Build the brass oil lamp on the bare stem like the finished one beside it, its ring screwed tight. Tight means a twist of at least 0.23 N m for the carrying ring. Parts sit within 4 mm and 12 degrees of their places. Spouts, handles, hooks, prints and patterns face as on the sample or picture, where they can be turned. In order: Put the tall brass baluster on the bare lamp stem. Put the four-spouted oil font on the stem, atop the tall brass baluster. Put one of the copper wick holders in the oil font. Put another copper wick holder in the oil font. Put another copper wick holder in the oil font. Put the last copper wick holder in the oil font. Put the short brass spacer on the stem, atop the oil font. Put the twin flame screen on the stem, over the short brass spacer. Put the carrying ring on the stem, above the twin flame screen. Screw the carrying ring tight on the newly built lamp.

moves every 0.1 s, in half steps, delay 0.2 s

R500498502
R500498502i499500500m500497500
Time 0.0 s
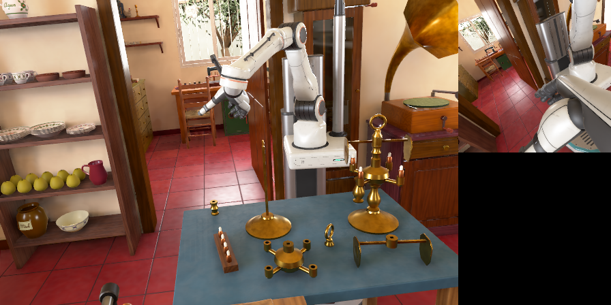C519 R482568582438559553570510571136t521485675i530648677m506649678r482650673l460647646e560507601

Ri497500500m500473498r500485502l500497502
Ri494500500m501438479r501441491l502469509
Ri493500499m502425446r502417458l509424494
Rm503448440r503433425l510416454
Rm502480460r502472437l506449436
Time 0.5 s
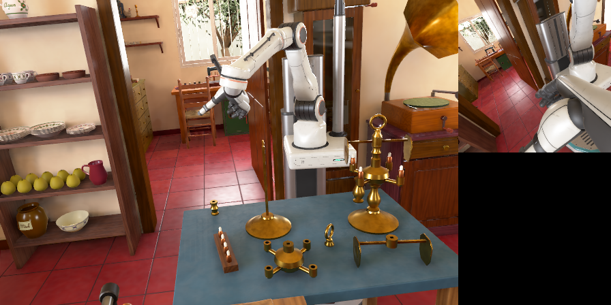C519 R482568582438559553570510571117t521484675i525648677m506597664r483604669l462623654e560507601

Rr501496469l501488453
Rm500499491r501500493l500501482
Rr501500497l500502494
Rr500500498l501501496 B500497500
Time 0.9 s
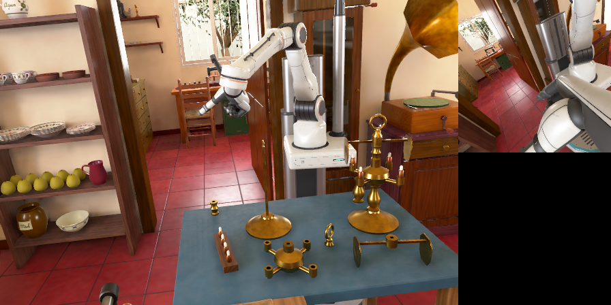C519 R482568582438559553570510571097t521484675i522643678m509562612r485557596l469554590e560507601

B500490500
Rl501500498 B500480500
B500470500
B500461500
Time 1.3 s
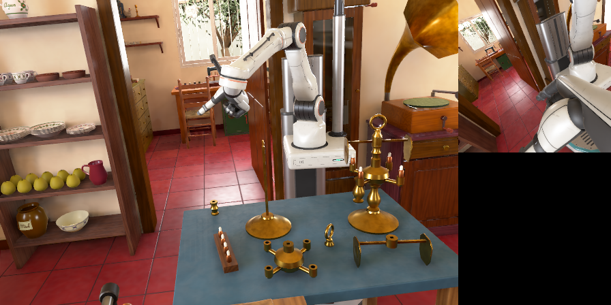C519 R480568582438558553570510571097t521484675i522643678m509562606r486557594l470555585e556507602

B500453500
B500446501
B500442501
B500437500
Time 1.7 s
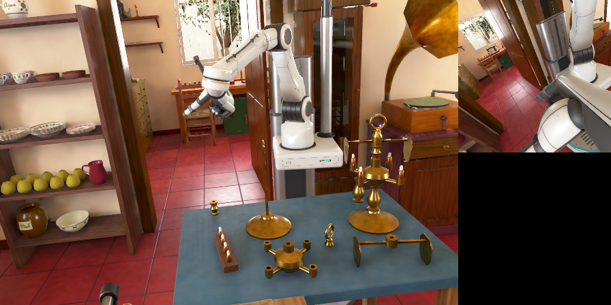C519 R465568583438558552570510571097t521484675i522643678m509562606r486557594l470555585e543507603

B500433500
B500432500
B500432500
B500434500
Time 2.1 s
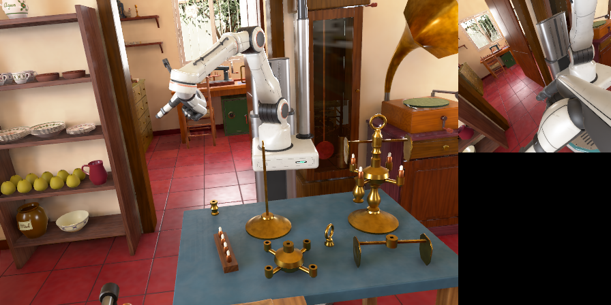C519 R434568586438559552570510571097t521484675i522643678m509562606r486557594l470555585e508507606

B500435501
B500439501
B500445500
B500453500
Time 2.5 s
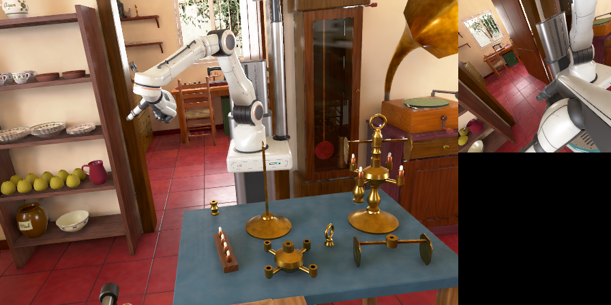C519 R405568588438559552570510571097t521484675i522643678m509562606r486557594l470555585e480507608

B500459500
B500468500
B500478500
B500488500
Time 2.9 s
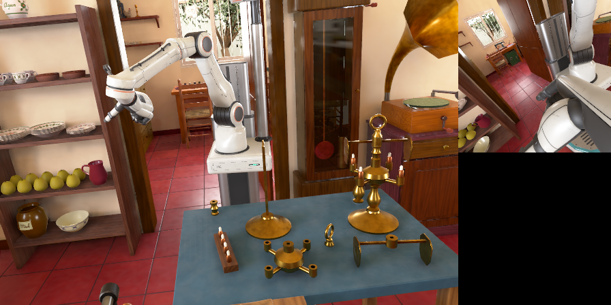C519 R386568589438559552570510571097t521484675i522643678m509562606r486557594l470555585e463507609

hold
hold
hold
hold
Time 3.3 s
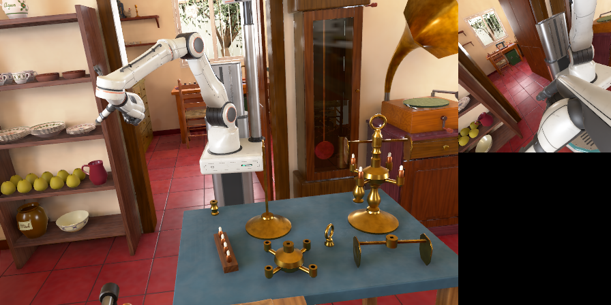C519 R381568590438559552570510571097t521484675i522643678m509562606r486557594l470555585e460507609

hold
R509502495499494496500t500505501i500497500
R520504485499488492500t500510501i500491500
R531508475498480486500t500514501i500492499
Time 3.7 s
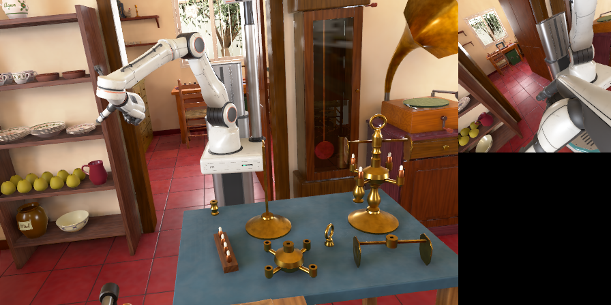C519 R382568589438559552569510571097t521485675i522643678m509562606r486557594l470555585e460507610

R537512466497474482500t500513500i500494498
R543514461495472481500t500512500i500493499
R546514459495470481500t500512500i500488500
R548514458493468479500t500513500i500486500
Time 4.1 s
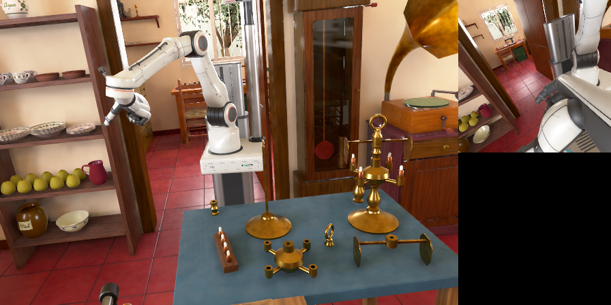C519 R388571583437566541558504581074t522502677i522631678m509562606r486557594l470555585e465505611

R546514457493468479500t500511500i500487500
R546514457493468479500t500510500i500487500
R546516455491468479500t500510500i500488500
R548518456491468479500t500510500i500495500
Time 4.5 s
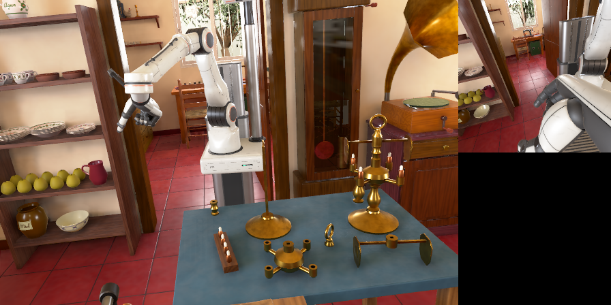C519 R397575573440575526540501592053t522515677i522616678m509562606r486557594l470555585e470503614

R546516459491468481500t500509500i500496500
R546516457489468479500t500501500i500496500m500500499
R548516456487468478500t501512498i501483497m500500496r500501497l500500497
R548514458487470480500t499502500i499498500m500501500r500501500l501500500
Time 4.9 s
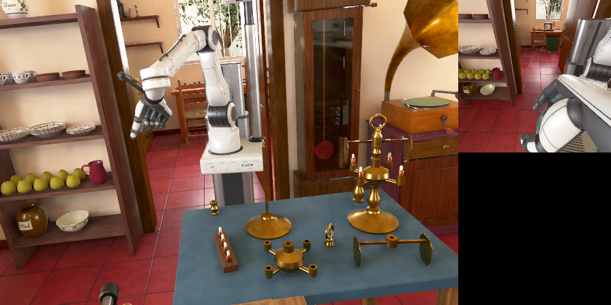C519 R407579562447585508518502598035t522527677i522606678m509562606r486557594l470555585e474501617

R549514460487470480500t500512499i500492499m500500499r500500499l500500499
R549516462487468480500t499496501i499507502m500500502r500500502l500500501
R547514465485470480500i499505501l500500501
R549514464485470480500r500500501
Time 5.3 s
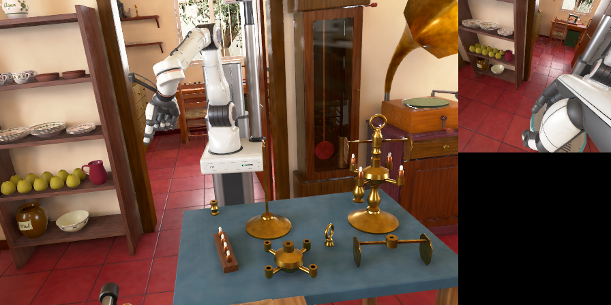C519 R420584551463592487493511599021t522536676i522596677m509562604r486557593l470556584e478500623

R551514464485470478500t500498500
R552514466483470478500
R552512468481470481500
R552512470481472481500
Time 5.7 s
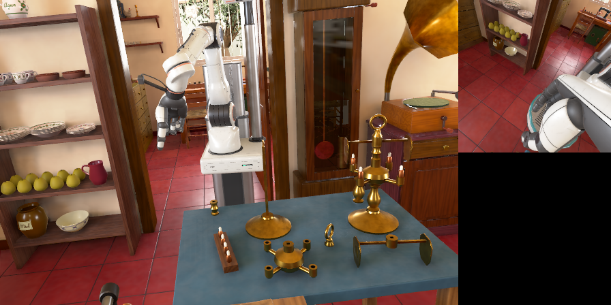C519 R432588541481594471473524593031t521530677i521603678m509562605r486557594l470555585e480498628

R554514470481472481500
R556514471479472481500
R557512475477474481500
R557512477475474481500
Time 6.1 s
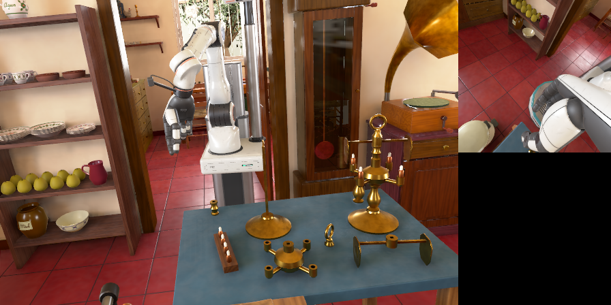C519 R445591533501590456459540582031t521530677i521603678m509562605r486557594l470555585e482498635

R559512477475474481500
R562512479475476481500
R564510480473476484500
R566510484472476486500
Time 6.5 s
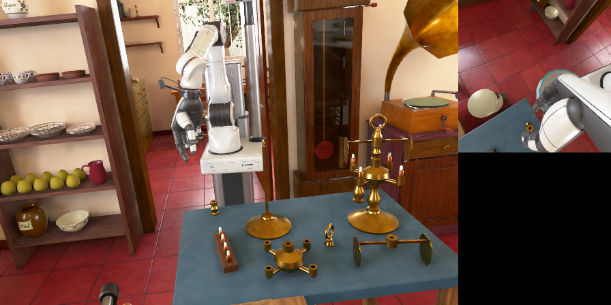C519 R459594526522579443452559564031t521530677i521603678m509562605r486557594l470555585e483497643

R569510486472478486500
R575512485470478486500
R578512482470478486500
R582512482470480488500
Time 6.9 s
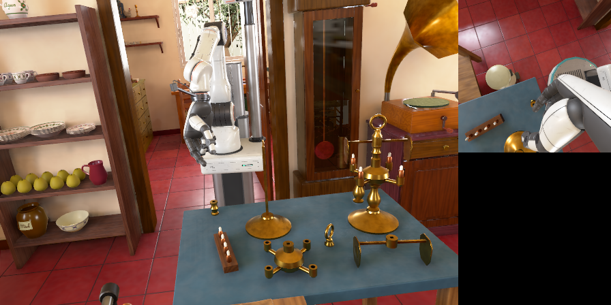C519 R475595522539564434449575542031t521530677i521603678m509562605r486557594l470555585e484498651

R584512481468480491500
R594514480466480491500
R600514477467480493500
R604514476469482497500
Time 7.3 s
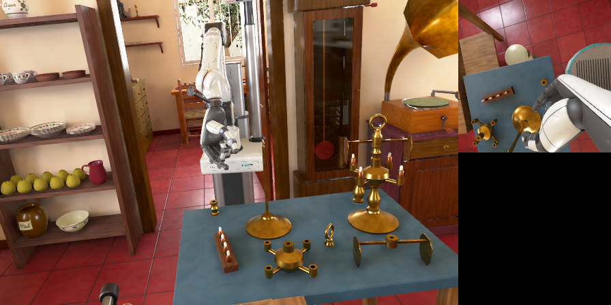C519 R495597516554544428451586515031t521530677i521603678m509562605r486557594l470555585e483498654

R598514479472486500500
R575510485478490503500
R545504493488494504500
R534502495492494503500
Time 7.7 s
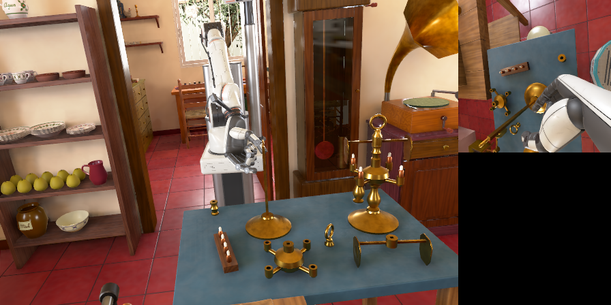C519 R517600511562527427451587491031t521530677i521603678m509562605r486557594l470555585e482498648

R532502495492496503500
R534504495490496503500
R536502495490496503500
R542502494490496503500
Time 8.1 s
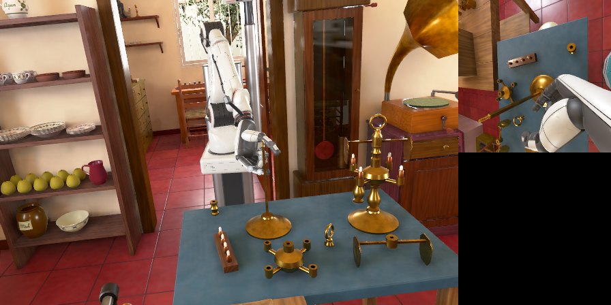C519 R523600509564524427449585484031t521530677i521603678m509562605r486557594l470555585e482498645

R552504494489496506500
R560508497489498510500
R564508498488498512500
R581512502485496518500
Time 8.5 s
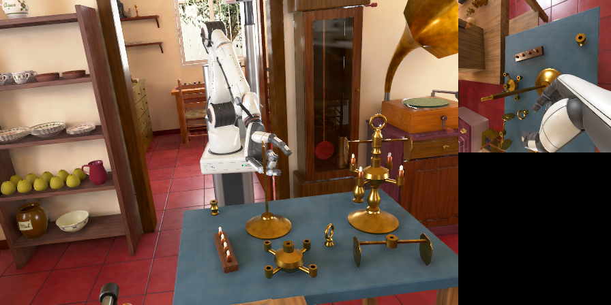C519 R532601508565521427447581476031t521530677i521603678m509562605r486557594l470555585e484497640

R600518507481496525500
R604522517482500529500
R597522526482502531500
R588522535487502532500
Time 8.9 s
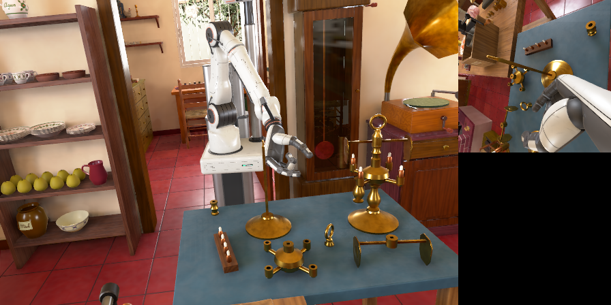C519 R553605508563523426434567465031t521530677i521603678m509562605r486557594l470555585e495499627

R581524540491502534500
R576526547493502535500
R568528552495504535500
R567528557497506535500
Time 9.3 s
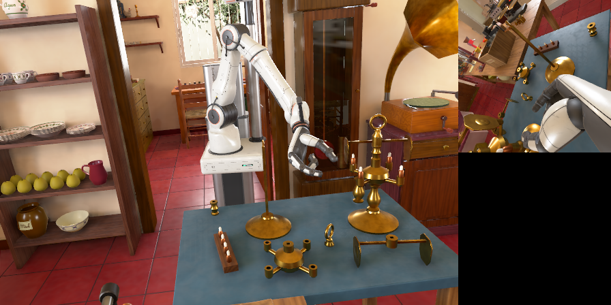C519 R569610515555531423420547462031t521530677i521603678m509562605r486557594l470555585e508503622

R567528559499506535500
R567528555503508534500
R567528553505510534500
R561530545508510529500
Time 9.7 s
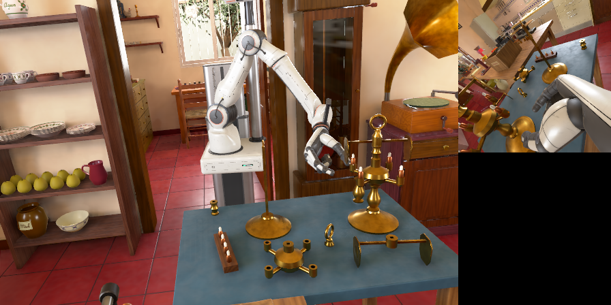C519 R586618528539545420408519465031t521530677i521603678m509562605r486557594l470555585e530513622

R553530532509508523500
R537528505506506513500
R519524479
R505514477
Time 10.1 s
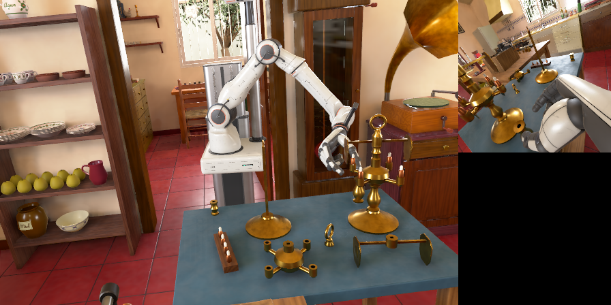C519 R597625537524556421404502472031t521530677i521603678m509562605r486557594l470555585e541521623

hold
R497496496
R498496498500500500500
R498498498
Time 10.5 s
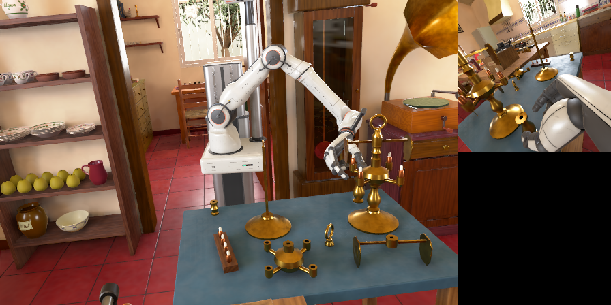C519 R599628535522557421404500473031t521530677i521603678m509562605r486557594l470555585e545526621

hold
hold
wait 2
R496496501
hold
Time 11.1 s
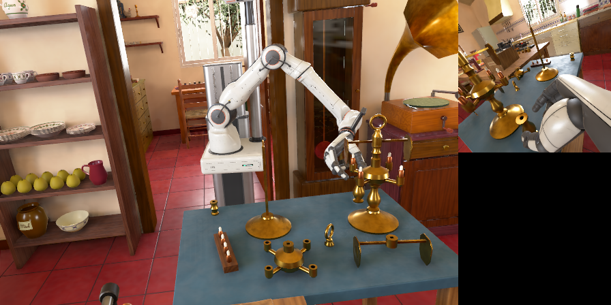C519 R599628534522558421404500473031t521530677i521603678m509562605r486557594l470555585e545526621

hold
hold
R499510482t500505500i500494500
R501520465500502500500
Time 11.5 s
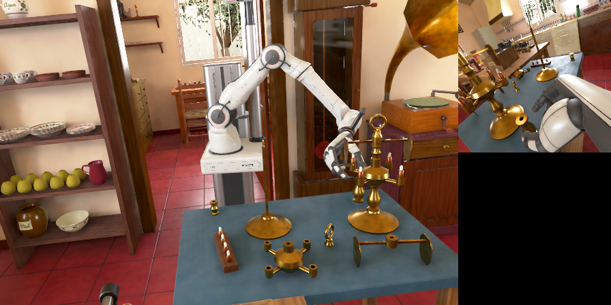C519 R599628534522558421404500473031t521530677i521603678m509562605r486557594l470555585e545526621

R503522465t500505500i500494500
R504516475t500504500i500494500
R502510486t500504500i500494500
R501506492t500504500i500493499
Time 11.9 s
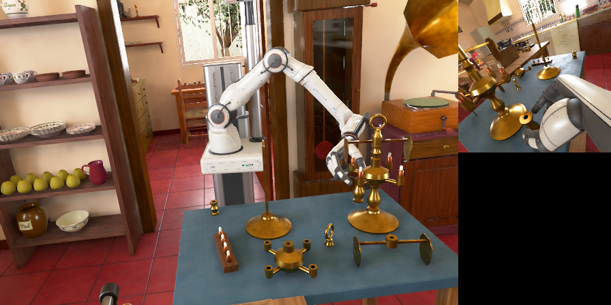C519 R600632528521558421403500475021t521536677i522596679m509562605r486557594l470555585e547530617

R501500496t500504500i500493500
Rt500504500i500494500
Rt500504500i500495500
R498498502t500504500i500498500
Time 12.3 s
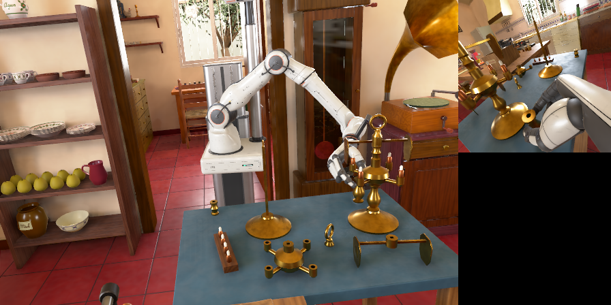C519 R600633526521558421403500474012t521541677i522588679m509562605r486557594l470555585e548531616

Rt500505500
Rt500504499i501494498
Rt501512496i503484495m500500496r500500496l501501497
Rt502521493i504476491l501501496
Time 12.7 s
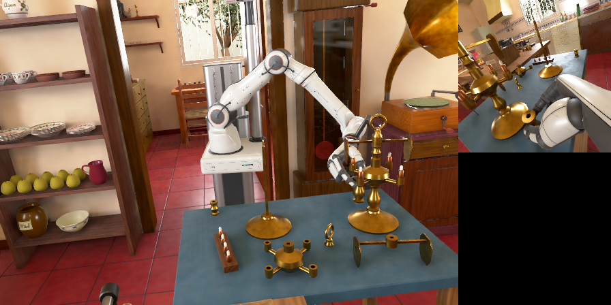C519 R600633526521558421403500474008t522544677i522586679m509562605r486557594l470555585e548531616

R498494500t502524492i504476491m500500495r500500496
R498486500m500500495r500500496l501501496
R498470500r500500496
R498458500m500500496r500501496l500501497
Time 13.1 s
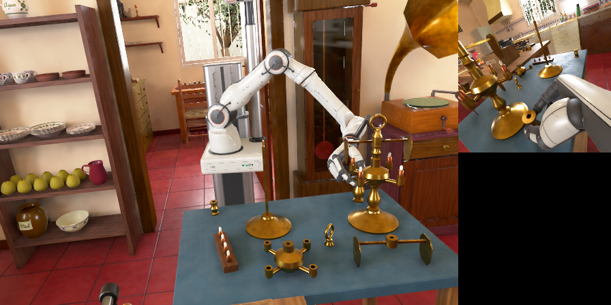C519 R600633526521558421403500474006t521545676i523583678m509562600r486557590l470556581e548531616

R498454502m500500496r500501496l500501497
R498456502
R498474500t503524492m500500496r500501496l500501497
R498490500
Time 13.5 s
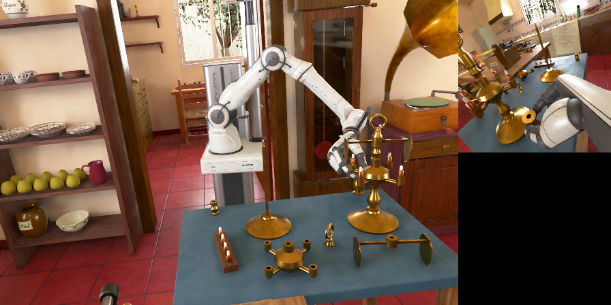C519 R600624526521558421403500474006t521545676i523583678m509562594r486558584l470558576e544526618

Rm500501496r499501497l500501497
hold
R496494501m500501498r499502498
R483484496498502500500
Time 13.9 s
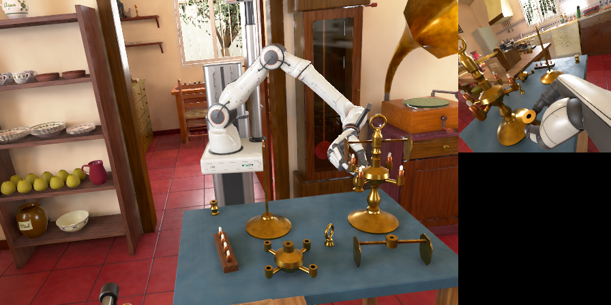C519 R600623526521558421403500474007t521545676i523583678m509563590r486559580l469559573e544526618

R468472489500506500500
R451456481500508498500
R438442477500510498500
R427434474500510500500t504523492r500501500
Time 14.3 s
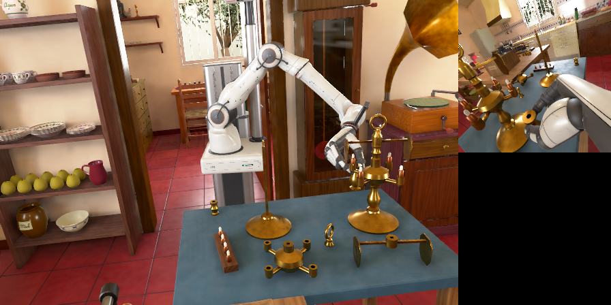C519 R594618524519557420403500477007t521545676i523583678m509564589r485560579l469559572e539522618

R425432473500512500500
R425432473500512500500
R425434473500512500500
R423430471500512500500
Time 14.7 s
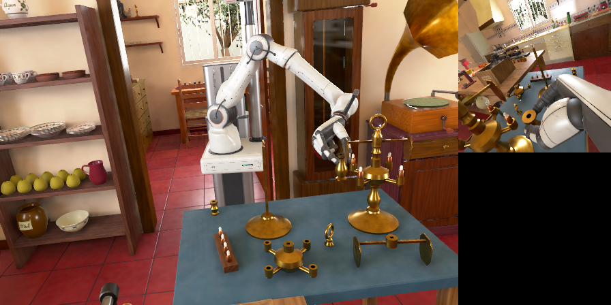C519 R580606519514557419401501484007t522545676i523583678m509564589r486561579l469559572e530515618

R425432473500512500500
R423430473498514500500
R423430471498514500500
R425434473500512500500
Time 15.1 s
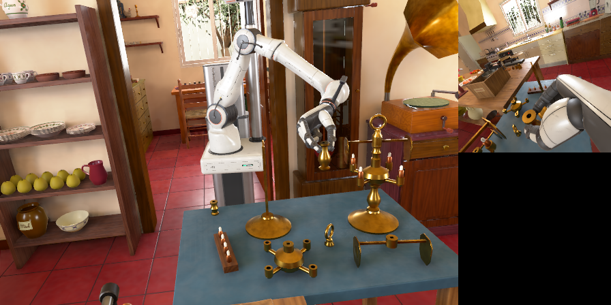C519 R562590512507558419400501493007t522545676i523583678m509564589r486561580l469559572e516506620

R423432471500512500500
R423432473498512500500
R425432473498512500500
R425432473500514500500
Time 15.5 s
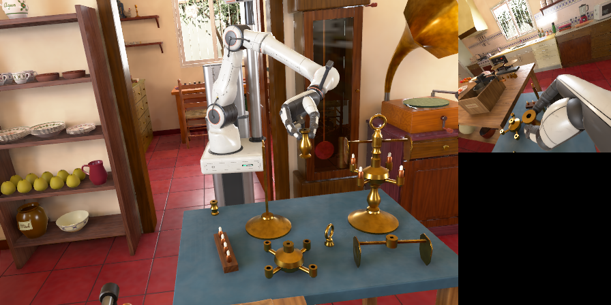C519 R545576506501558419400502501007t522545676i523583678m509564589r486561580l469559572e506503622

R423430473500514500500
R427434474498512500500
R425434475498512500500
R432442476498510500500
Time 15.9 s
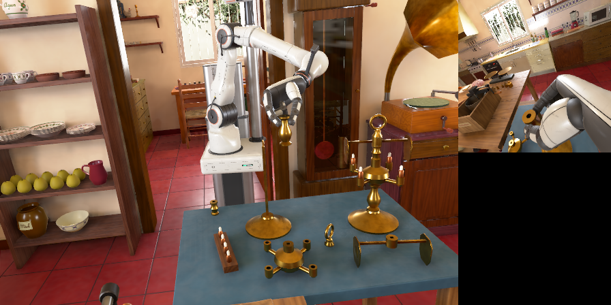C519 R531563501494558419400502509007t522545676i523583678m509564589r486561580l469559572e501501624

R438454479498510500500
R462484488
R481510495
R494516499498502500500t504523493
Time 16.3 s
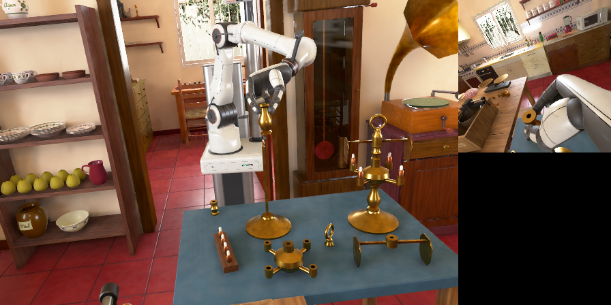C519 R517553495489558420401503516007t522545676i523583678m509564589r486561580l469559572e496500625

R496508501
hold
R497498505
hold
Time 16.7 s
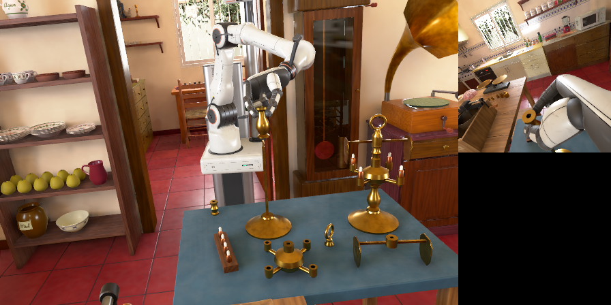C519 R516556495488558419401503516007t523545676i523583678m509564589r486561580l469559572e496500624

hold
hold
hold
hold
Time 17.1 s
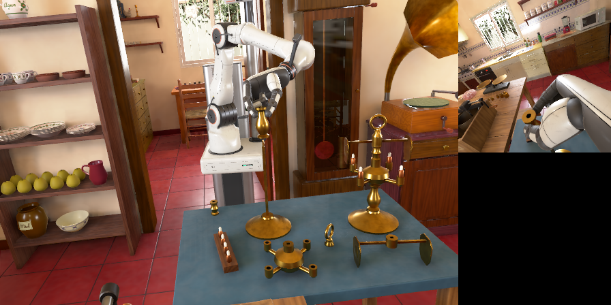C519 R516556495488558419401502516007t523545676i523583678m509564589r486561580l469559572e496500624

hold
R497498505
hold
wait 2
R499502506502500502500
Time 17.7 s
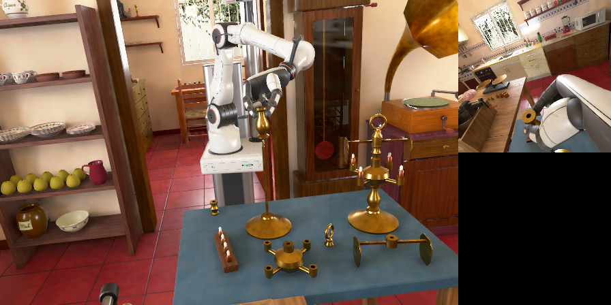C519 R516556495488558419401502516007t523545676i523583678m509564589r486561580l469559572e496500624

R499508510505500505500
R499520508
R499532504
R498540502
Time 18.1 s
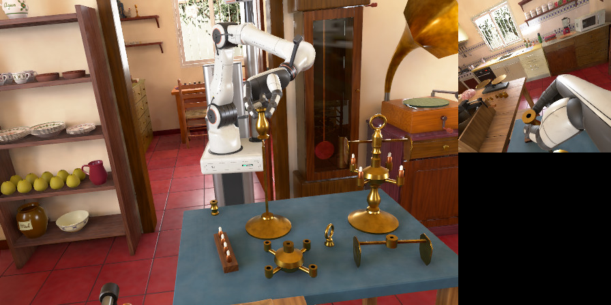C519 R516557496487559420401500516007t523545676i523583678m509564589r486561580l469559572e497500624

R498544502
R498556502
R498572502502500500500
R498582502
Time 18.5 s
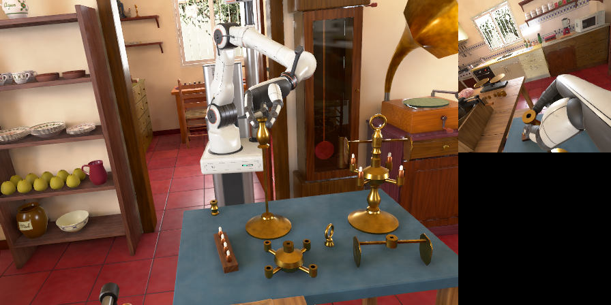C519 R516567496487559420401500516007t523545676i523583678m509564589r486561580l469559572e499501621

R496584503
R497588505
R498588502
R498586502
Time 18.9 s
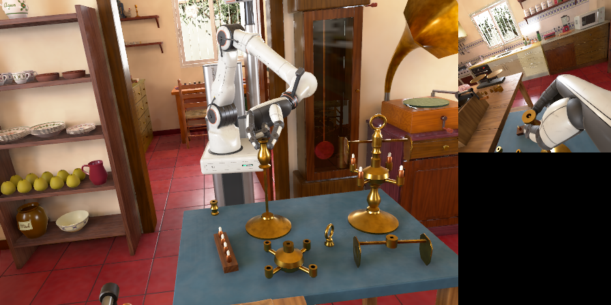C519 R516583496486560421401499517007t523545676i523583678m509564589r486561580l469559572e502503617

R499588504
R498588502
R498586502
R497574505
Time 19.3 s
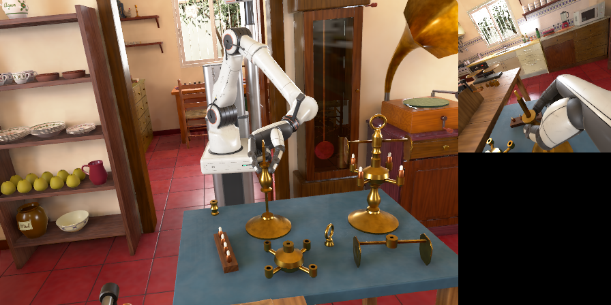C519 R516605496486559421401499517007t523545676i523583678m509564589r486561580l469559572e510509607

R499558504
R499542504
R498524502
R498510502
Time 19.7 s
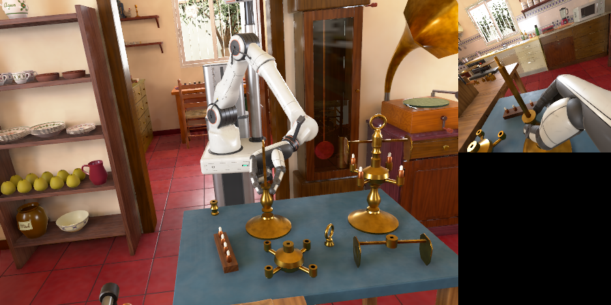C519 R516621496486559421401499517007t523545676i523583678m509564589r486561580l469559572e515514601

R499502504502500498500
hold
hold
Rt502518494i502483494
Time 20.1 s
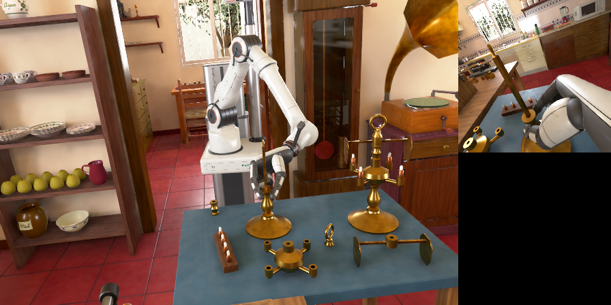C519 R516623496486559421401500517007t524545676i524583678m509564589r486561580l469559572e515514600

R498500502500500500500t500506498i500494498
Rt500499500i500501500
R499498506t500499500i500501500
R500490512t500499500i500502500
R503478522t500498500i500502500
R513460534t500495500i500507500m500499502r500499502l500499502
R528442540t499489500i499514499m500500503r500500505
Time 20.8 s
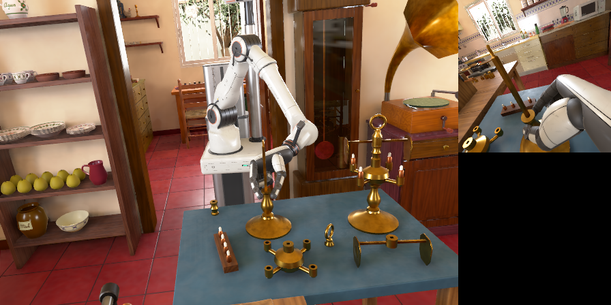C519 R516621498487559421401500516011t524543676i523586678m509564589r486561580l469559572e514513603

R551430529t498485500i498519499m500499510r500498505l501497507
R571428512498498500500t498489500i498513500r500497509l501499504
R577430490t499495500m500500509l501498507
R575434473500496502500i500500501m500500507r500499507l501499506
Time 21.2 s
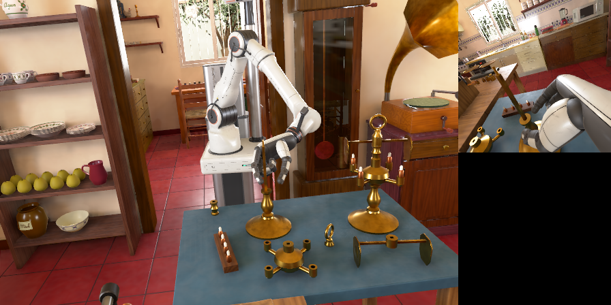C519 R523611504487559421401500516029t523532676i522601677m509563594r486560584l469558576e513509609

R554454441504494501500r500500503l501498504
R529476413506490499500r500500502l501500502
R506496394508488499500
R492508390510488501500l500500501
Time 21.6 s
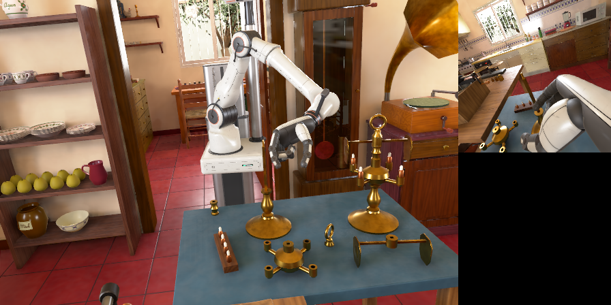C519 R538598498488560421401499514037t522527676i521607678m509562604r486557593l470555583e516511609

R482516393508490501500
R478520396508490499500
R474526395508488499500
R470528395508488499500
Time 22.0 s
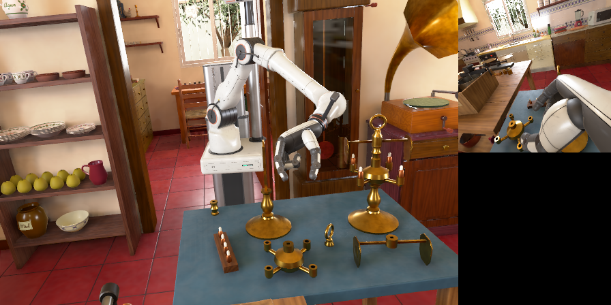C519 R538601473494567426400498506036t522527676i521606678m509562605r486557594l469555584e519520594

R467532398508488499500
R464538408506488499500
R458552437502488500500
R454564477500490498500
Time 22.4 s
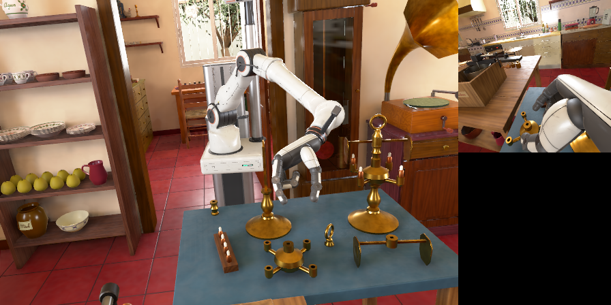C519 R533608450500573432400498498036t522527676i521606678m509562605r486557594l469555584e517531581

R459564520495492495500
R471560547491496495500
R483550533493498497500
R494536501
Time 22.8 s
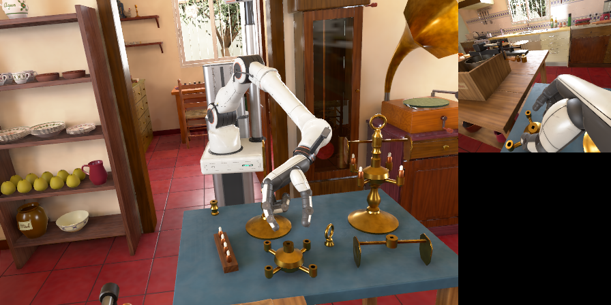C519 R525621448506572431400500492036t522527676i521606678m509562605r486557594l469555584e514529580

R495520491
R498506498
R498496502
hold
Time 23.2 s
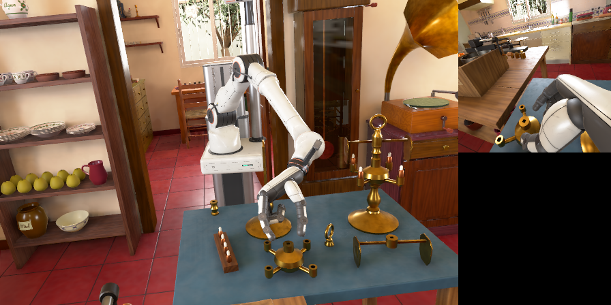C519 R524629449506571430400500492036t522527676i521606678m509562605r486557594l469555584e514531579

R498498500t500503500i500496499
R499506492498500500500t500505500i500494499
R499512482i500495500
R499518480t500504500i500497500
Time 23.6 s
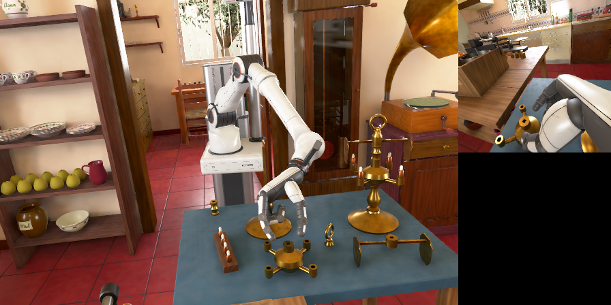C519 R524629448506571430400500492032t522529676i522603678m509562605r486557594l469555584e514532578

R499516482t500503500i500496500
R500512488t500503500i500496500
R501506492t500503500i500496500
Rt500504500i500496500
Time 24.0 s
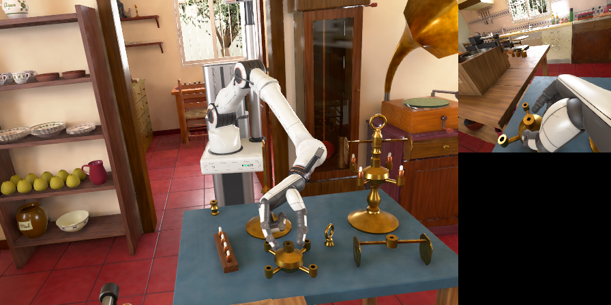C519 R524632444506571430400500492026t522533676i522599678m509562605r486557594l469555584e515536575

Ri500496500
Rt499504500i499496500
Rt499504500i499496500
Rt500504500i500496500
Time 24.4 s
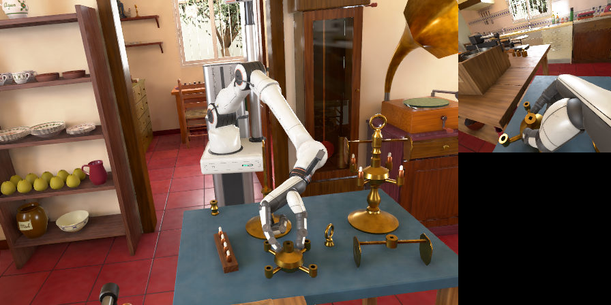C519 R524633443506571429400500492020t522537676i522594678m509562605r486557594l469555584e515538574

Rt500504500i500499500
Rt500504500
Rt501505499i501493498
Rt502515496i503481495m500500496r500501496l501501497
Rt502524492i504473491r500500496l501501496
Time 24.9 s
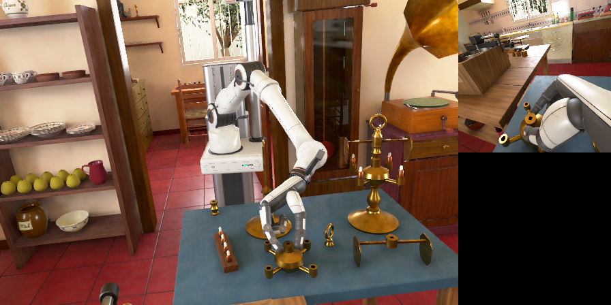C519 R524633443506571429400500492014t521542677i522592678m509562605r486557594l469555584e515537574

R498492502t502525492i504473491m500500495r500500496
R498486502t502527491i504473491m500500495r500500496l501501496
R498470500r500500496
R498456500t504531489i506470489m500500496r500501496l501501497
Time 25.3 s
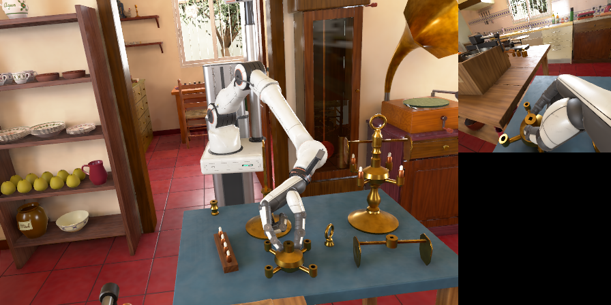C519 R524633443506571430400500492012t521543676i522589678m509562599r486557588l470556580e515537575

R498450502t504534487i506466486m500500496r500501496l500501497
R499456504t504535487i505465486m500500496r500501496l500501497
R498470502t505534487m500500496r499501496l500501497
Rm500500496r499501497l500501497
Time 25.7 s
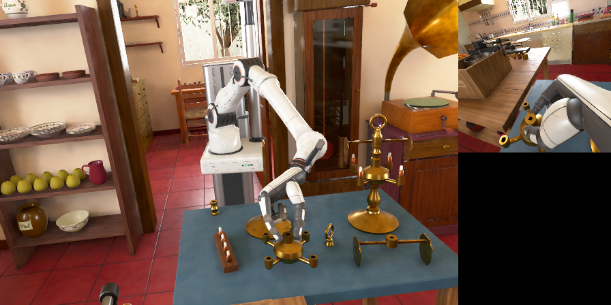C519 R524624443506571430400500491011t520544676i521590678m510563594r486558583l470558575e514533577

hold
Rm499501498r500502498l500501499
R499492504
R497474507
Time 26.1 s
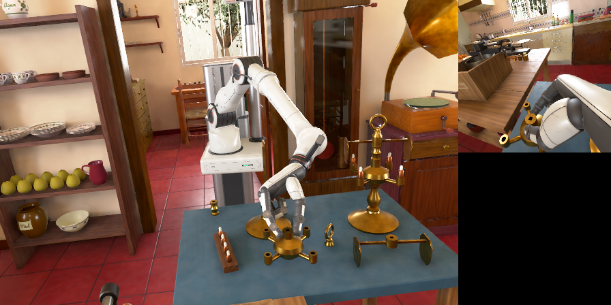C519 R524623443506571430400500492011t521544676i522590678m509563590r486559580l469559572e514533577

R493450509500502500500
R490424514
R490406518500504500500
R489394522
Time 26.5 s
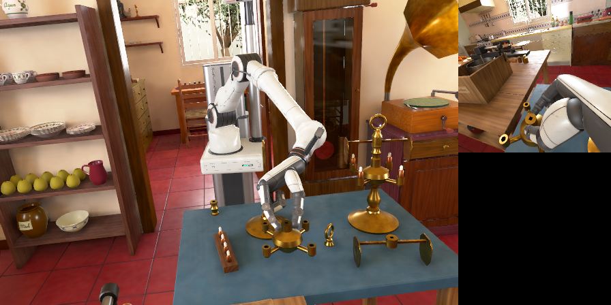C519 R523614445506571429400500492012t521544676i522590678m509564589r486560579l469560572e512528581

R491394524500504500500
R490394528
R493394531
R492396540500502500500
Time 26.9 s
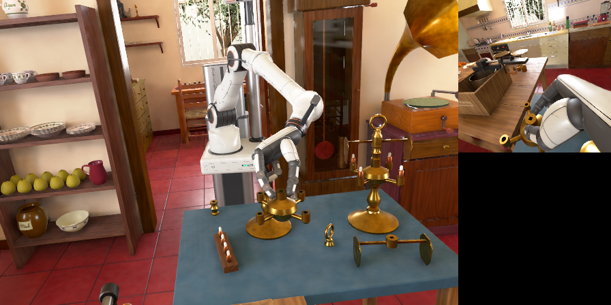C519 R521591449504570429400500495012t521544676i522590678m509564589r486560579l469560572e509519589

R495398547
R497408561
R499414573
R496426583
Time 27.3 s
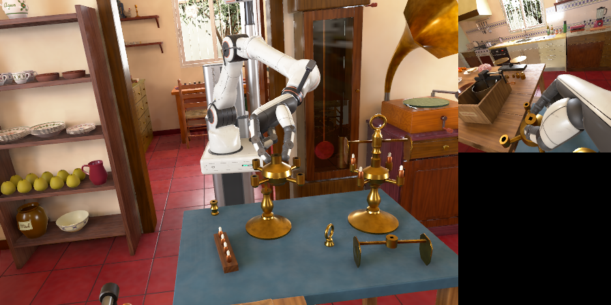C519 R521571459504570429400500495012t521544676i522590678m509564589r486560579l469560572e505510600

R493434590500502502500
R488446595500504500500
R485454599500504500500
R482466596500504500500
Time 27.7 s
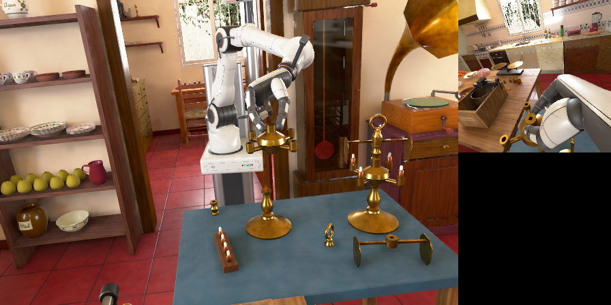C519 R520558476503570429400500496012t521544676i522590678m509564589r486560579l469560572e500504612

R483478588500506500500
R488500558
R492520527
R497522509
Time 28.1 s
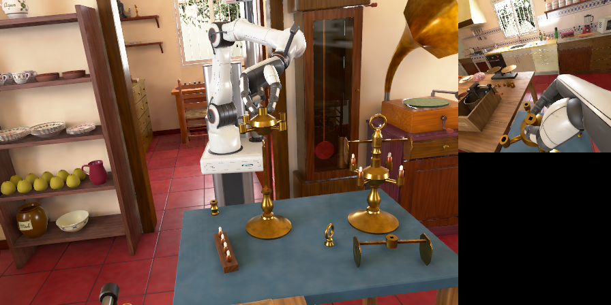C519 R516552496501569427400500499012t521544676i522590678m509564589r486560579l469560572e491499630

R499510504
hold
R496498503t506534487r499501500
hold
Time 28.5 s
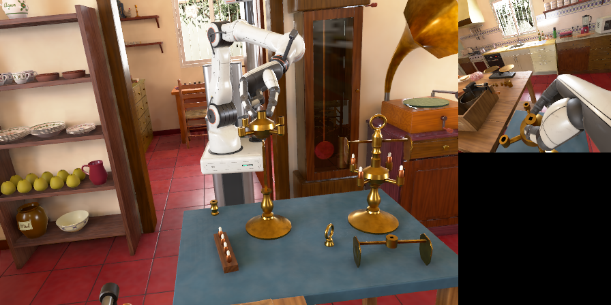C519 R516556497500569428400500499012t521544676i522590678m509564589r486560579l469560572e491499630

hold
R498502502502502500500
R498508502504502497500
R498520502
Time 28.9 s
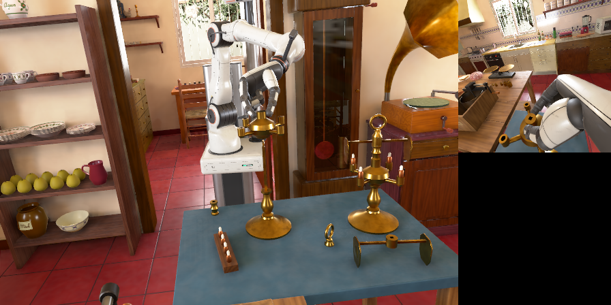C519 R516556497500570428400500499012t522544676i522590678m509564589r485561580l469560572e491499630

R496528503
R498534502
R498538502
R498552502
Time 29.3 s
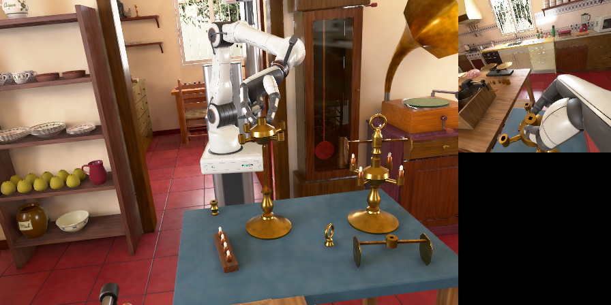C519 R516561496501571429400501500012t522544676i522590678m509564589r485561580l469560572e492499629

R498564502
R498578502
R498580502
R498584502
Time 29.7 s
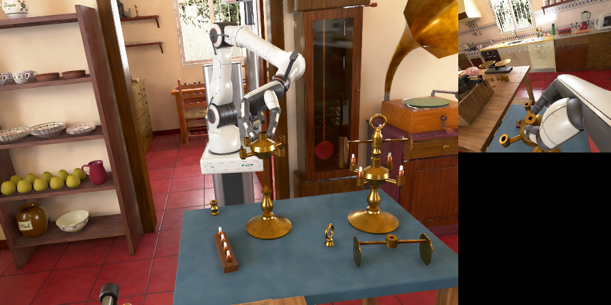C519 R516576497500570429400501500012t522544676i522590678m509564589r485561580l469560572e494500625

R498584502
R498572502
R498556502
R498538502
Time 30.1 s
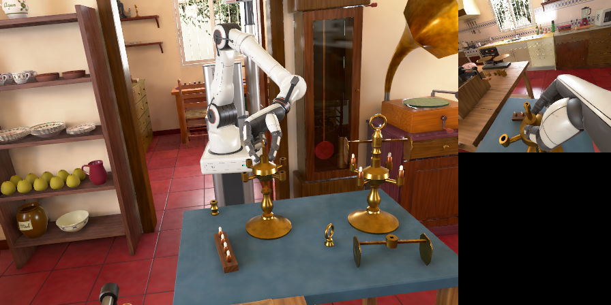C519 R516594497500570429400500500012t522544676i522590678m509564589r485561580l469560572e499502619

R498524502
R498508502
hold
hold
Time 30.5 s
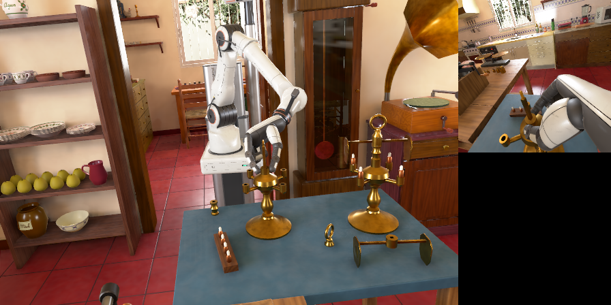C519 R516600497500570429400501500012t522544676i522590678m509564589r485561580l469560572e500503617

Rt502518495i503482495
Rt499500500i500499500
R498500502t500499500i500501500
R496498503t500499500i499501500
R497494509t500499500i500501500
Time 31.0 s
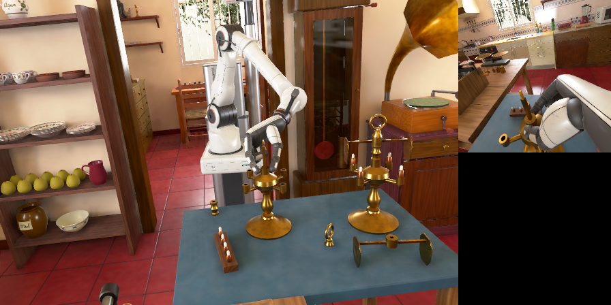C519 R516600497500570429400501500015t522542676i522592678m509564589r485561580l469560572e500503617

R496484515t500498500i500502500
R490468528500496500500t500492500i500508500m500499506r500497504l501497503
R477456538500492500500t499493500i499506500r501496505l500498504
R446468530496484501500m500500508r500498508l501497508
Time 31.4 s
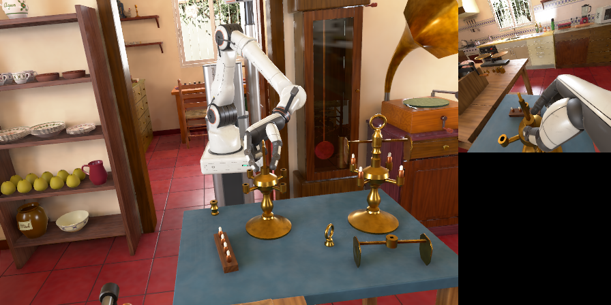C519 R516598499501570429400501500017t522540676i522594678m509564589r485561580l469560572e499502618

R417492510496476503500m500501506r500499506l501499505
R404514492496472503500m500501506
R409526483496472503500m500500503r500500503l501500502
R422538481498474502500m500500503r500500503l500500502
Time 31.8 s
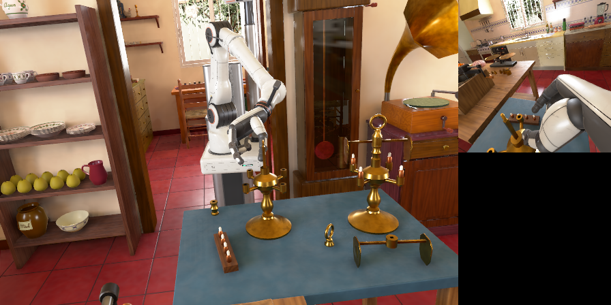C519 R501594502512569428401500483026t521534676i522599678m509563600r486557589l469556580e487498634

R441542483498478502500m500500503r500500503l500500502
R453546483498482500500m500500503r500500503l500500502
R459544486498486500500m500500502l501500502
R464540487498488500500m500499502
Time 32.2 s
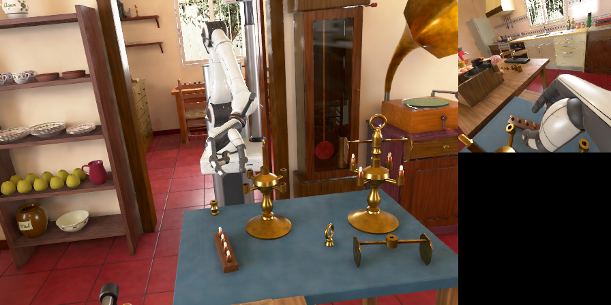C519 R489603498525568431406499465026t521534676i522599678m509563603r486557593l469556583e485498634

R470538488498488498500l501499501
R472538488500488498500
R472538488500490498500
R472536488498490498500
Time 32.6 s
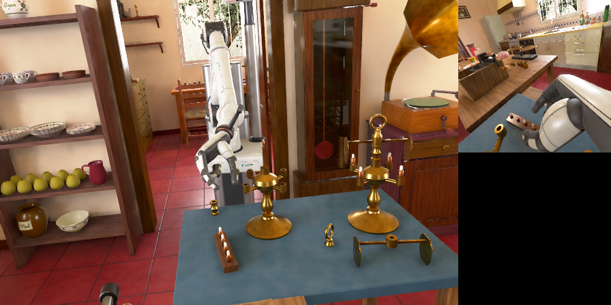C519 R483611495532567433410499456026t521534676i522599678m509562605r486557594l470555584e484499627

R472538488498488498500
R472540488500488498500
R470542486500488498500
R467546485498486498500
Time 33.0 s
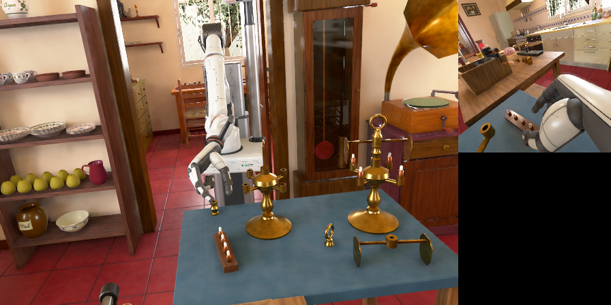C519 R478619492539566436415500448026t521534676i522599678m509562605r486557594l470555585e482500618

R465550485498484498500
R469556480500484498500
R476558475500486498500
R494548475500490498500
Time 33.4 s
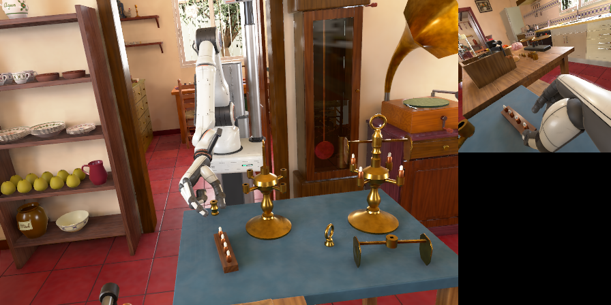C519 R472630489547565441422500438026t521534676i522599678m509562605r486557594l470555585e476506605

R507534481
R506516489
R502502498
hold
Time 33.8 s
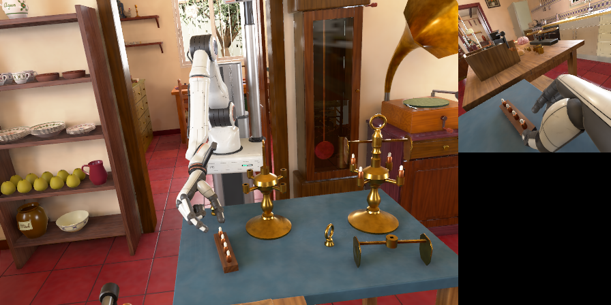C519 R472638484551565443425501434026t521534676i522599678m509562605r486557594l470555585e473511596

hold
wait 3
R502498502
hold
hold
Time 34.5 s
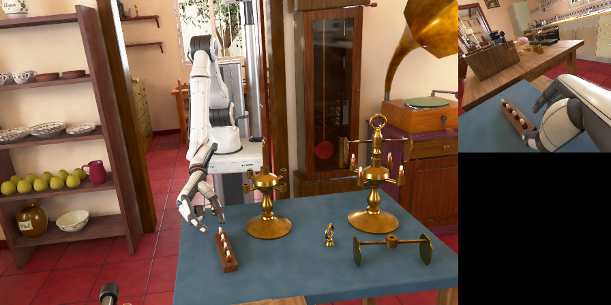C519 R472637484551565443425501434026t521534676i522599678m509562605r486557594l470555585e474511596

hold
R509506493498500500500t500505500i500493499
R520512485496500501500
R522518485t500504500i500494500
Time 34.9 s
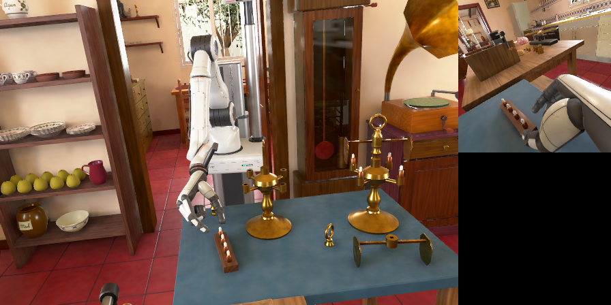C519 R473637484550565443425501434025t521534676i522599678m509562605r486557594l470555585e474511595

R516516487t500504500i500496500
R511510490i500496500
R505506493t500504500i500495500
R502502498t500504500i500496500
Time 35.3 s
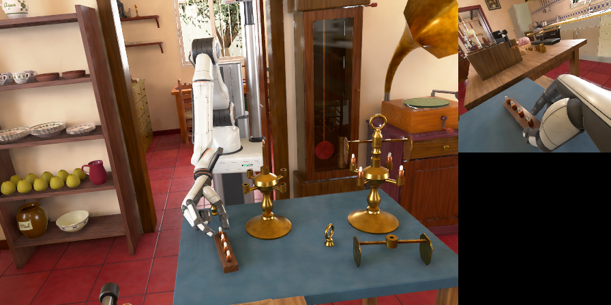C519 R476641481550564442425500434017t522539677i522592678m509562605r486557594l470555585e475514591

Rt500504500i500495500
Rt499504500i500495500
Rt499504500i500495500
R500498502t500504500i501495500
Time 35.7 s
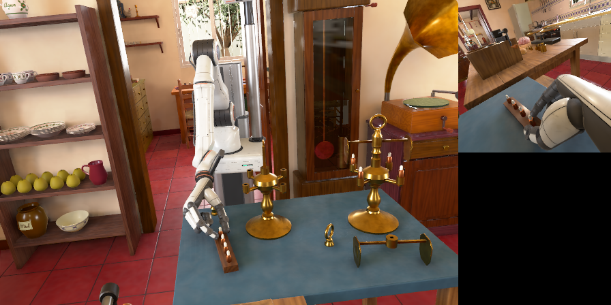C519 R477642480550564442425500434008t522545677i522586678m509562605r486557594l470555585e475515589

Rt500504500i500495500
Rt501500500i500497500
Rt501503499i501496499m500500499r500500499l500501499
R500496502t501506498i501494497m500500496r500500496l500501497
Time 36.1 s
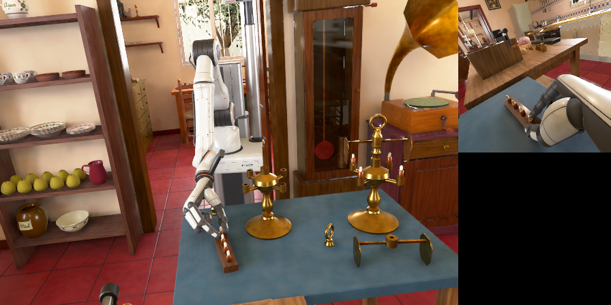C519 R477642480550564442425500434002t521548677i522581679m509562605r486557594l470555585e475514589

R500492502t500507498m500500495l501501496
R500482502t501508498i501494498m500500495r500500496l501501496
R500474502m500500495r500500496l501501497
R500466502m500500496r500500496l500501497
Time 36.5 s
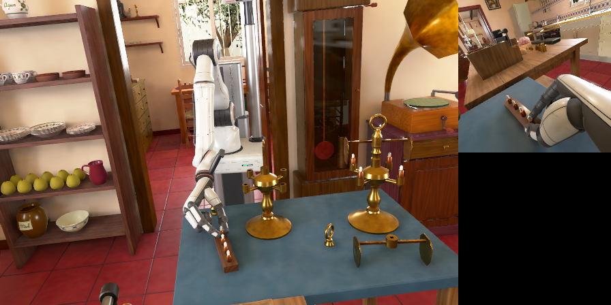C519 R477641480550564442425500434001t521549676i523580678m509562601r486557590l470556581e476514591

R498462502m500500496r500501496l500501497
R498464502m500500496r500501496l500501497
R498472502
R500482502m500501497r500501497l500501498
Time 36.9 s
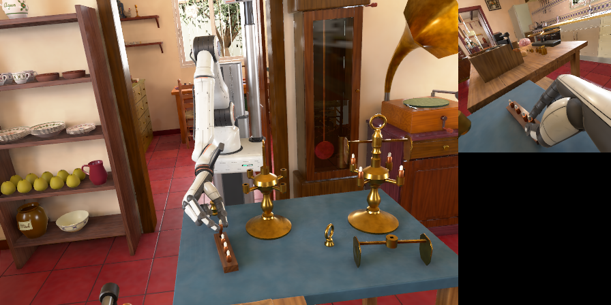C519 R477635480550564442425500434001t521549676i523580678m509562596r486557586l470558577e476511595

hold
R500498502498500498500r499502498
hold
hold
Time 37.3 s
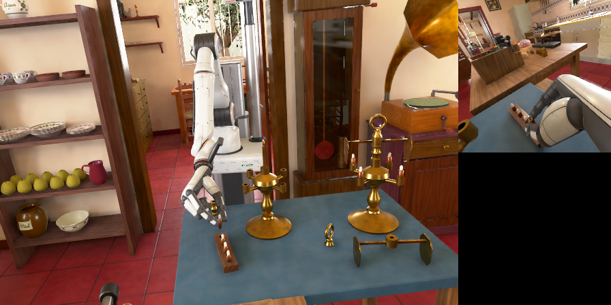C519 R477631480550564442425500434001t521549676i523580678m509563592r486559582l469559574e477509598

R499486494498496500500
R502470484496490499500
R506454473492482499500
R511444468490476498500
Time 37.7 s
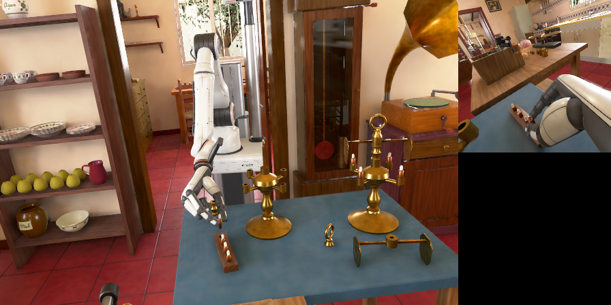C519 R478630479552563442426499433001t521549676i523580678m509563592r485560581l469559574e476509598

R521440463491472497500
R532438459493470497500
R548442456496466499500
R562448454498464500500
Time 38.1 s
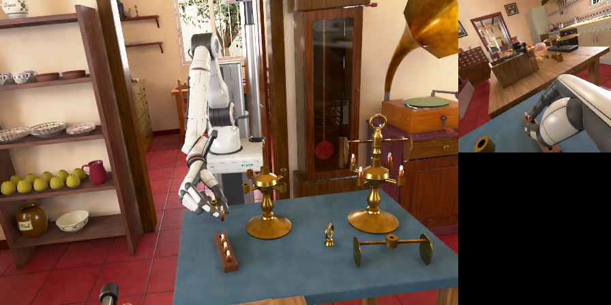C519 R481620472561559447437496422001t521549676i523580678m509563592r485560581l469559574e474509598

R575456459502464502500
R584462467504464501500
R582462482504464501500
R575464499504466501500
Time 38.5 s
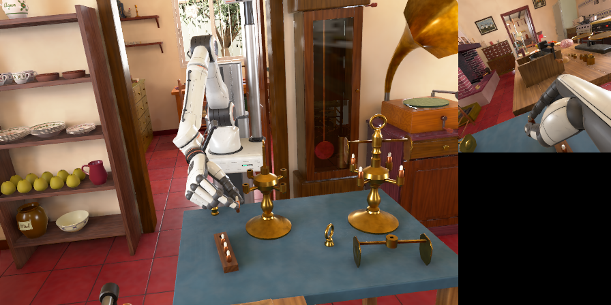C519 R497608463574559468463496407001t521549676i523580678m509563592r485560581l469559574e475512593

R567460514504464501500
R563460529507464503500
R557458544507464503500
R552458551504464501500
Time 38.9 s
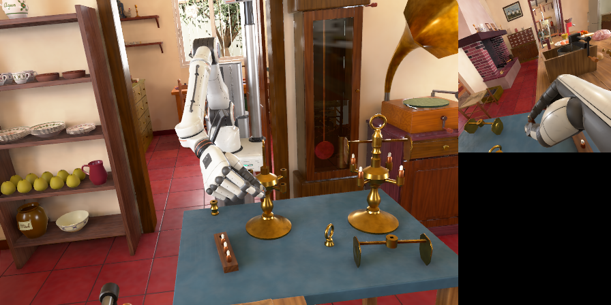C519 R513601464579561491488500401001t521549676i523580678m509563592r485560581l469559574e476513591

R546466550504466501500
R539478543504472501500
R524500527504482499500
R512516514502490500500
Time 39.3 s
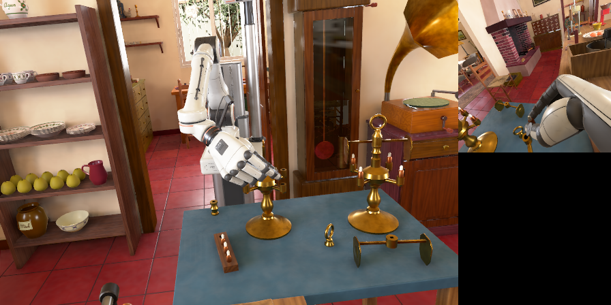C519 R524594475577563512512504401001t521549676i523580678m509563592r485560581l469559574e478512593

R503518506
R501508504
hold
hold
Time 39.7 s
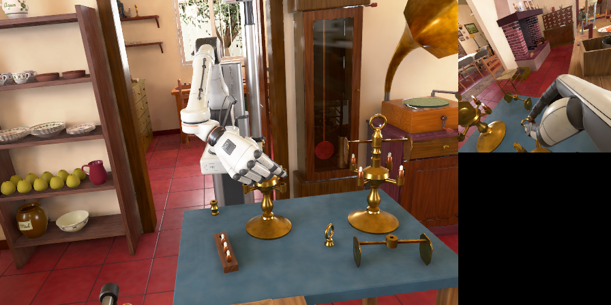C519 R526596478575563517518505402001t521549676i523580678m509563592r485560581l469559574e478513591

R502502502502500500500
R505506503504500499500
R505508503
R500506502
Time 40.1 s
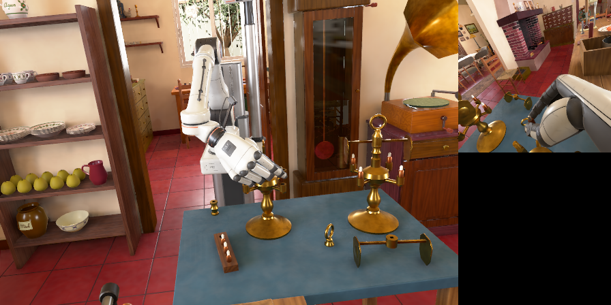C519 R526597478576563518519506402001t521549676i523580678m509563592r485560581l469559574e478514590

R498508502
R498510502
R498512502
R500514502
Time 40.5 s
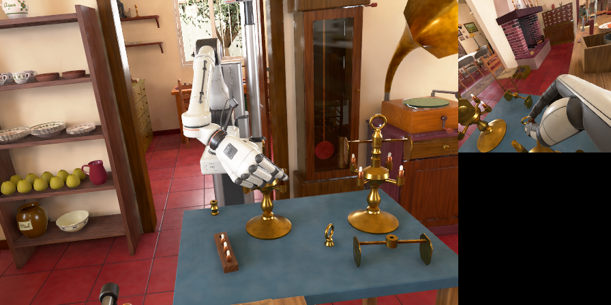C519 R527599478576563519519507402001t521549676i523580678m509563592r485560581l469559574e478514589

R501512504
R503506504
R501502504
hold
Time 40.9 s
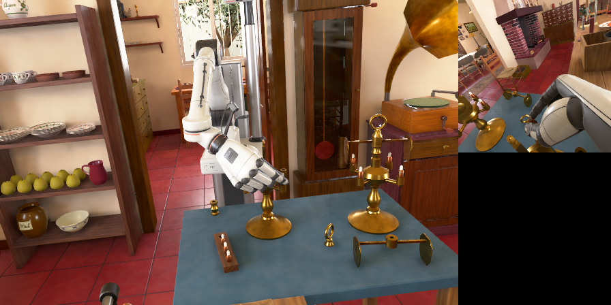C519 R527602478576563518518507402001t521549676i523580678m509563592r485560581l469559574e478515589

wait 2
R498498502t500503499i500497499
Rt499500500i500499500
R498496502t500499500i500501500
R498494502t500498500i500502500
R494492501t500498500i500502500
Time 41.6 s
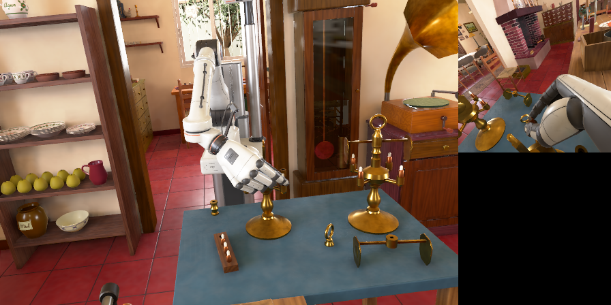C519 R527602478576563518518507402002t521549676i523581678m509563592r485560581l469559574e478515589

R488488500t500497500i499503500
R477478497t500495500i499507500m500498504r500498503l500499502
R471468494t500497500i499507500m500498506r500498506l501497507
R471468494m500500504
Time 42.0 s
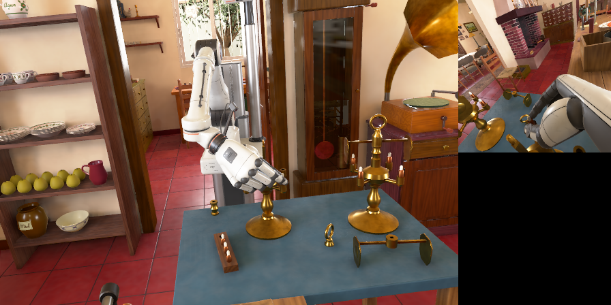C519 R525601478576563518518507402007t521546676i523584678m509563592r485560581l469559574e477514589

R475474496m500500503l500501504
R486486498m500500503r500500503l500500502
Rl500500502
R500498502m499500503r500500503
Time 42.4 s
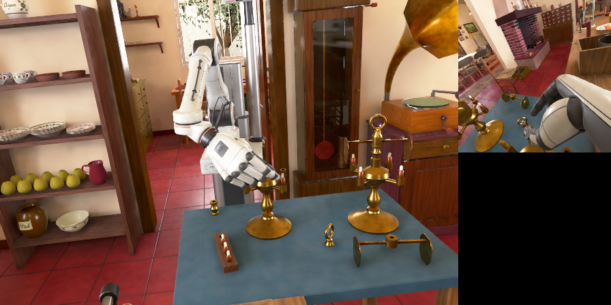C519 R520595476576563518518506402012t521543676i522590678m509562598r486558588l469557581e476514590

Rm499500503r500500503l501500502
Rm500500503r500500503
Rm500500503r500500503l501499501
R491500497500502500500t500494500i499505499m500501503l501499501
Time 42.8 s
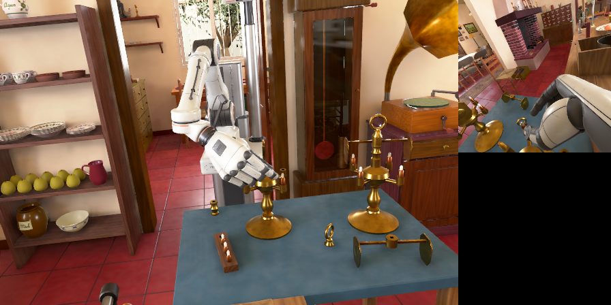C519 R520595476576563518518507402012t521543676i522590678m509561602r486557592l470556584e476514590

R478502491500508500500t500491500i499509499
R461506480502514500500t500492500i499508500
R445512470502520500500
R430522466500528500500
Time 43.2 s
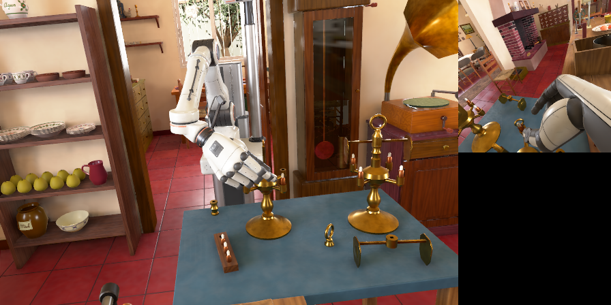C519 R515595474577563515513507401024t521535676i521598678m509562605r486557594l470556585e474515589

R420532465498534502500
R415546472497536505500
R421562487495534505500
R426572505493534505500
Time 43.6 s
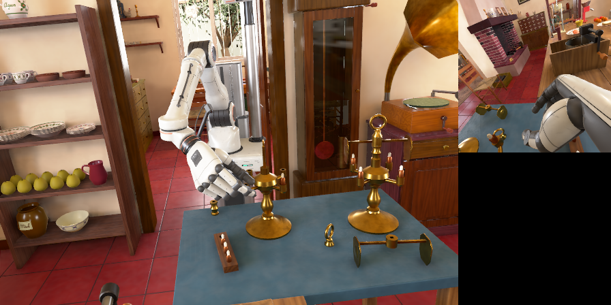C519 R501601466578563500494507400025t521534676i521599678m509562605r486557594l470556585e472515589

R426578521492532503500
R426576533494530503500
R429574539498528502500
R437570540498524500500
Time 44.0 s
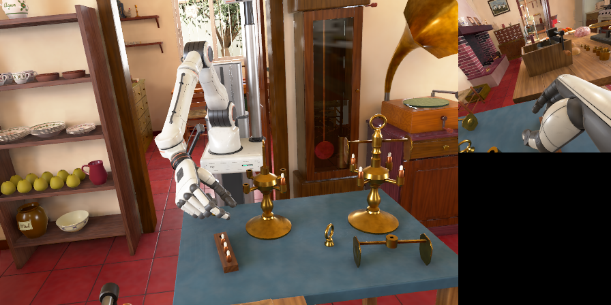C519 R483619467573564476468502405025t521534676i521599678m509562605r486557594l470556585e467516590

R451568536498522500500
R475558522500516500500
R501542504
R514526496500502502500
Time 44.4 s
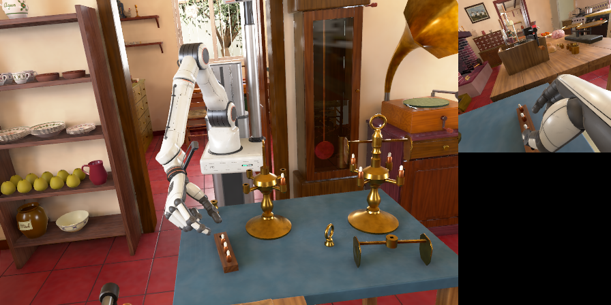C519 R472633473569563464453501412026t521534676i521599678m509562605r486557594l470556585e464518588

hold
hold
hold
hold
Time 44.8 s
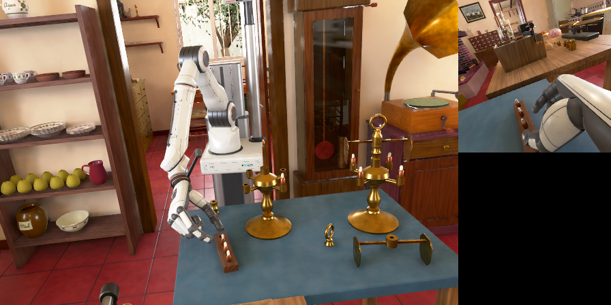C519 R473637472568564464452501412026t521534676i521599678m509562605r486557594l470556585e464519586

R514506496t500506500i500495500
R525514490498502500500
R527518490t500505500i500495500
R519516493t500504500i500495500
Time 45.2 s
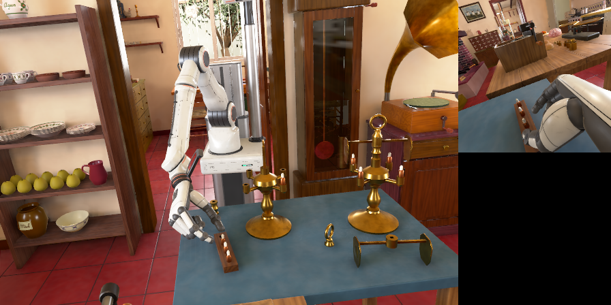C519 R476638471568564463452500412019t521538677i521596678m509562605r486557594l470556585e465520585

R513510494t500504500i500495500
R510506497t500504500i500494500
R504502499t500504500i500494500
Rt500504500i501494500
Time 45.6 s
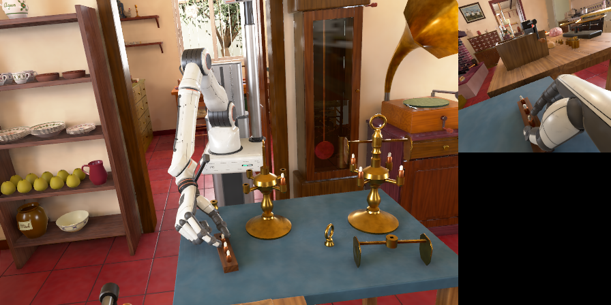C519 R479641469567564463452500413012t521543676i522590678m509562605r486557594l470556585e466522582

Rt500504500i501494500
Rt500504500i501494500
Rt500504500i501494500
Rt500504500i500496500
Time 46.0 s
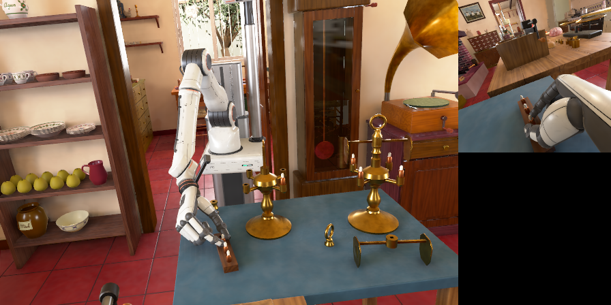C519 R479642469567564463452500413003t522548677i523582679m509562605r486557594l470556585e466522582

Rt500502499i500496498r500500499l500500499
Rt500505498i501493497m500500496r500500496l500500497
R500496502l501500496
R500492502t501507498i501493498m500500495r500500496l501501496
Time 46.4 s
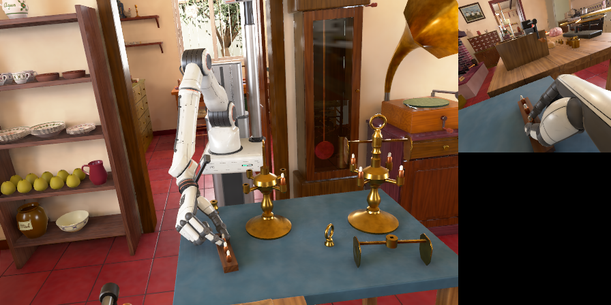C519 R479641469567564463451500413002t521549677i523580678m509562604r486557592l470556583e466522582

R500482502m500500495r500500496l501501496
R500476502r500501496
R500468502m500500496r500501496l500501497
R500462500m500500496r500501496l500501497
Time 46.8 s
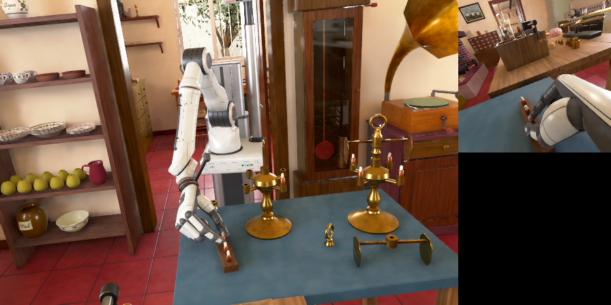C519 R479639469567564463451500413001t521549676i523580678m509563598r486557587l470557578e467520584

R500464500
R500470502m500500496r500501497l500501498
R500482502
Rr499502498
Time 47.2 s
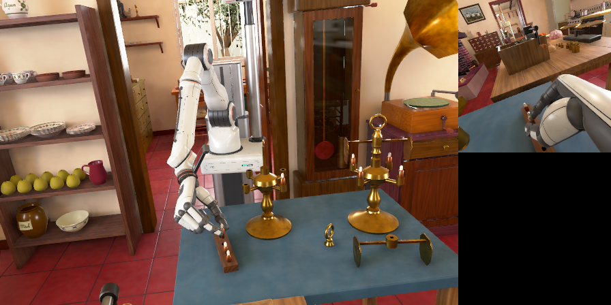C519 R479632469567564463451500413001t521549676i523580678m509563594r486558583l470558575e468517587

hold
hold
R505480507
R514460512
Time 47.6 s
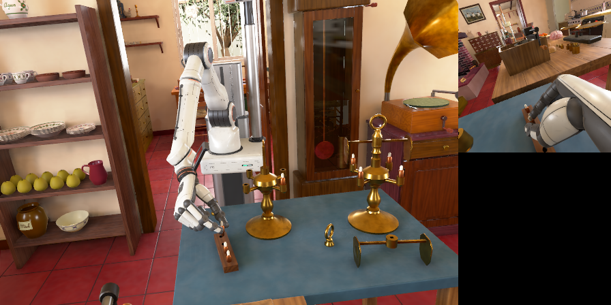C519 R479631469567564463452500413001t521549676i523580678m509563592r485560581l469559574e468516588

R523436519502500500500
R530422524
R532410526
R536406527
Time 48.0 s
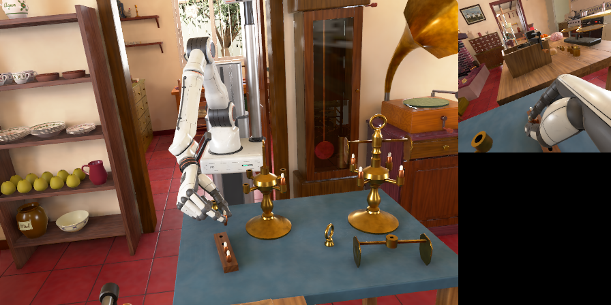C519 R484619472567564463451501413001t521549676i523580678m509563592r485560581l469559574e472510598

R538408527502498500500
R541412530
R545426534504498497500
R546442536
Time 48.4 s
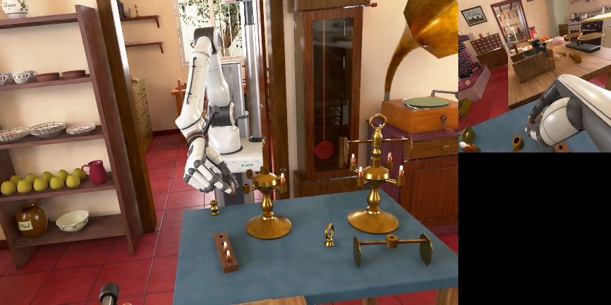C519 R491602477567564463451501413001t521549676i523580678m509563592r485560581l469559574e477503610

R534478525502498498500
R516510512
R505518503
R500510502
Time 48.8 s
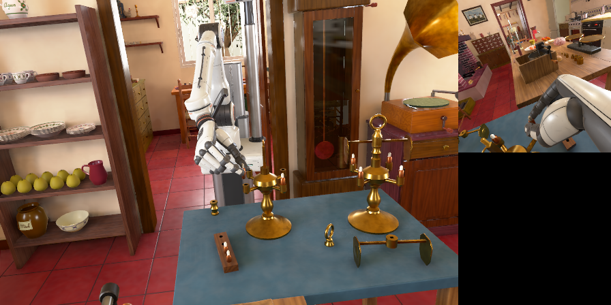C519 R499595483568564465451504413001t521549676i523580678m509563592r485560581l469559574e481500622

hold
hold
hold
R500502502
R503506504
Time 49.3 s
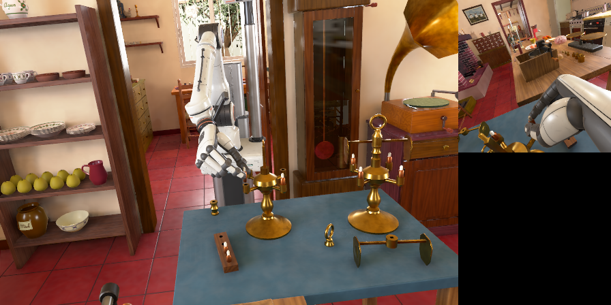C519 R500596483569564465452504412001t521549676i523580678m509563592r485560581l469559574e480500621

R503508504
R501508504
R498510502
R498512502
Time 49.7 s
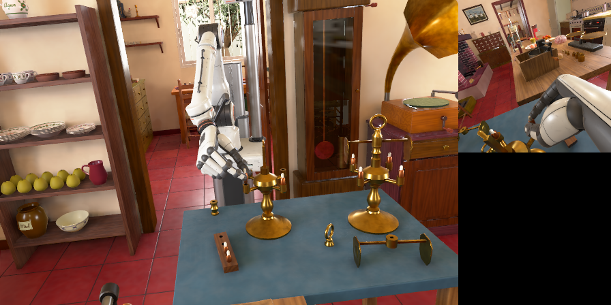C519 R500598484569564465452504412001t521549676i523580678m509563592r485560581l469559574e480500620

R498514502
R500514502
R500510502
R500506502
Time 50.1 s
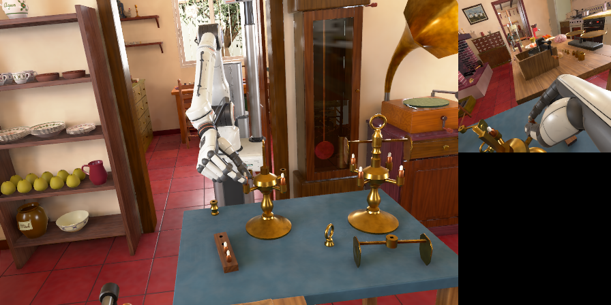C519 R500601484569564465452504412001t521549676i523580678m509563592r485560581l469559574e480500618

hold
hold
hold
Rt500503499i500497499
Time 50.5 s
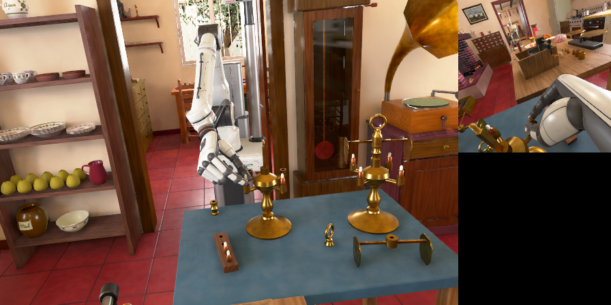C519 R500602484569564465452504412001t522549676i523580678m509563592r485560581l469559574e480501617

R498498502t499500500i500499500
R498496502t500499500i500501500
R496494503t500499500i500502500
R493490505t500498500i499503500
R483484507t500497500i499503500
R462482506t500492500i499510500m500498504r500498503l501498503
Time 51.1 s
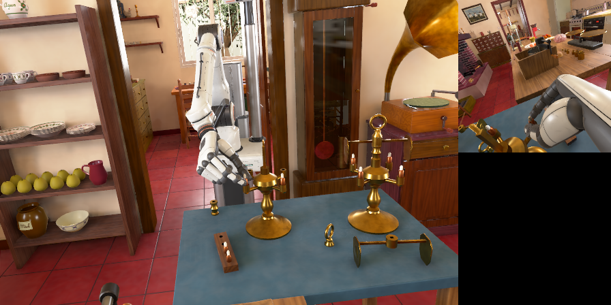C519 R499601484569564465452504412004t521547676i523582678m509563592r485560581l469559574e480501618

R445490500t500487500i499515500m500497506r500498506l501497504
R443526482i499514500m500500510l500499503
R448564463498500500500t500495500m500501507l500499502
R452584453m499502505r500500503l500500502
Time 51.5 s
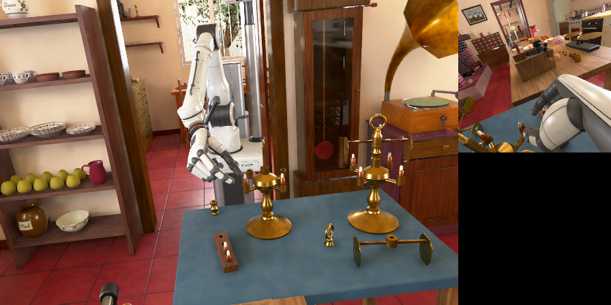C519 R491599484569564465452503412020t521536677i522594678m509560597r486558586l469556578e479500619

R452586451m499500503l501500502
R454582452498502500500m500500503r500500503l501500502
R456582452m500500502r500500503l501500502
R465580455496502503500r500500503l501500502
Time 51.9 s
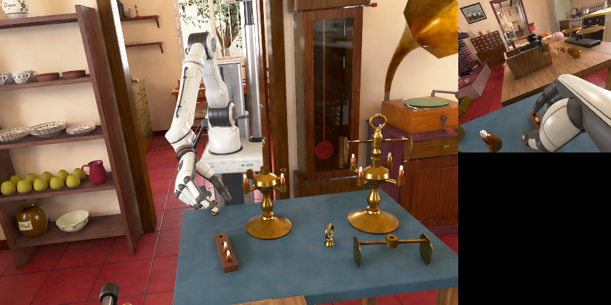C519 R479619472569564465453503412026t521534677i521600678m509561604r486558590l469556581e470511597

R478574459r500500503l500500503
R497554468l500500502
R511534480
R513514492l501500501
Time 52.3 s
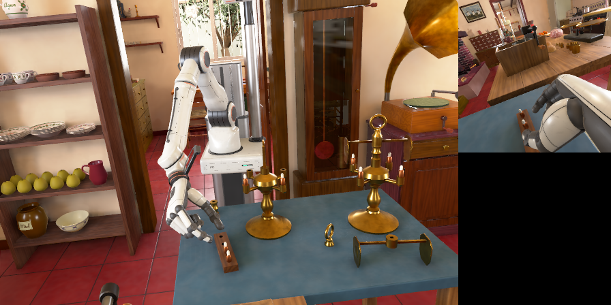C519 R474635463569564465453502412026t521534677i521600678m509561605r486558593l469556584e465522583

hold
hold
hold
R512508496t500503500i500496500
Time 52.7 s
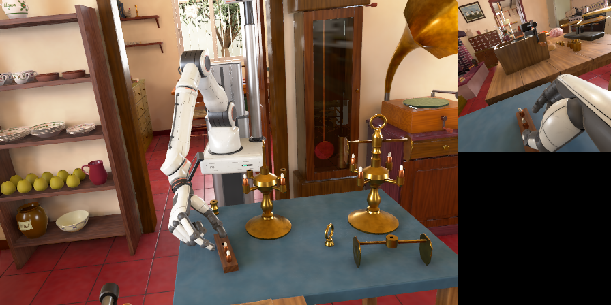C519 R476637462568564464452501412026t521534677i521600678m509561605r486558594l470556585e465523581

R521516491498502502500t500505500i500494500
R525520488i500494500
R521516491t500504500i500494500
R515512494t500504500i500494500
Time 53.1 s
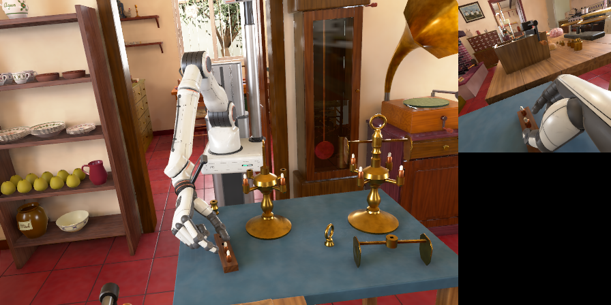C519 R479640460567564463451500413019t521538677i522595678m509561605r486558594l470556585e467525579

R510506499t500504500i500493500
R504502499t500504500i500493500
Rt500504500i501493500
Rt500504500i501493500
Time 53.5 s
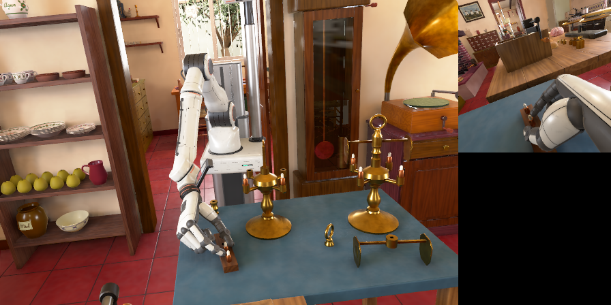C519 R481642459567564463451500413011t522542677i522587679m509562605r486558594l470556585e468526578

Rt500499500i501493500
Ri500493500
Rt499504499i500496498l500500499
Rt500508498i501495497m500500496r500500496l500500496
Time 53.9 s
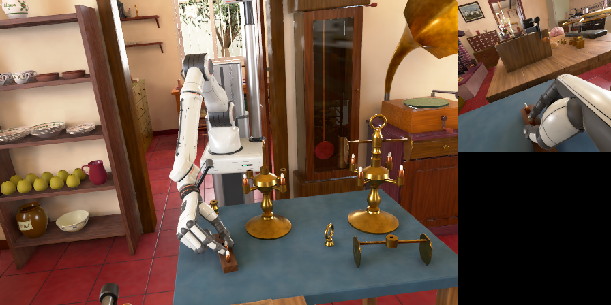C519 R481642458567564463451500413006t522543677i523579679m509562605r486558594l470556585e468526578

Ri501496497m500500495l501500496
R500496502t500505499i501496499m500500495r500500496l501501496
R500490502t499503500m500500495r500500496l501501497
R500482502i500496499r500501496l500501497
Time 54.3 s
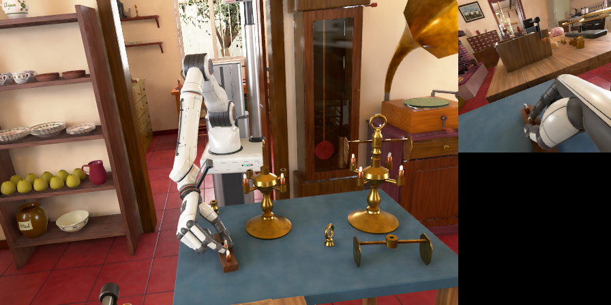C519 R481642458567564463451500413002t522546676i523578677m509562601r486557590l470556581e468526578

R500476502
R500468502t500504499
R500464502
R498464502
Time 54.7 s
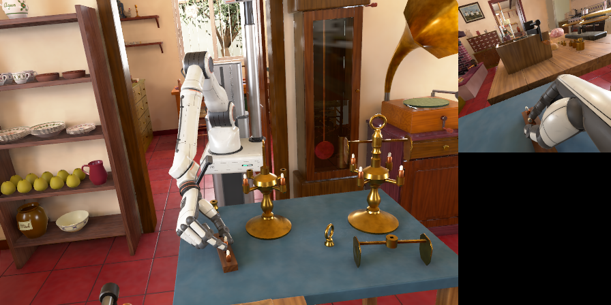C519 R481638459567564463451500413003t521546677i523578678m509562597r486558586l469557578e468524579

R498470502
R500480500
hold
hold
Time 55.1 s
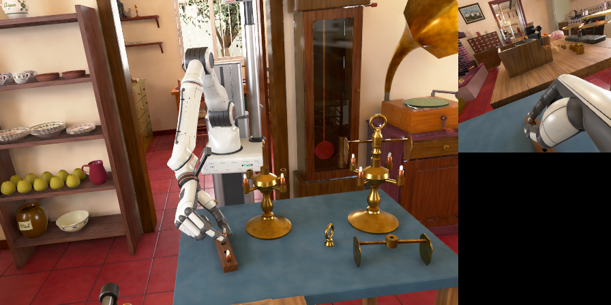C519 R481631459567564463451500413003t521546677i523578678m509562597r486558586l469557577e469521583

hold
R500486516502498498500
R503474534504496497500
R506456552506494497500
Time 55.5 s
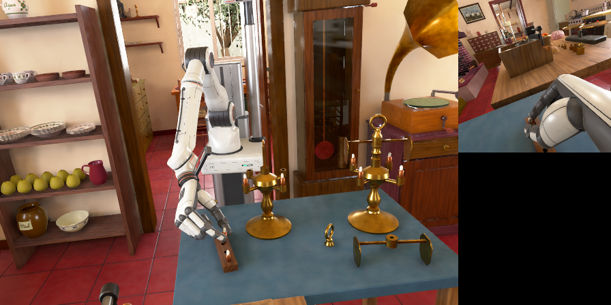C519 R482631459567564463451500413003t521546677i523578678m509562597r486558586l469557577e469521583

R509448563508492497500
R511440573508490497500t501504499m500500499
R513440577510490497500t501505499i501496499m500500498r500501499
R520438578512490496500t501506499i501495499r500501498l501500499
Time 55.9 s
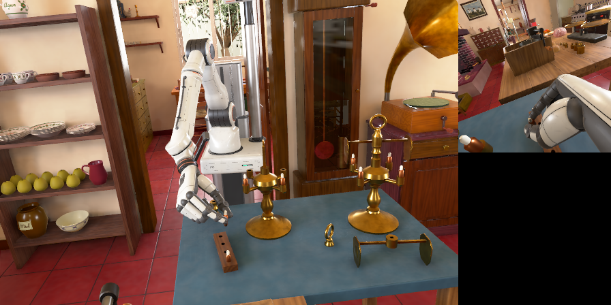C519 R483622471570564468455505411003t521546677i523578678m509562597r486558586l469557577e470513592

R526440579512490496500i501494498m500501497r499501497l500501498
R534442576512490496500t501506499i501493498m500501497l500501498
R541440573510490497500r500501498l500501498
R547440570506490497500t500507498m500500498
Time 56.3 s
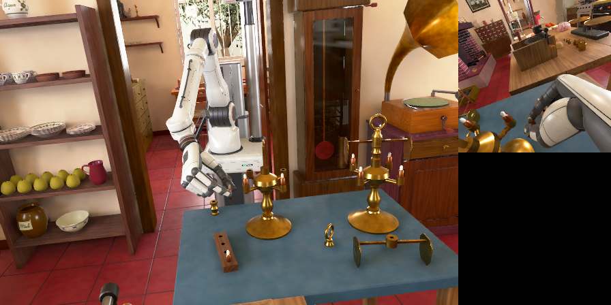C519 R489608489574564478461514409003t522547677i523578678m509563594r486559583l469558576e475502613

R550442567506492497500
R550448565506492497500
R545458558504492497500
R528488538
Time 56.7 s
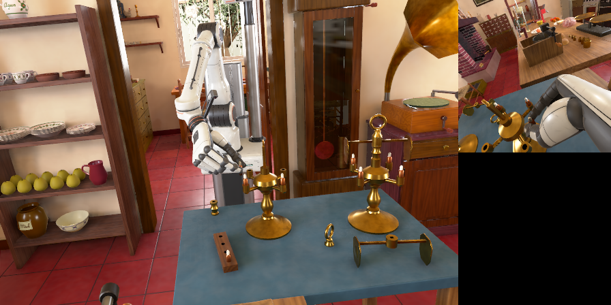C519 R499597502575564483464517408002t522547677i523578678m509563592r486560582l469559574e480499627

R513512518502496500500
R503516506502496500500
R502508502t500504499i500496499
R500502502m500499502r500500501l501499501
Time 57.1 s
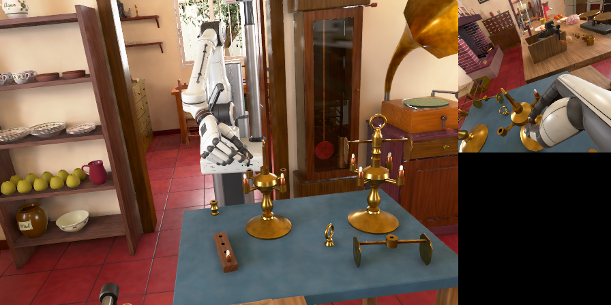C519 R504596510576564486467519407002t522547677i523578678m509563592r486560582l469559574e482498636

Rm500499503r500499502l501499502
Rm500499503r500499503l501499502
Rm500500502l501500502
hold
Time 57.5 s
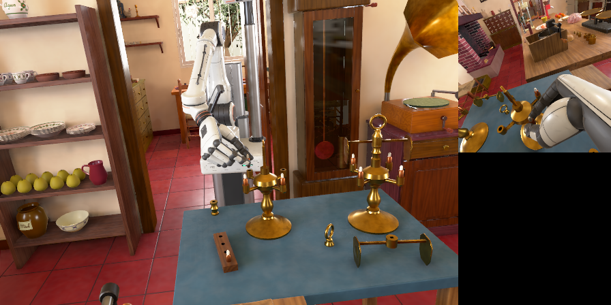C519 R504597510576564487468519407002t522547677i523578679m509562595r486559585l470557577e482498635

R500500502496500501500
R503502504490500501500
R503504506488500502500
R503504506490500501500
R503506504
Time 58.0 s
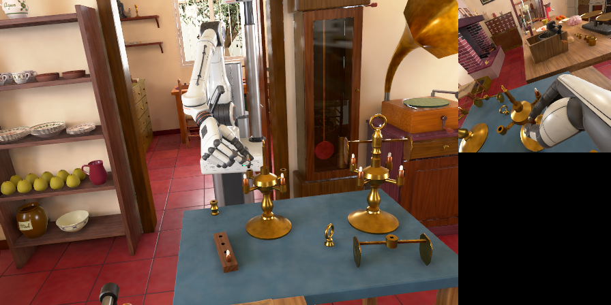C519 R504597510575564484468514406002t522547677i523578679m509562596r486559585l470558577e482498636

R500508502i501495498
R498510502m500500501
R498512500
R500514500
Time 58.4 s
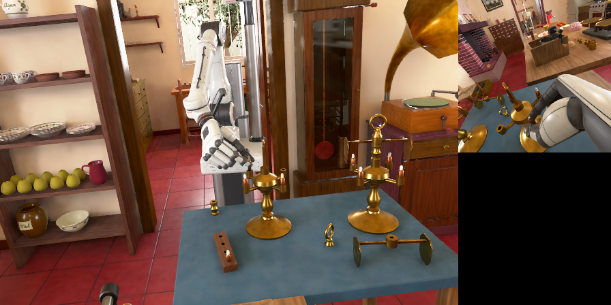C519 R505599510575563482468511406002t522547677i523578678m509562596r486559585l470558577e482498635

R500514502
R500510502
R498506502
hold
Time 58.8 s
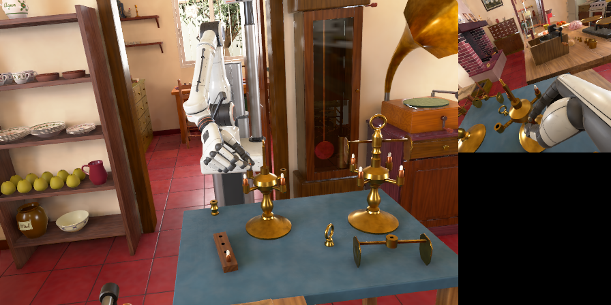C519 R505602510575563482468511406002t522547677i523578678m509562597r486559585l470558577e481498633

R500500500
R500500500
hold
Rt500503499i501497499
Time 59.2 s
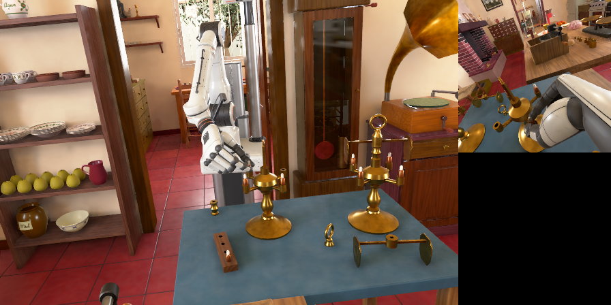C519 R505602510575563482468511406002t522547677i523578678m509562597r486559585l470558577e481498633

R498498502t500501500i500499500
Rt500499500i500501500
R498496502t500499500
R496494503t500498500i500502500
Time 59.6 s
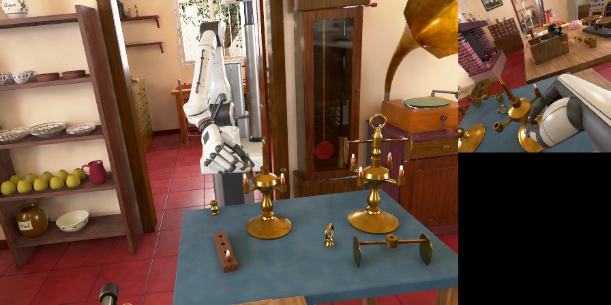C519 R505602510575563482468511406003t522546677i523579679m509562597r486559585l470558577e481498633

R490488503t500498500i499503500
R480482503498500500500t500495500i499507500m500500501r500500501l500500501
R462476500498504500500t500490500i499514500m500500503r500498504l500499502
R446480490498510500500t500487500i499517500m500500503r500499506l500499502
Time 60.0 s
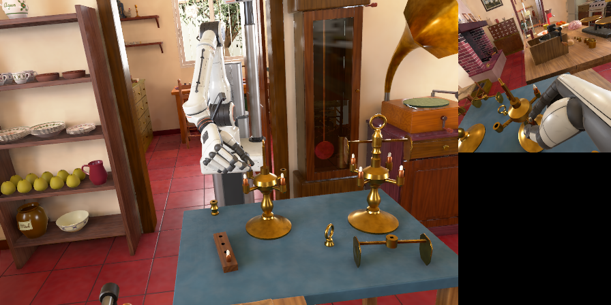C519 R503601510575563481468511406007t522544677i523581678m509563597r486559585l470558577e482498635

R444510466496518503500t500492500m500500503r500498504l500499502
R453544444494524503500t499498500m500500503r500500503l500500502
R465560430494524503500t499502500m500500503r499500503l500500502
R470562424495524505500m500500503l500500502
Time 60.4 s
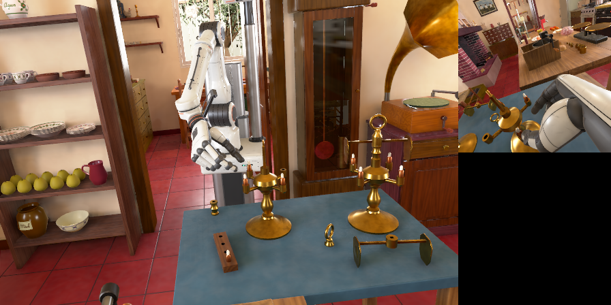C519 R493600505572564473459508409027t522532677i522598678m509563601r486557591l469556580e480498630

R478562420495522505500t500501500m500500503l501500502
R483562416493518505500l501500502
R485558415495518505500
R483558416495520505500l500499501
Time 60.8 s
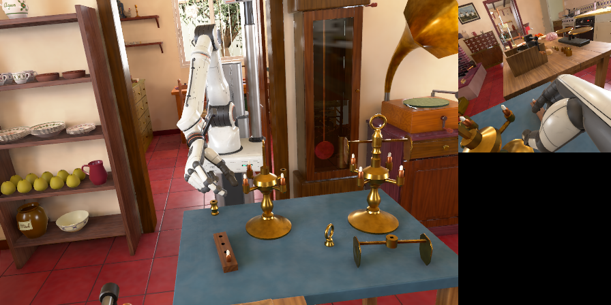C519 R486614487566564460445504416026t521534677i522600678m509562605r485557594l469556583e476503610

R479556416497522505500
R474554419498526502500l501499501
R477550427498526500500
R485548438500522500500
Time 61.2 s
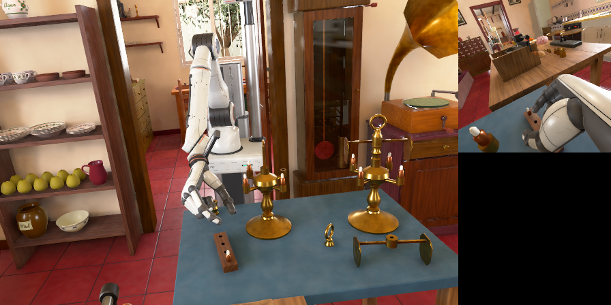C519 R481626468558565450435500424026t521534677i522600678m509562605r485557594l469555584e475513592

R497538456500516500500
R510526472
R510514486
hold
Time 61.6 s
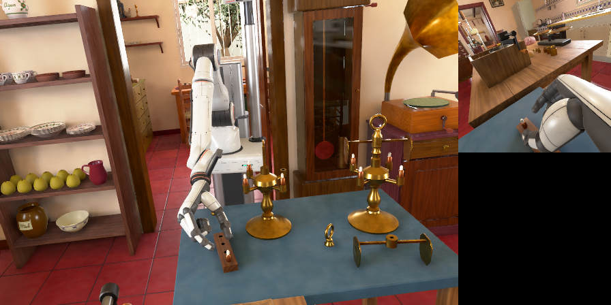C519 R478635456552564444426501433026t521534677i522600678m509562605r485557594l470555585e476519583

hold
hold
R507508495498502500500t500503500i499496500
R512516486t500505500i499494500
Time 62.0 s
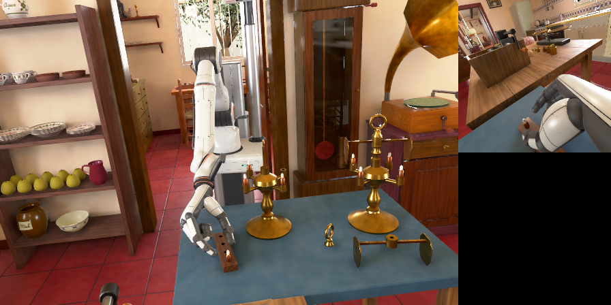C519 R479637454551564443425501434026t521534677i522600678m509562605r485557594l470555585e477521581

R514520484t500505500i500494500
R512514486t500505500i500493500
R511510492t500504500i501493500
R507506495t500504500i501493500
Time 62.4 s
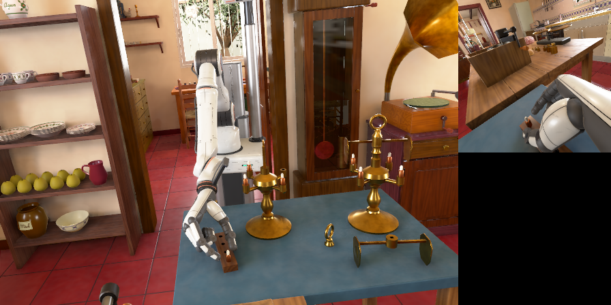C519 R481640451550564442425500434019t521538677i521595678m509562605r485557594l470555585e478524578

R504502497t500504500i501493500
Rt500504500i500494500
Rt500505500i501493500
Rt500505500i501493500
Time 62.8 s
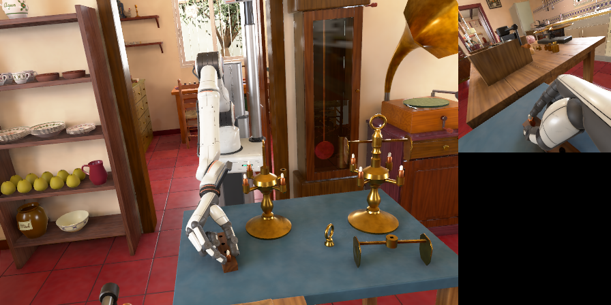C519 R483642449550564442425500434008t522544677i522585679m509562605r485557594l470555585e479526576

Rt500505500i500498499
Rt500502500i500496499
Rt500505498i501493498m500499498r500500498l500501498
Rt500506498i502491498m500499495r500500496l501500496
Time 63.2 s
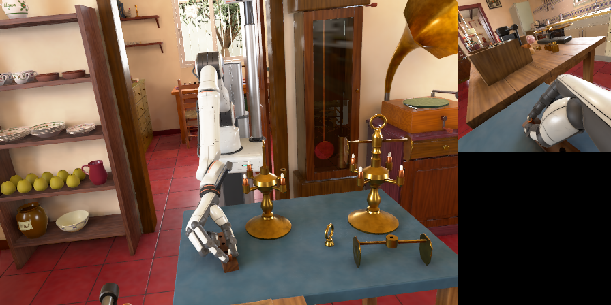C519 R483642449550564442424500434002t522548677i523581679m509562605r485557594l470555585e479526576

R498496502t500508498i501491498r500500496l501501496
R498490502m500500495r500500496l501501496
R500482500t500507498i501493498m500500495r500500496l501501496
R500474500t500505499i501494498m500500496r500501496l500501497
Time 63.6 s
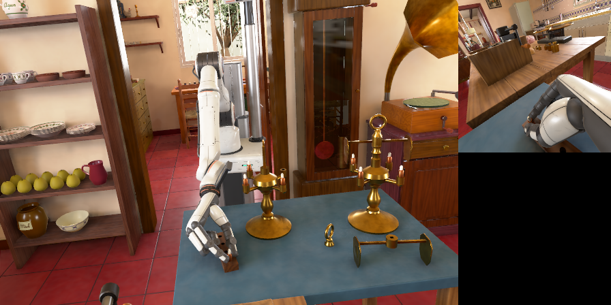C519 R483642449550564442424500435001t522548677i523579679m509561600r486557590l470556580e479525577

R500466502m500501497
R498462502i501495498m500501499r500502498
R498464502m500500501r500501499
R500470500
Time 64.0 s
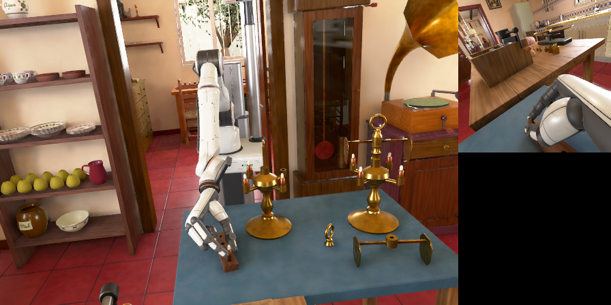C519 R483637449550564442424500435002t521547677i523578679m509562596r486557586l469557577e479523579

R500482502
hold
hold
hold
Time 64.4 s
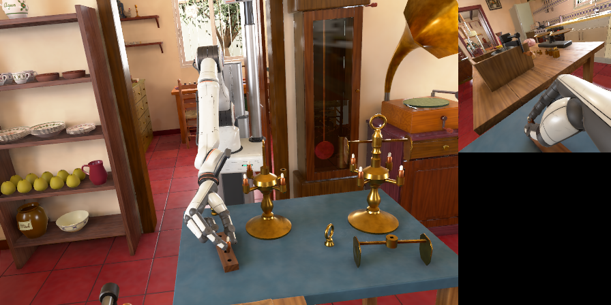C519 R483631449550564442424500435002t521548677i523579679m509562597r486558585l469557577e479520582

R499488518500504498500
R498474539500508498500
R499458561500512500500
R501448577500514500500
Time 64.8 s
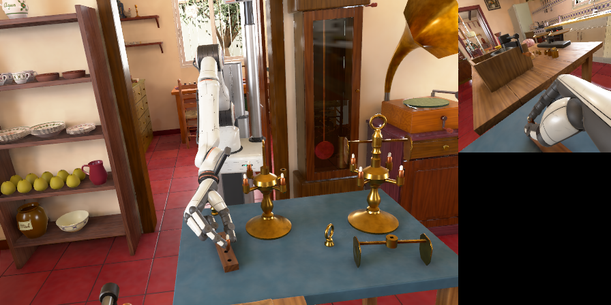C519 R483630452550564441423501436002t521548677i523579679m509562597r486558585l469557577e479519583

R503440589500516498500
R504438592502516498500t501507498i501494498m500500499
R507436590502516498500t501508498i501493498r500501499
R512434591500516498500m500501498r500501498l500500499
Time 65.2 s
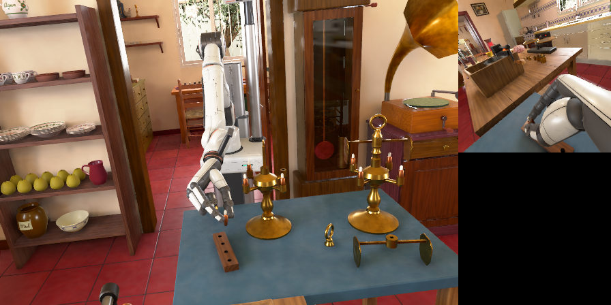C519 R482619468543563435416501445002t521548677i523579679m509562597r486558585l469557577e482508598

R515436589499514496500i501492498m500501497r499501497l500501498
R519434588499512494500m500501497
R530436580497510494500r500501498
R545436574495508495500m500500498l501500499
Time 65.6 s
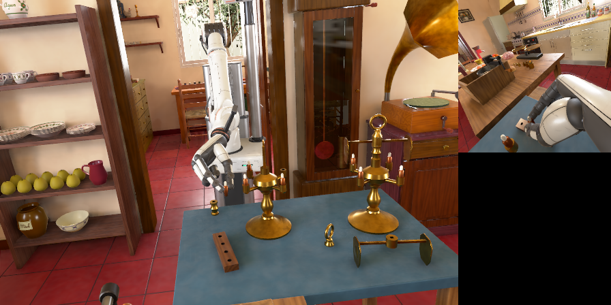C519 R485603489535562430410503457002t522548677i523579679m509563593r485559583l469558575e484498628

R559448560497508494500
R574458548499508494500
R588474531501510496500
R601484523504512497500
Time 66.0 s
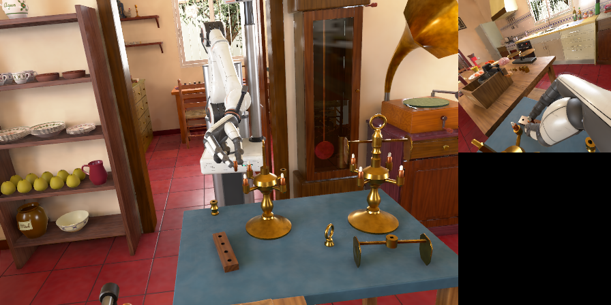C519 R496592503532558425407505464002t522548677i523579679m509563592r486560582l469558574e482498646

R608494516508514497500
R611500510508514497500
R606508506508512499500
R594514506508510499500
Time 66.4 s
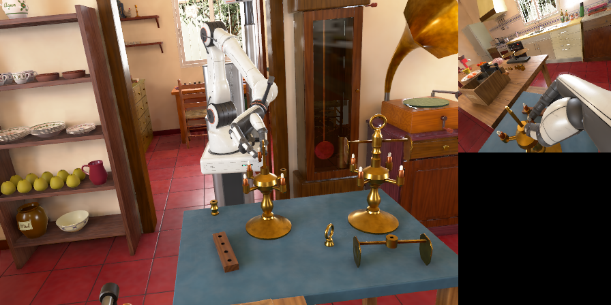C519 R518590507524561424403508476002t522548677i523579679m509563592r486560582l469558574e485498638

R559522505504506497500
R525528502502502498500
R506522501
R502510500i501493498
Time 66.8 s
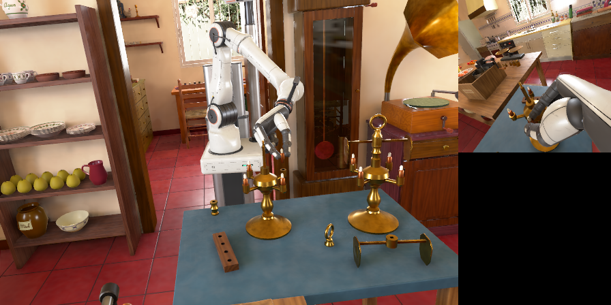C519 R531595508519563425402508482002t522548677i523579679m509563591r486560582l469558574e494499629

Rt501505498i501495498m500499502r500500501l500500501
Rm500499503r500499502l501499502
R498498502m500499503r500499503l501499503
Rt500506499m500500502
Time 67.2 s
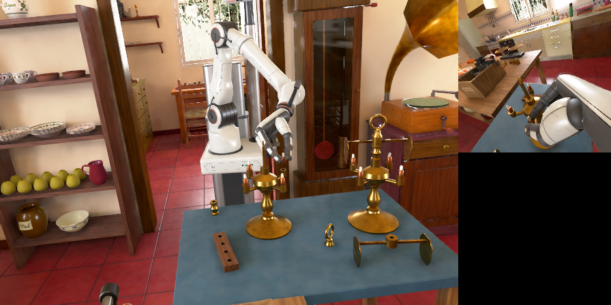C519 R531596508520563425402509482002t522548677i523579679m509563593r486559583l469558575e494499629

hold
R496502501500500502500
R494506499501500506500
R496510501
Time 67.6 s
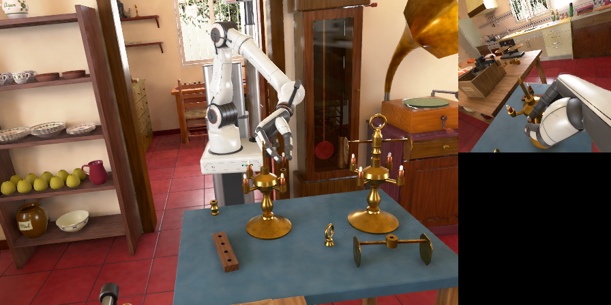C519 R531597508520564425402508481002t522548677i523579679m509563595r486559585l470557577e494499629

R498510500
R498510502
R496510501
R496514503
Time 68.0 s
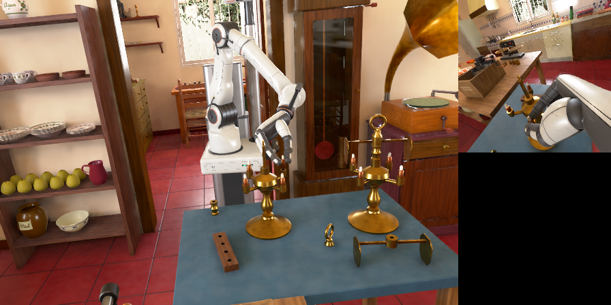C519 R531599508518564426402506482002t522548677i523579679m509563595r486559585l470557577e496500627

R498514502
R498512502
R498506500m500500501r500500501
hold
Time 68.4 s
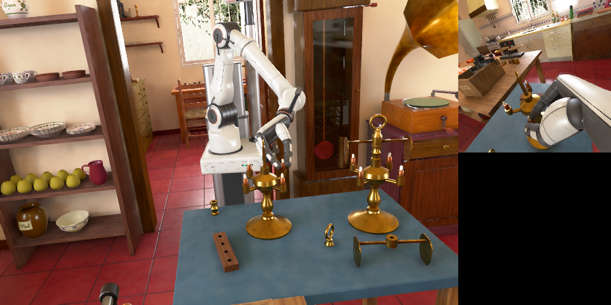C519 R531602508518564426402506482002t522548677i523579679m509563595r486559585l470557577e497500626

hold
hold
hold
R498500500
R496500501
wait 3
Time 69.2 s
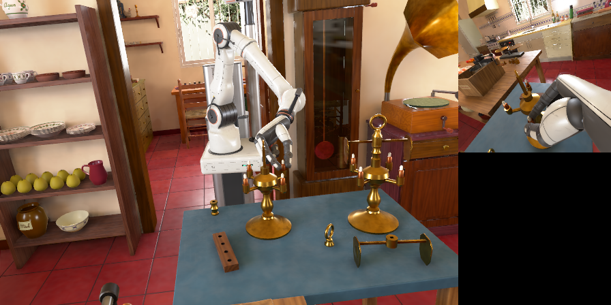C519 R530603508518564426402506482002t522548677i523579679m509563596r486559586l470557577e497500625

Rt500503499i500497499
R498498502t499500500i500499500
Rt500499500i500501500
R497496505t500498500i500502500
R495490509t500498500i500502500
R492482517t500497500i500503500
R485474535500504500500t500493500i499510500m500500503r500500503l500499502
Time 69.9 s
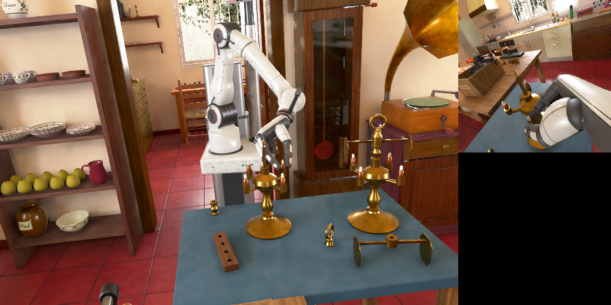C519 R530602508518564426402506482005t522546677i523581679m509563596r486559586l470557577e496500627

R473478551500510502500t500489499i498515499r500498504
R459508553501520504500t500485499i499518499m500500503r500498505l500499502
R450546544503530504500t500490500m499500503r500499504l500500502
R441564537503534504500t500496500m499500503l500500502
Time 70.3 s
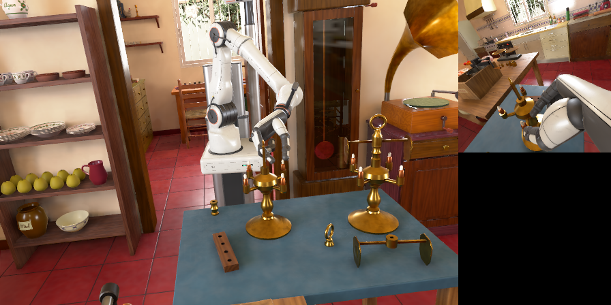C519 R526598516514565425401505487020t521537677i522593678m509563599r486557589l469556579e492498632

R431568539503538504500m500500503r499500502l500500502
R424562536501538504500m500500503l501500502
R418560532498538502500i499500500r500500501l501500502
R415558527500540502500m500499502r500500501l501500502
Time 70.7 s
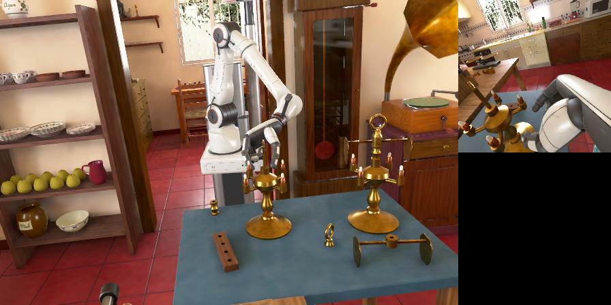C519 R514609524496565425400503508032t521530676i522602678m509562602r486557592l469556582e498500627

R415554525500540502500l500499502
R414554521503538504500m500500501
R418552516503536504500
R425552509502532502500
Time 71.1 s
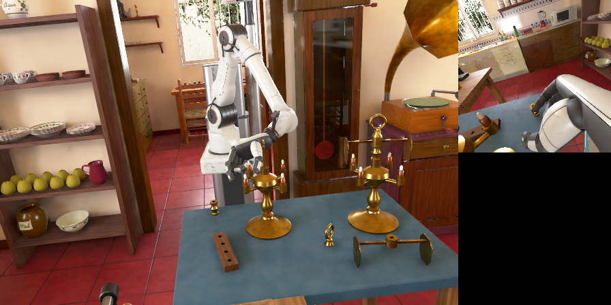C519 R495622530474564428407502536031t521530676i521603678m509561605r486557594l470556584e504503617

R437546501500524502500
R456536490500514502500
R473526484
R488512490
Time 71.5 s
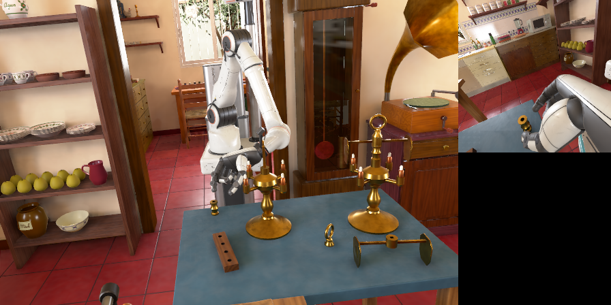C519 R478634533456564437418500557031t521530676i521603678m509562605r486557594l469555585e507510602

R495502497
hold
hold
R493508495t500504500i500496500
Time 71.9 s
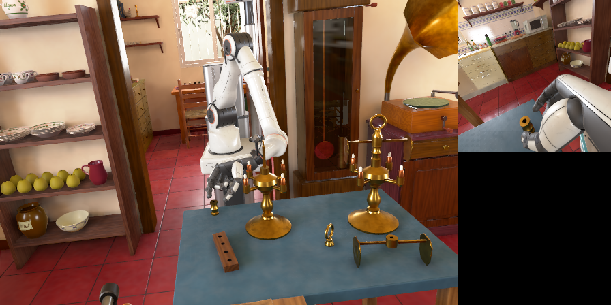C519 R475636530456564438418499558031t521530676i521603678m509562605r486557594l469555585e507511600

R486516488
R485518484t500504500i500496500
R488516486t500503500i500496500
R490512489t500503500i500496500
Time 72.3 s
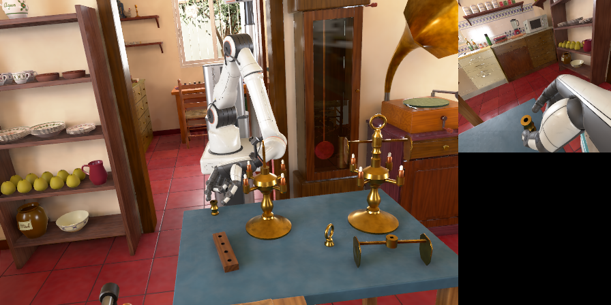C519 R474639528455564438418499558026t522533676i521600678m509562605r486557594l469555585e507512598

R493506493t500503500i500496500
R495502497t500503500i500496500
Rt500503500i500496500
Rt500503500i500496500
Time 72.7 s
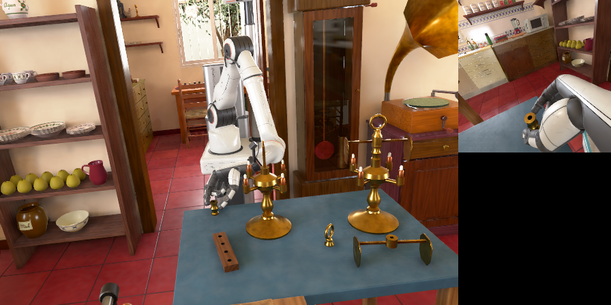C519 R472641526456564438418499558020t522537676i522595678m509562605r486557594l469555585e507515594

Rt500504500i500496500
Ri500495500
Rt500504500i500495500
Rt499504500i500495500
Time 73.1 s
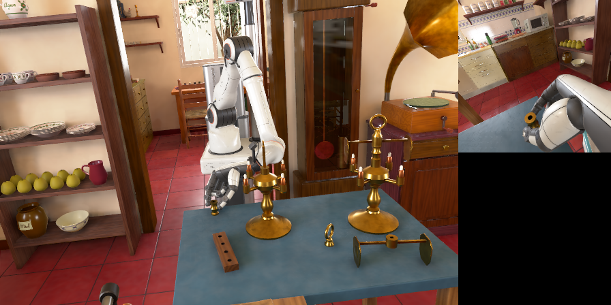C519 R472641526456564438418499558013t522541676i522590678m509562605r486557594l469555585e507515594

R498498502i500495500
R498494502t500502499i500497499
R498488502t501509497i501490496m500500497r500501497l501501497
R498474502t502517495i503483494m500499495r500500496l501501496
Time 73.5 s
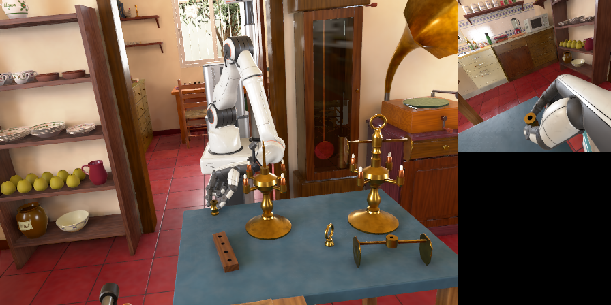C519 R472641526456564438418499558010t521543677i522587679m509562606r486557594l469555585e507514595

R498460500t502520494i503482494m500500495r500500496
R500452500m500500495r500500496l501501496
R498456500m500500496r500500496
R498474502m500500496r500501496l501501497
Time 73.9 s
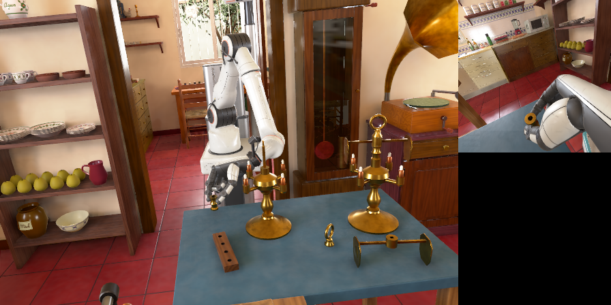C519 R472634526456565438418499557008t521545676i522585678m509562600r486557589l470556580e504511600

Rm500500496r500501496l500501497
Rt503519495m500500496r500501496l500501497
Rm500500496r500501496l500501497
R500496500m500500496r500501496l500501497
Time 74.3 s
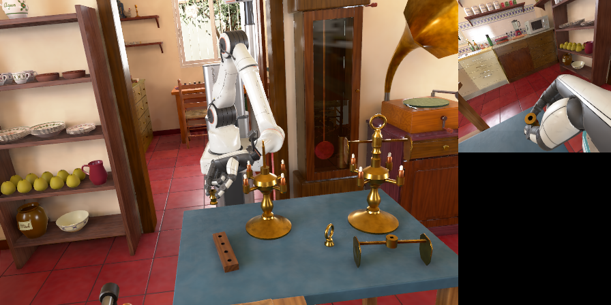C519 R472631526456565438418499557008t521545676i522585678m509562595r486558585l470558576e503509602

R506484497500496500500
R511468492500490500500m500501497r499502498
R518450487500482500500
R524436482500476500500
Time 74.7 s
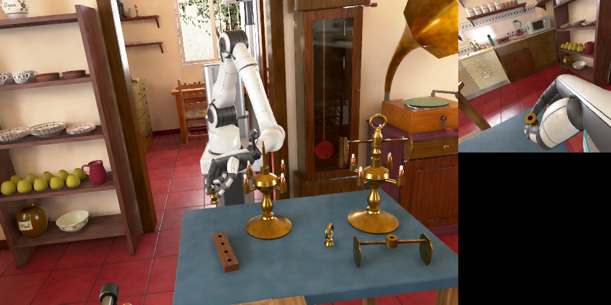C519 R473628525458565436416499555008t521545676i522585678m509563590r486559580l469559573e502508605

R529422479500472500500
R535412475500468500500
R536404472500466500500
R537404474500466500500
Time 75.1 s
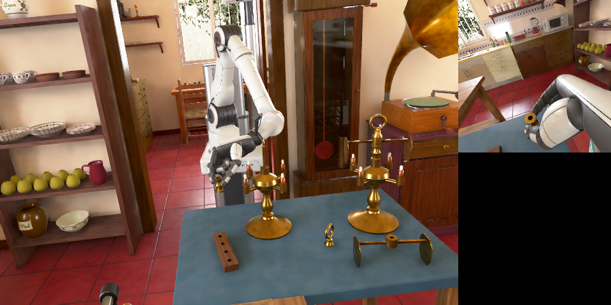C519 R481612520472565430407499536008t522545676i522585678m509563589r486560580l469559573e496501619

R538406472498464498500
R538406472498464498500
R538406472498464498500
R540408470498464498500
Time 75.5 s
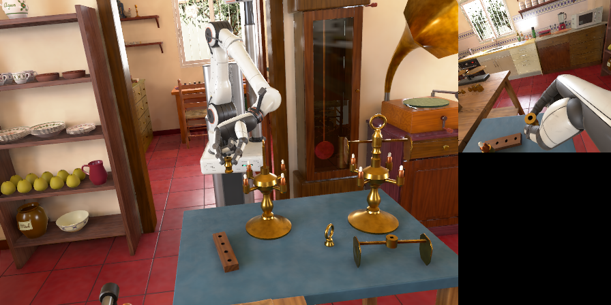C519 R489595514489566425401500514008t522545676i522585678m509563589r486560580l469559573e489498632

R544416469498466498500
R549416464498468498500
R553422462500470498500
R555428459500472498500
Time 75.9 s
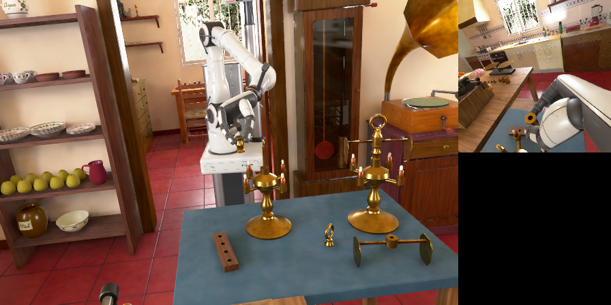C519 R500576507509566425401501488008t522545676i522585678m509563589r486560580l469559573e481498644

R551442462500476498500
R545456465498480498500
R529488477498486498500
R511516490
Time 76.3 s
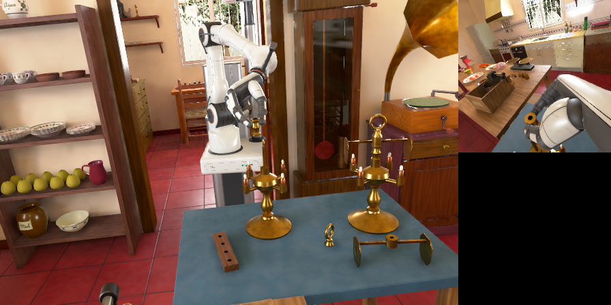C519 R514561497525566429405502468008t522545676i522585678m509563589r486560580l469559573e481498645

R502520498
R500510500
R498502502500498500500
R498500502
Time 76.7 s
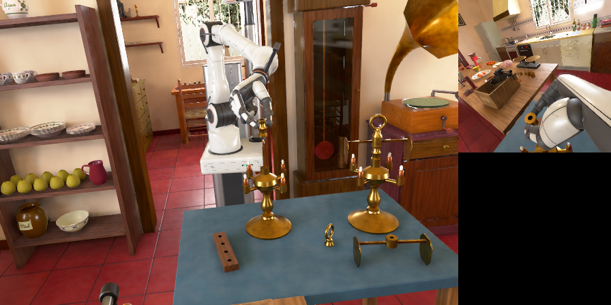C519 R515564496527566430406502465008t522545676i522585678m509563589r486560580l469559573e482498643

hold
hold
R498504502
R498510502
R498522500
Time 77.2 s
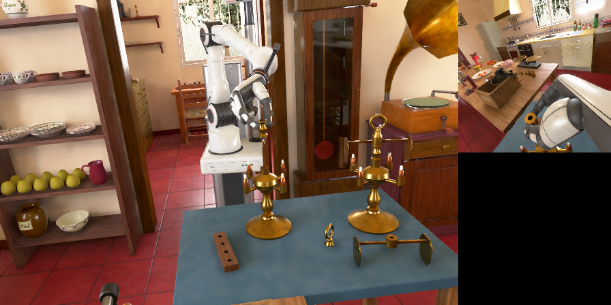C519 R516564496528566430407502464008t522545676i522585678m509563589r486560580l469559573e482498644

R498530500
R496536503
R498538502
R498552502
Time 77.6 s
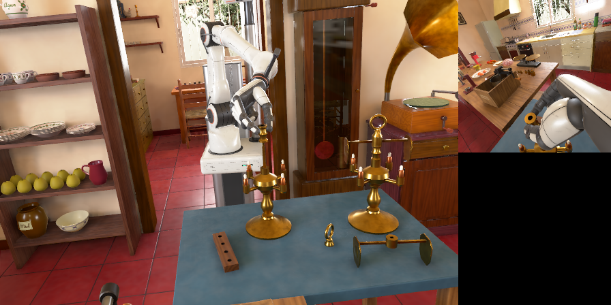C519 R515570496528566430407502464008t522545676i522585678m509563589r486560580l469559573e483497642

R498562502
R498562502
R498554502
R498538502
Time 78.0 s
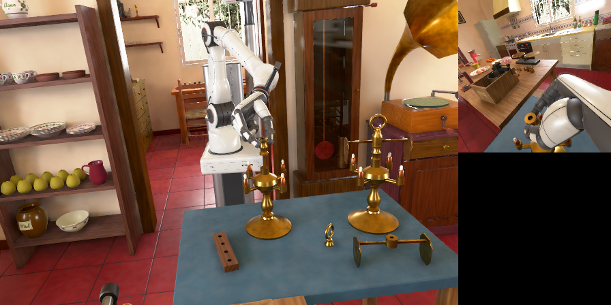C519 R515581496528566430407501464008t522545676i522585678m509563589r486560580l469559573e485498637

R498524502
R498508502
hold
hold
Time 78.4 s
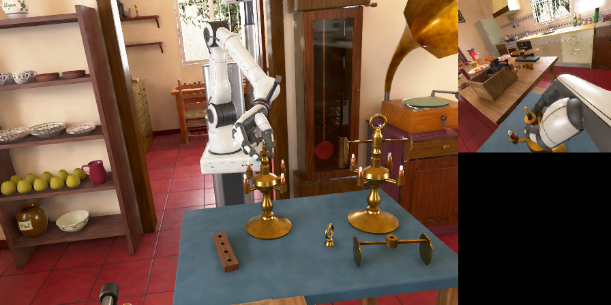C519 R515589496528565430407501464008t522545676i522585678m509563589r486560580l469559573e487498634

Rt502514496i502487496r500501499
Rt501505499i501496499
R498500502t500499500i500501500r500499500
R497496505t500499500r500499500
R495490509t499498500i499501500
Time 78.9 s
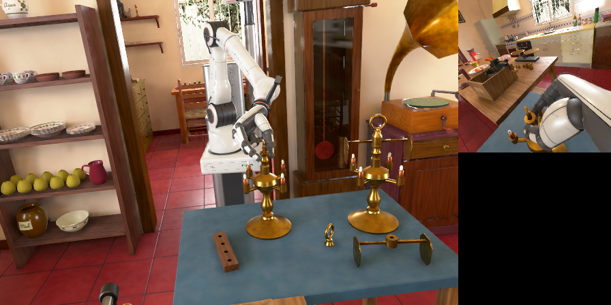C519 R515589496528565430407501465010t523544676i523586678m509563589r486560580l469559573e487498634

R492478515t500498500i500502500
R491458522498496500500t500495500i500507500m500499502r500500502l500499502
R492442515494492501500t499490500i499513500m500500503r500497504
R503436479488484500500t499487500i499515500m500499510r500498508l501498507
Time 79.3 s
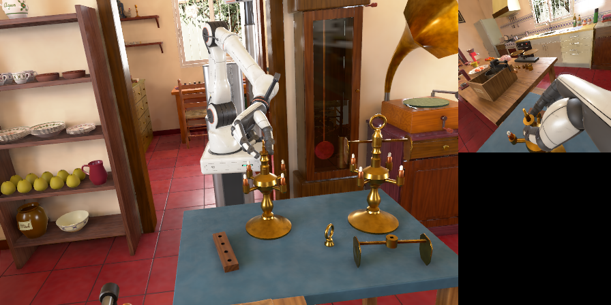C519 R515586498528565430407501464013t522541676i522589678m509563589r486559580l469559573e485498637

R517440439484474500500m499499512l501499504
R526446417482470503500m499499510r500500504
R532452416484468504500m500500506r500500503l501498504
R540462415487466506500r500500503
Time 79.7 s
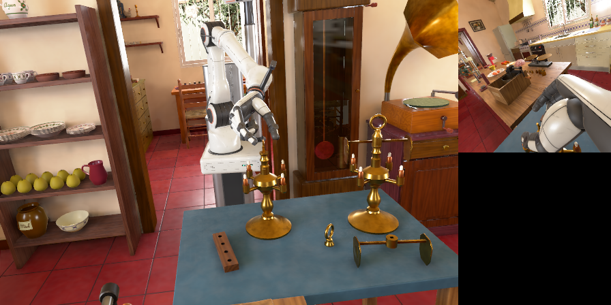C519 R518571488540558429414496448034t521528676i521605678m509562602r486557588l469557578e484497640

R544478417491466505500r500500503l501498504
R553500423497466507500r500500503l500500502
R560516426501464508500l500501502
R561530436503468510500r500500502
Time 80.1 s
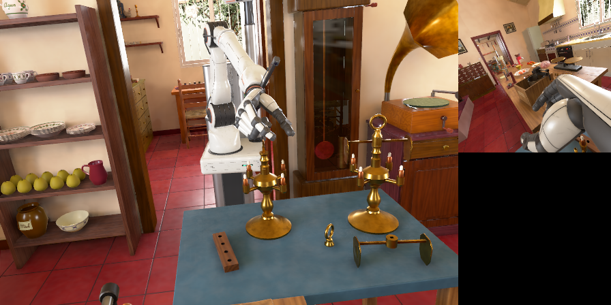C519 R529567471554557439431488428035t521527676i521605678m509562605r486557592l470555583e488499627

R558538445505472509500
R556538455507474507500
R554540458507476507500
R557542459507478509500
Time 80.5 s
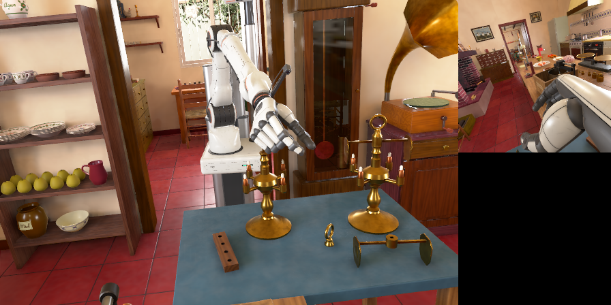C519 R543575459562564455450488414035t521527676i521605678m509562605r486557594l470556585e492504610

R566554456512474512500
R572564455515472516500
R576574456515470518500
R575582460513472518500
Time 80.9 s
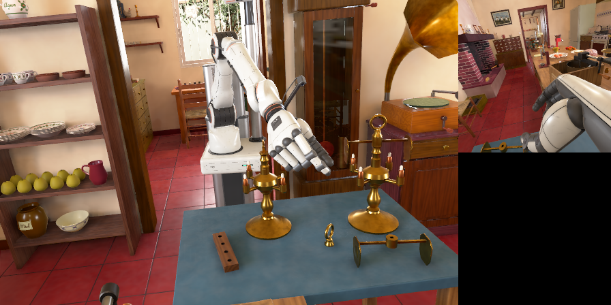C519 R556587451563573473469492405035t521527676i521605678m509562605r486557594l470556585e496512594

R568576468509474519500
R569578472509476521500
R569582474507480521500
R567580476505482521500
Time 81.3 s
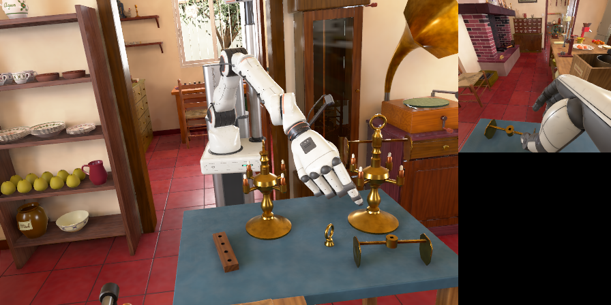C519 R571605443554584493490499401035t521527676i521605678m509562605r486557594l470556585e505529576

R562574481503486518500
R549566487500490512500
R534552495
R520534499498500500500
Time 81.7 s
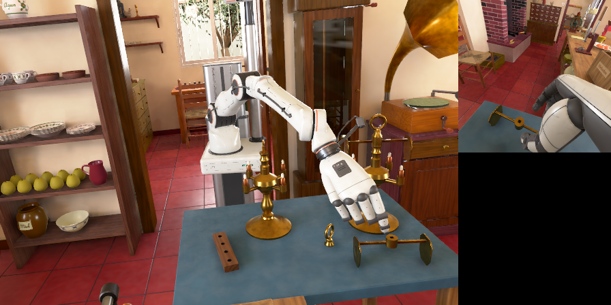C519 R583620439543590502501502400035t521527676i521605678m509562605r486557594l470556585e512546568

R508516501
hold
hold
hold
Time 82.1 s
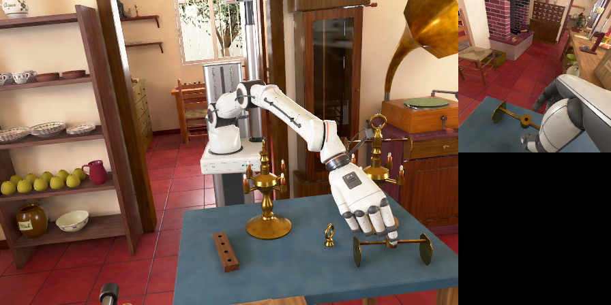C519 R587627439541591502502501400035t521527676i521605678m509562605r486557594l470556585e515553565

hold
hold
R499496504
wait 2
R498496502
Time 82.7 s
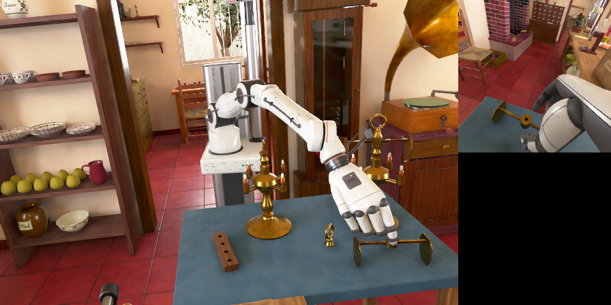C519 R587626439542591502502501400035t521527676i521605678m509562605r486557594l470556585e515553565

hold
R498498502t500502500i500499500
R504506497498498498500t500505500i500495500
R509516495t500505500
R512524496498498498500t500504500i500495500
R512524500t500504500i500495500
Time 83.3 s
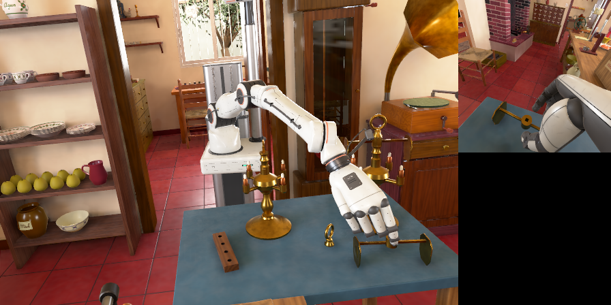C519 R587627438542591501503500400030t521531676i521602678m509562605r486557594l470556585e515554565

R508518501i500495500
R504510501t500504500i500495500
R500502502t500504500i500495500
Rt500504500i500495500
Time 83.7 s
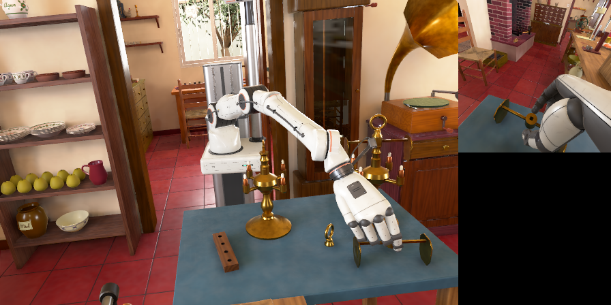C519 R590633437542591501503500400022t522536677i522596678m509562605r486557594l470556585e517559564

Rt500504500i500495500
Rt500504500i500495500
Rt500504500i500495500
Rt499504500i500494500
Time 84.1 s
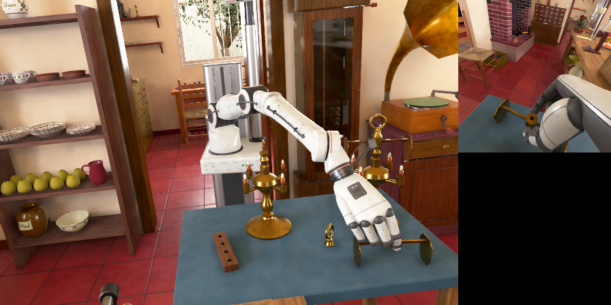C519 R590633438542591501503500400014t522541677i522590678m509562605r486557594l470556585e517559564

Rt500504500i500499500
Rt500504499i501494498r500500499
R498494502t501511497i502487496m500500496r500500496l500500497
R498488502t502516495i503481494l501500496
R498474502t502517495m500500495r500500496l501501496
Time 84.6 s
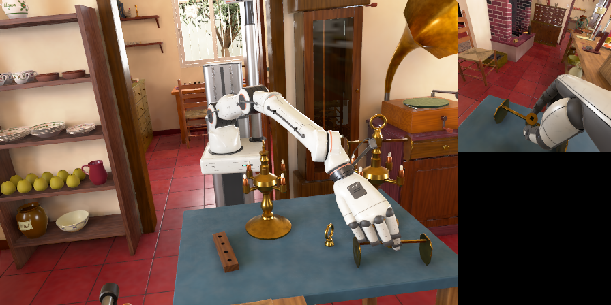C519 R590633438542591501503500400011t521543677i522588678m509562605r486557593l470556584e517559564

R498456502t502518495m500500495r500500496l501501496
R498448502r500500496
R498450502m500500496r500501496l500501497
R498466502m500500496r500501496l500501497
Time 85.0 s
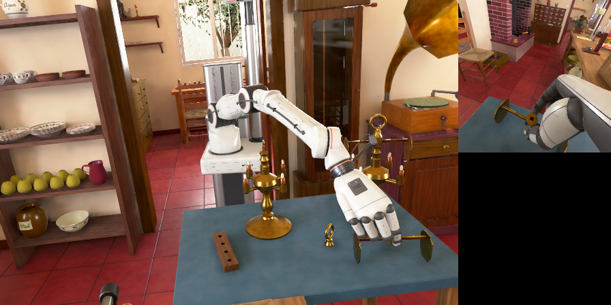C519 R590627438543591501503499400010t522543677i522586678m509562598r486557588l470557579e517556564

hold
Rm500500496r499501496l500501497
hold
R496494503m500501496r499502498l500501498
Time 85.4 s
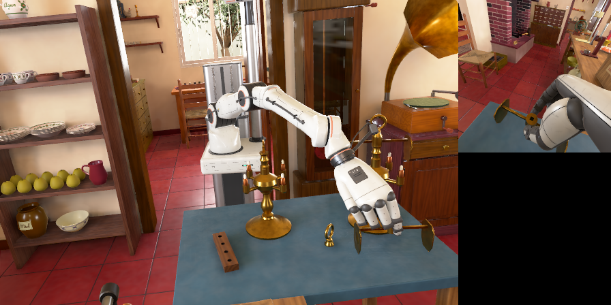C519 R590623438542591501503500400010t522543677i522586678m510562594r486558583l470558575e517556565

R481486507
R464474514r500502499l500501499
R440456519500502498500
R421446528
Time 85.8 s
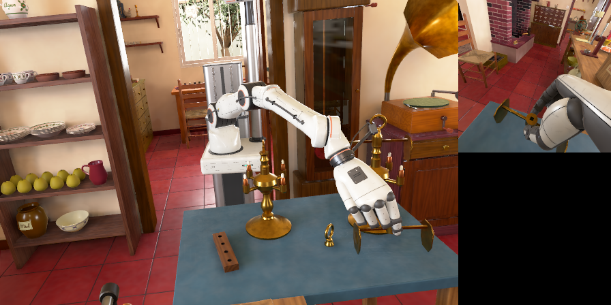C519 R588622438542591501503500400010t522543677i522586678m510563590r486559581l469559573e515551566

R412442533
R408440536502502502500
R413440537
R415440539
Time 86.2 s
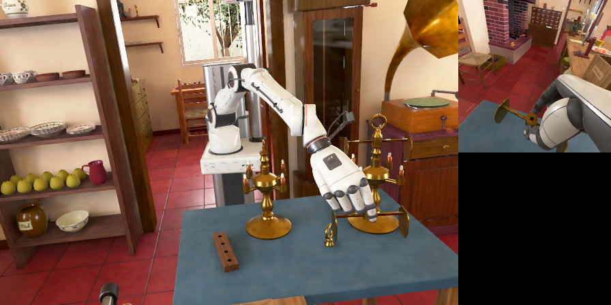C519 R571611444544590500501499400010t522543677i522586678m510563589r486560580l469560573e505532574

R413438543502500502500
R416438545
R417436551502502502500
R419436555
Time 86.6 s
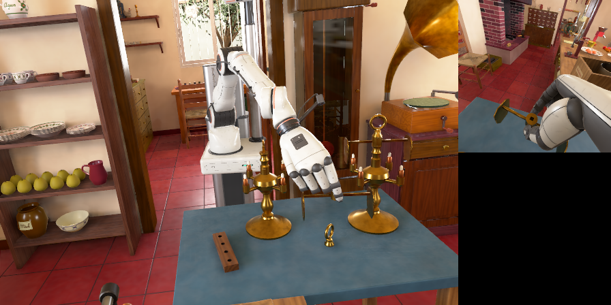C519 R555601451543590499500499400010t522544677i522586678m510563589r486560580l469560573e498521582

R424436560
R431438563
R436438570504500499500
R441438576504502499500
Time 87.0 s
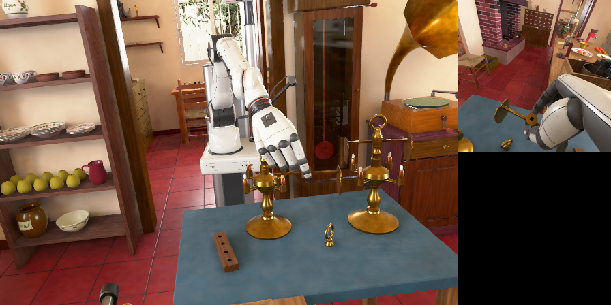C519 R538588462543590498498499400010t522543677i522586678m510563589r486560580l469560573e491510596

R447438579
R449438580502500502500
R449442578
R451450576502500502500
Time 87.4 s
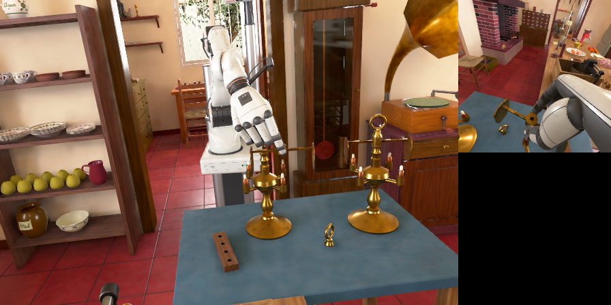C519 R526575478543590498497499400010t522544677i522586678m510563589r486560580l469560573e486502614

R466476554
R484506529
R493518509504498501500
R498510502
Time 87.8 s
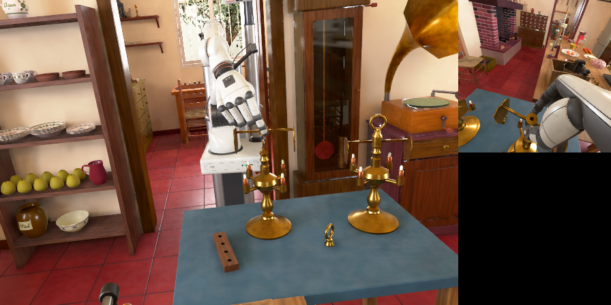C519 R516566493543590497495499400010t522543677i522586678m510563589r486560580l469560572e483498630

R498500502
hold
hold
R500500502
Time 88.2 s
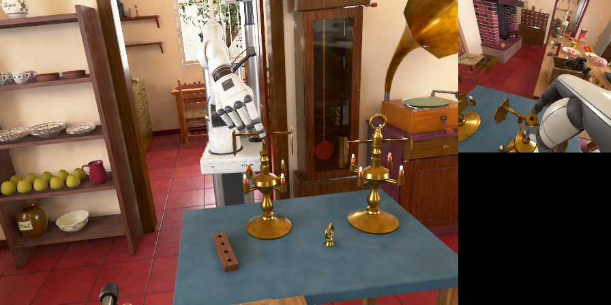C519 R516569494542591499496500400010t522544677i522586678m510563589r486560580l469560572e483498630

R500506500
R500516500502500498500
R498522502
R498526502
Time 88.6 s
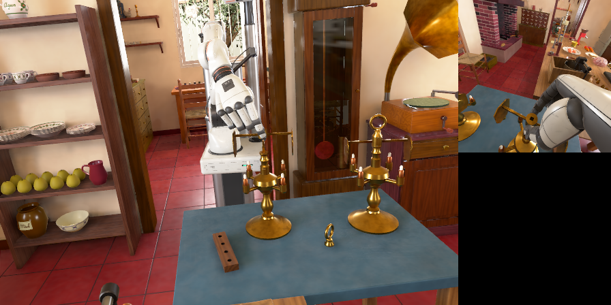C519 R516570494542591499496500400010t522544677i522586678m510563589r486560580l469560572e483498630

R498526502
R498528502
R498524502
R498520502
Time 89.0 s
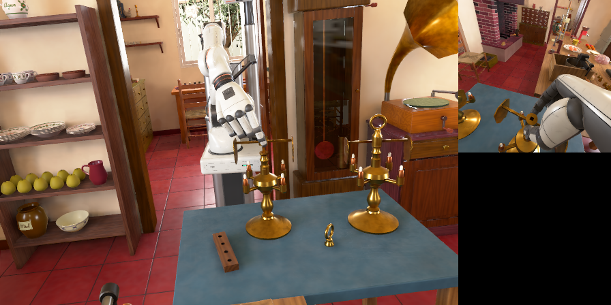C519 R516577494543590500496501400010t522544677i522586678m510563589r486560580l469560572e483498628

R498514502t503518495r499501499
R498506502
hold
hold
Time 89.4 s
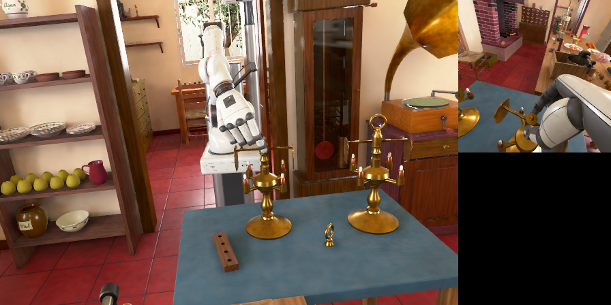C519 R516581494543590500496501400010t522544677i522586678m510563589r486560580l469560572e483499627

Rt501509498i501491498
Rt499500500i500499500
Rt500499500i500501500
R498496502t500499500i500501500
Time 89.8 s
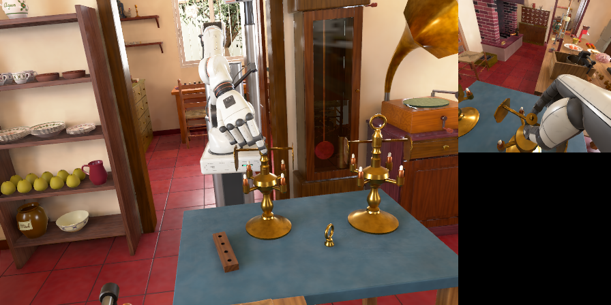C519 R516581494543590499496501400012t522542677i522587679m510563589r485561580l469560572e483499627

R494488503t501498500i500502500
R488478504t501498500i500502500
R475460506498502500500t500492499i500510499m500501504r500498505l501497503
R457448512498506498500t499488500i499514500m500499506l500498504
R431458526497512494500t499491500i499511500m500496508r501496506l501497508
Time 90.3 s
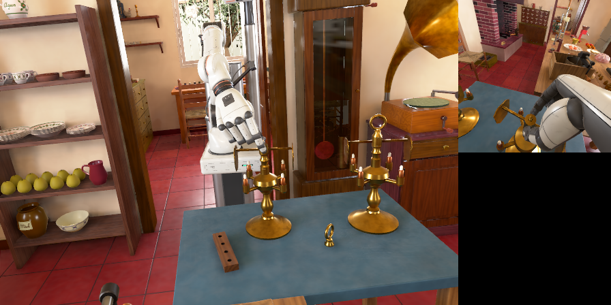C519 R514578494543590499496501400016t523540677i522590679m510563590r485561580l469560572e483498629

R409480540499518492500t499496500m499498511r500499507l501499505
R400494547499522490500m499500509r500499506
R398500550497522490500r500501505l501500502
R395506552497524490500m500501502r500500503l501500502
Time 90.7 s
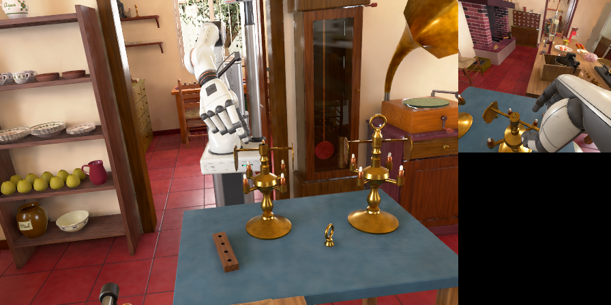C519 R501571499546589493487499401031t522530677i521603678m509560599r486557587l469556580e483498637

R394510550499524490500r500500503l500500502
R396514550499524490500l500500502
R396516550499524492500m500500501
R396516550499524492500l501499501
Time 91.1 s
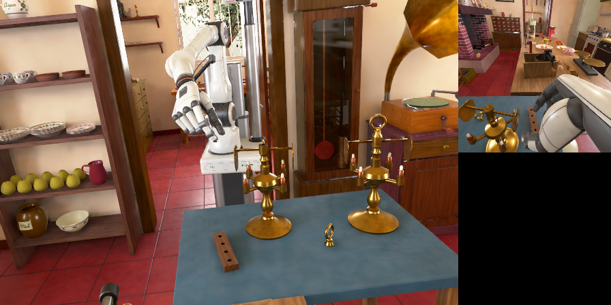C519 R477572510552583481468498405032t521530676i521604678m509562605r486557593l469556583e486498649

R400518547499522492500l501499501
R408520544499520492500
R419518538499518492500
R440514529499514494500
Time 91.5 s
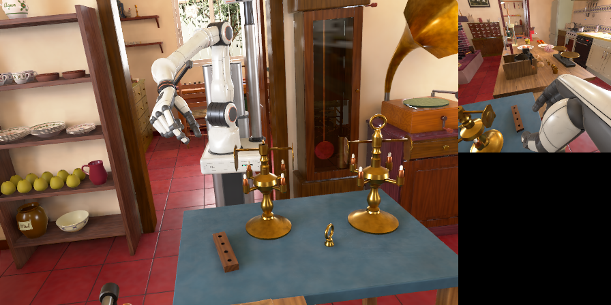C519 R455575519553579470452499412032t521530676i521604678m509561605r486557594l470555584e490498650

R460510518500510498500
R481506509
hold
hold
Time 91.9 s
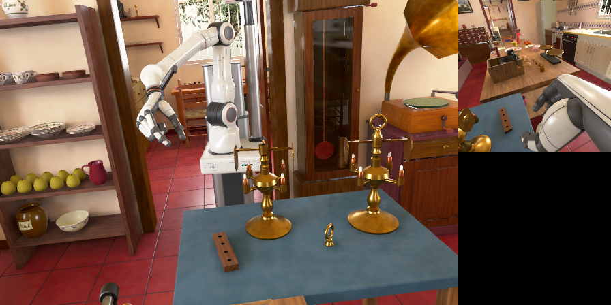C519 R444578524553576463444499417032t521530676i521604678m509561605r486557594l470555584e490498649

hold
hold
hold
hold
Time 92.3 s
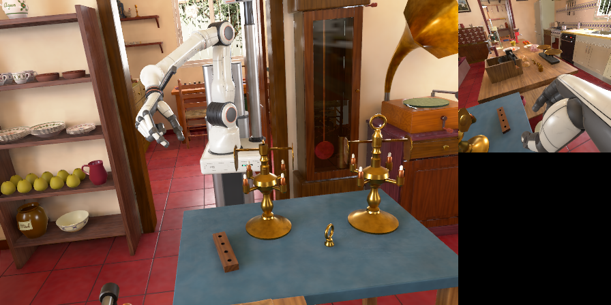C519 R443578525553577464444500417032t521530676i521604678m509561605r486557594l470555584e490498649

R502500500
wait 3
B500499501
B501494506
B503486512
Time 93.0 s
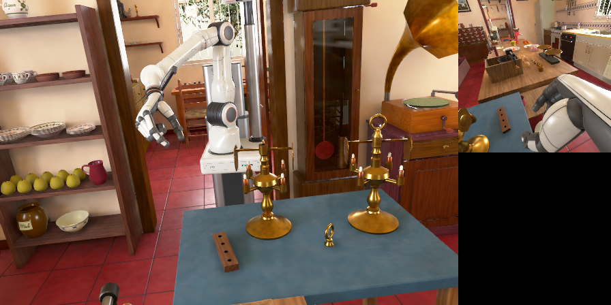C519 R444578525553577464444500417032t521530676i521604678m509561605r486557594l470555584e490498649

B505478518
B506471524
B508464531
B509459536
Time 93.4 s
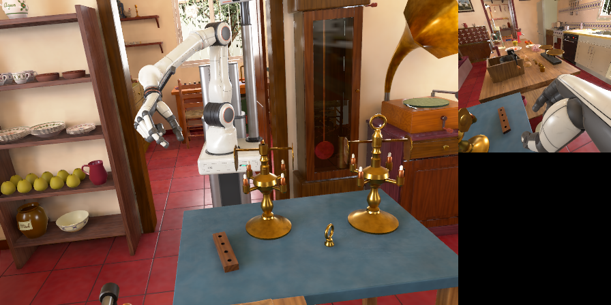C519 R443578522554577466447499415032t521530676i521604678m509561605r486557594l470555584e482498648

B511453542
B513448546
B514443550
B515440553
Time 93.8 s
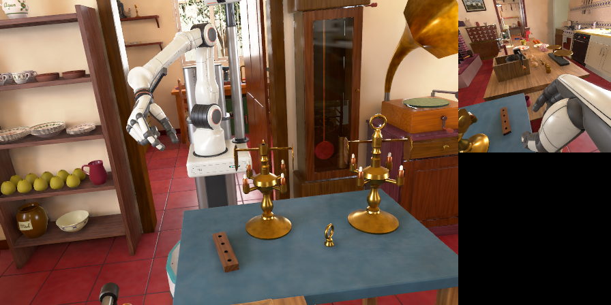C519 R440578516557577471456500410032t521530676i521604678m509561605r486557594l470555584e469498646

B516436556
B516434558
B517432560
B518430562
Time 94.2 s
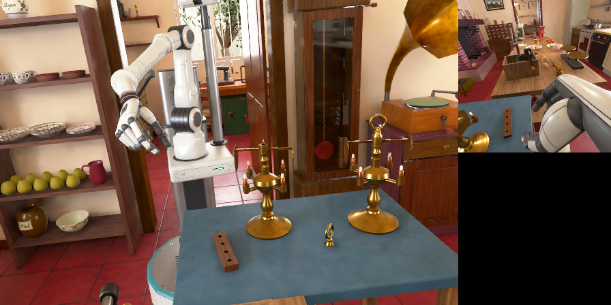C519 R436578504561577482473500404032t521530676i521604678m509561605r486557594l470555584e437498635

B518430561
B518430562
B517432560
B516433559
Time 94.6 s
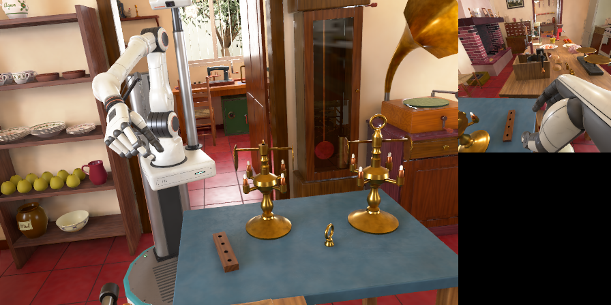C519 R434578491564577494491500400032t521530676i521604678m509561605r486557594l470555584e411498621

B516436556
B515440553
B514443550
B512448546
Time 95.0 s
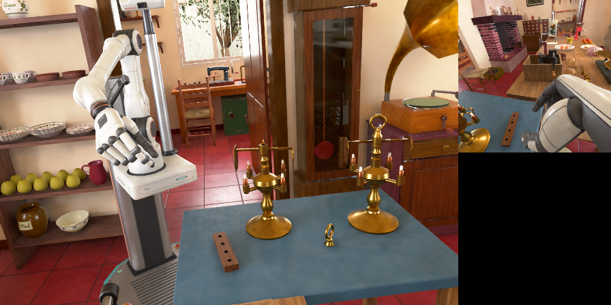C519 R434578480564577504506500400032t521530676i521604678m509561605r486557594l470555584e395498608

B511454541
B509461535
B508466530
B506472524
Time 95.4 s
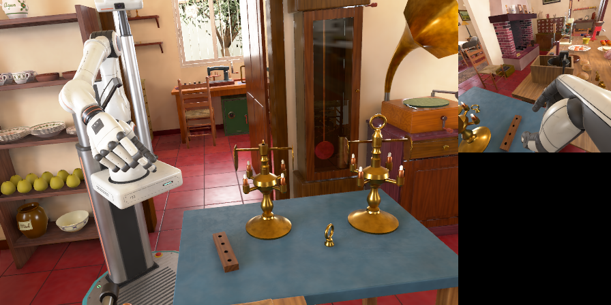C519 R437578470563577514521500402032t521530676i521604678m509561605r486557594l470555584e377498588

B504480517
B502488511
hold
hold
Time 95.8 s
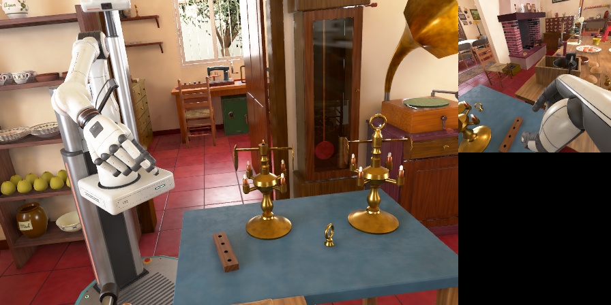C519 R438578466562577517527500404032t521530676i521604678m509561605r486557594l470555584e372498581

hold
hold
hold
R518508497500496500500i500498500
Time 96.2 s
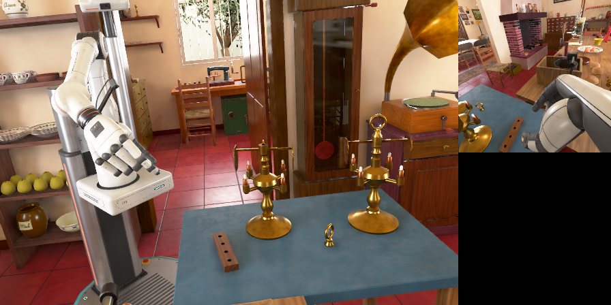C519 R438578466561577518528500404032t521530676i521604678m509561605r486557594l470555584e372498581

R538518496500494500500t500505500i500494499m500500499r500500499l500500499
R562532493500490500500t500502500i500497500m500501500r500500499l500500501
R579540490500486498500t500504499i500495499l501500500
R589546489500484498500t501509498i501490498m500500497r500501497l501501497
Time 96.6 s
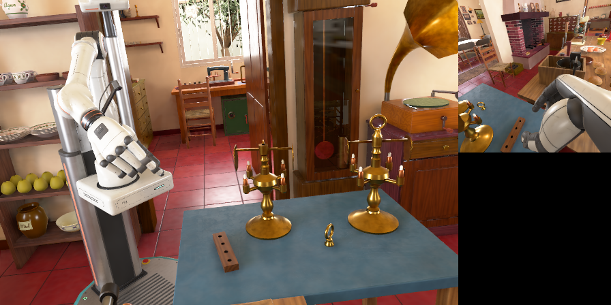C519 R444581465561577520531500405028t521532676i522600678m509561605r486557594l470555584e372498575

R593548488500484498500t500500501i500501500m500500501r500500501l501500500
R596548490500484498500i499504501l500500501
R598548489500486498500t499495501r500500502
R598546489499486496500
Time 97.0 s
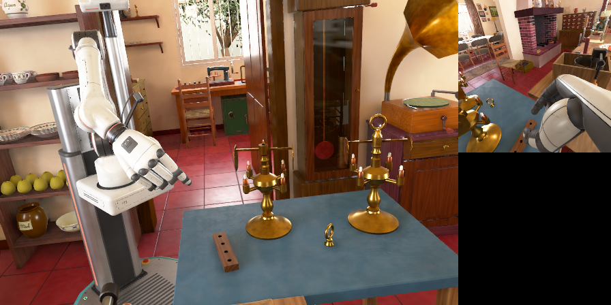C519 R461590463558577527542500409019t522538676i522595677m509562603r486557592l470556583e376498561

R596546490499484496500
R595548488500484498500
R598548489500486498500
R598548489499486496500
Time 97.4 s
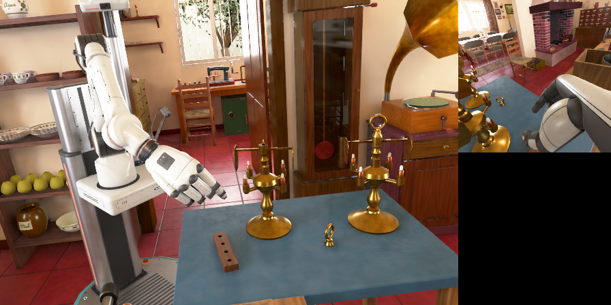C519 R484602461554576536555501417027t521533677i521600678m509562606r486557594l470555584e390504540

R596546490499486496500
R596546490499486496500
R598546489499486496500
R598548489497486496500
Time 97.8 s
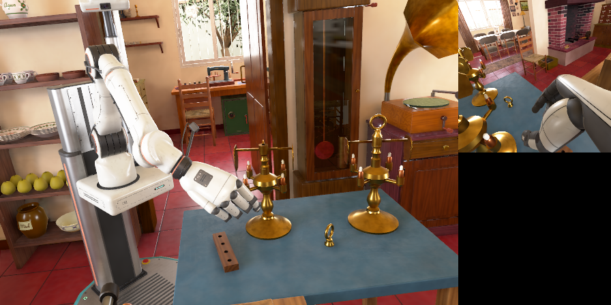C519 R502611459550576543564502423027t521533677i521600678m509562606r486557594l470555584e399512529

R596546490497486496500
R598548489499484496500
R596546490499486496500
R591544488500488498500
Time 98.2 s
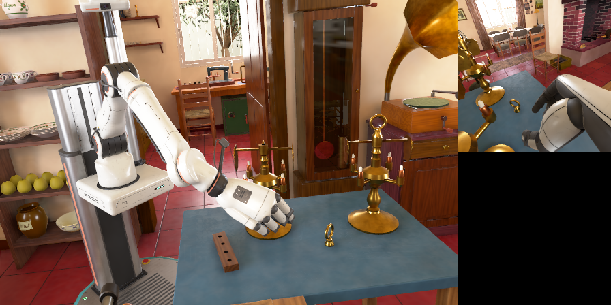C519 R526623457544575550574501433027t521533677i521600678m509562606r486557594l470555584e417532515

R586540491499488496500
R576540495499490496500
R569542502499492496500
R548536509499496496500
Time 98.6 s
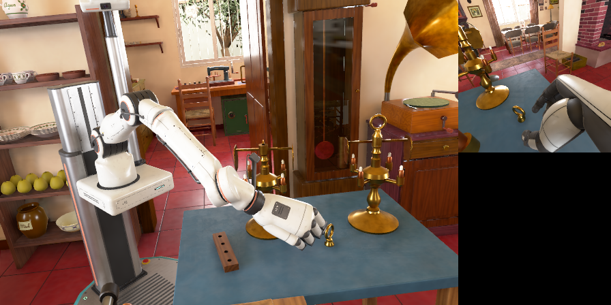C519 R543631455538575555581501441027t521533677i521600678m509562606r486557594l470555584e426550509

R531532516
R514518512
hold
hold
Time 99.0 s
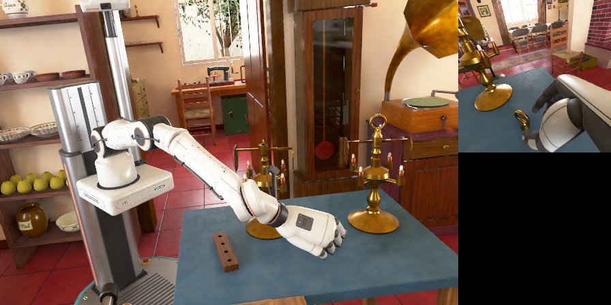C519 R555641457536574557584501446027t521533677i521600678m509562606r486557594l470555584e433567508

hold
hold
hold
hold
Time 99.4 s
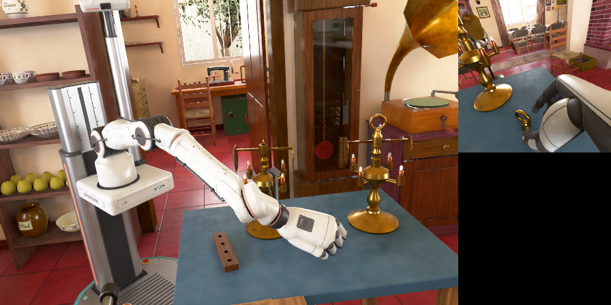C519 R555641457537574556584500445027t521533677i521600678m509562606r486557594l470555584e433567508

R496496503
hold
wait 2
R505504507498498500500t500506500i500495500
R510510515
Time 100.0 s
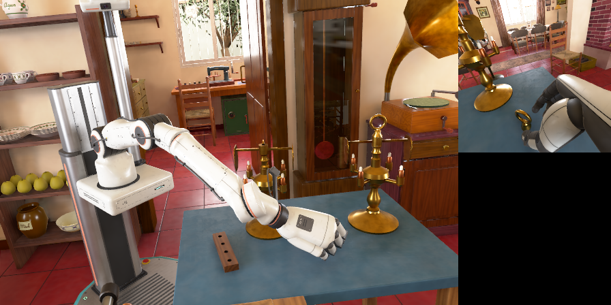C519 R555641457537574556583500445027t521533677i521600678m509562606r486557594l470555584e433566508

R511516519t500506500i500494500
R509518517t500504500i500494500
R506514513t500504500i500494500
R503508510t500504500i500494500
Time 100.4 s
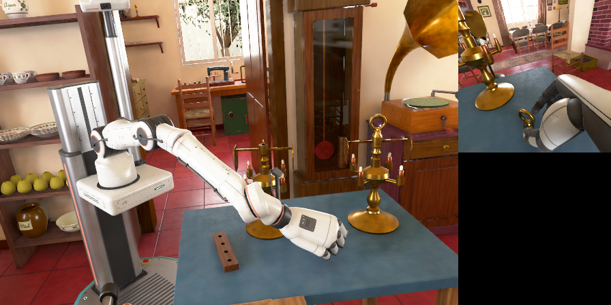C519 R557644460536575556584500446018t521539677i522594678m509562606r486557594l470555584e435567509

R501502504500500500500t500504500i500494500
Rt500504500i501494500
Rt500504500i501494500
Rt500504500i501494500
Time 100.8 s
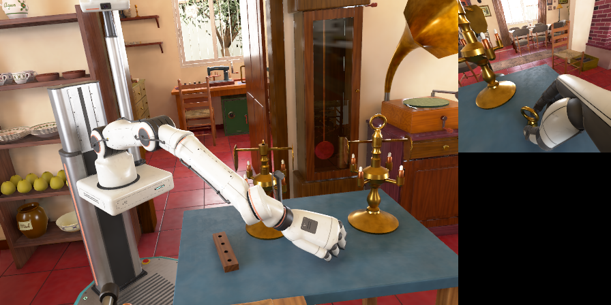C519 R558646462536574556584500446009t521544677i522586678m509562606r486557594l470555584e435568509

Rt500505500i500496500
Rt500505499i500494498m500500499r500500499
Rt501513496i502486495m500500496r500500496l500501497
R496496501t502521493i504479492m500499495l501501496
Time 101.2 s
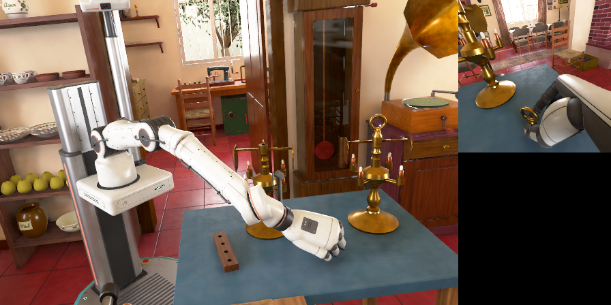C519 R558646462536574556584500446005t521546677i523583679m509562606r486557594l470555584e435568509

R496492501t502522492i504478491m500500495r500500496
R498484500t502523492i504477491m500500495r500500496l501501496
R498472500m500500496r500500496
R498460502m500500496r500501496l500501497
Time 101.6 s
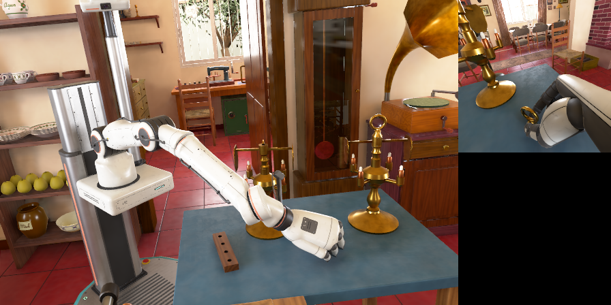C519 R558645461536574556584500446002t522548676i523581678m509562600r486557589l470556580e435567509

R498452500m500500496r500501496l500501497
R498454500m500500496r499501496l500501497
R496472501m500500496r499501496l500501497
Rm500500496l500501497
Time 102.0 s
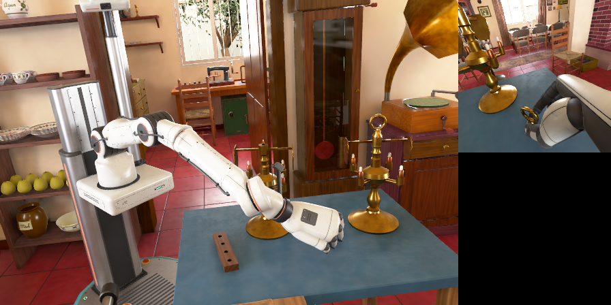C519 R558637461536574556584500446002t522548676i523580678m509562595r486558584l470558576e434562510

Rm500501497r500502498
hold
R498494502
R499482504502506502500m500501499r499502499
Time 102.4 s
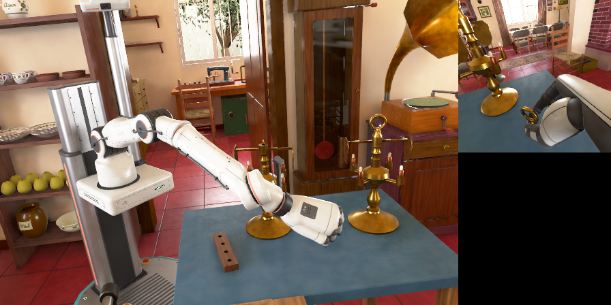C519 R558635462536575556584500446003t521548676i523580678m509563590r486559580l469559573e434562510

R497466509502512502500
R496446515503518504500
R495430521503524506500
R495414523503530506500
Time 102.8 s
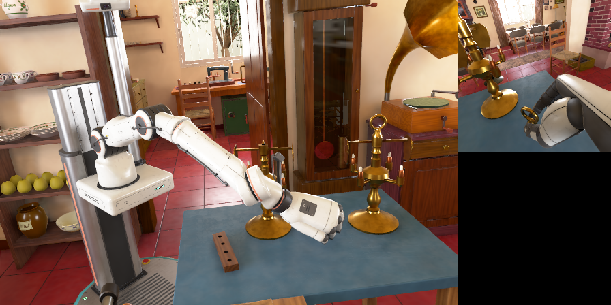C519 R558631463539574555580502441003t521548676i523580678m509564589r485561580l469559572e433552514

R493406523503532508500
R493406523501532508500
R493412519501530508500
R492422517503526506500
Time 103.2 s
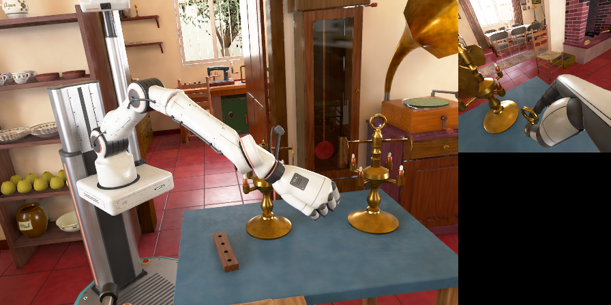C519 R558613467548574547565507424003t521548676i523580678m509564589r485561580l469559572e427532525

R492426513501524506500
R490430512501522506500
R489428510501522506500
R487428508501524506500
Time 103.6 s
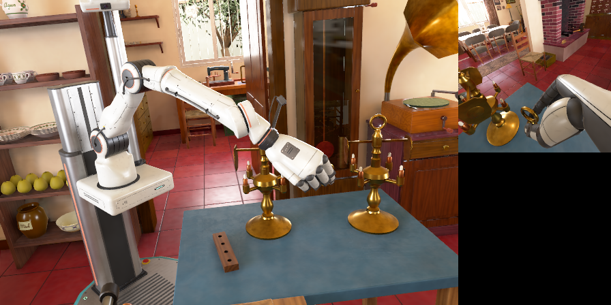C519 R557597470554575538548510413003t521548676i523580678m509564589r485561580l469559572e422522534

R485426506499524504500
R482422505499524504500
R478416503497528505500
R470416504496532503500
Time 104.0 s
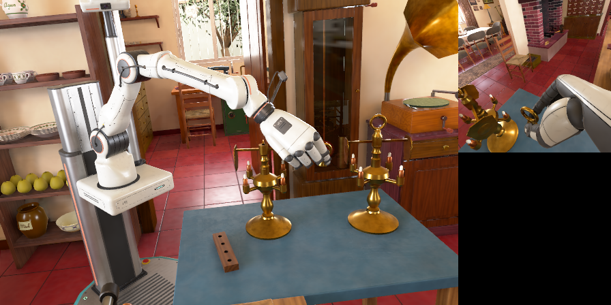C519 R554583471558576529532512406003t521548676i523580678m509564589r485561580l469559572e418515541

R461422510496534503500
R454434517494534503500
R449448524494534501500
R444466535494536501500
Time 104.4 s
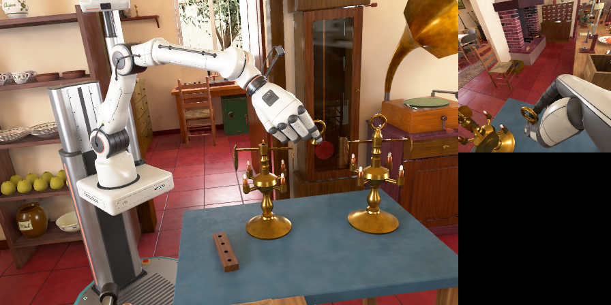C519 R548566472562577513508510401003t521548676i523580678m509564589r485561580l469559572e411509549

R437478542494538501500
R434492548494536499500
R431502553494536499500
R429506555492536499500
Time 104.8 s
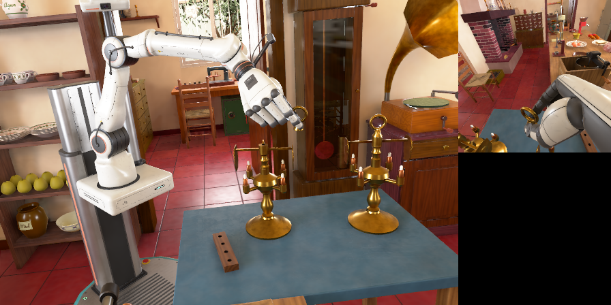C519 R538560478564577496485507401003t521548676i523580678m509564589r485561580l469559572e404504556

R433508552494534499500
R440514547496532501500
R451520538496526501500
R469526523498516500500
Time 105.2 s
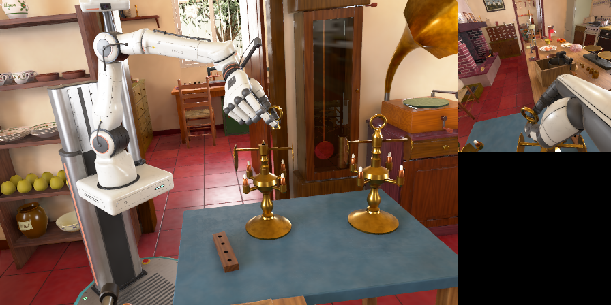C519 R523562489562575476460503408003t521548676i523580678m509564589r485561580l469559572e395500564

R485528508
R494520501500502502500
R496510501
hold
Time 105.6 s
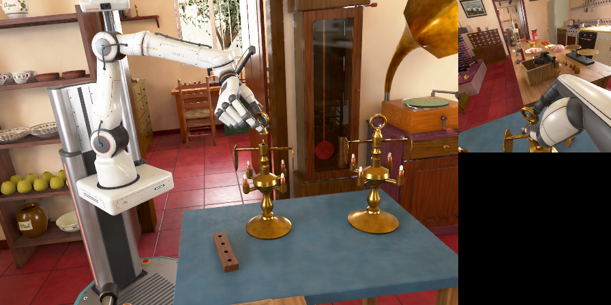C519 R516568494558574467449501414003t521548676i523580678m509564589r485561580l469559572e394500566

Rt503524492i503478492
hold
hold
hold
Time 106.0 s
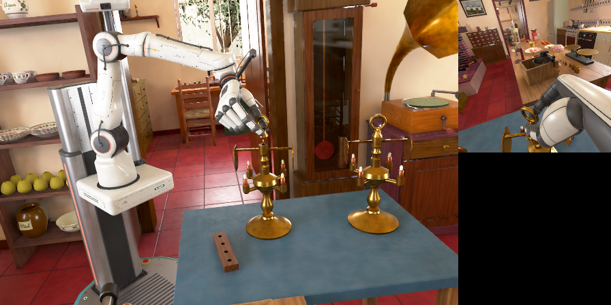C519 R516569494558574466449501414003t522548676i523581678m509564589r485561580l469559572e394500566

hold
R496498499
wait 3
R496502501498500502500
R496506501497500505500
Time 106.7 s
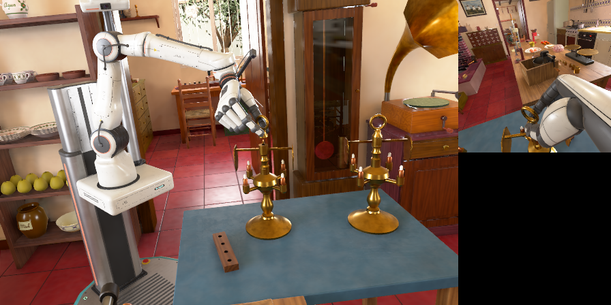C519 R515569494558574467449501414003t522548676i523581678m509564589r485561580l469559572e394500566

R496510501
R496512501
R496514499
R498512498
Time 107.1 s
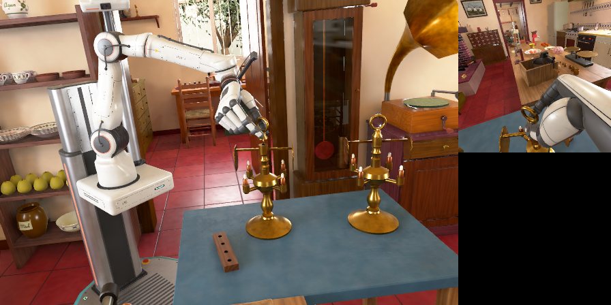C519 R515571494556575465449499414003t522548676i523581678m509564589r485561580l469559572e395500566

R498512500
R496510501
R496504501500508500500
R498500502500518500500
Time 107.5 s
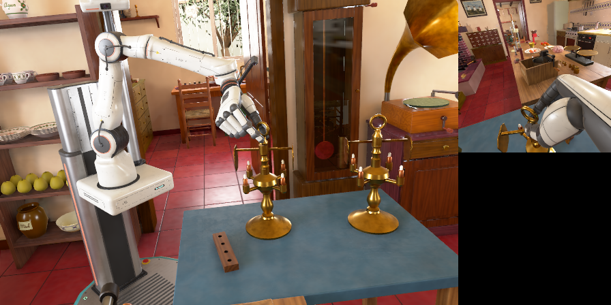C519 R515574494556575465449499414003t522548676i523581678m509564589r485561580l469559572e396501566

R501500504500528500500
R501500504500534500500
R501502506500536500500
R501502506500536500500
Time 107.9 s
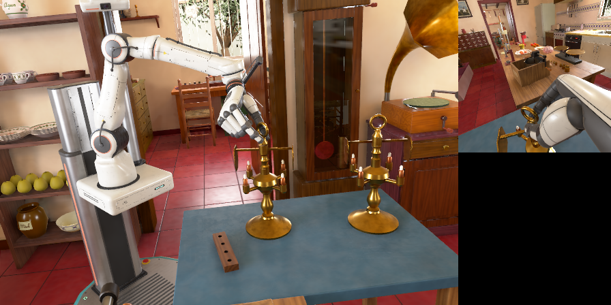C519 R515574494550575457436499423003t522548676i523581678m509564589r485561580l469559572e401502566

R503502504500538500500
R503500504500538500500
R503500504500538500500
R502502502500536498500
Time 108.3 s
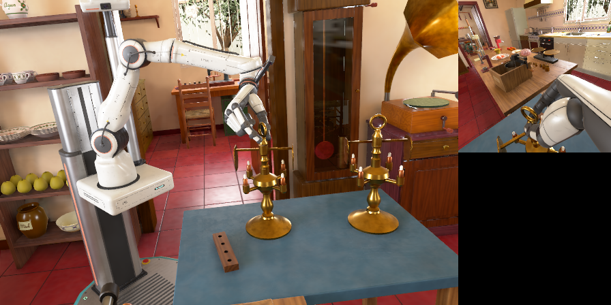C519 R515574495535575444416499446003t522548676i523581678m509564589r485561580l469559572e419510565

R502502502500534498500
R500502502500530500500
R500502502500524500500
R498502500500516500500
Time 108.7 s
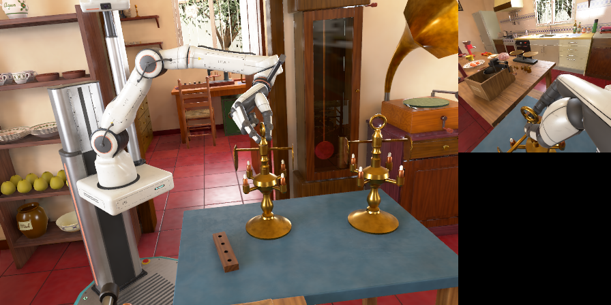C519 R516574495520575437405499468003t522548676i523581678m509564589r485561580l469559572e431519563

R498502500
R496502501500502500500
hold
hold
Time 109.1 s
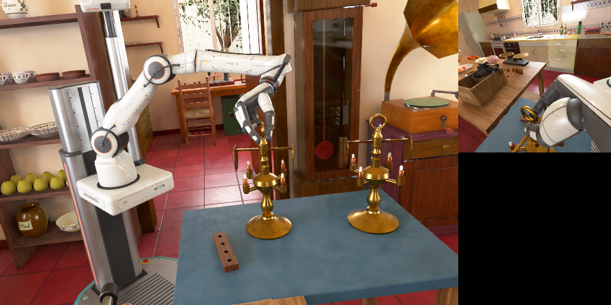C519 R516574495516575435403499475003t523548677i523580678m509564589r485561580l469559572e435523562

Rt500512497i502489497
R496500499t499500500i500499500
R496498501t500499500i500501500
R498498500501498504500t500499500i500501500
R498496502503492508500t500499499i500502499
R497494507504488514500t500498499i500502499
R498492510507484519500t499492500i498511499m500497504r500497504l501498504
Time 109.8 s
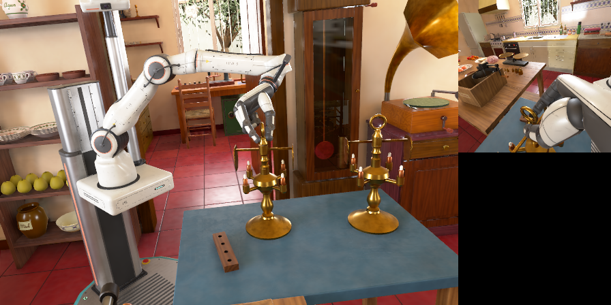C519 R516574495515575436403497474007t523545677i523583679m509564589r485561580l469559572e435523562

R499490510508480523500t499488500i498518499m500499505r501496505l500498504
R499490510508478527500t499484500i499518500m499499510r500497509l501497508
R498490512508478527500i500512500r500499507
R500490514506478527500t500495500m500500504r500500506l501500504
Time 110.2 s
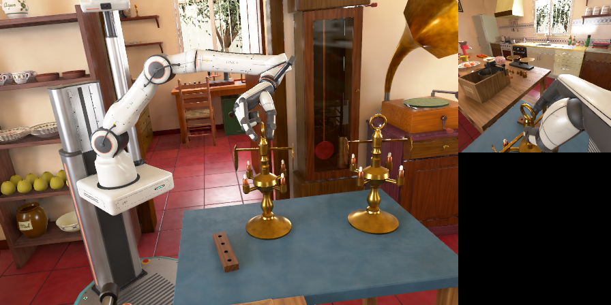C519 R516573497511581442409484461023t522536676i521598677m509562594r486558584l469557576e435523564

R498490512506478525500i500501500m500500503l501500502
R498492512508478525500m500500505r500500503l500500503
R500490512508476527500m500500505
R500490514508478527500r500500502l500500502
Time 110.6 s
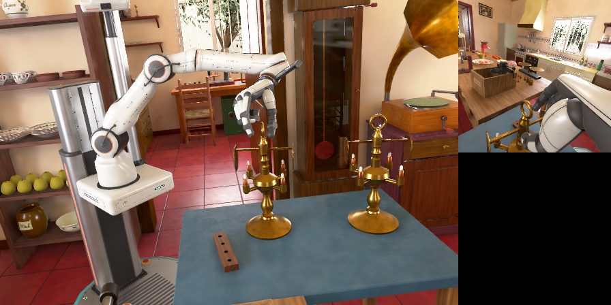C519 R516572500504585447420471447035t521528676i521605678m509562600r486557591l470556582e434522565

R500490514508478525500
R500490512508478523500
R499490510508480523500
R499492508505486518500
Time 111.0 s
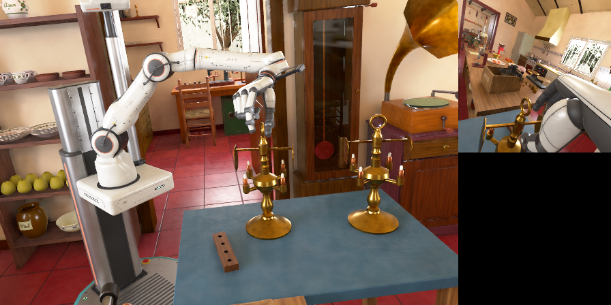C519 R516570504494588453440459431035t522528676i521605678m509562605r486557594l469556585e433520567

R499496506502490512500
R496498503501494506500
R496496501
hold
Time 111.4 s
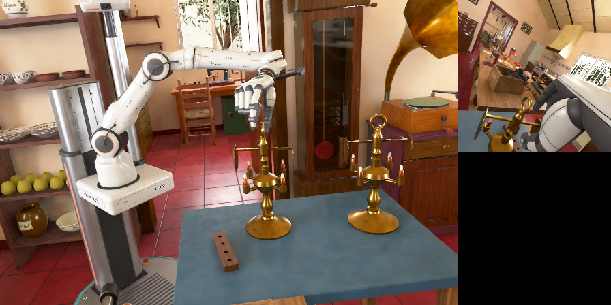C519 R516569506487589455453455424035t522528676i521605678m509562605r486557594l469556585e432520567

hold
R505496505
R514496510500500498500
R524498513
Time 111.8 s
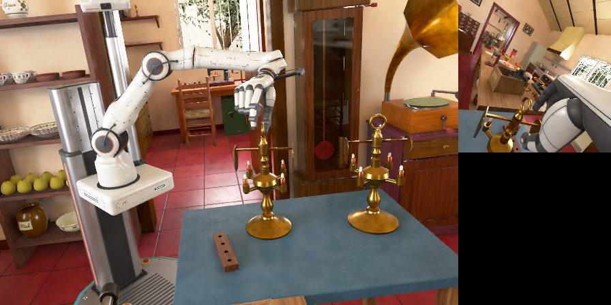C519 R516569506488589455453455424035t522528676i521605678m509562605r486557594l469556585e432520567

R534498509
R539498492
R541500474
R524500456
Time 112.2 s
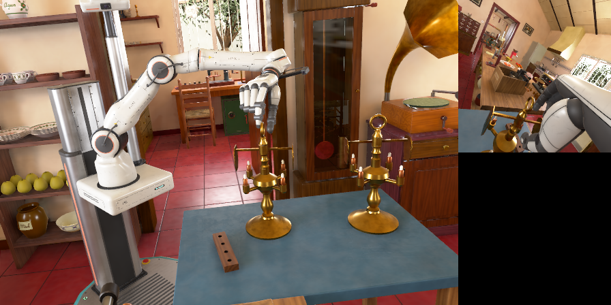C519 R523568508488589455452455424035t522528676i521606678m509562605r486557594l469556585e440527568

R502498447
R476496451i500501501
R458496466
R448496492
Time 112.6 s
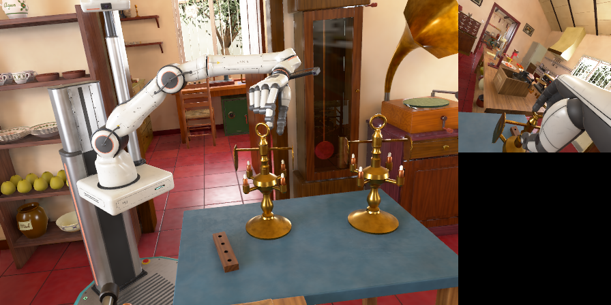C519 R527569499487589455453455424034t522528676i521603678m509562605r486557594l469556585e442531564

R446496514i500502500
R459496536
R479498548
R505500550
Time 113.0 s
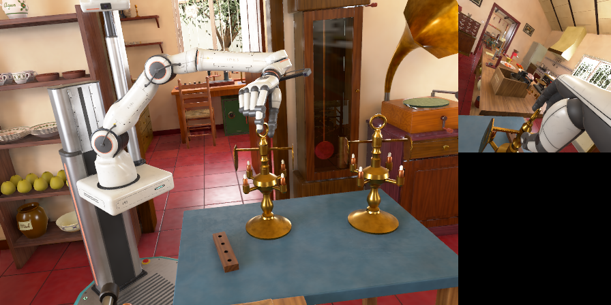C519 R518569497489589455453455424035t522528676i522605678m509562605r486557594l469556585e434522564

R527500545
R544500522i500497499
R548500497i500496499
R538502470
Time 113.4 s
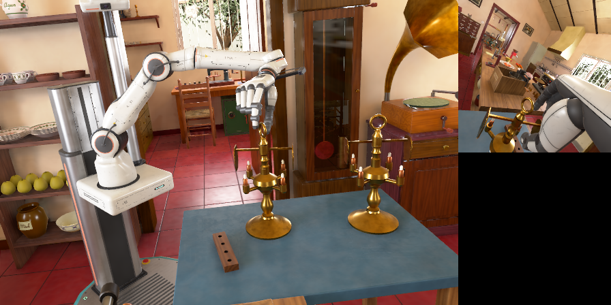C519 R519569507489589455453455424036t522528676i521608678m509562605r486557594l469556585e434522568

R523500454i500498500
R500498445
R476496451
R457496468i500502501
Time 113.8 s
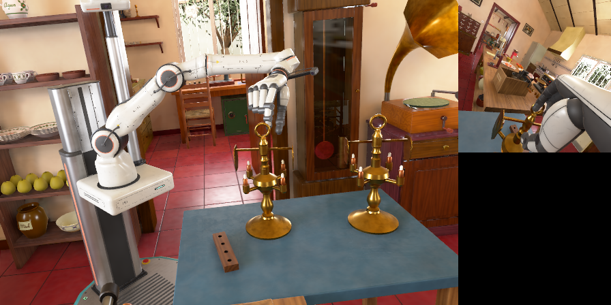C519 R528569502487589455453455424033t522528676i521602677m509562605r486557594l469556585e443532565

R446496488i499503501
R448496516i499503501
R461496536i499503500
R483498551
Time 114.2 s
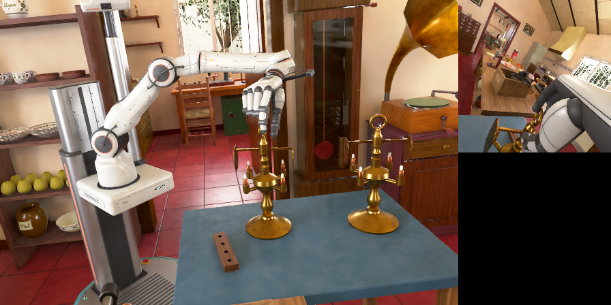C519 R519569496488589455453455424034t521528676i521604678m509562605r486557594l469556585e434522564

R506500552
R530500540i500497500
R544500522
R548500495i501496499
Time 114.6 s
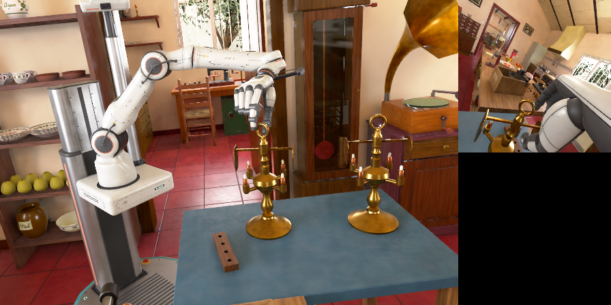C519 R518569506489589455453455424036t521528676i521609678m509562605r486557594l469556585e435522568

R540500472i501496499
R521500452i501497500
R500498445
R475496453
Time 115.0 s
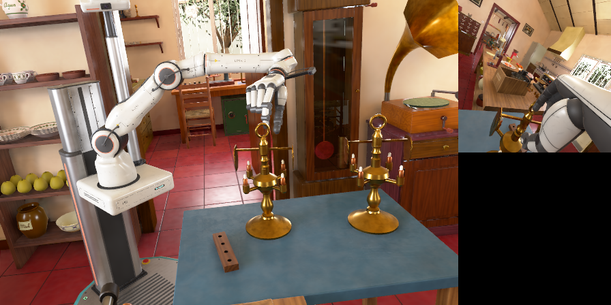C519 R526569505488589455452455424034t522528676i521604678m509562605r486557594l469556585e443531567

R457496466i500502500
R446496492i499503500
R446496516
R463496540i499504500
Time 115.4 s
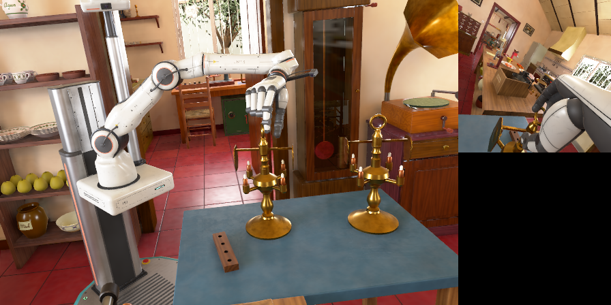C519 R522569496488589455453455424033t522528676i522602678m509562605r486557594l469556585e436524564

R481498551i499502500
R510500551
R530500540
R545502518i500497500
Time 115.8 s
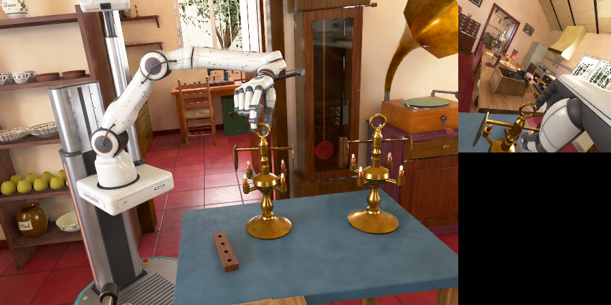C519 R516569504489589455453456424036t521528676i521608678m509562605r486557594l469556585e432520567

R548500495i500496500
R538500468
R521500452i501497500
R496498448
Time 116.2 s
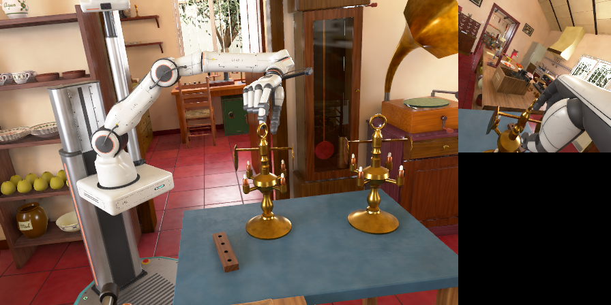C519 R525569507488589455452455424035t522528676i520607678m509562605r486557594l469556585e440528568

R473496452
R453494469
R444496492i500502500
R448496520i500503500
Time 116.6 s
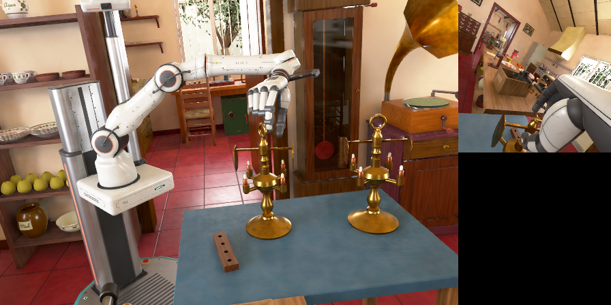C519 R524570496488589455453455424033t522528676i522602678m509562605r486557594l469556585e439527563

R462498540i499503500
R483498547i499502500
R503498544
R515500532
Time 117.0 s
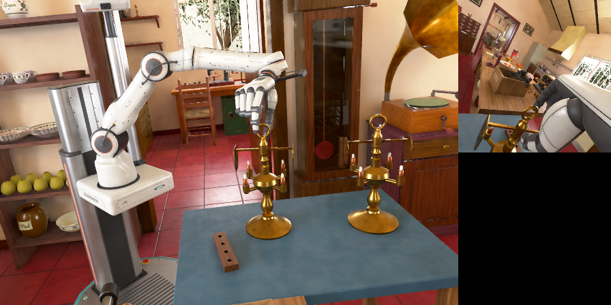C519 R515570501489589455453456424035t521528676i521607678m509562605r486557594l469556585e431519566

R515498522i500497500
R506492511
R496482503i501495499
R490468498
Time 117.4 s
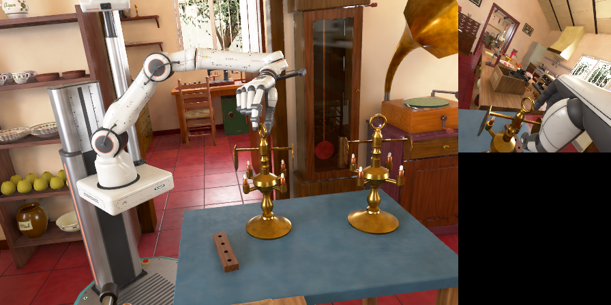C519 R518569507488589455452455424036t522528676i521608678m509562605r486557594l469556585e434522568

R490460498i500499500
R491462497
R496470499i500501500
R498482498
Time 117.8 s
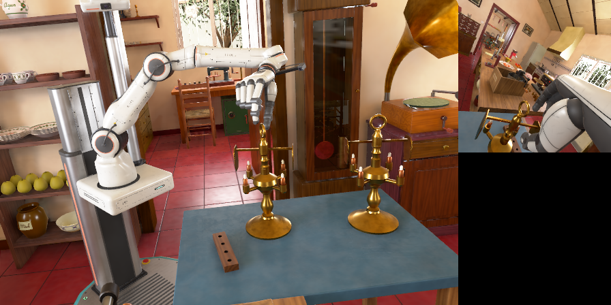C519 R517563507488589455453455424034t522528676i521605678m509562605r486557594l469556585e433520568

hold
hold
hold
hold
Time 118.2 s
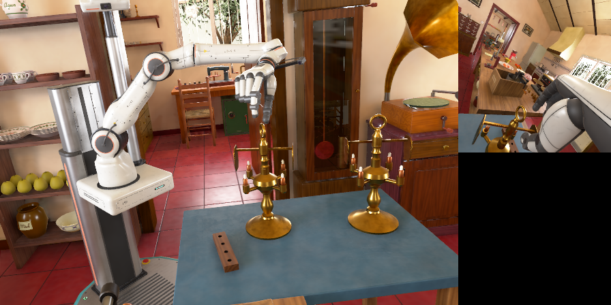C519 R517560507488589455453455424035t521528676i522605678m509562605r486557594l469556585e433521568

Rt500495501i500507502m499500506
Rt500482503i501521503m498506532
Rt500472502i504532501m497539561
Rt500469499i510532498m499572560
Rt500475496i507517497m502569534
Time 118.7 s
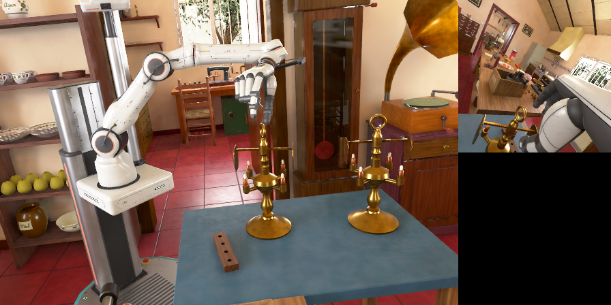C519 R517560507488589455453455424069t521509679i524628681m507571644r486557594l469556585e433521568

Ri507509498m503546509
Rm502521500
R496498501
Rt500502501i501499500m500497500
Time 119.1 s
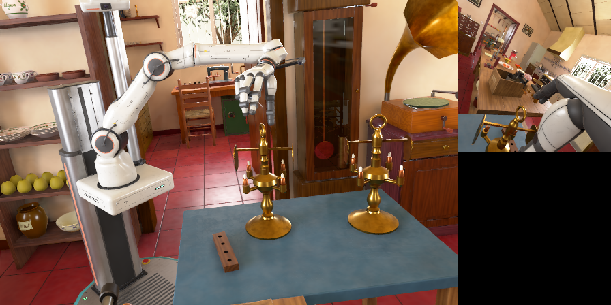C519 R517560507488589455453455424136t521485675i533645678m509646678r486557594l469556585e433521568

R496496499502494502500t500508501i500492500m500489500
R495496497503486504500t500511501i500490500m500488500
R495494493503476506500t500513501m500488500
R495496493503468508500i500492499m500488500
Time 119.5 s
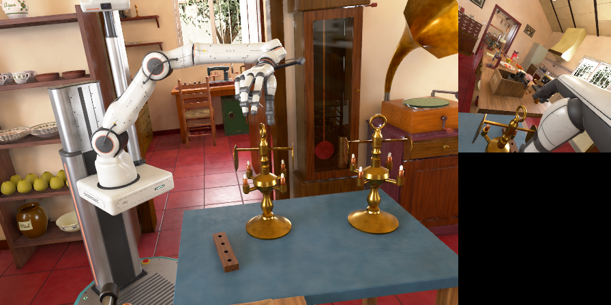C519 R517560507489589456457455421125t521491676i533637679m509638678r486557594l469556585e431519568

R495494493503466510500i500490499m500488500
R495494493503464510500t500503498i500489500m500488500
R497496492505464509500t500508499i500488500m500488500
R495496493505464509500t500510500i500487500m500488500
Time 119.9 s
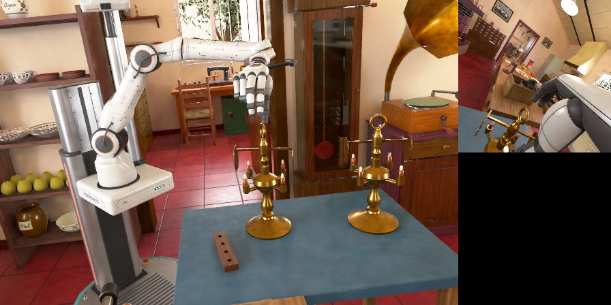C519 R517560505493589456481455413101t521501677i533625678m509622678r486557594l469556585e420511568

R495494493505464507500t500512500i500488500m500488500
R495494493503464508500t500512500i500488500m500488500
R495494491503464508500t500511500i500488500m500488500
R495496493505464507500t500511500i500488500m500488500
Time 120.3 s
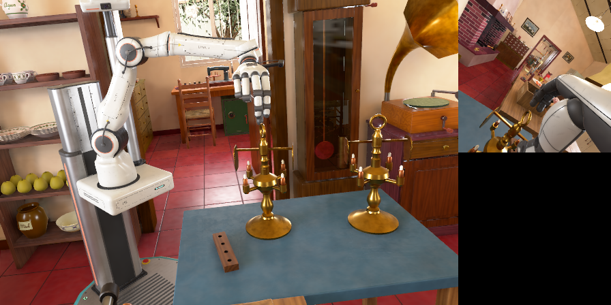C519 R517560504498591458508458409071t522516677i533609678m509606678r486557594l469556585e409505568

R495494493505464507500t500511500i500488500m500488500
R497494490503464510500t500511500i500489500m500495500
R497494490503464510500t500511500i500495500m500495500
R497496490505464509500t500511500i500496500
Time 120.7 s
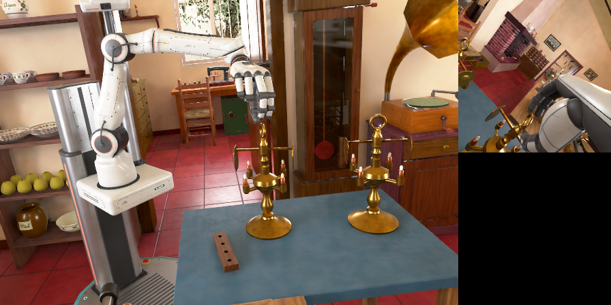C519 R517559502501592461531462413045t521528677i533594678m509593678r486557594l469556585e400502567

R494496489505464509500t500503500i500499500m500499500
R494494489505464509500t500508498i500494499m500494498r500500498l501500499
R495494491505464507500t500502500i500499500m500499500r500500499l501500500
R497494490505466507500t500504500i500501500r500500501
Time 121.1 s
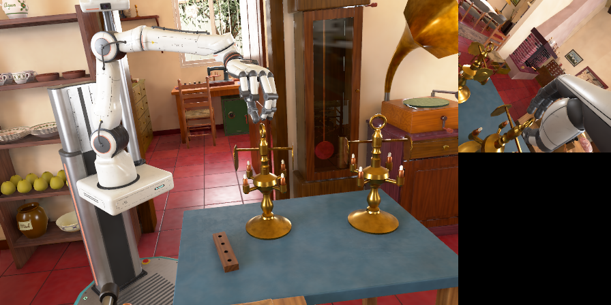C519 R517559501504593465556469424031t522538677i533589678m509590678r486557594l469556585e392500567

R496496488505464509500t500502501r500500501
R496496488505464509500t500509498i500496499m500496498r500500498l500500499
R496496488505464507500t500501500i501500500m500501500r499500500l500499500
R497496490505466507500i500501500r500500501l500500501
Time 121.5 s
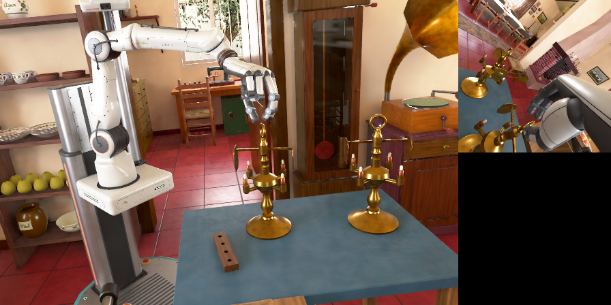C519 R517559499505595470579477443022t522545676i533588678m509588677r486557593l470556584e387499566

R497496490505466509500r500500501l500500501
R497496490505464509500
R497496490505464509500
R498494488505464509500
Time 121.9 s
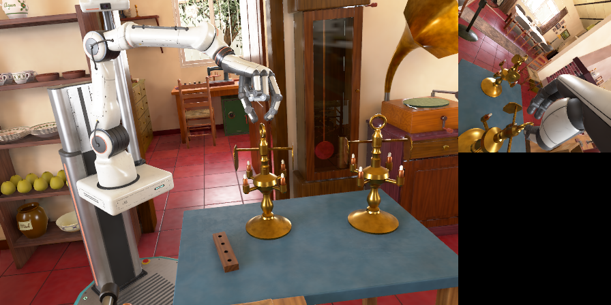C519 R517559497506596474592485465024t522544676i534589678m509589678r486557594l470555585e387499564

R499496490507466509500
R499498490507464509500
R497498490505464509500
R497498490505464509500
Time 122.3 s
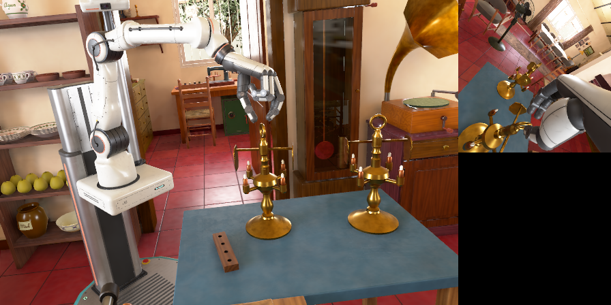C519 R517558496505598479599493490024t522544677i534589678m509589678r486557594l470555585e392500559

R499502492507468509500
R499510492505472507500
R497522496503480506500
R496530499503490504500
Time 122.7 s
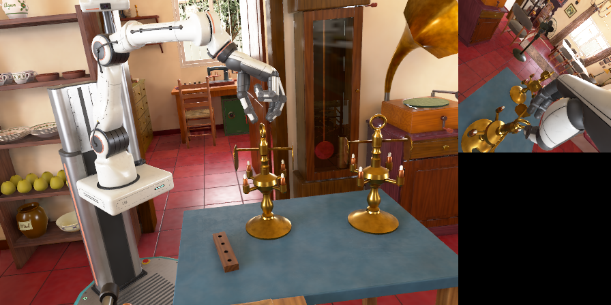C519 R518559494503599483599499514024t522544677i534589678m509589678r486557594l470555585e399503553

R496520499
hold
hold
hold
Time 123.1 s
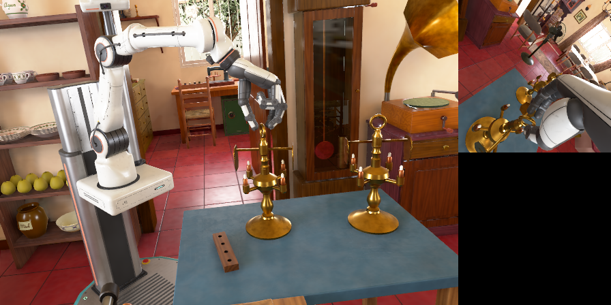C519 R517563494502599484598501519024t522544677i534589678m509589678r486557594l470555585e400504551

R498498502500502498500t500503500i500498500m500497500
Rt500505500i500496500m500495500
R497498505t500505500m500495500
R497498505500502500500t500504500i500496500m500495500
Rt500504500i500496500m500495500
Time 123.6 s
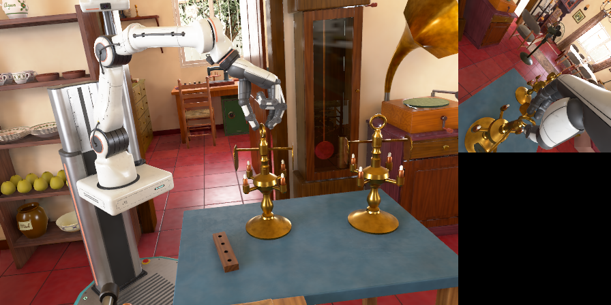C519 R517563494503599484598500518018t522547677i534586678m509586678r486557594l470555585e400503552

Rt499504500i500496500m500495500
Rt499504500i500496500m500495500
Rt500499500i500496500m500495500
Ri500496501m500499500
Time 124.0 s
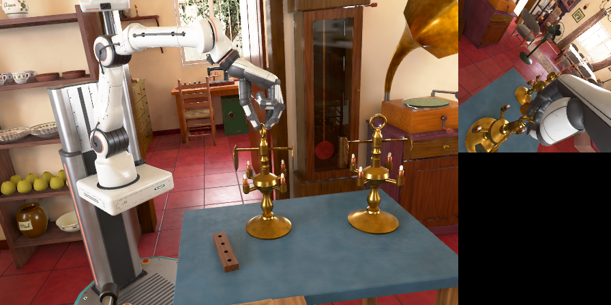C519 R517563494503599484599500517008t522551677i534581678m509579678r486557594l470555585e399503552

R498498500502502498500i500495500
R498498498502510500500t500502500m500498499
R498498498504518499500t501516495i498494497m499492496r500500498l501500498
R498498498506526499500t503530489i497487494m499485493r500500496l501501496
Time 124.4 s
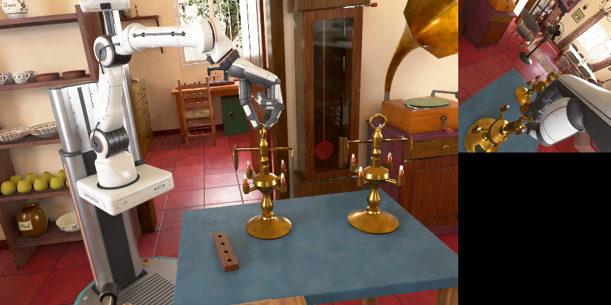C519 R518563494503599485599499516007t522550677i534577679m509578678r486557594l470555585e399503552

R497498496506534501500t505540483i496483492m498481490r500500496
R498496498506536501500r500500496l501501496
R498496498508536499500t504538483m499481490r500500496l501501496
R495496497508536499500i496482492r500501496
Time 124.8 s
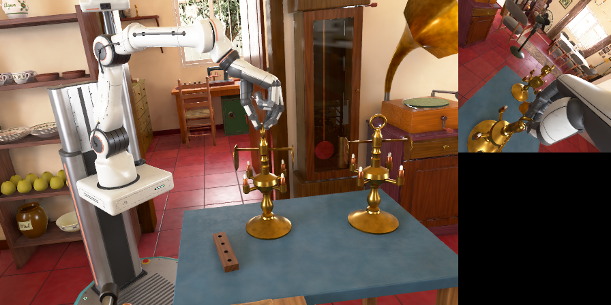C519 R518563494499599489600500494002t522553676i534576678m507576677r486557590l470556581e398503554

R495496497508538499500m501483491r500501496l500501497
R496496499508536497500r500501496l500501497
R496496499510536497500
R496496501510536497500r500501496l500501497
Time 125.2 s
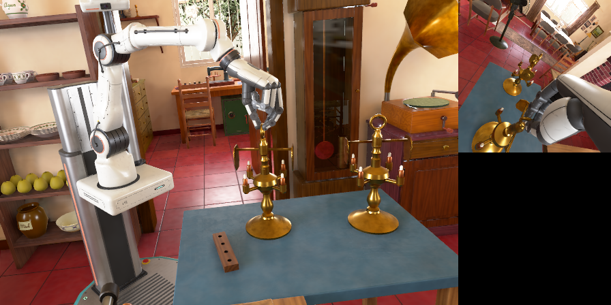C519 R518563494499600496594500467002t522553676i535575678m511576677r486558585l470558576e397502556

R496496501508536497500
R496496501507536495500
R494496501509538495500i495483492r499502499l500501499
R494496501509538493500
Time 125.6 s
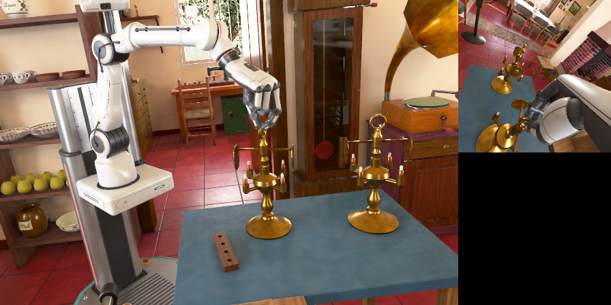C519 R517563493502600502582500443002t523553676i535575678m512576677r486559581l469559573e396501557

R496496501507536493500
R494496501507536493500
R494496503507538493500
R494496503505538493500i495485493m495482491r500501499
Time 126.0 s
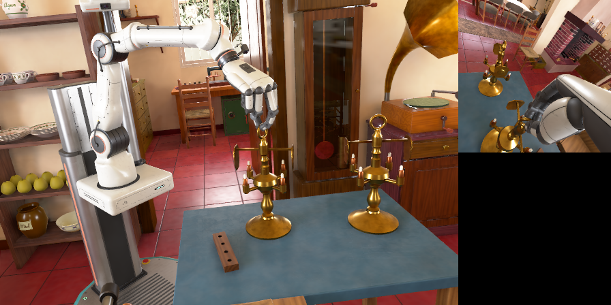C519 R517563493508600506564499423002t523552677i535575677m512576677r486560580l469560572e395501559

R496496503505536493500
R496496503505528495500
R494496501504520497500
R494496501502512498500
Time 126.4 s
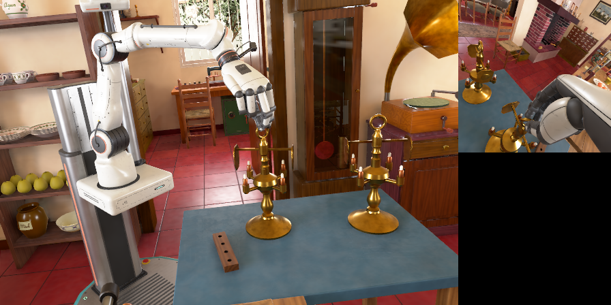C519 R517563493515599506541499409002t521553676i534574677m508576677r486561579l469560572e396501560

hold
hold
R494500501504510497500
R494504501503520495500
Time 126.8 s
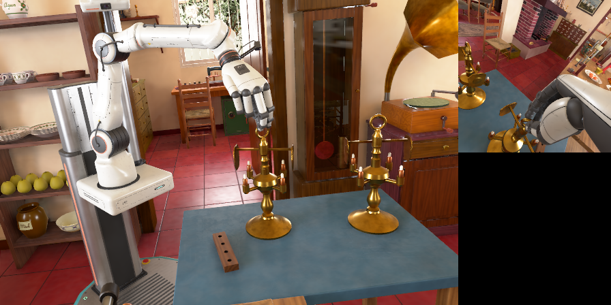C519 R517563493516599505534499406002t521553676i534574677m508576677r486561579l469560572e396501560

R494504501503528493500
R492506503503534493500
R492506503503536493500
R494506503503536495500
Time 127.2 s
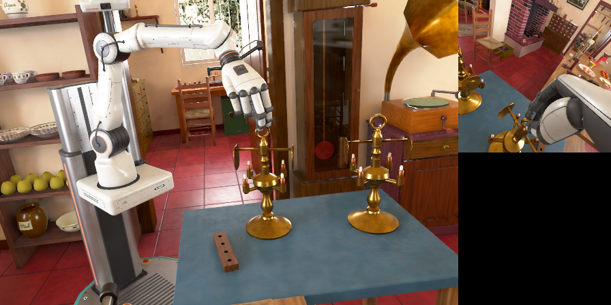C519 R517563493520598503520499402002t521552676i534574677m508576677r486561579l469560572e397501561

R494506503503538495500t505539482i496486494
R494506503501538496500
R495506505501538496500
R495506505502538498500
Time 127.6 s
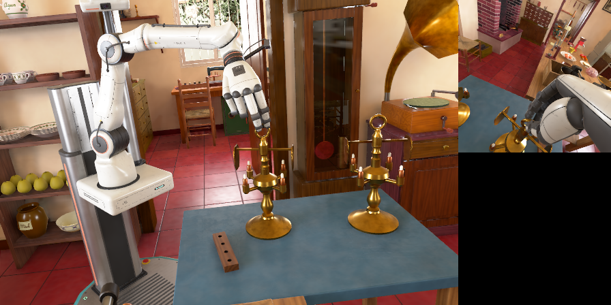C519 R517564493524597498493499400002t520553676i533574677m508577677r486561579l469560572e402503561

R495506505502538498500
R495506505502536498500
R495506505502536500500
R497506505504536499500t508538483i497488495m499478490
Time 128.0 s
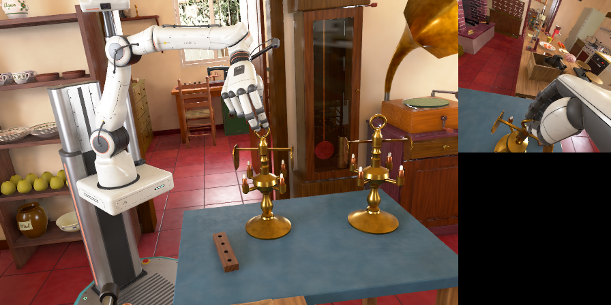C519 R516564493525596490467499406002t519553676i533573677m508579678r486561579l469560572e409506560

R497506505504530499500
R496506503502524500500t509538483m497476488
hold
Rt510537483m493475486
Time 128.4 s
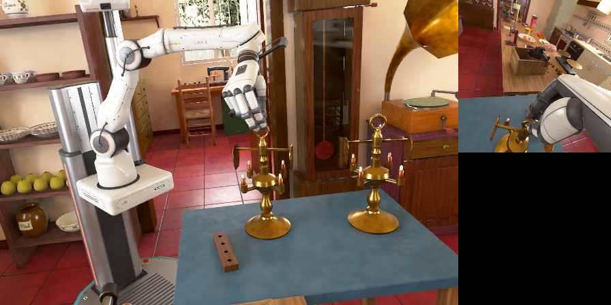C519 R516564494522596486446500416001t518554676i532573677m513580679r486561579l469560572e417510559

R498504500502502500500
hold
Rt512537484i498488495m496473486
hold
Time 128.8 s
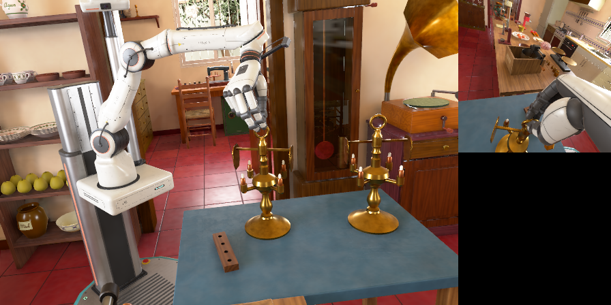C519 R516564493522596485443500418001t517554675i532573677m511580679r486561579l469560572e418510559

hold
hold
Rt514538483i498489495m500475486
hold
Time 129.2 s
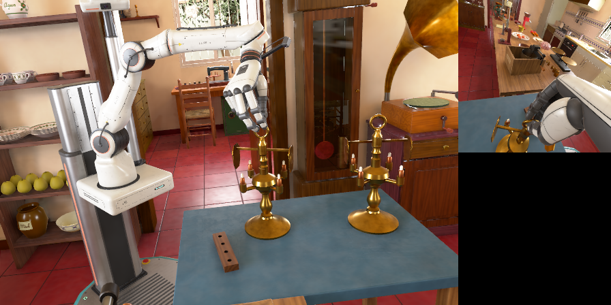C519 R516564493522596485443500418001t517554676i532573677m507580679r486561579l469560572e418510559

hold
hold
hold
hold
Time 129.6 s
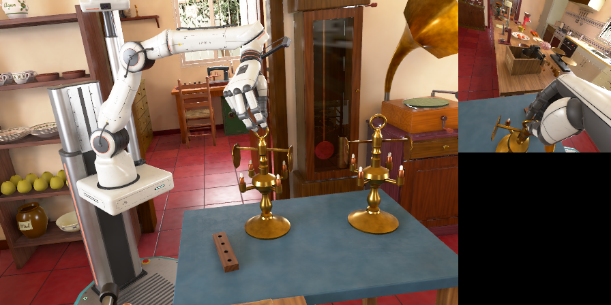C519 R516564493522596485443500418001t517554676i533573677m506579679r486561579l469560572e418510559

hold
hold
hold
hold
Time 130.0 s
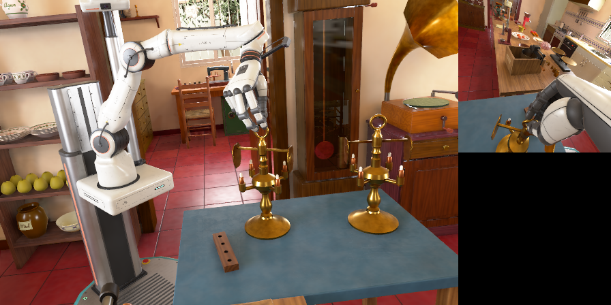C519 R516564493522596485443500418001t517554676i533573677m506579679r486561579l469560572e418510559

Rt515538482
hold
hold
hold
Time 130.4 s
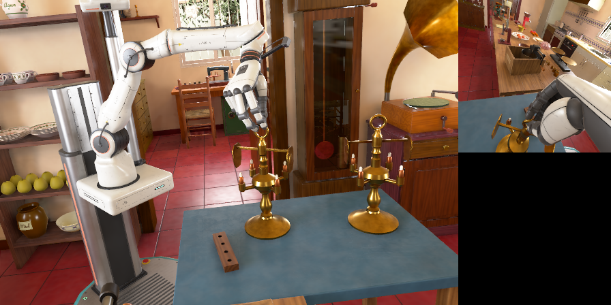C519 R516564494522596485443500418001t518554676i533573677m506579679r486561579l469560572e418510559

hold
hold
hold
hold
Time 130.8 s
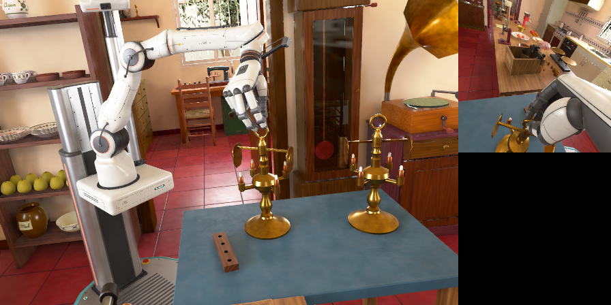C519 R516564494522596485443500418001t518554676i533574677m506579678r486561579l469560572e418510559

hold
hold
hold
hold
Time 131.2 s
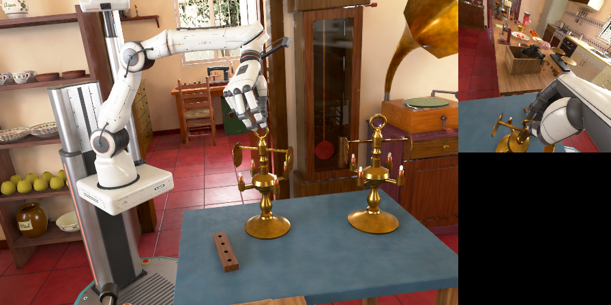C519 R516564494522596485443500418001t519554676i533574677m506578678r486561579l469560572e418510559

R496504499t514537483i497487495m501475486
hold
Rt509523491i498492497m501485492
R498504498502498502500t501504499i500498499m499498499
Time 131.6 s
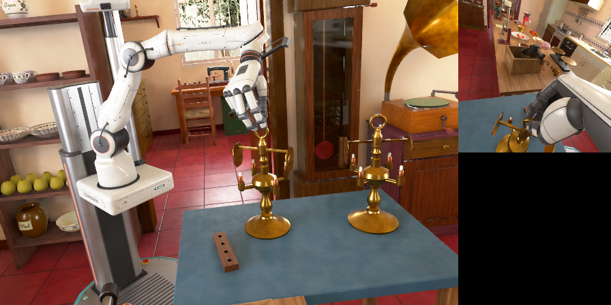C519 R516564494522596485443500418001t519554676i533575677m507578678r486561579l469560572e417510559

R498502498502496502500t499500500i500501500m499501500
R498502498502494502500t500499500i500502500m499502500
R496502499502492502500t500499500i500502500m499502500
R496498501502492500500t501498500i500502500m499503500
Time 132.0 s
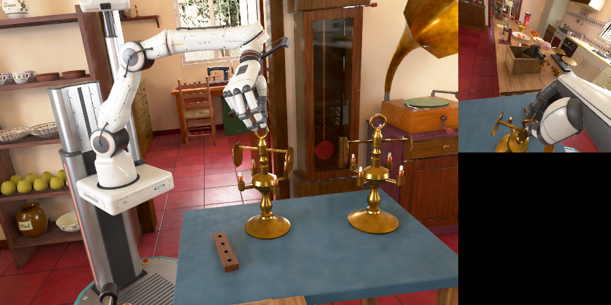C519 R516564494522597486445500417005t518552676i533576677m507579679r486561579l469560572e417510559

R496490501500492498500t501493500i500509500m500507500r500499502l501498503
R492478501497494494500t502488500i501516500m501512499r500499505l500498504
R486464504495498491500t502485500i500520500m502515499r500496507l501497508
R473454512492500487500t501484501i500518501m502517500r500498508l500499505
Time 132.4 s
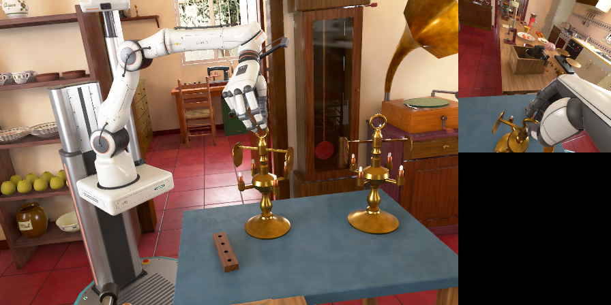C519 R516564494522597487449500414012t519549676i533580677m506583679r486560580l469559573e415509559

R459454522491500483500t501483500i500516501m501517500l500501504
R435466536489500481500t500487500i500513500m501514500r500500506l500500502
R416478547489500481500t500492500i500508500r500500503l501500502
R410486550491500483500r500500503
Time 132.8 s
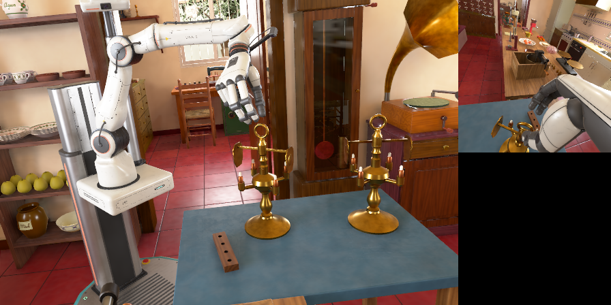C519 R510554497533592481450501413059t521526677i534607678m508607678r486557590l469558581e398501565

R414488547491500483500l501499502
R425490540492500487500
R438492532495500491500
R457494521497502494500l500499501
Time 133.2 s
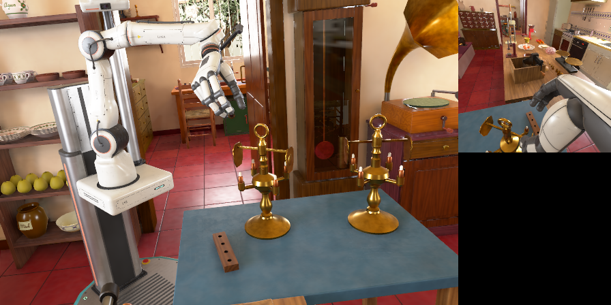C519 R493551507546585475450501413070t521521677i534612678m509612678r486557594l470556583e372497570

R473496512497502496500
hold
hold
hold
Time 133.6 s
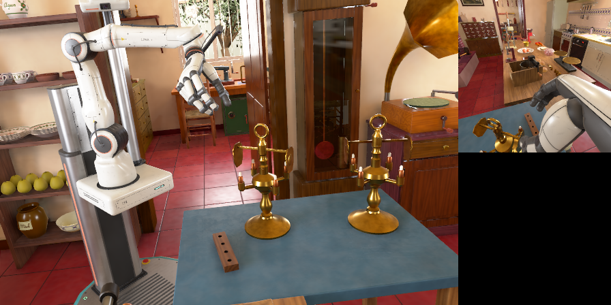C519 R485550511551581472450501413070t521521677i534612678m509612678r486557594l469555584e364498571

hold
hold
hold
hold
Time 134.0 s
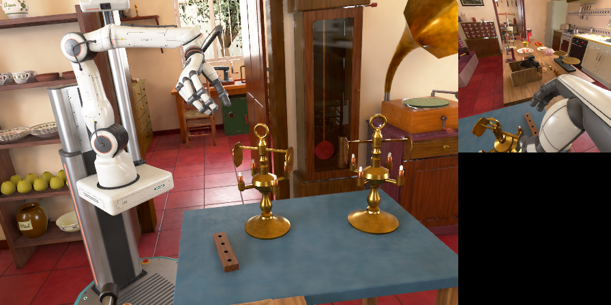C519 R485550511550582472450501413070t521521677i534612678m509612678r486557594l469555584e364498571

hold
hold
hold
hold
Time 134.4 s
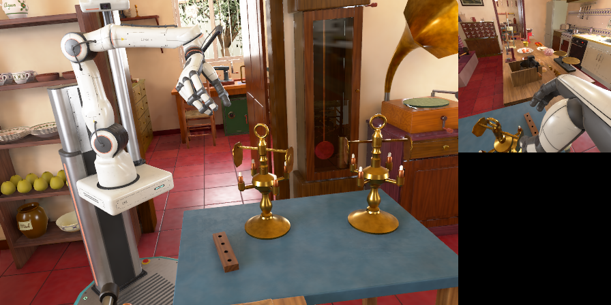C519 R485550511550582472450501413070t521521677i534612678m509612678r486557594l469555584e364498571

hold
hold
hold
hold
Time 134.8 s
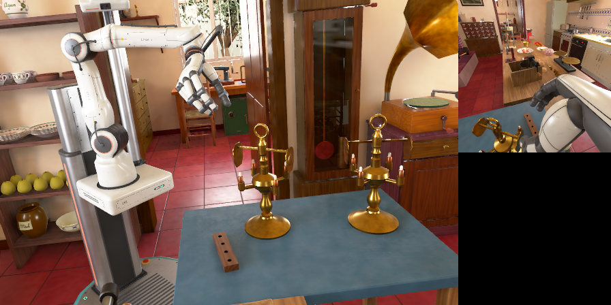C519 R485550511550582472450501413070t521521677i534612678m509612678r486557594l469555584e364498571

done
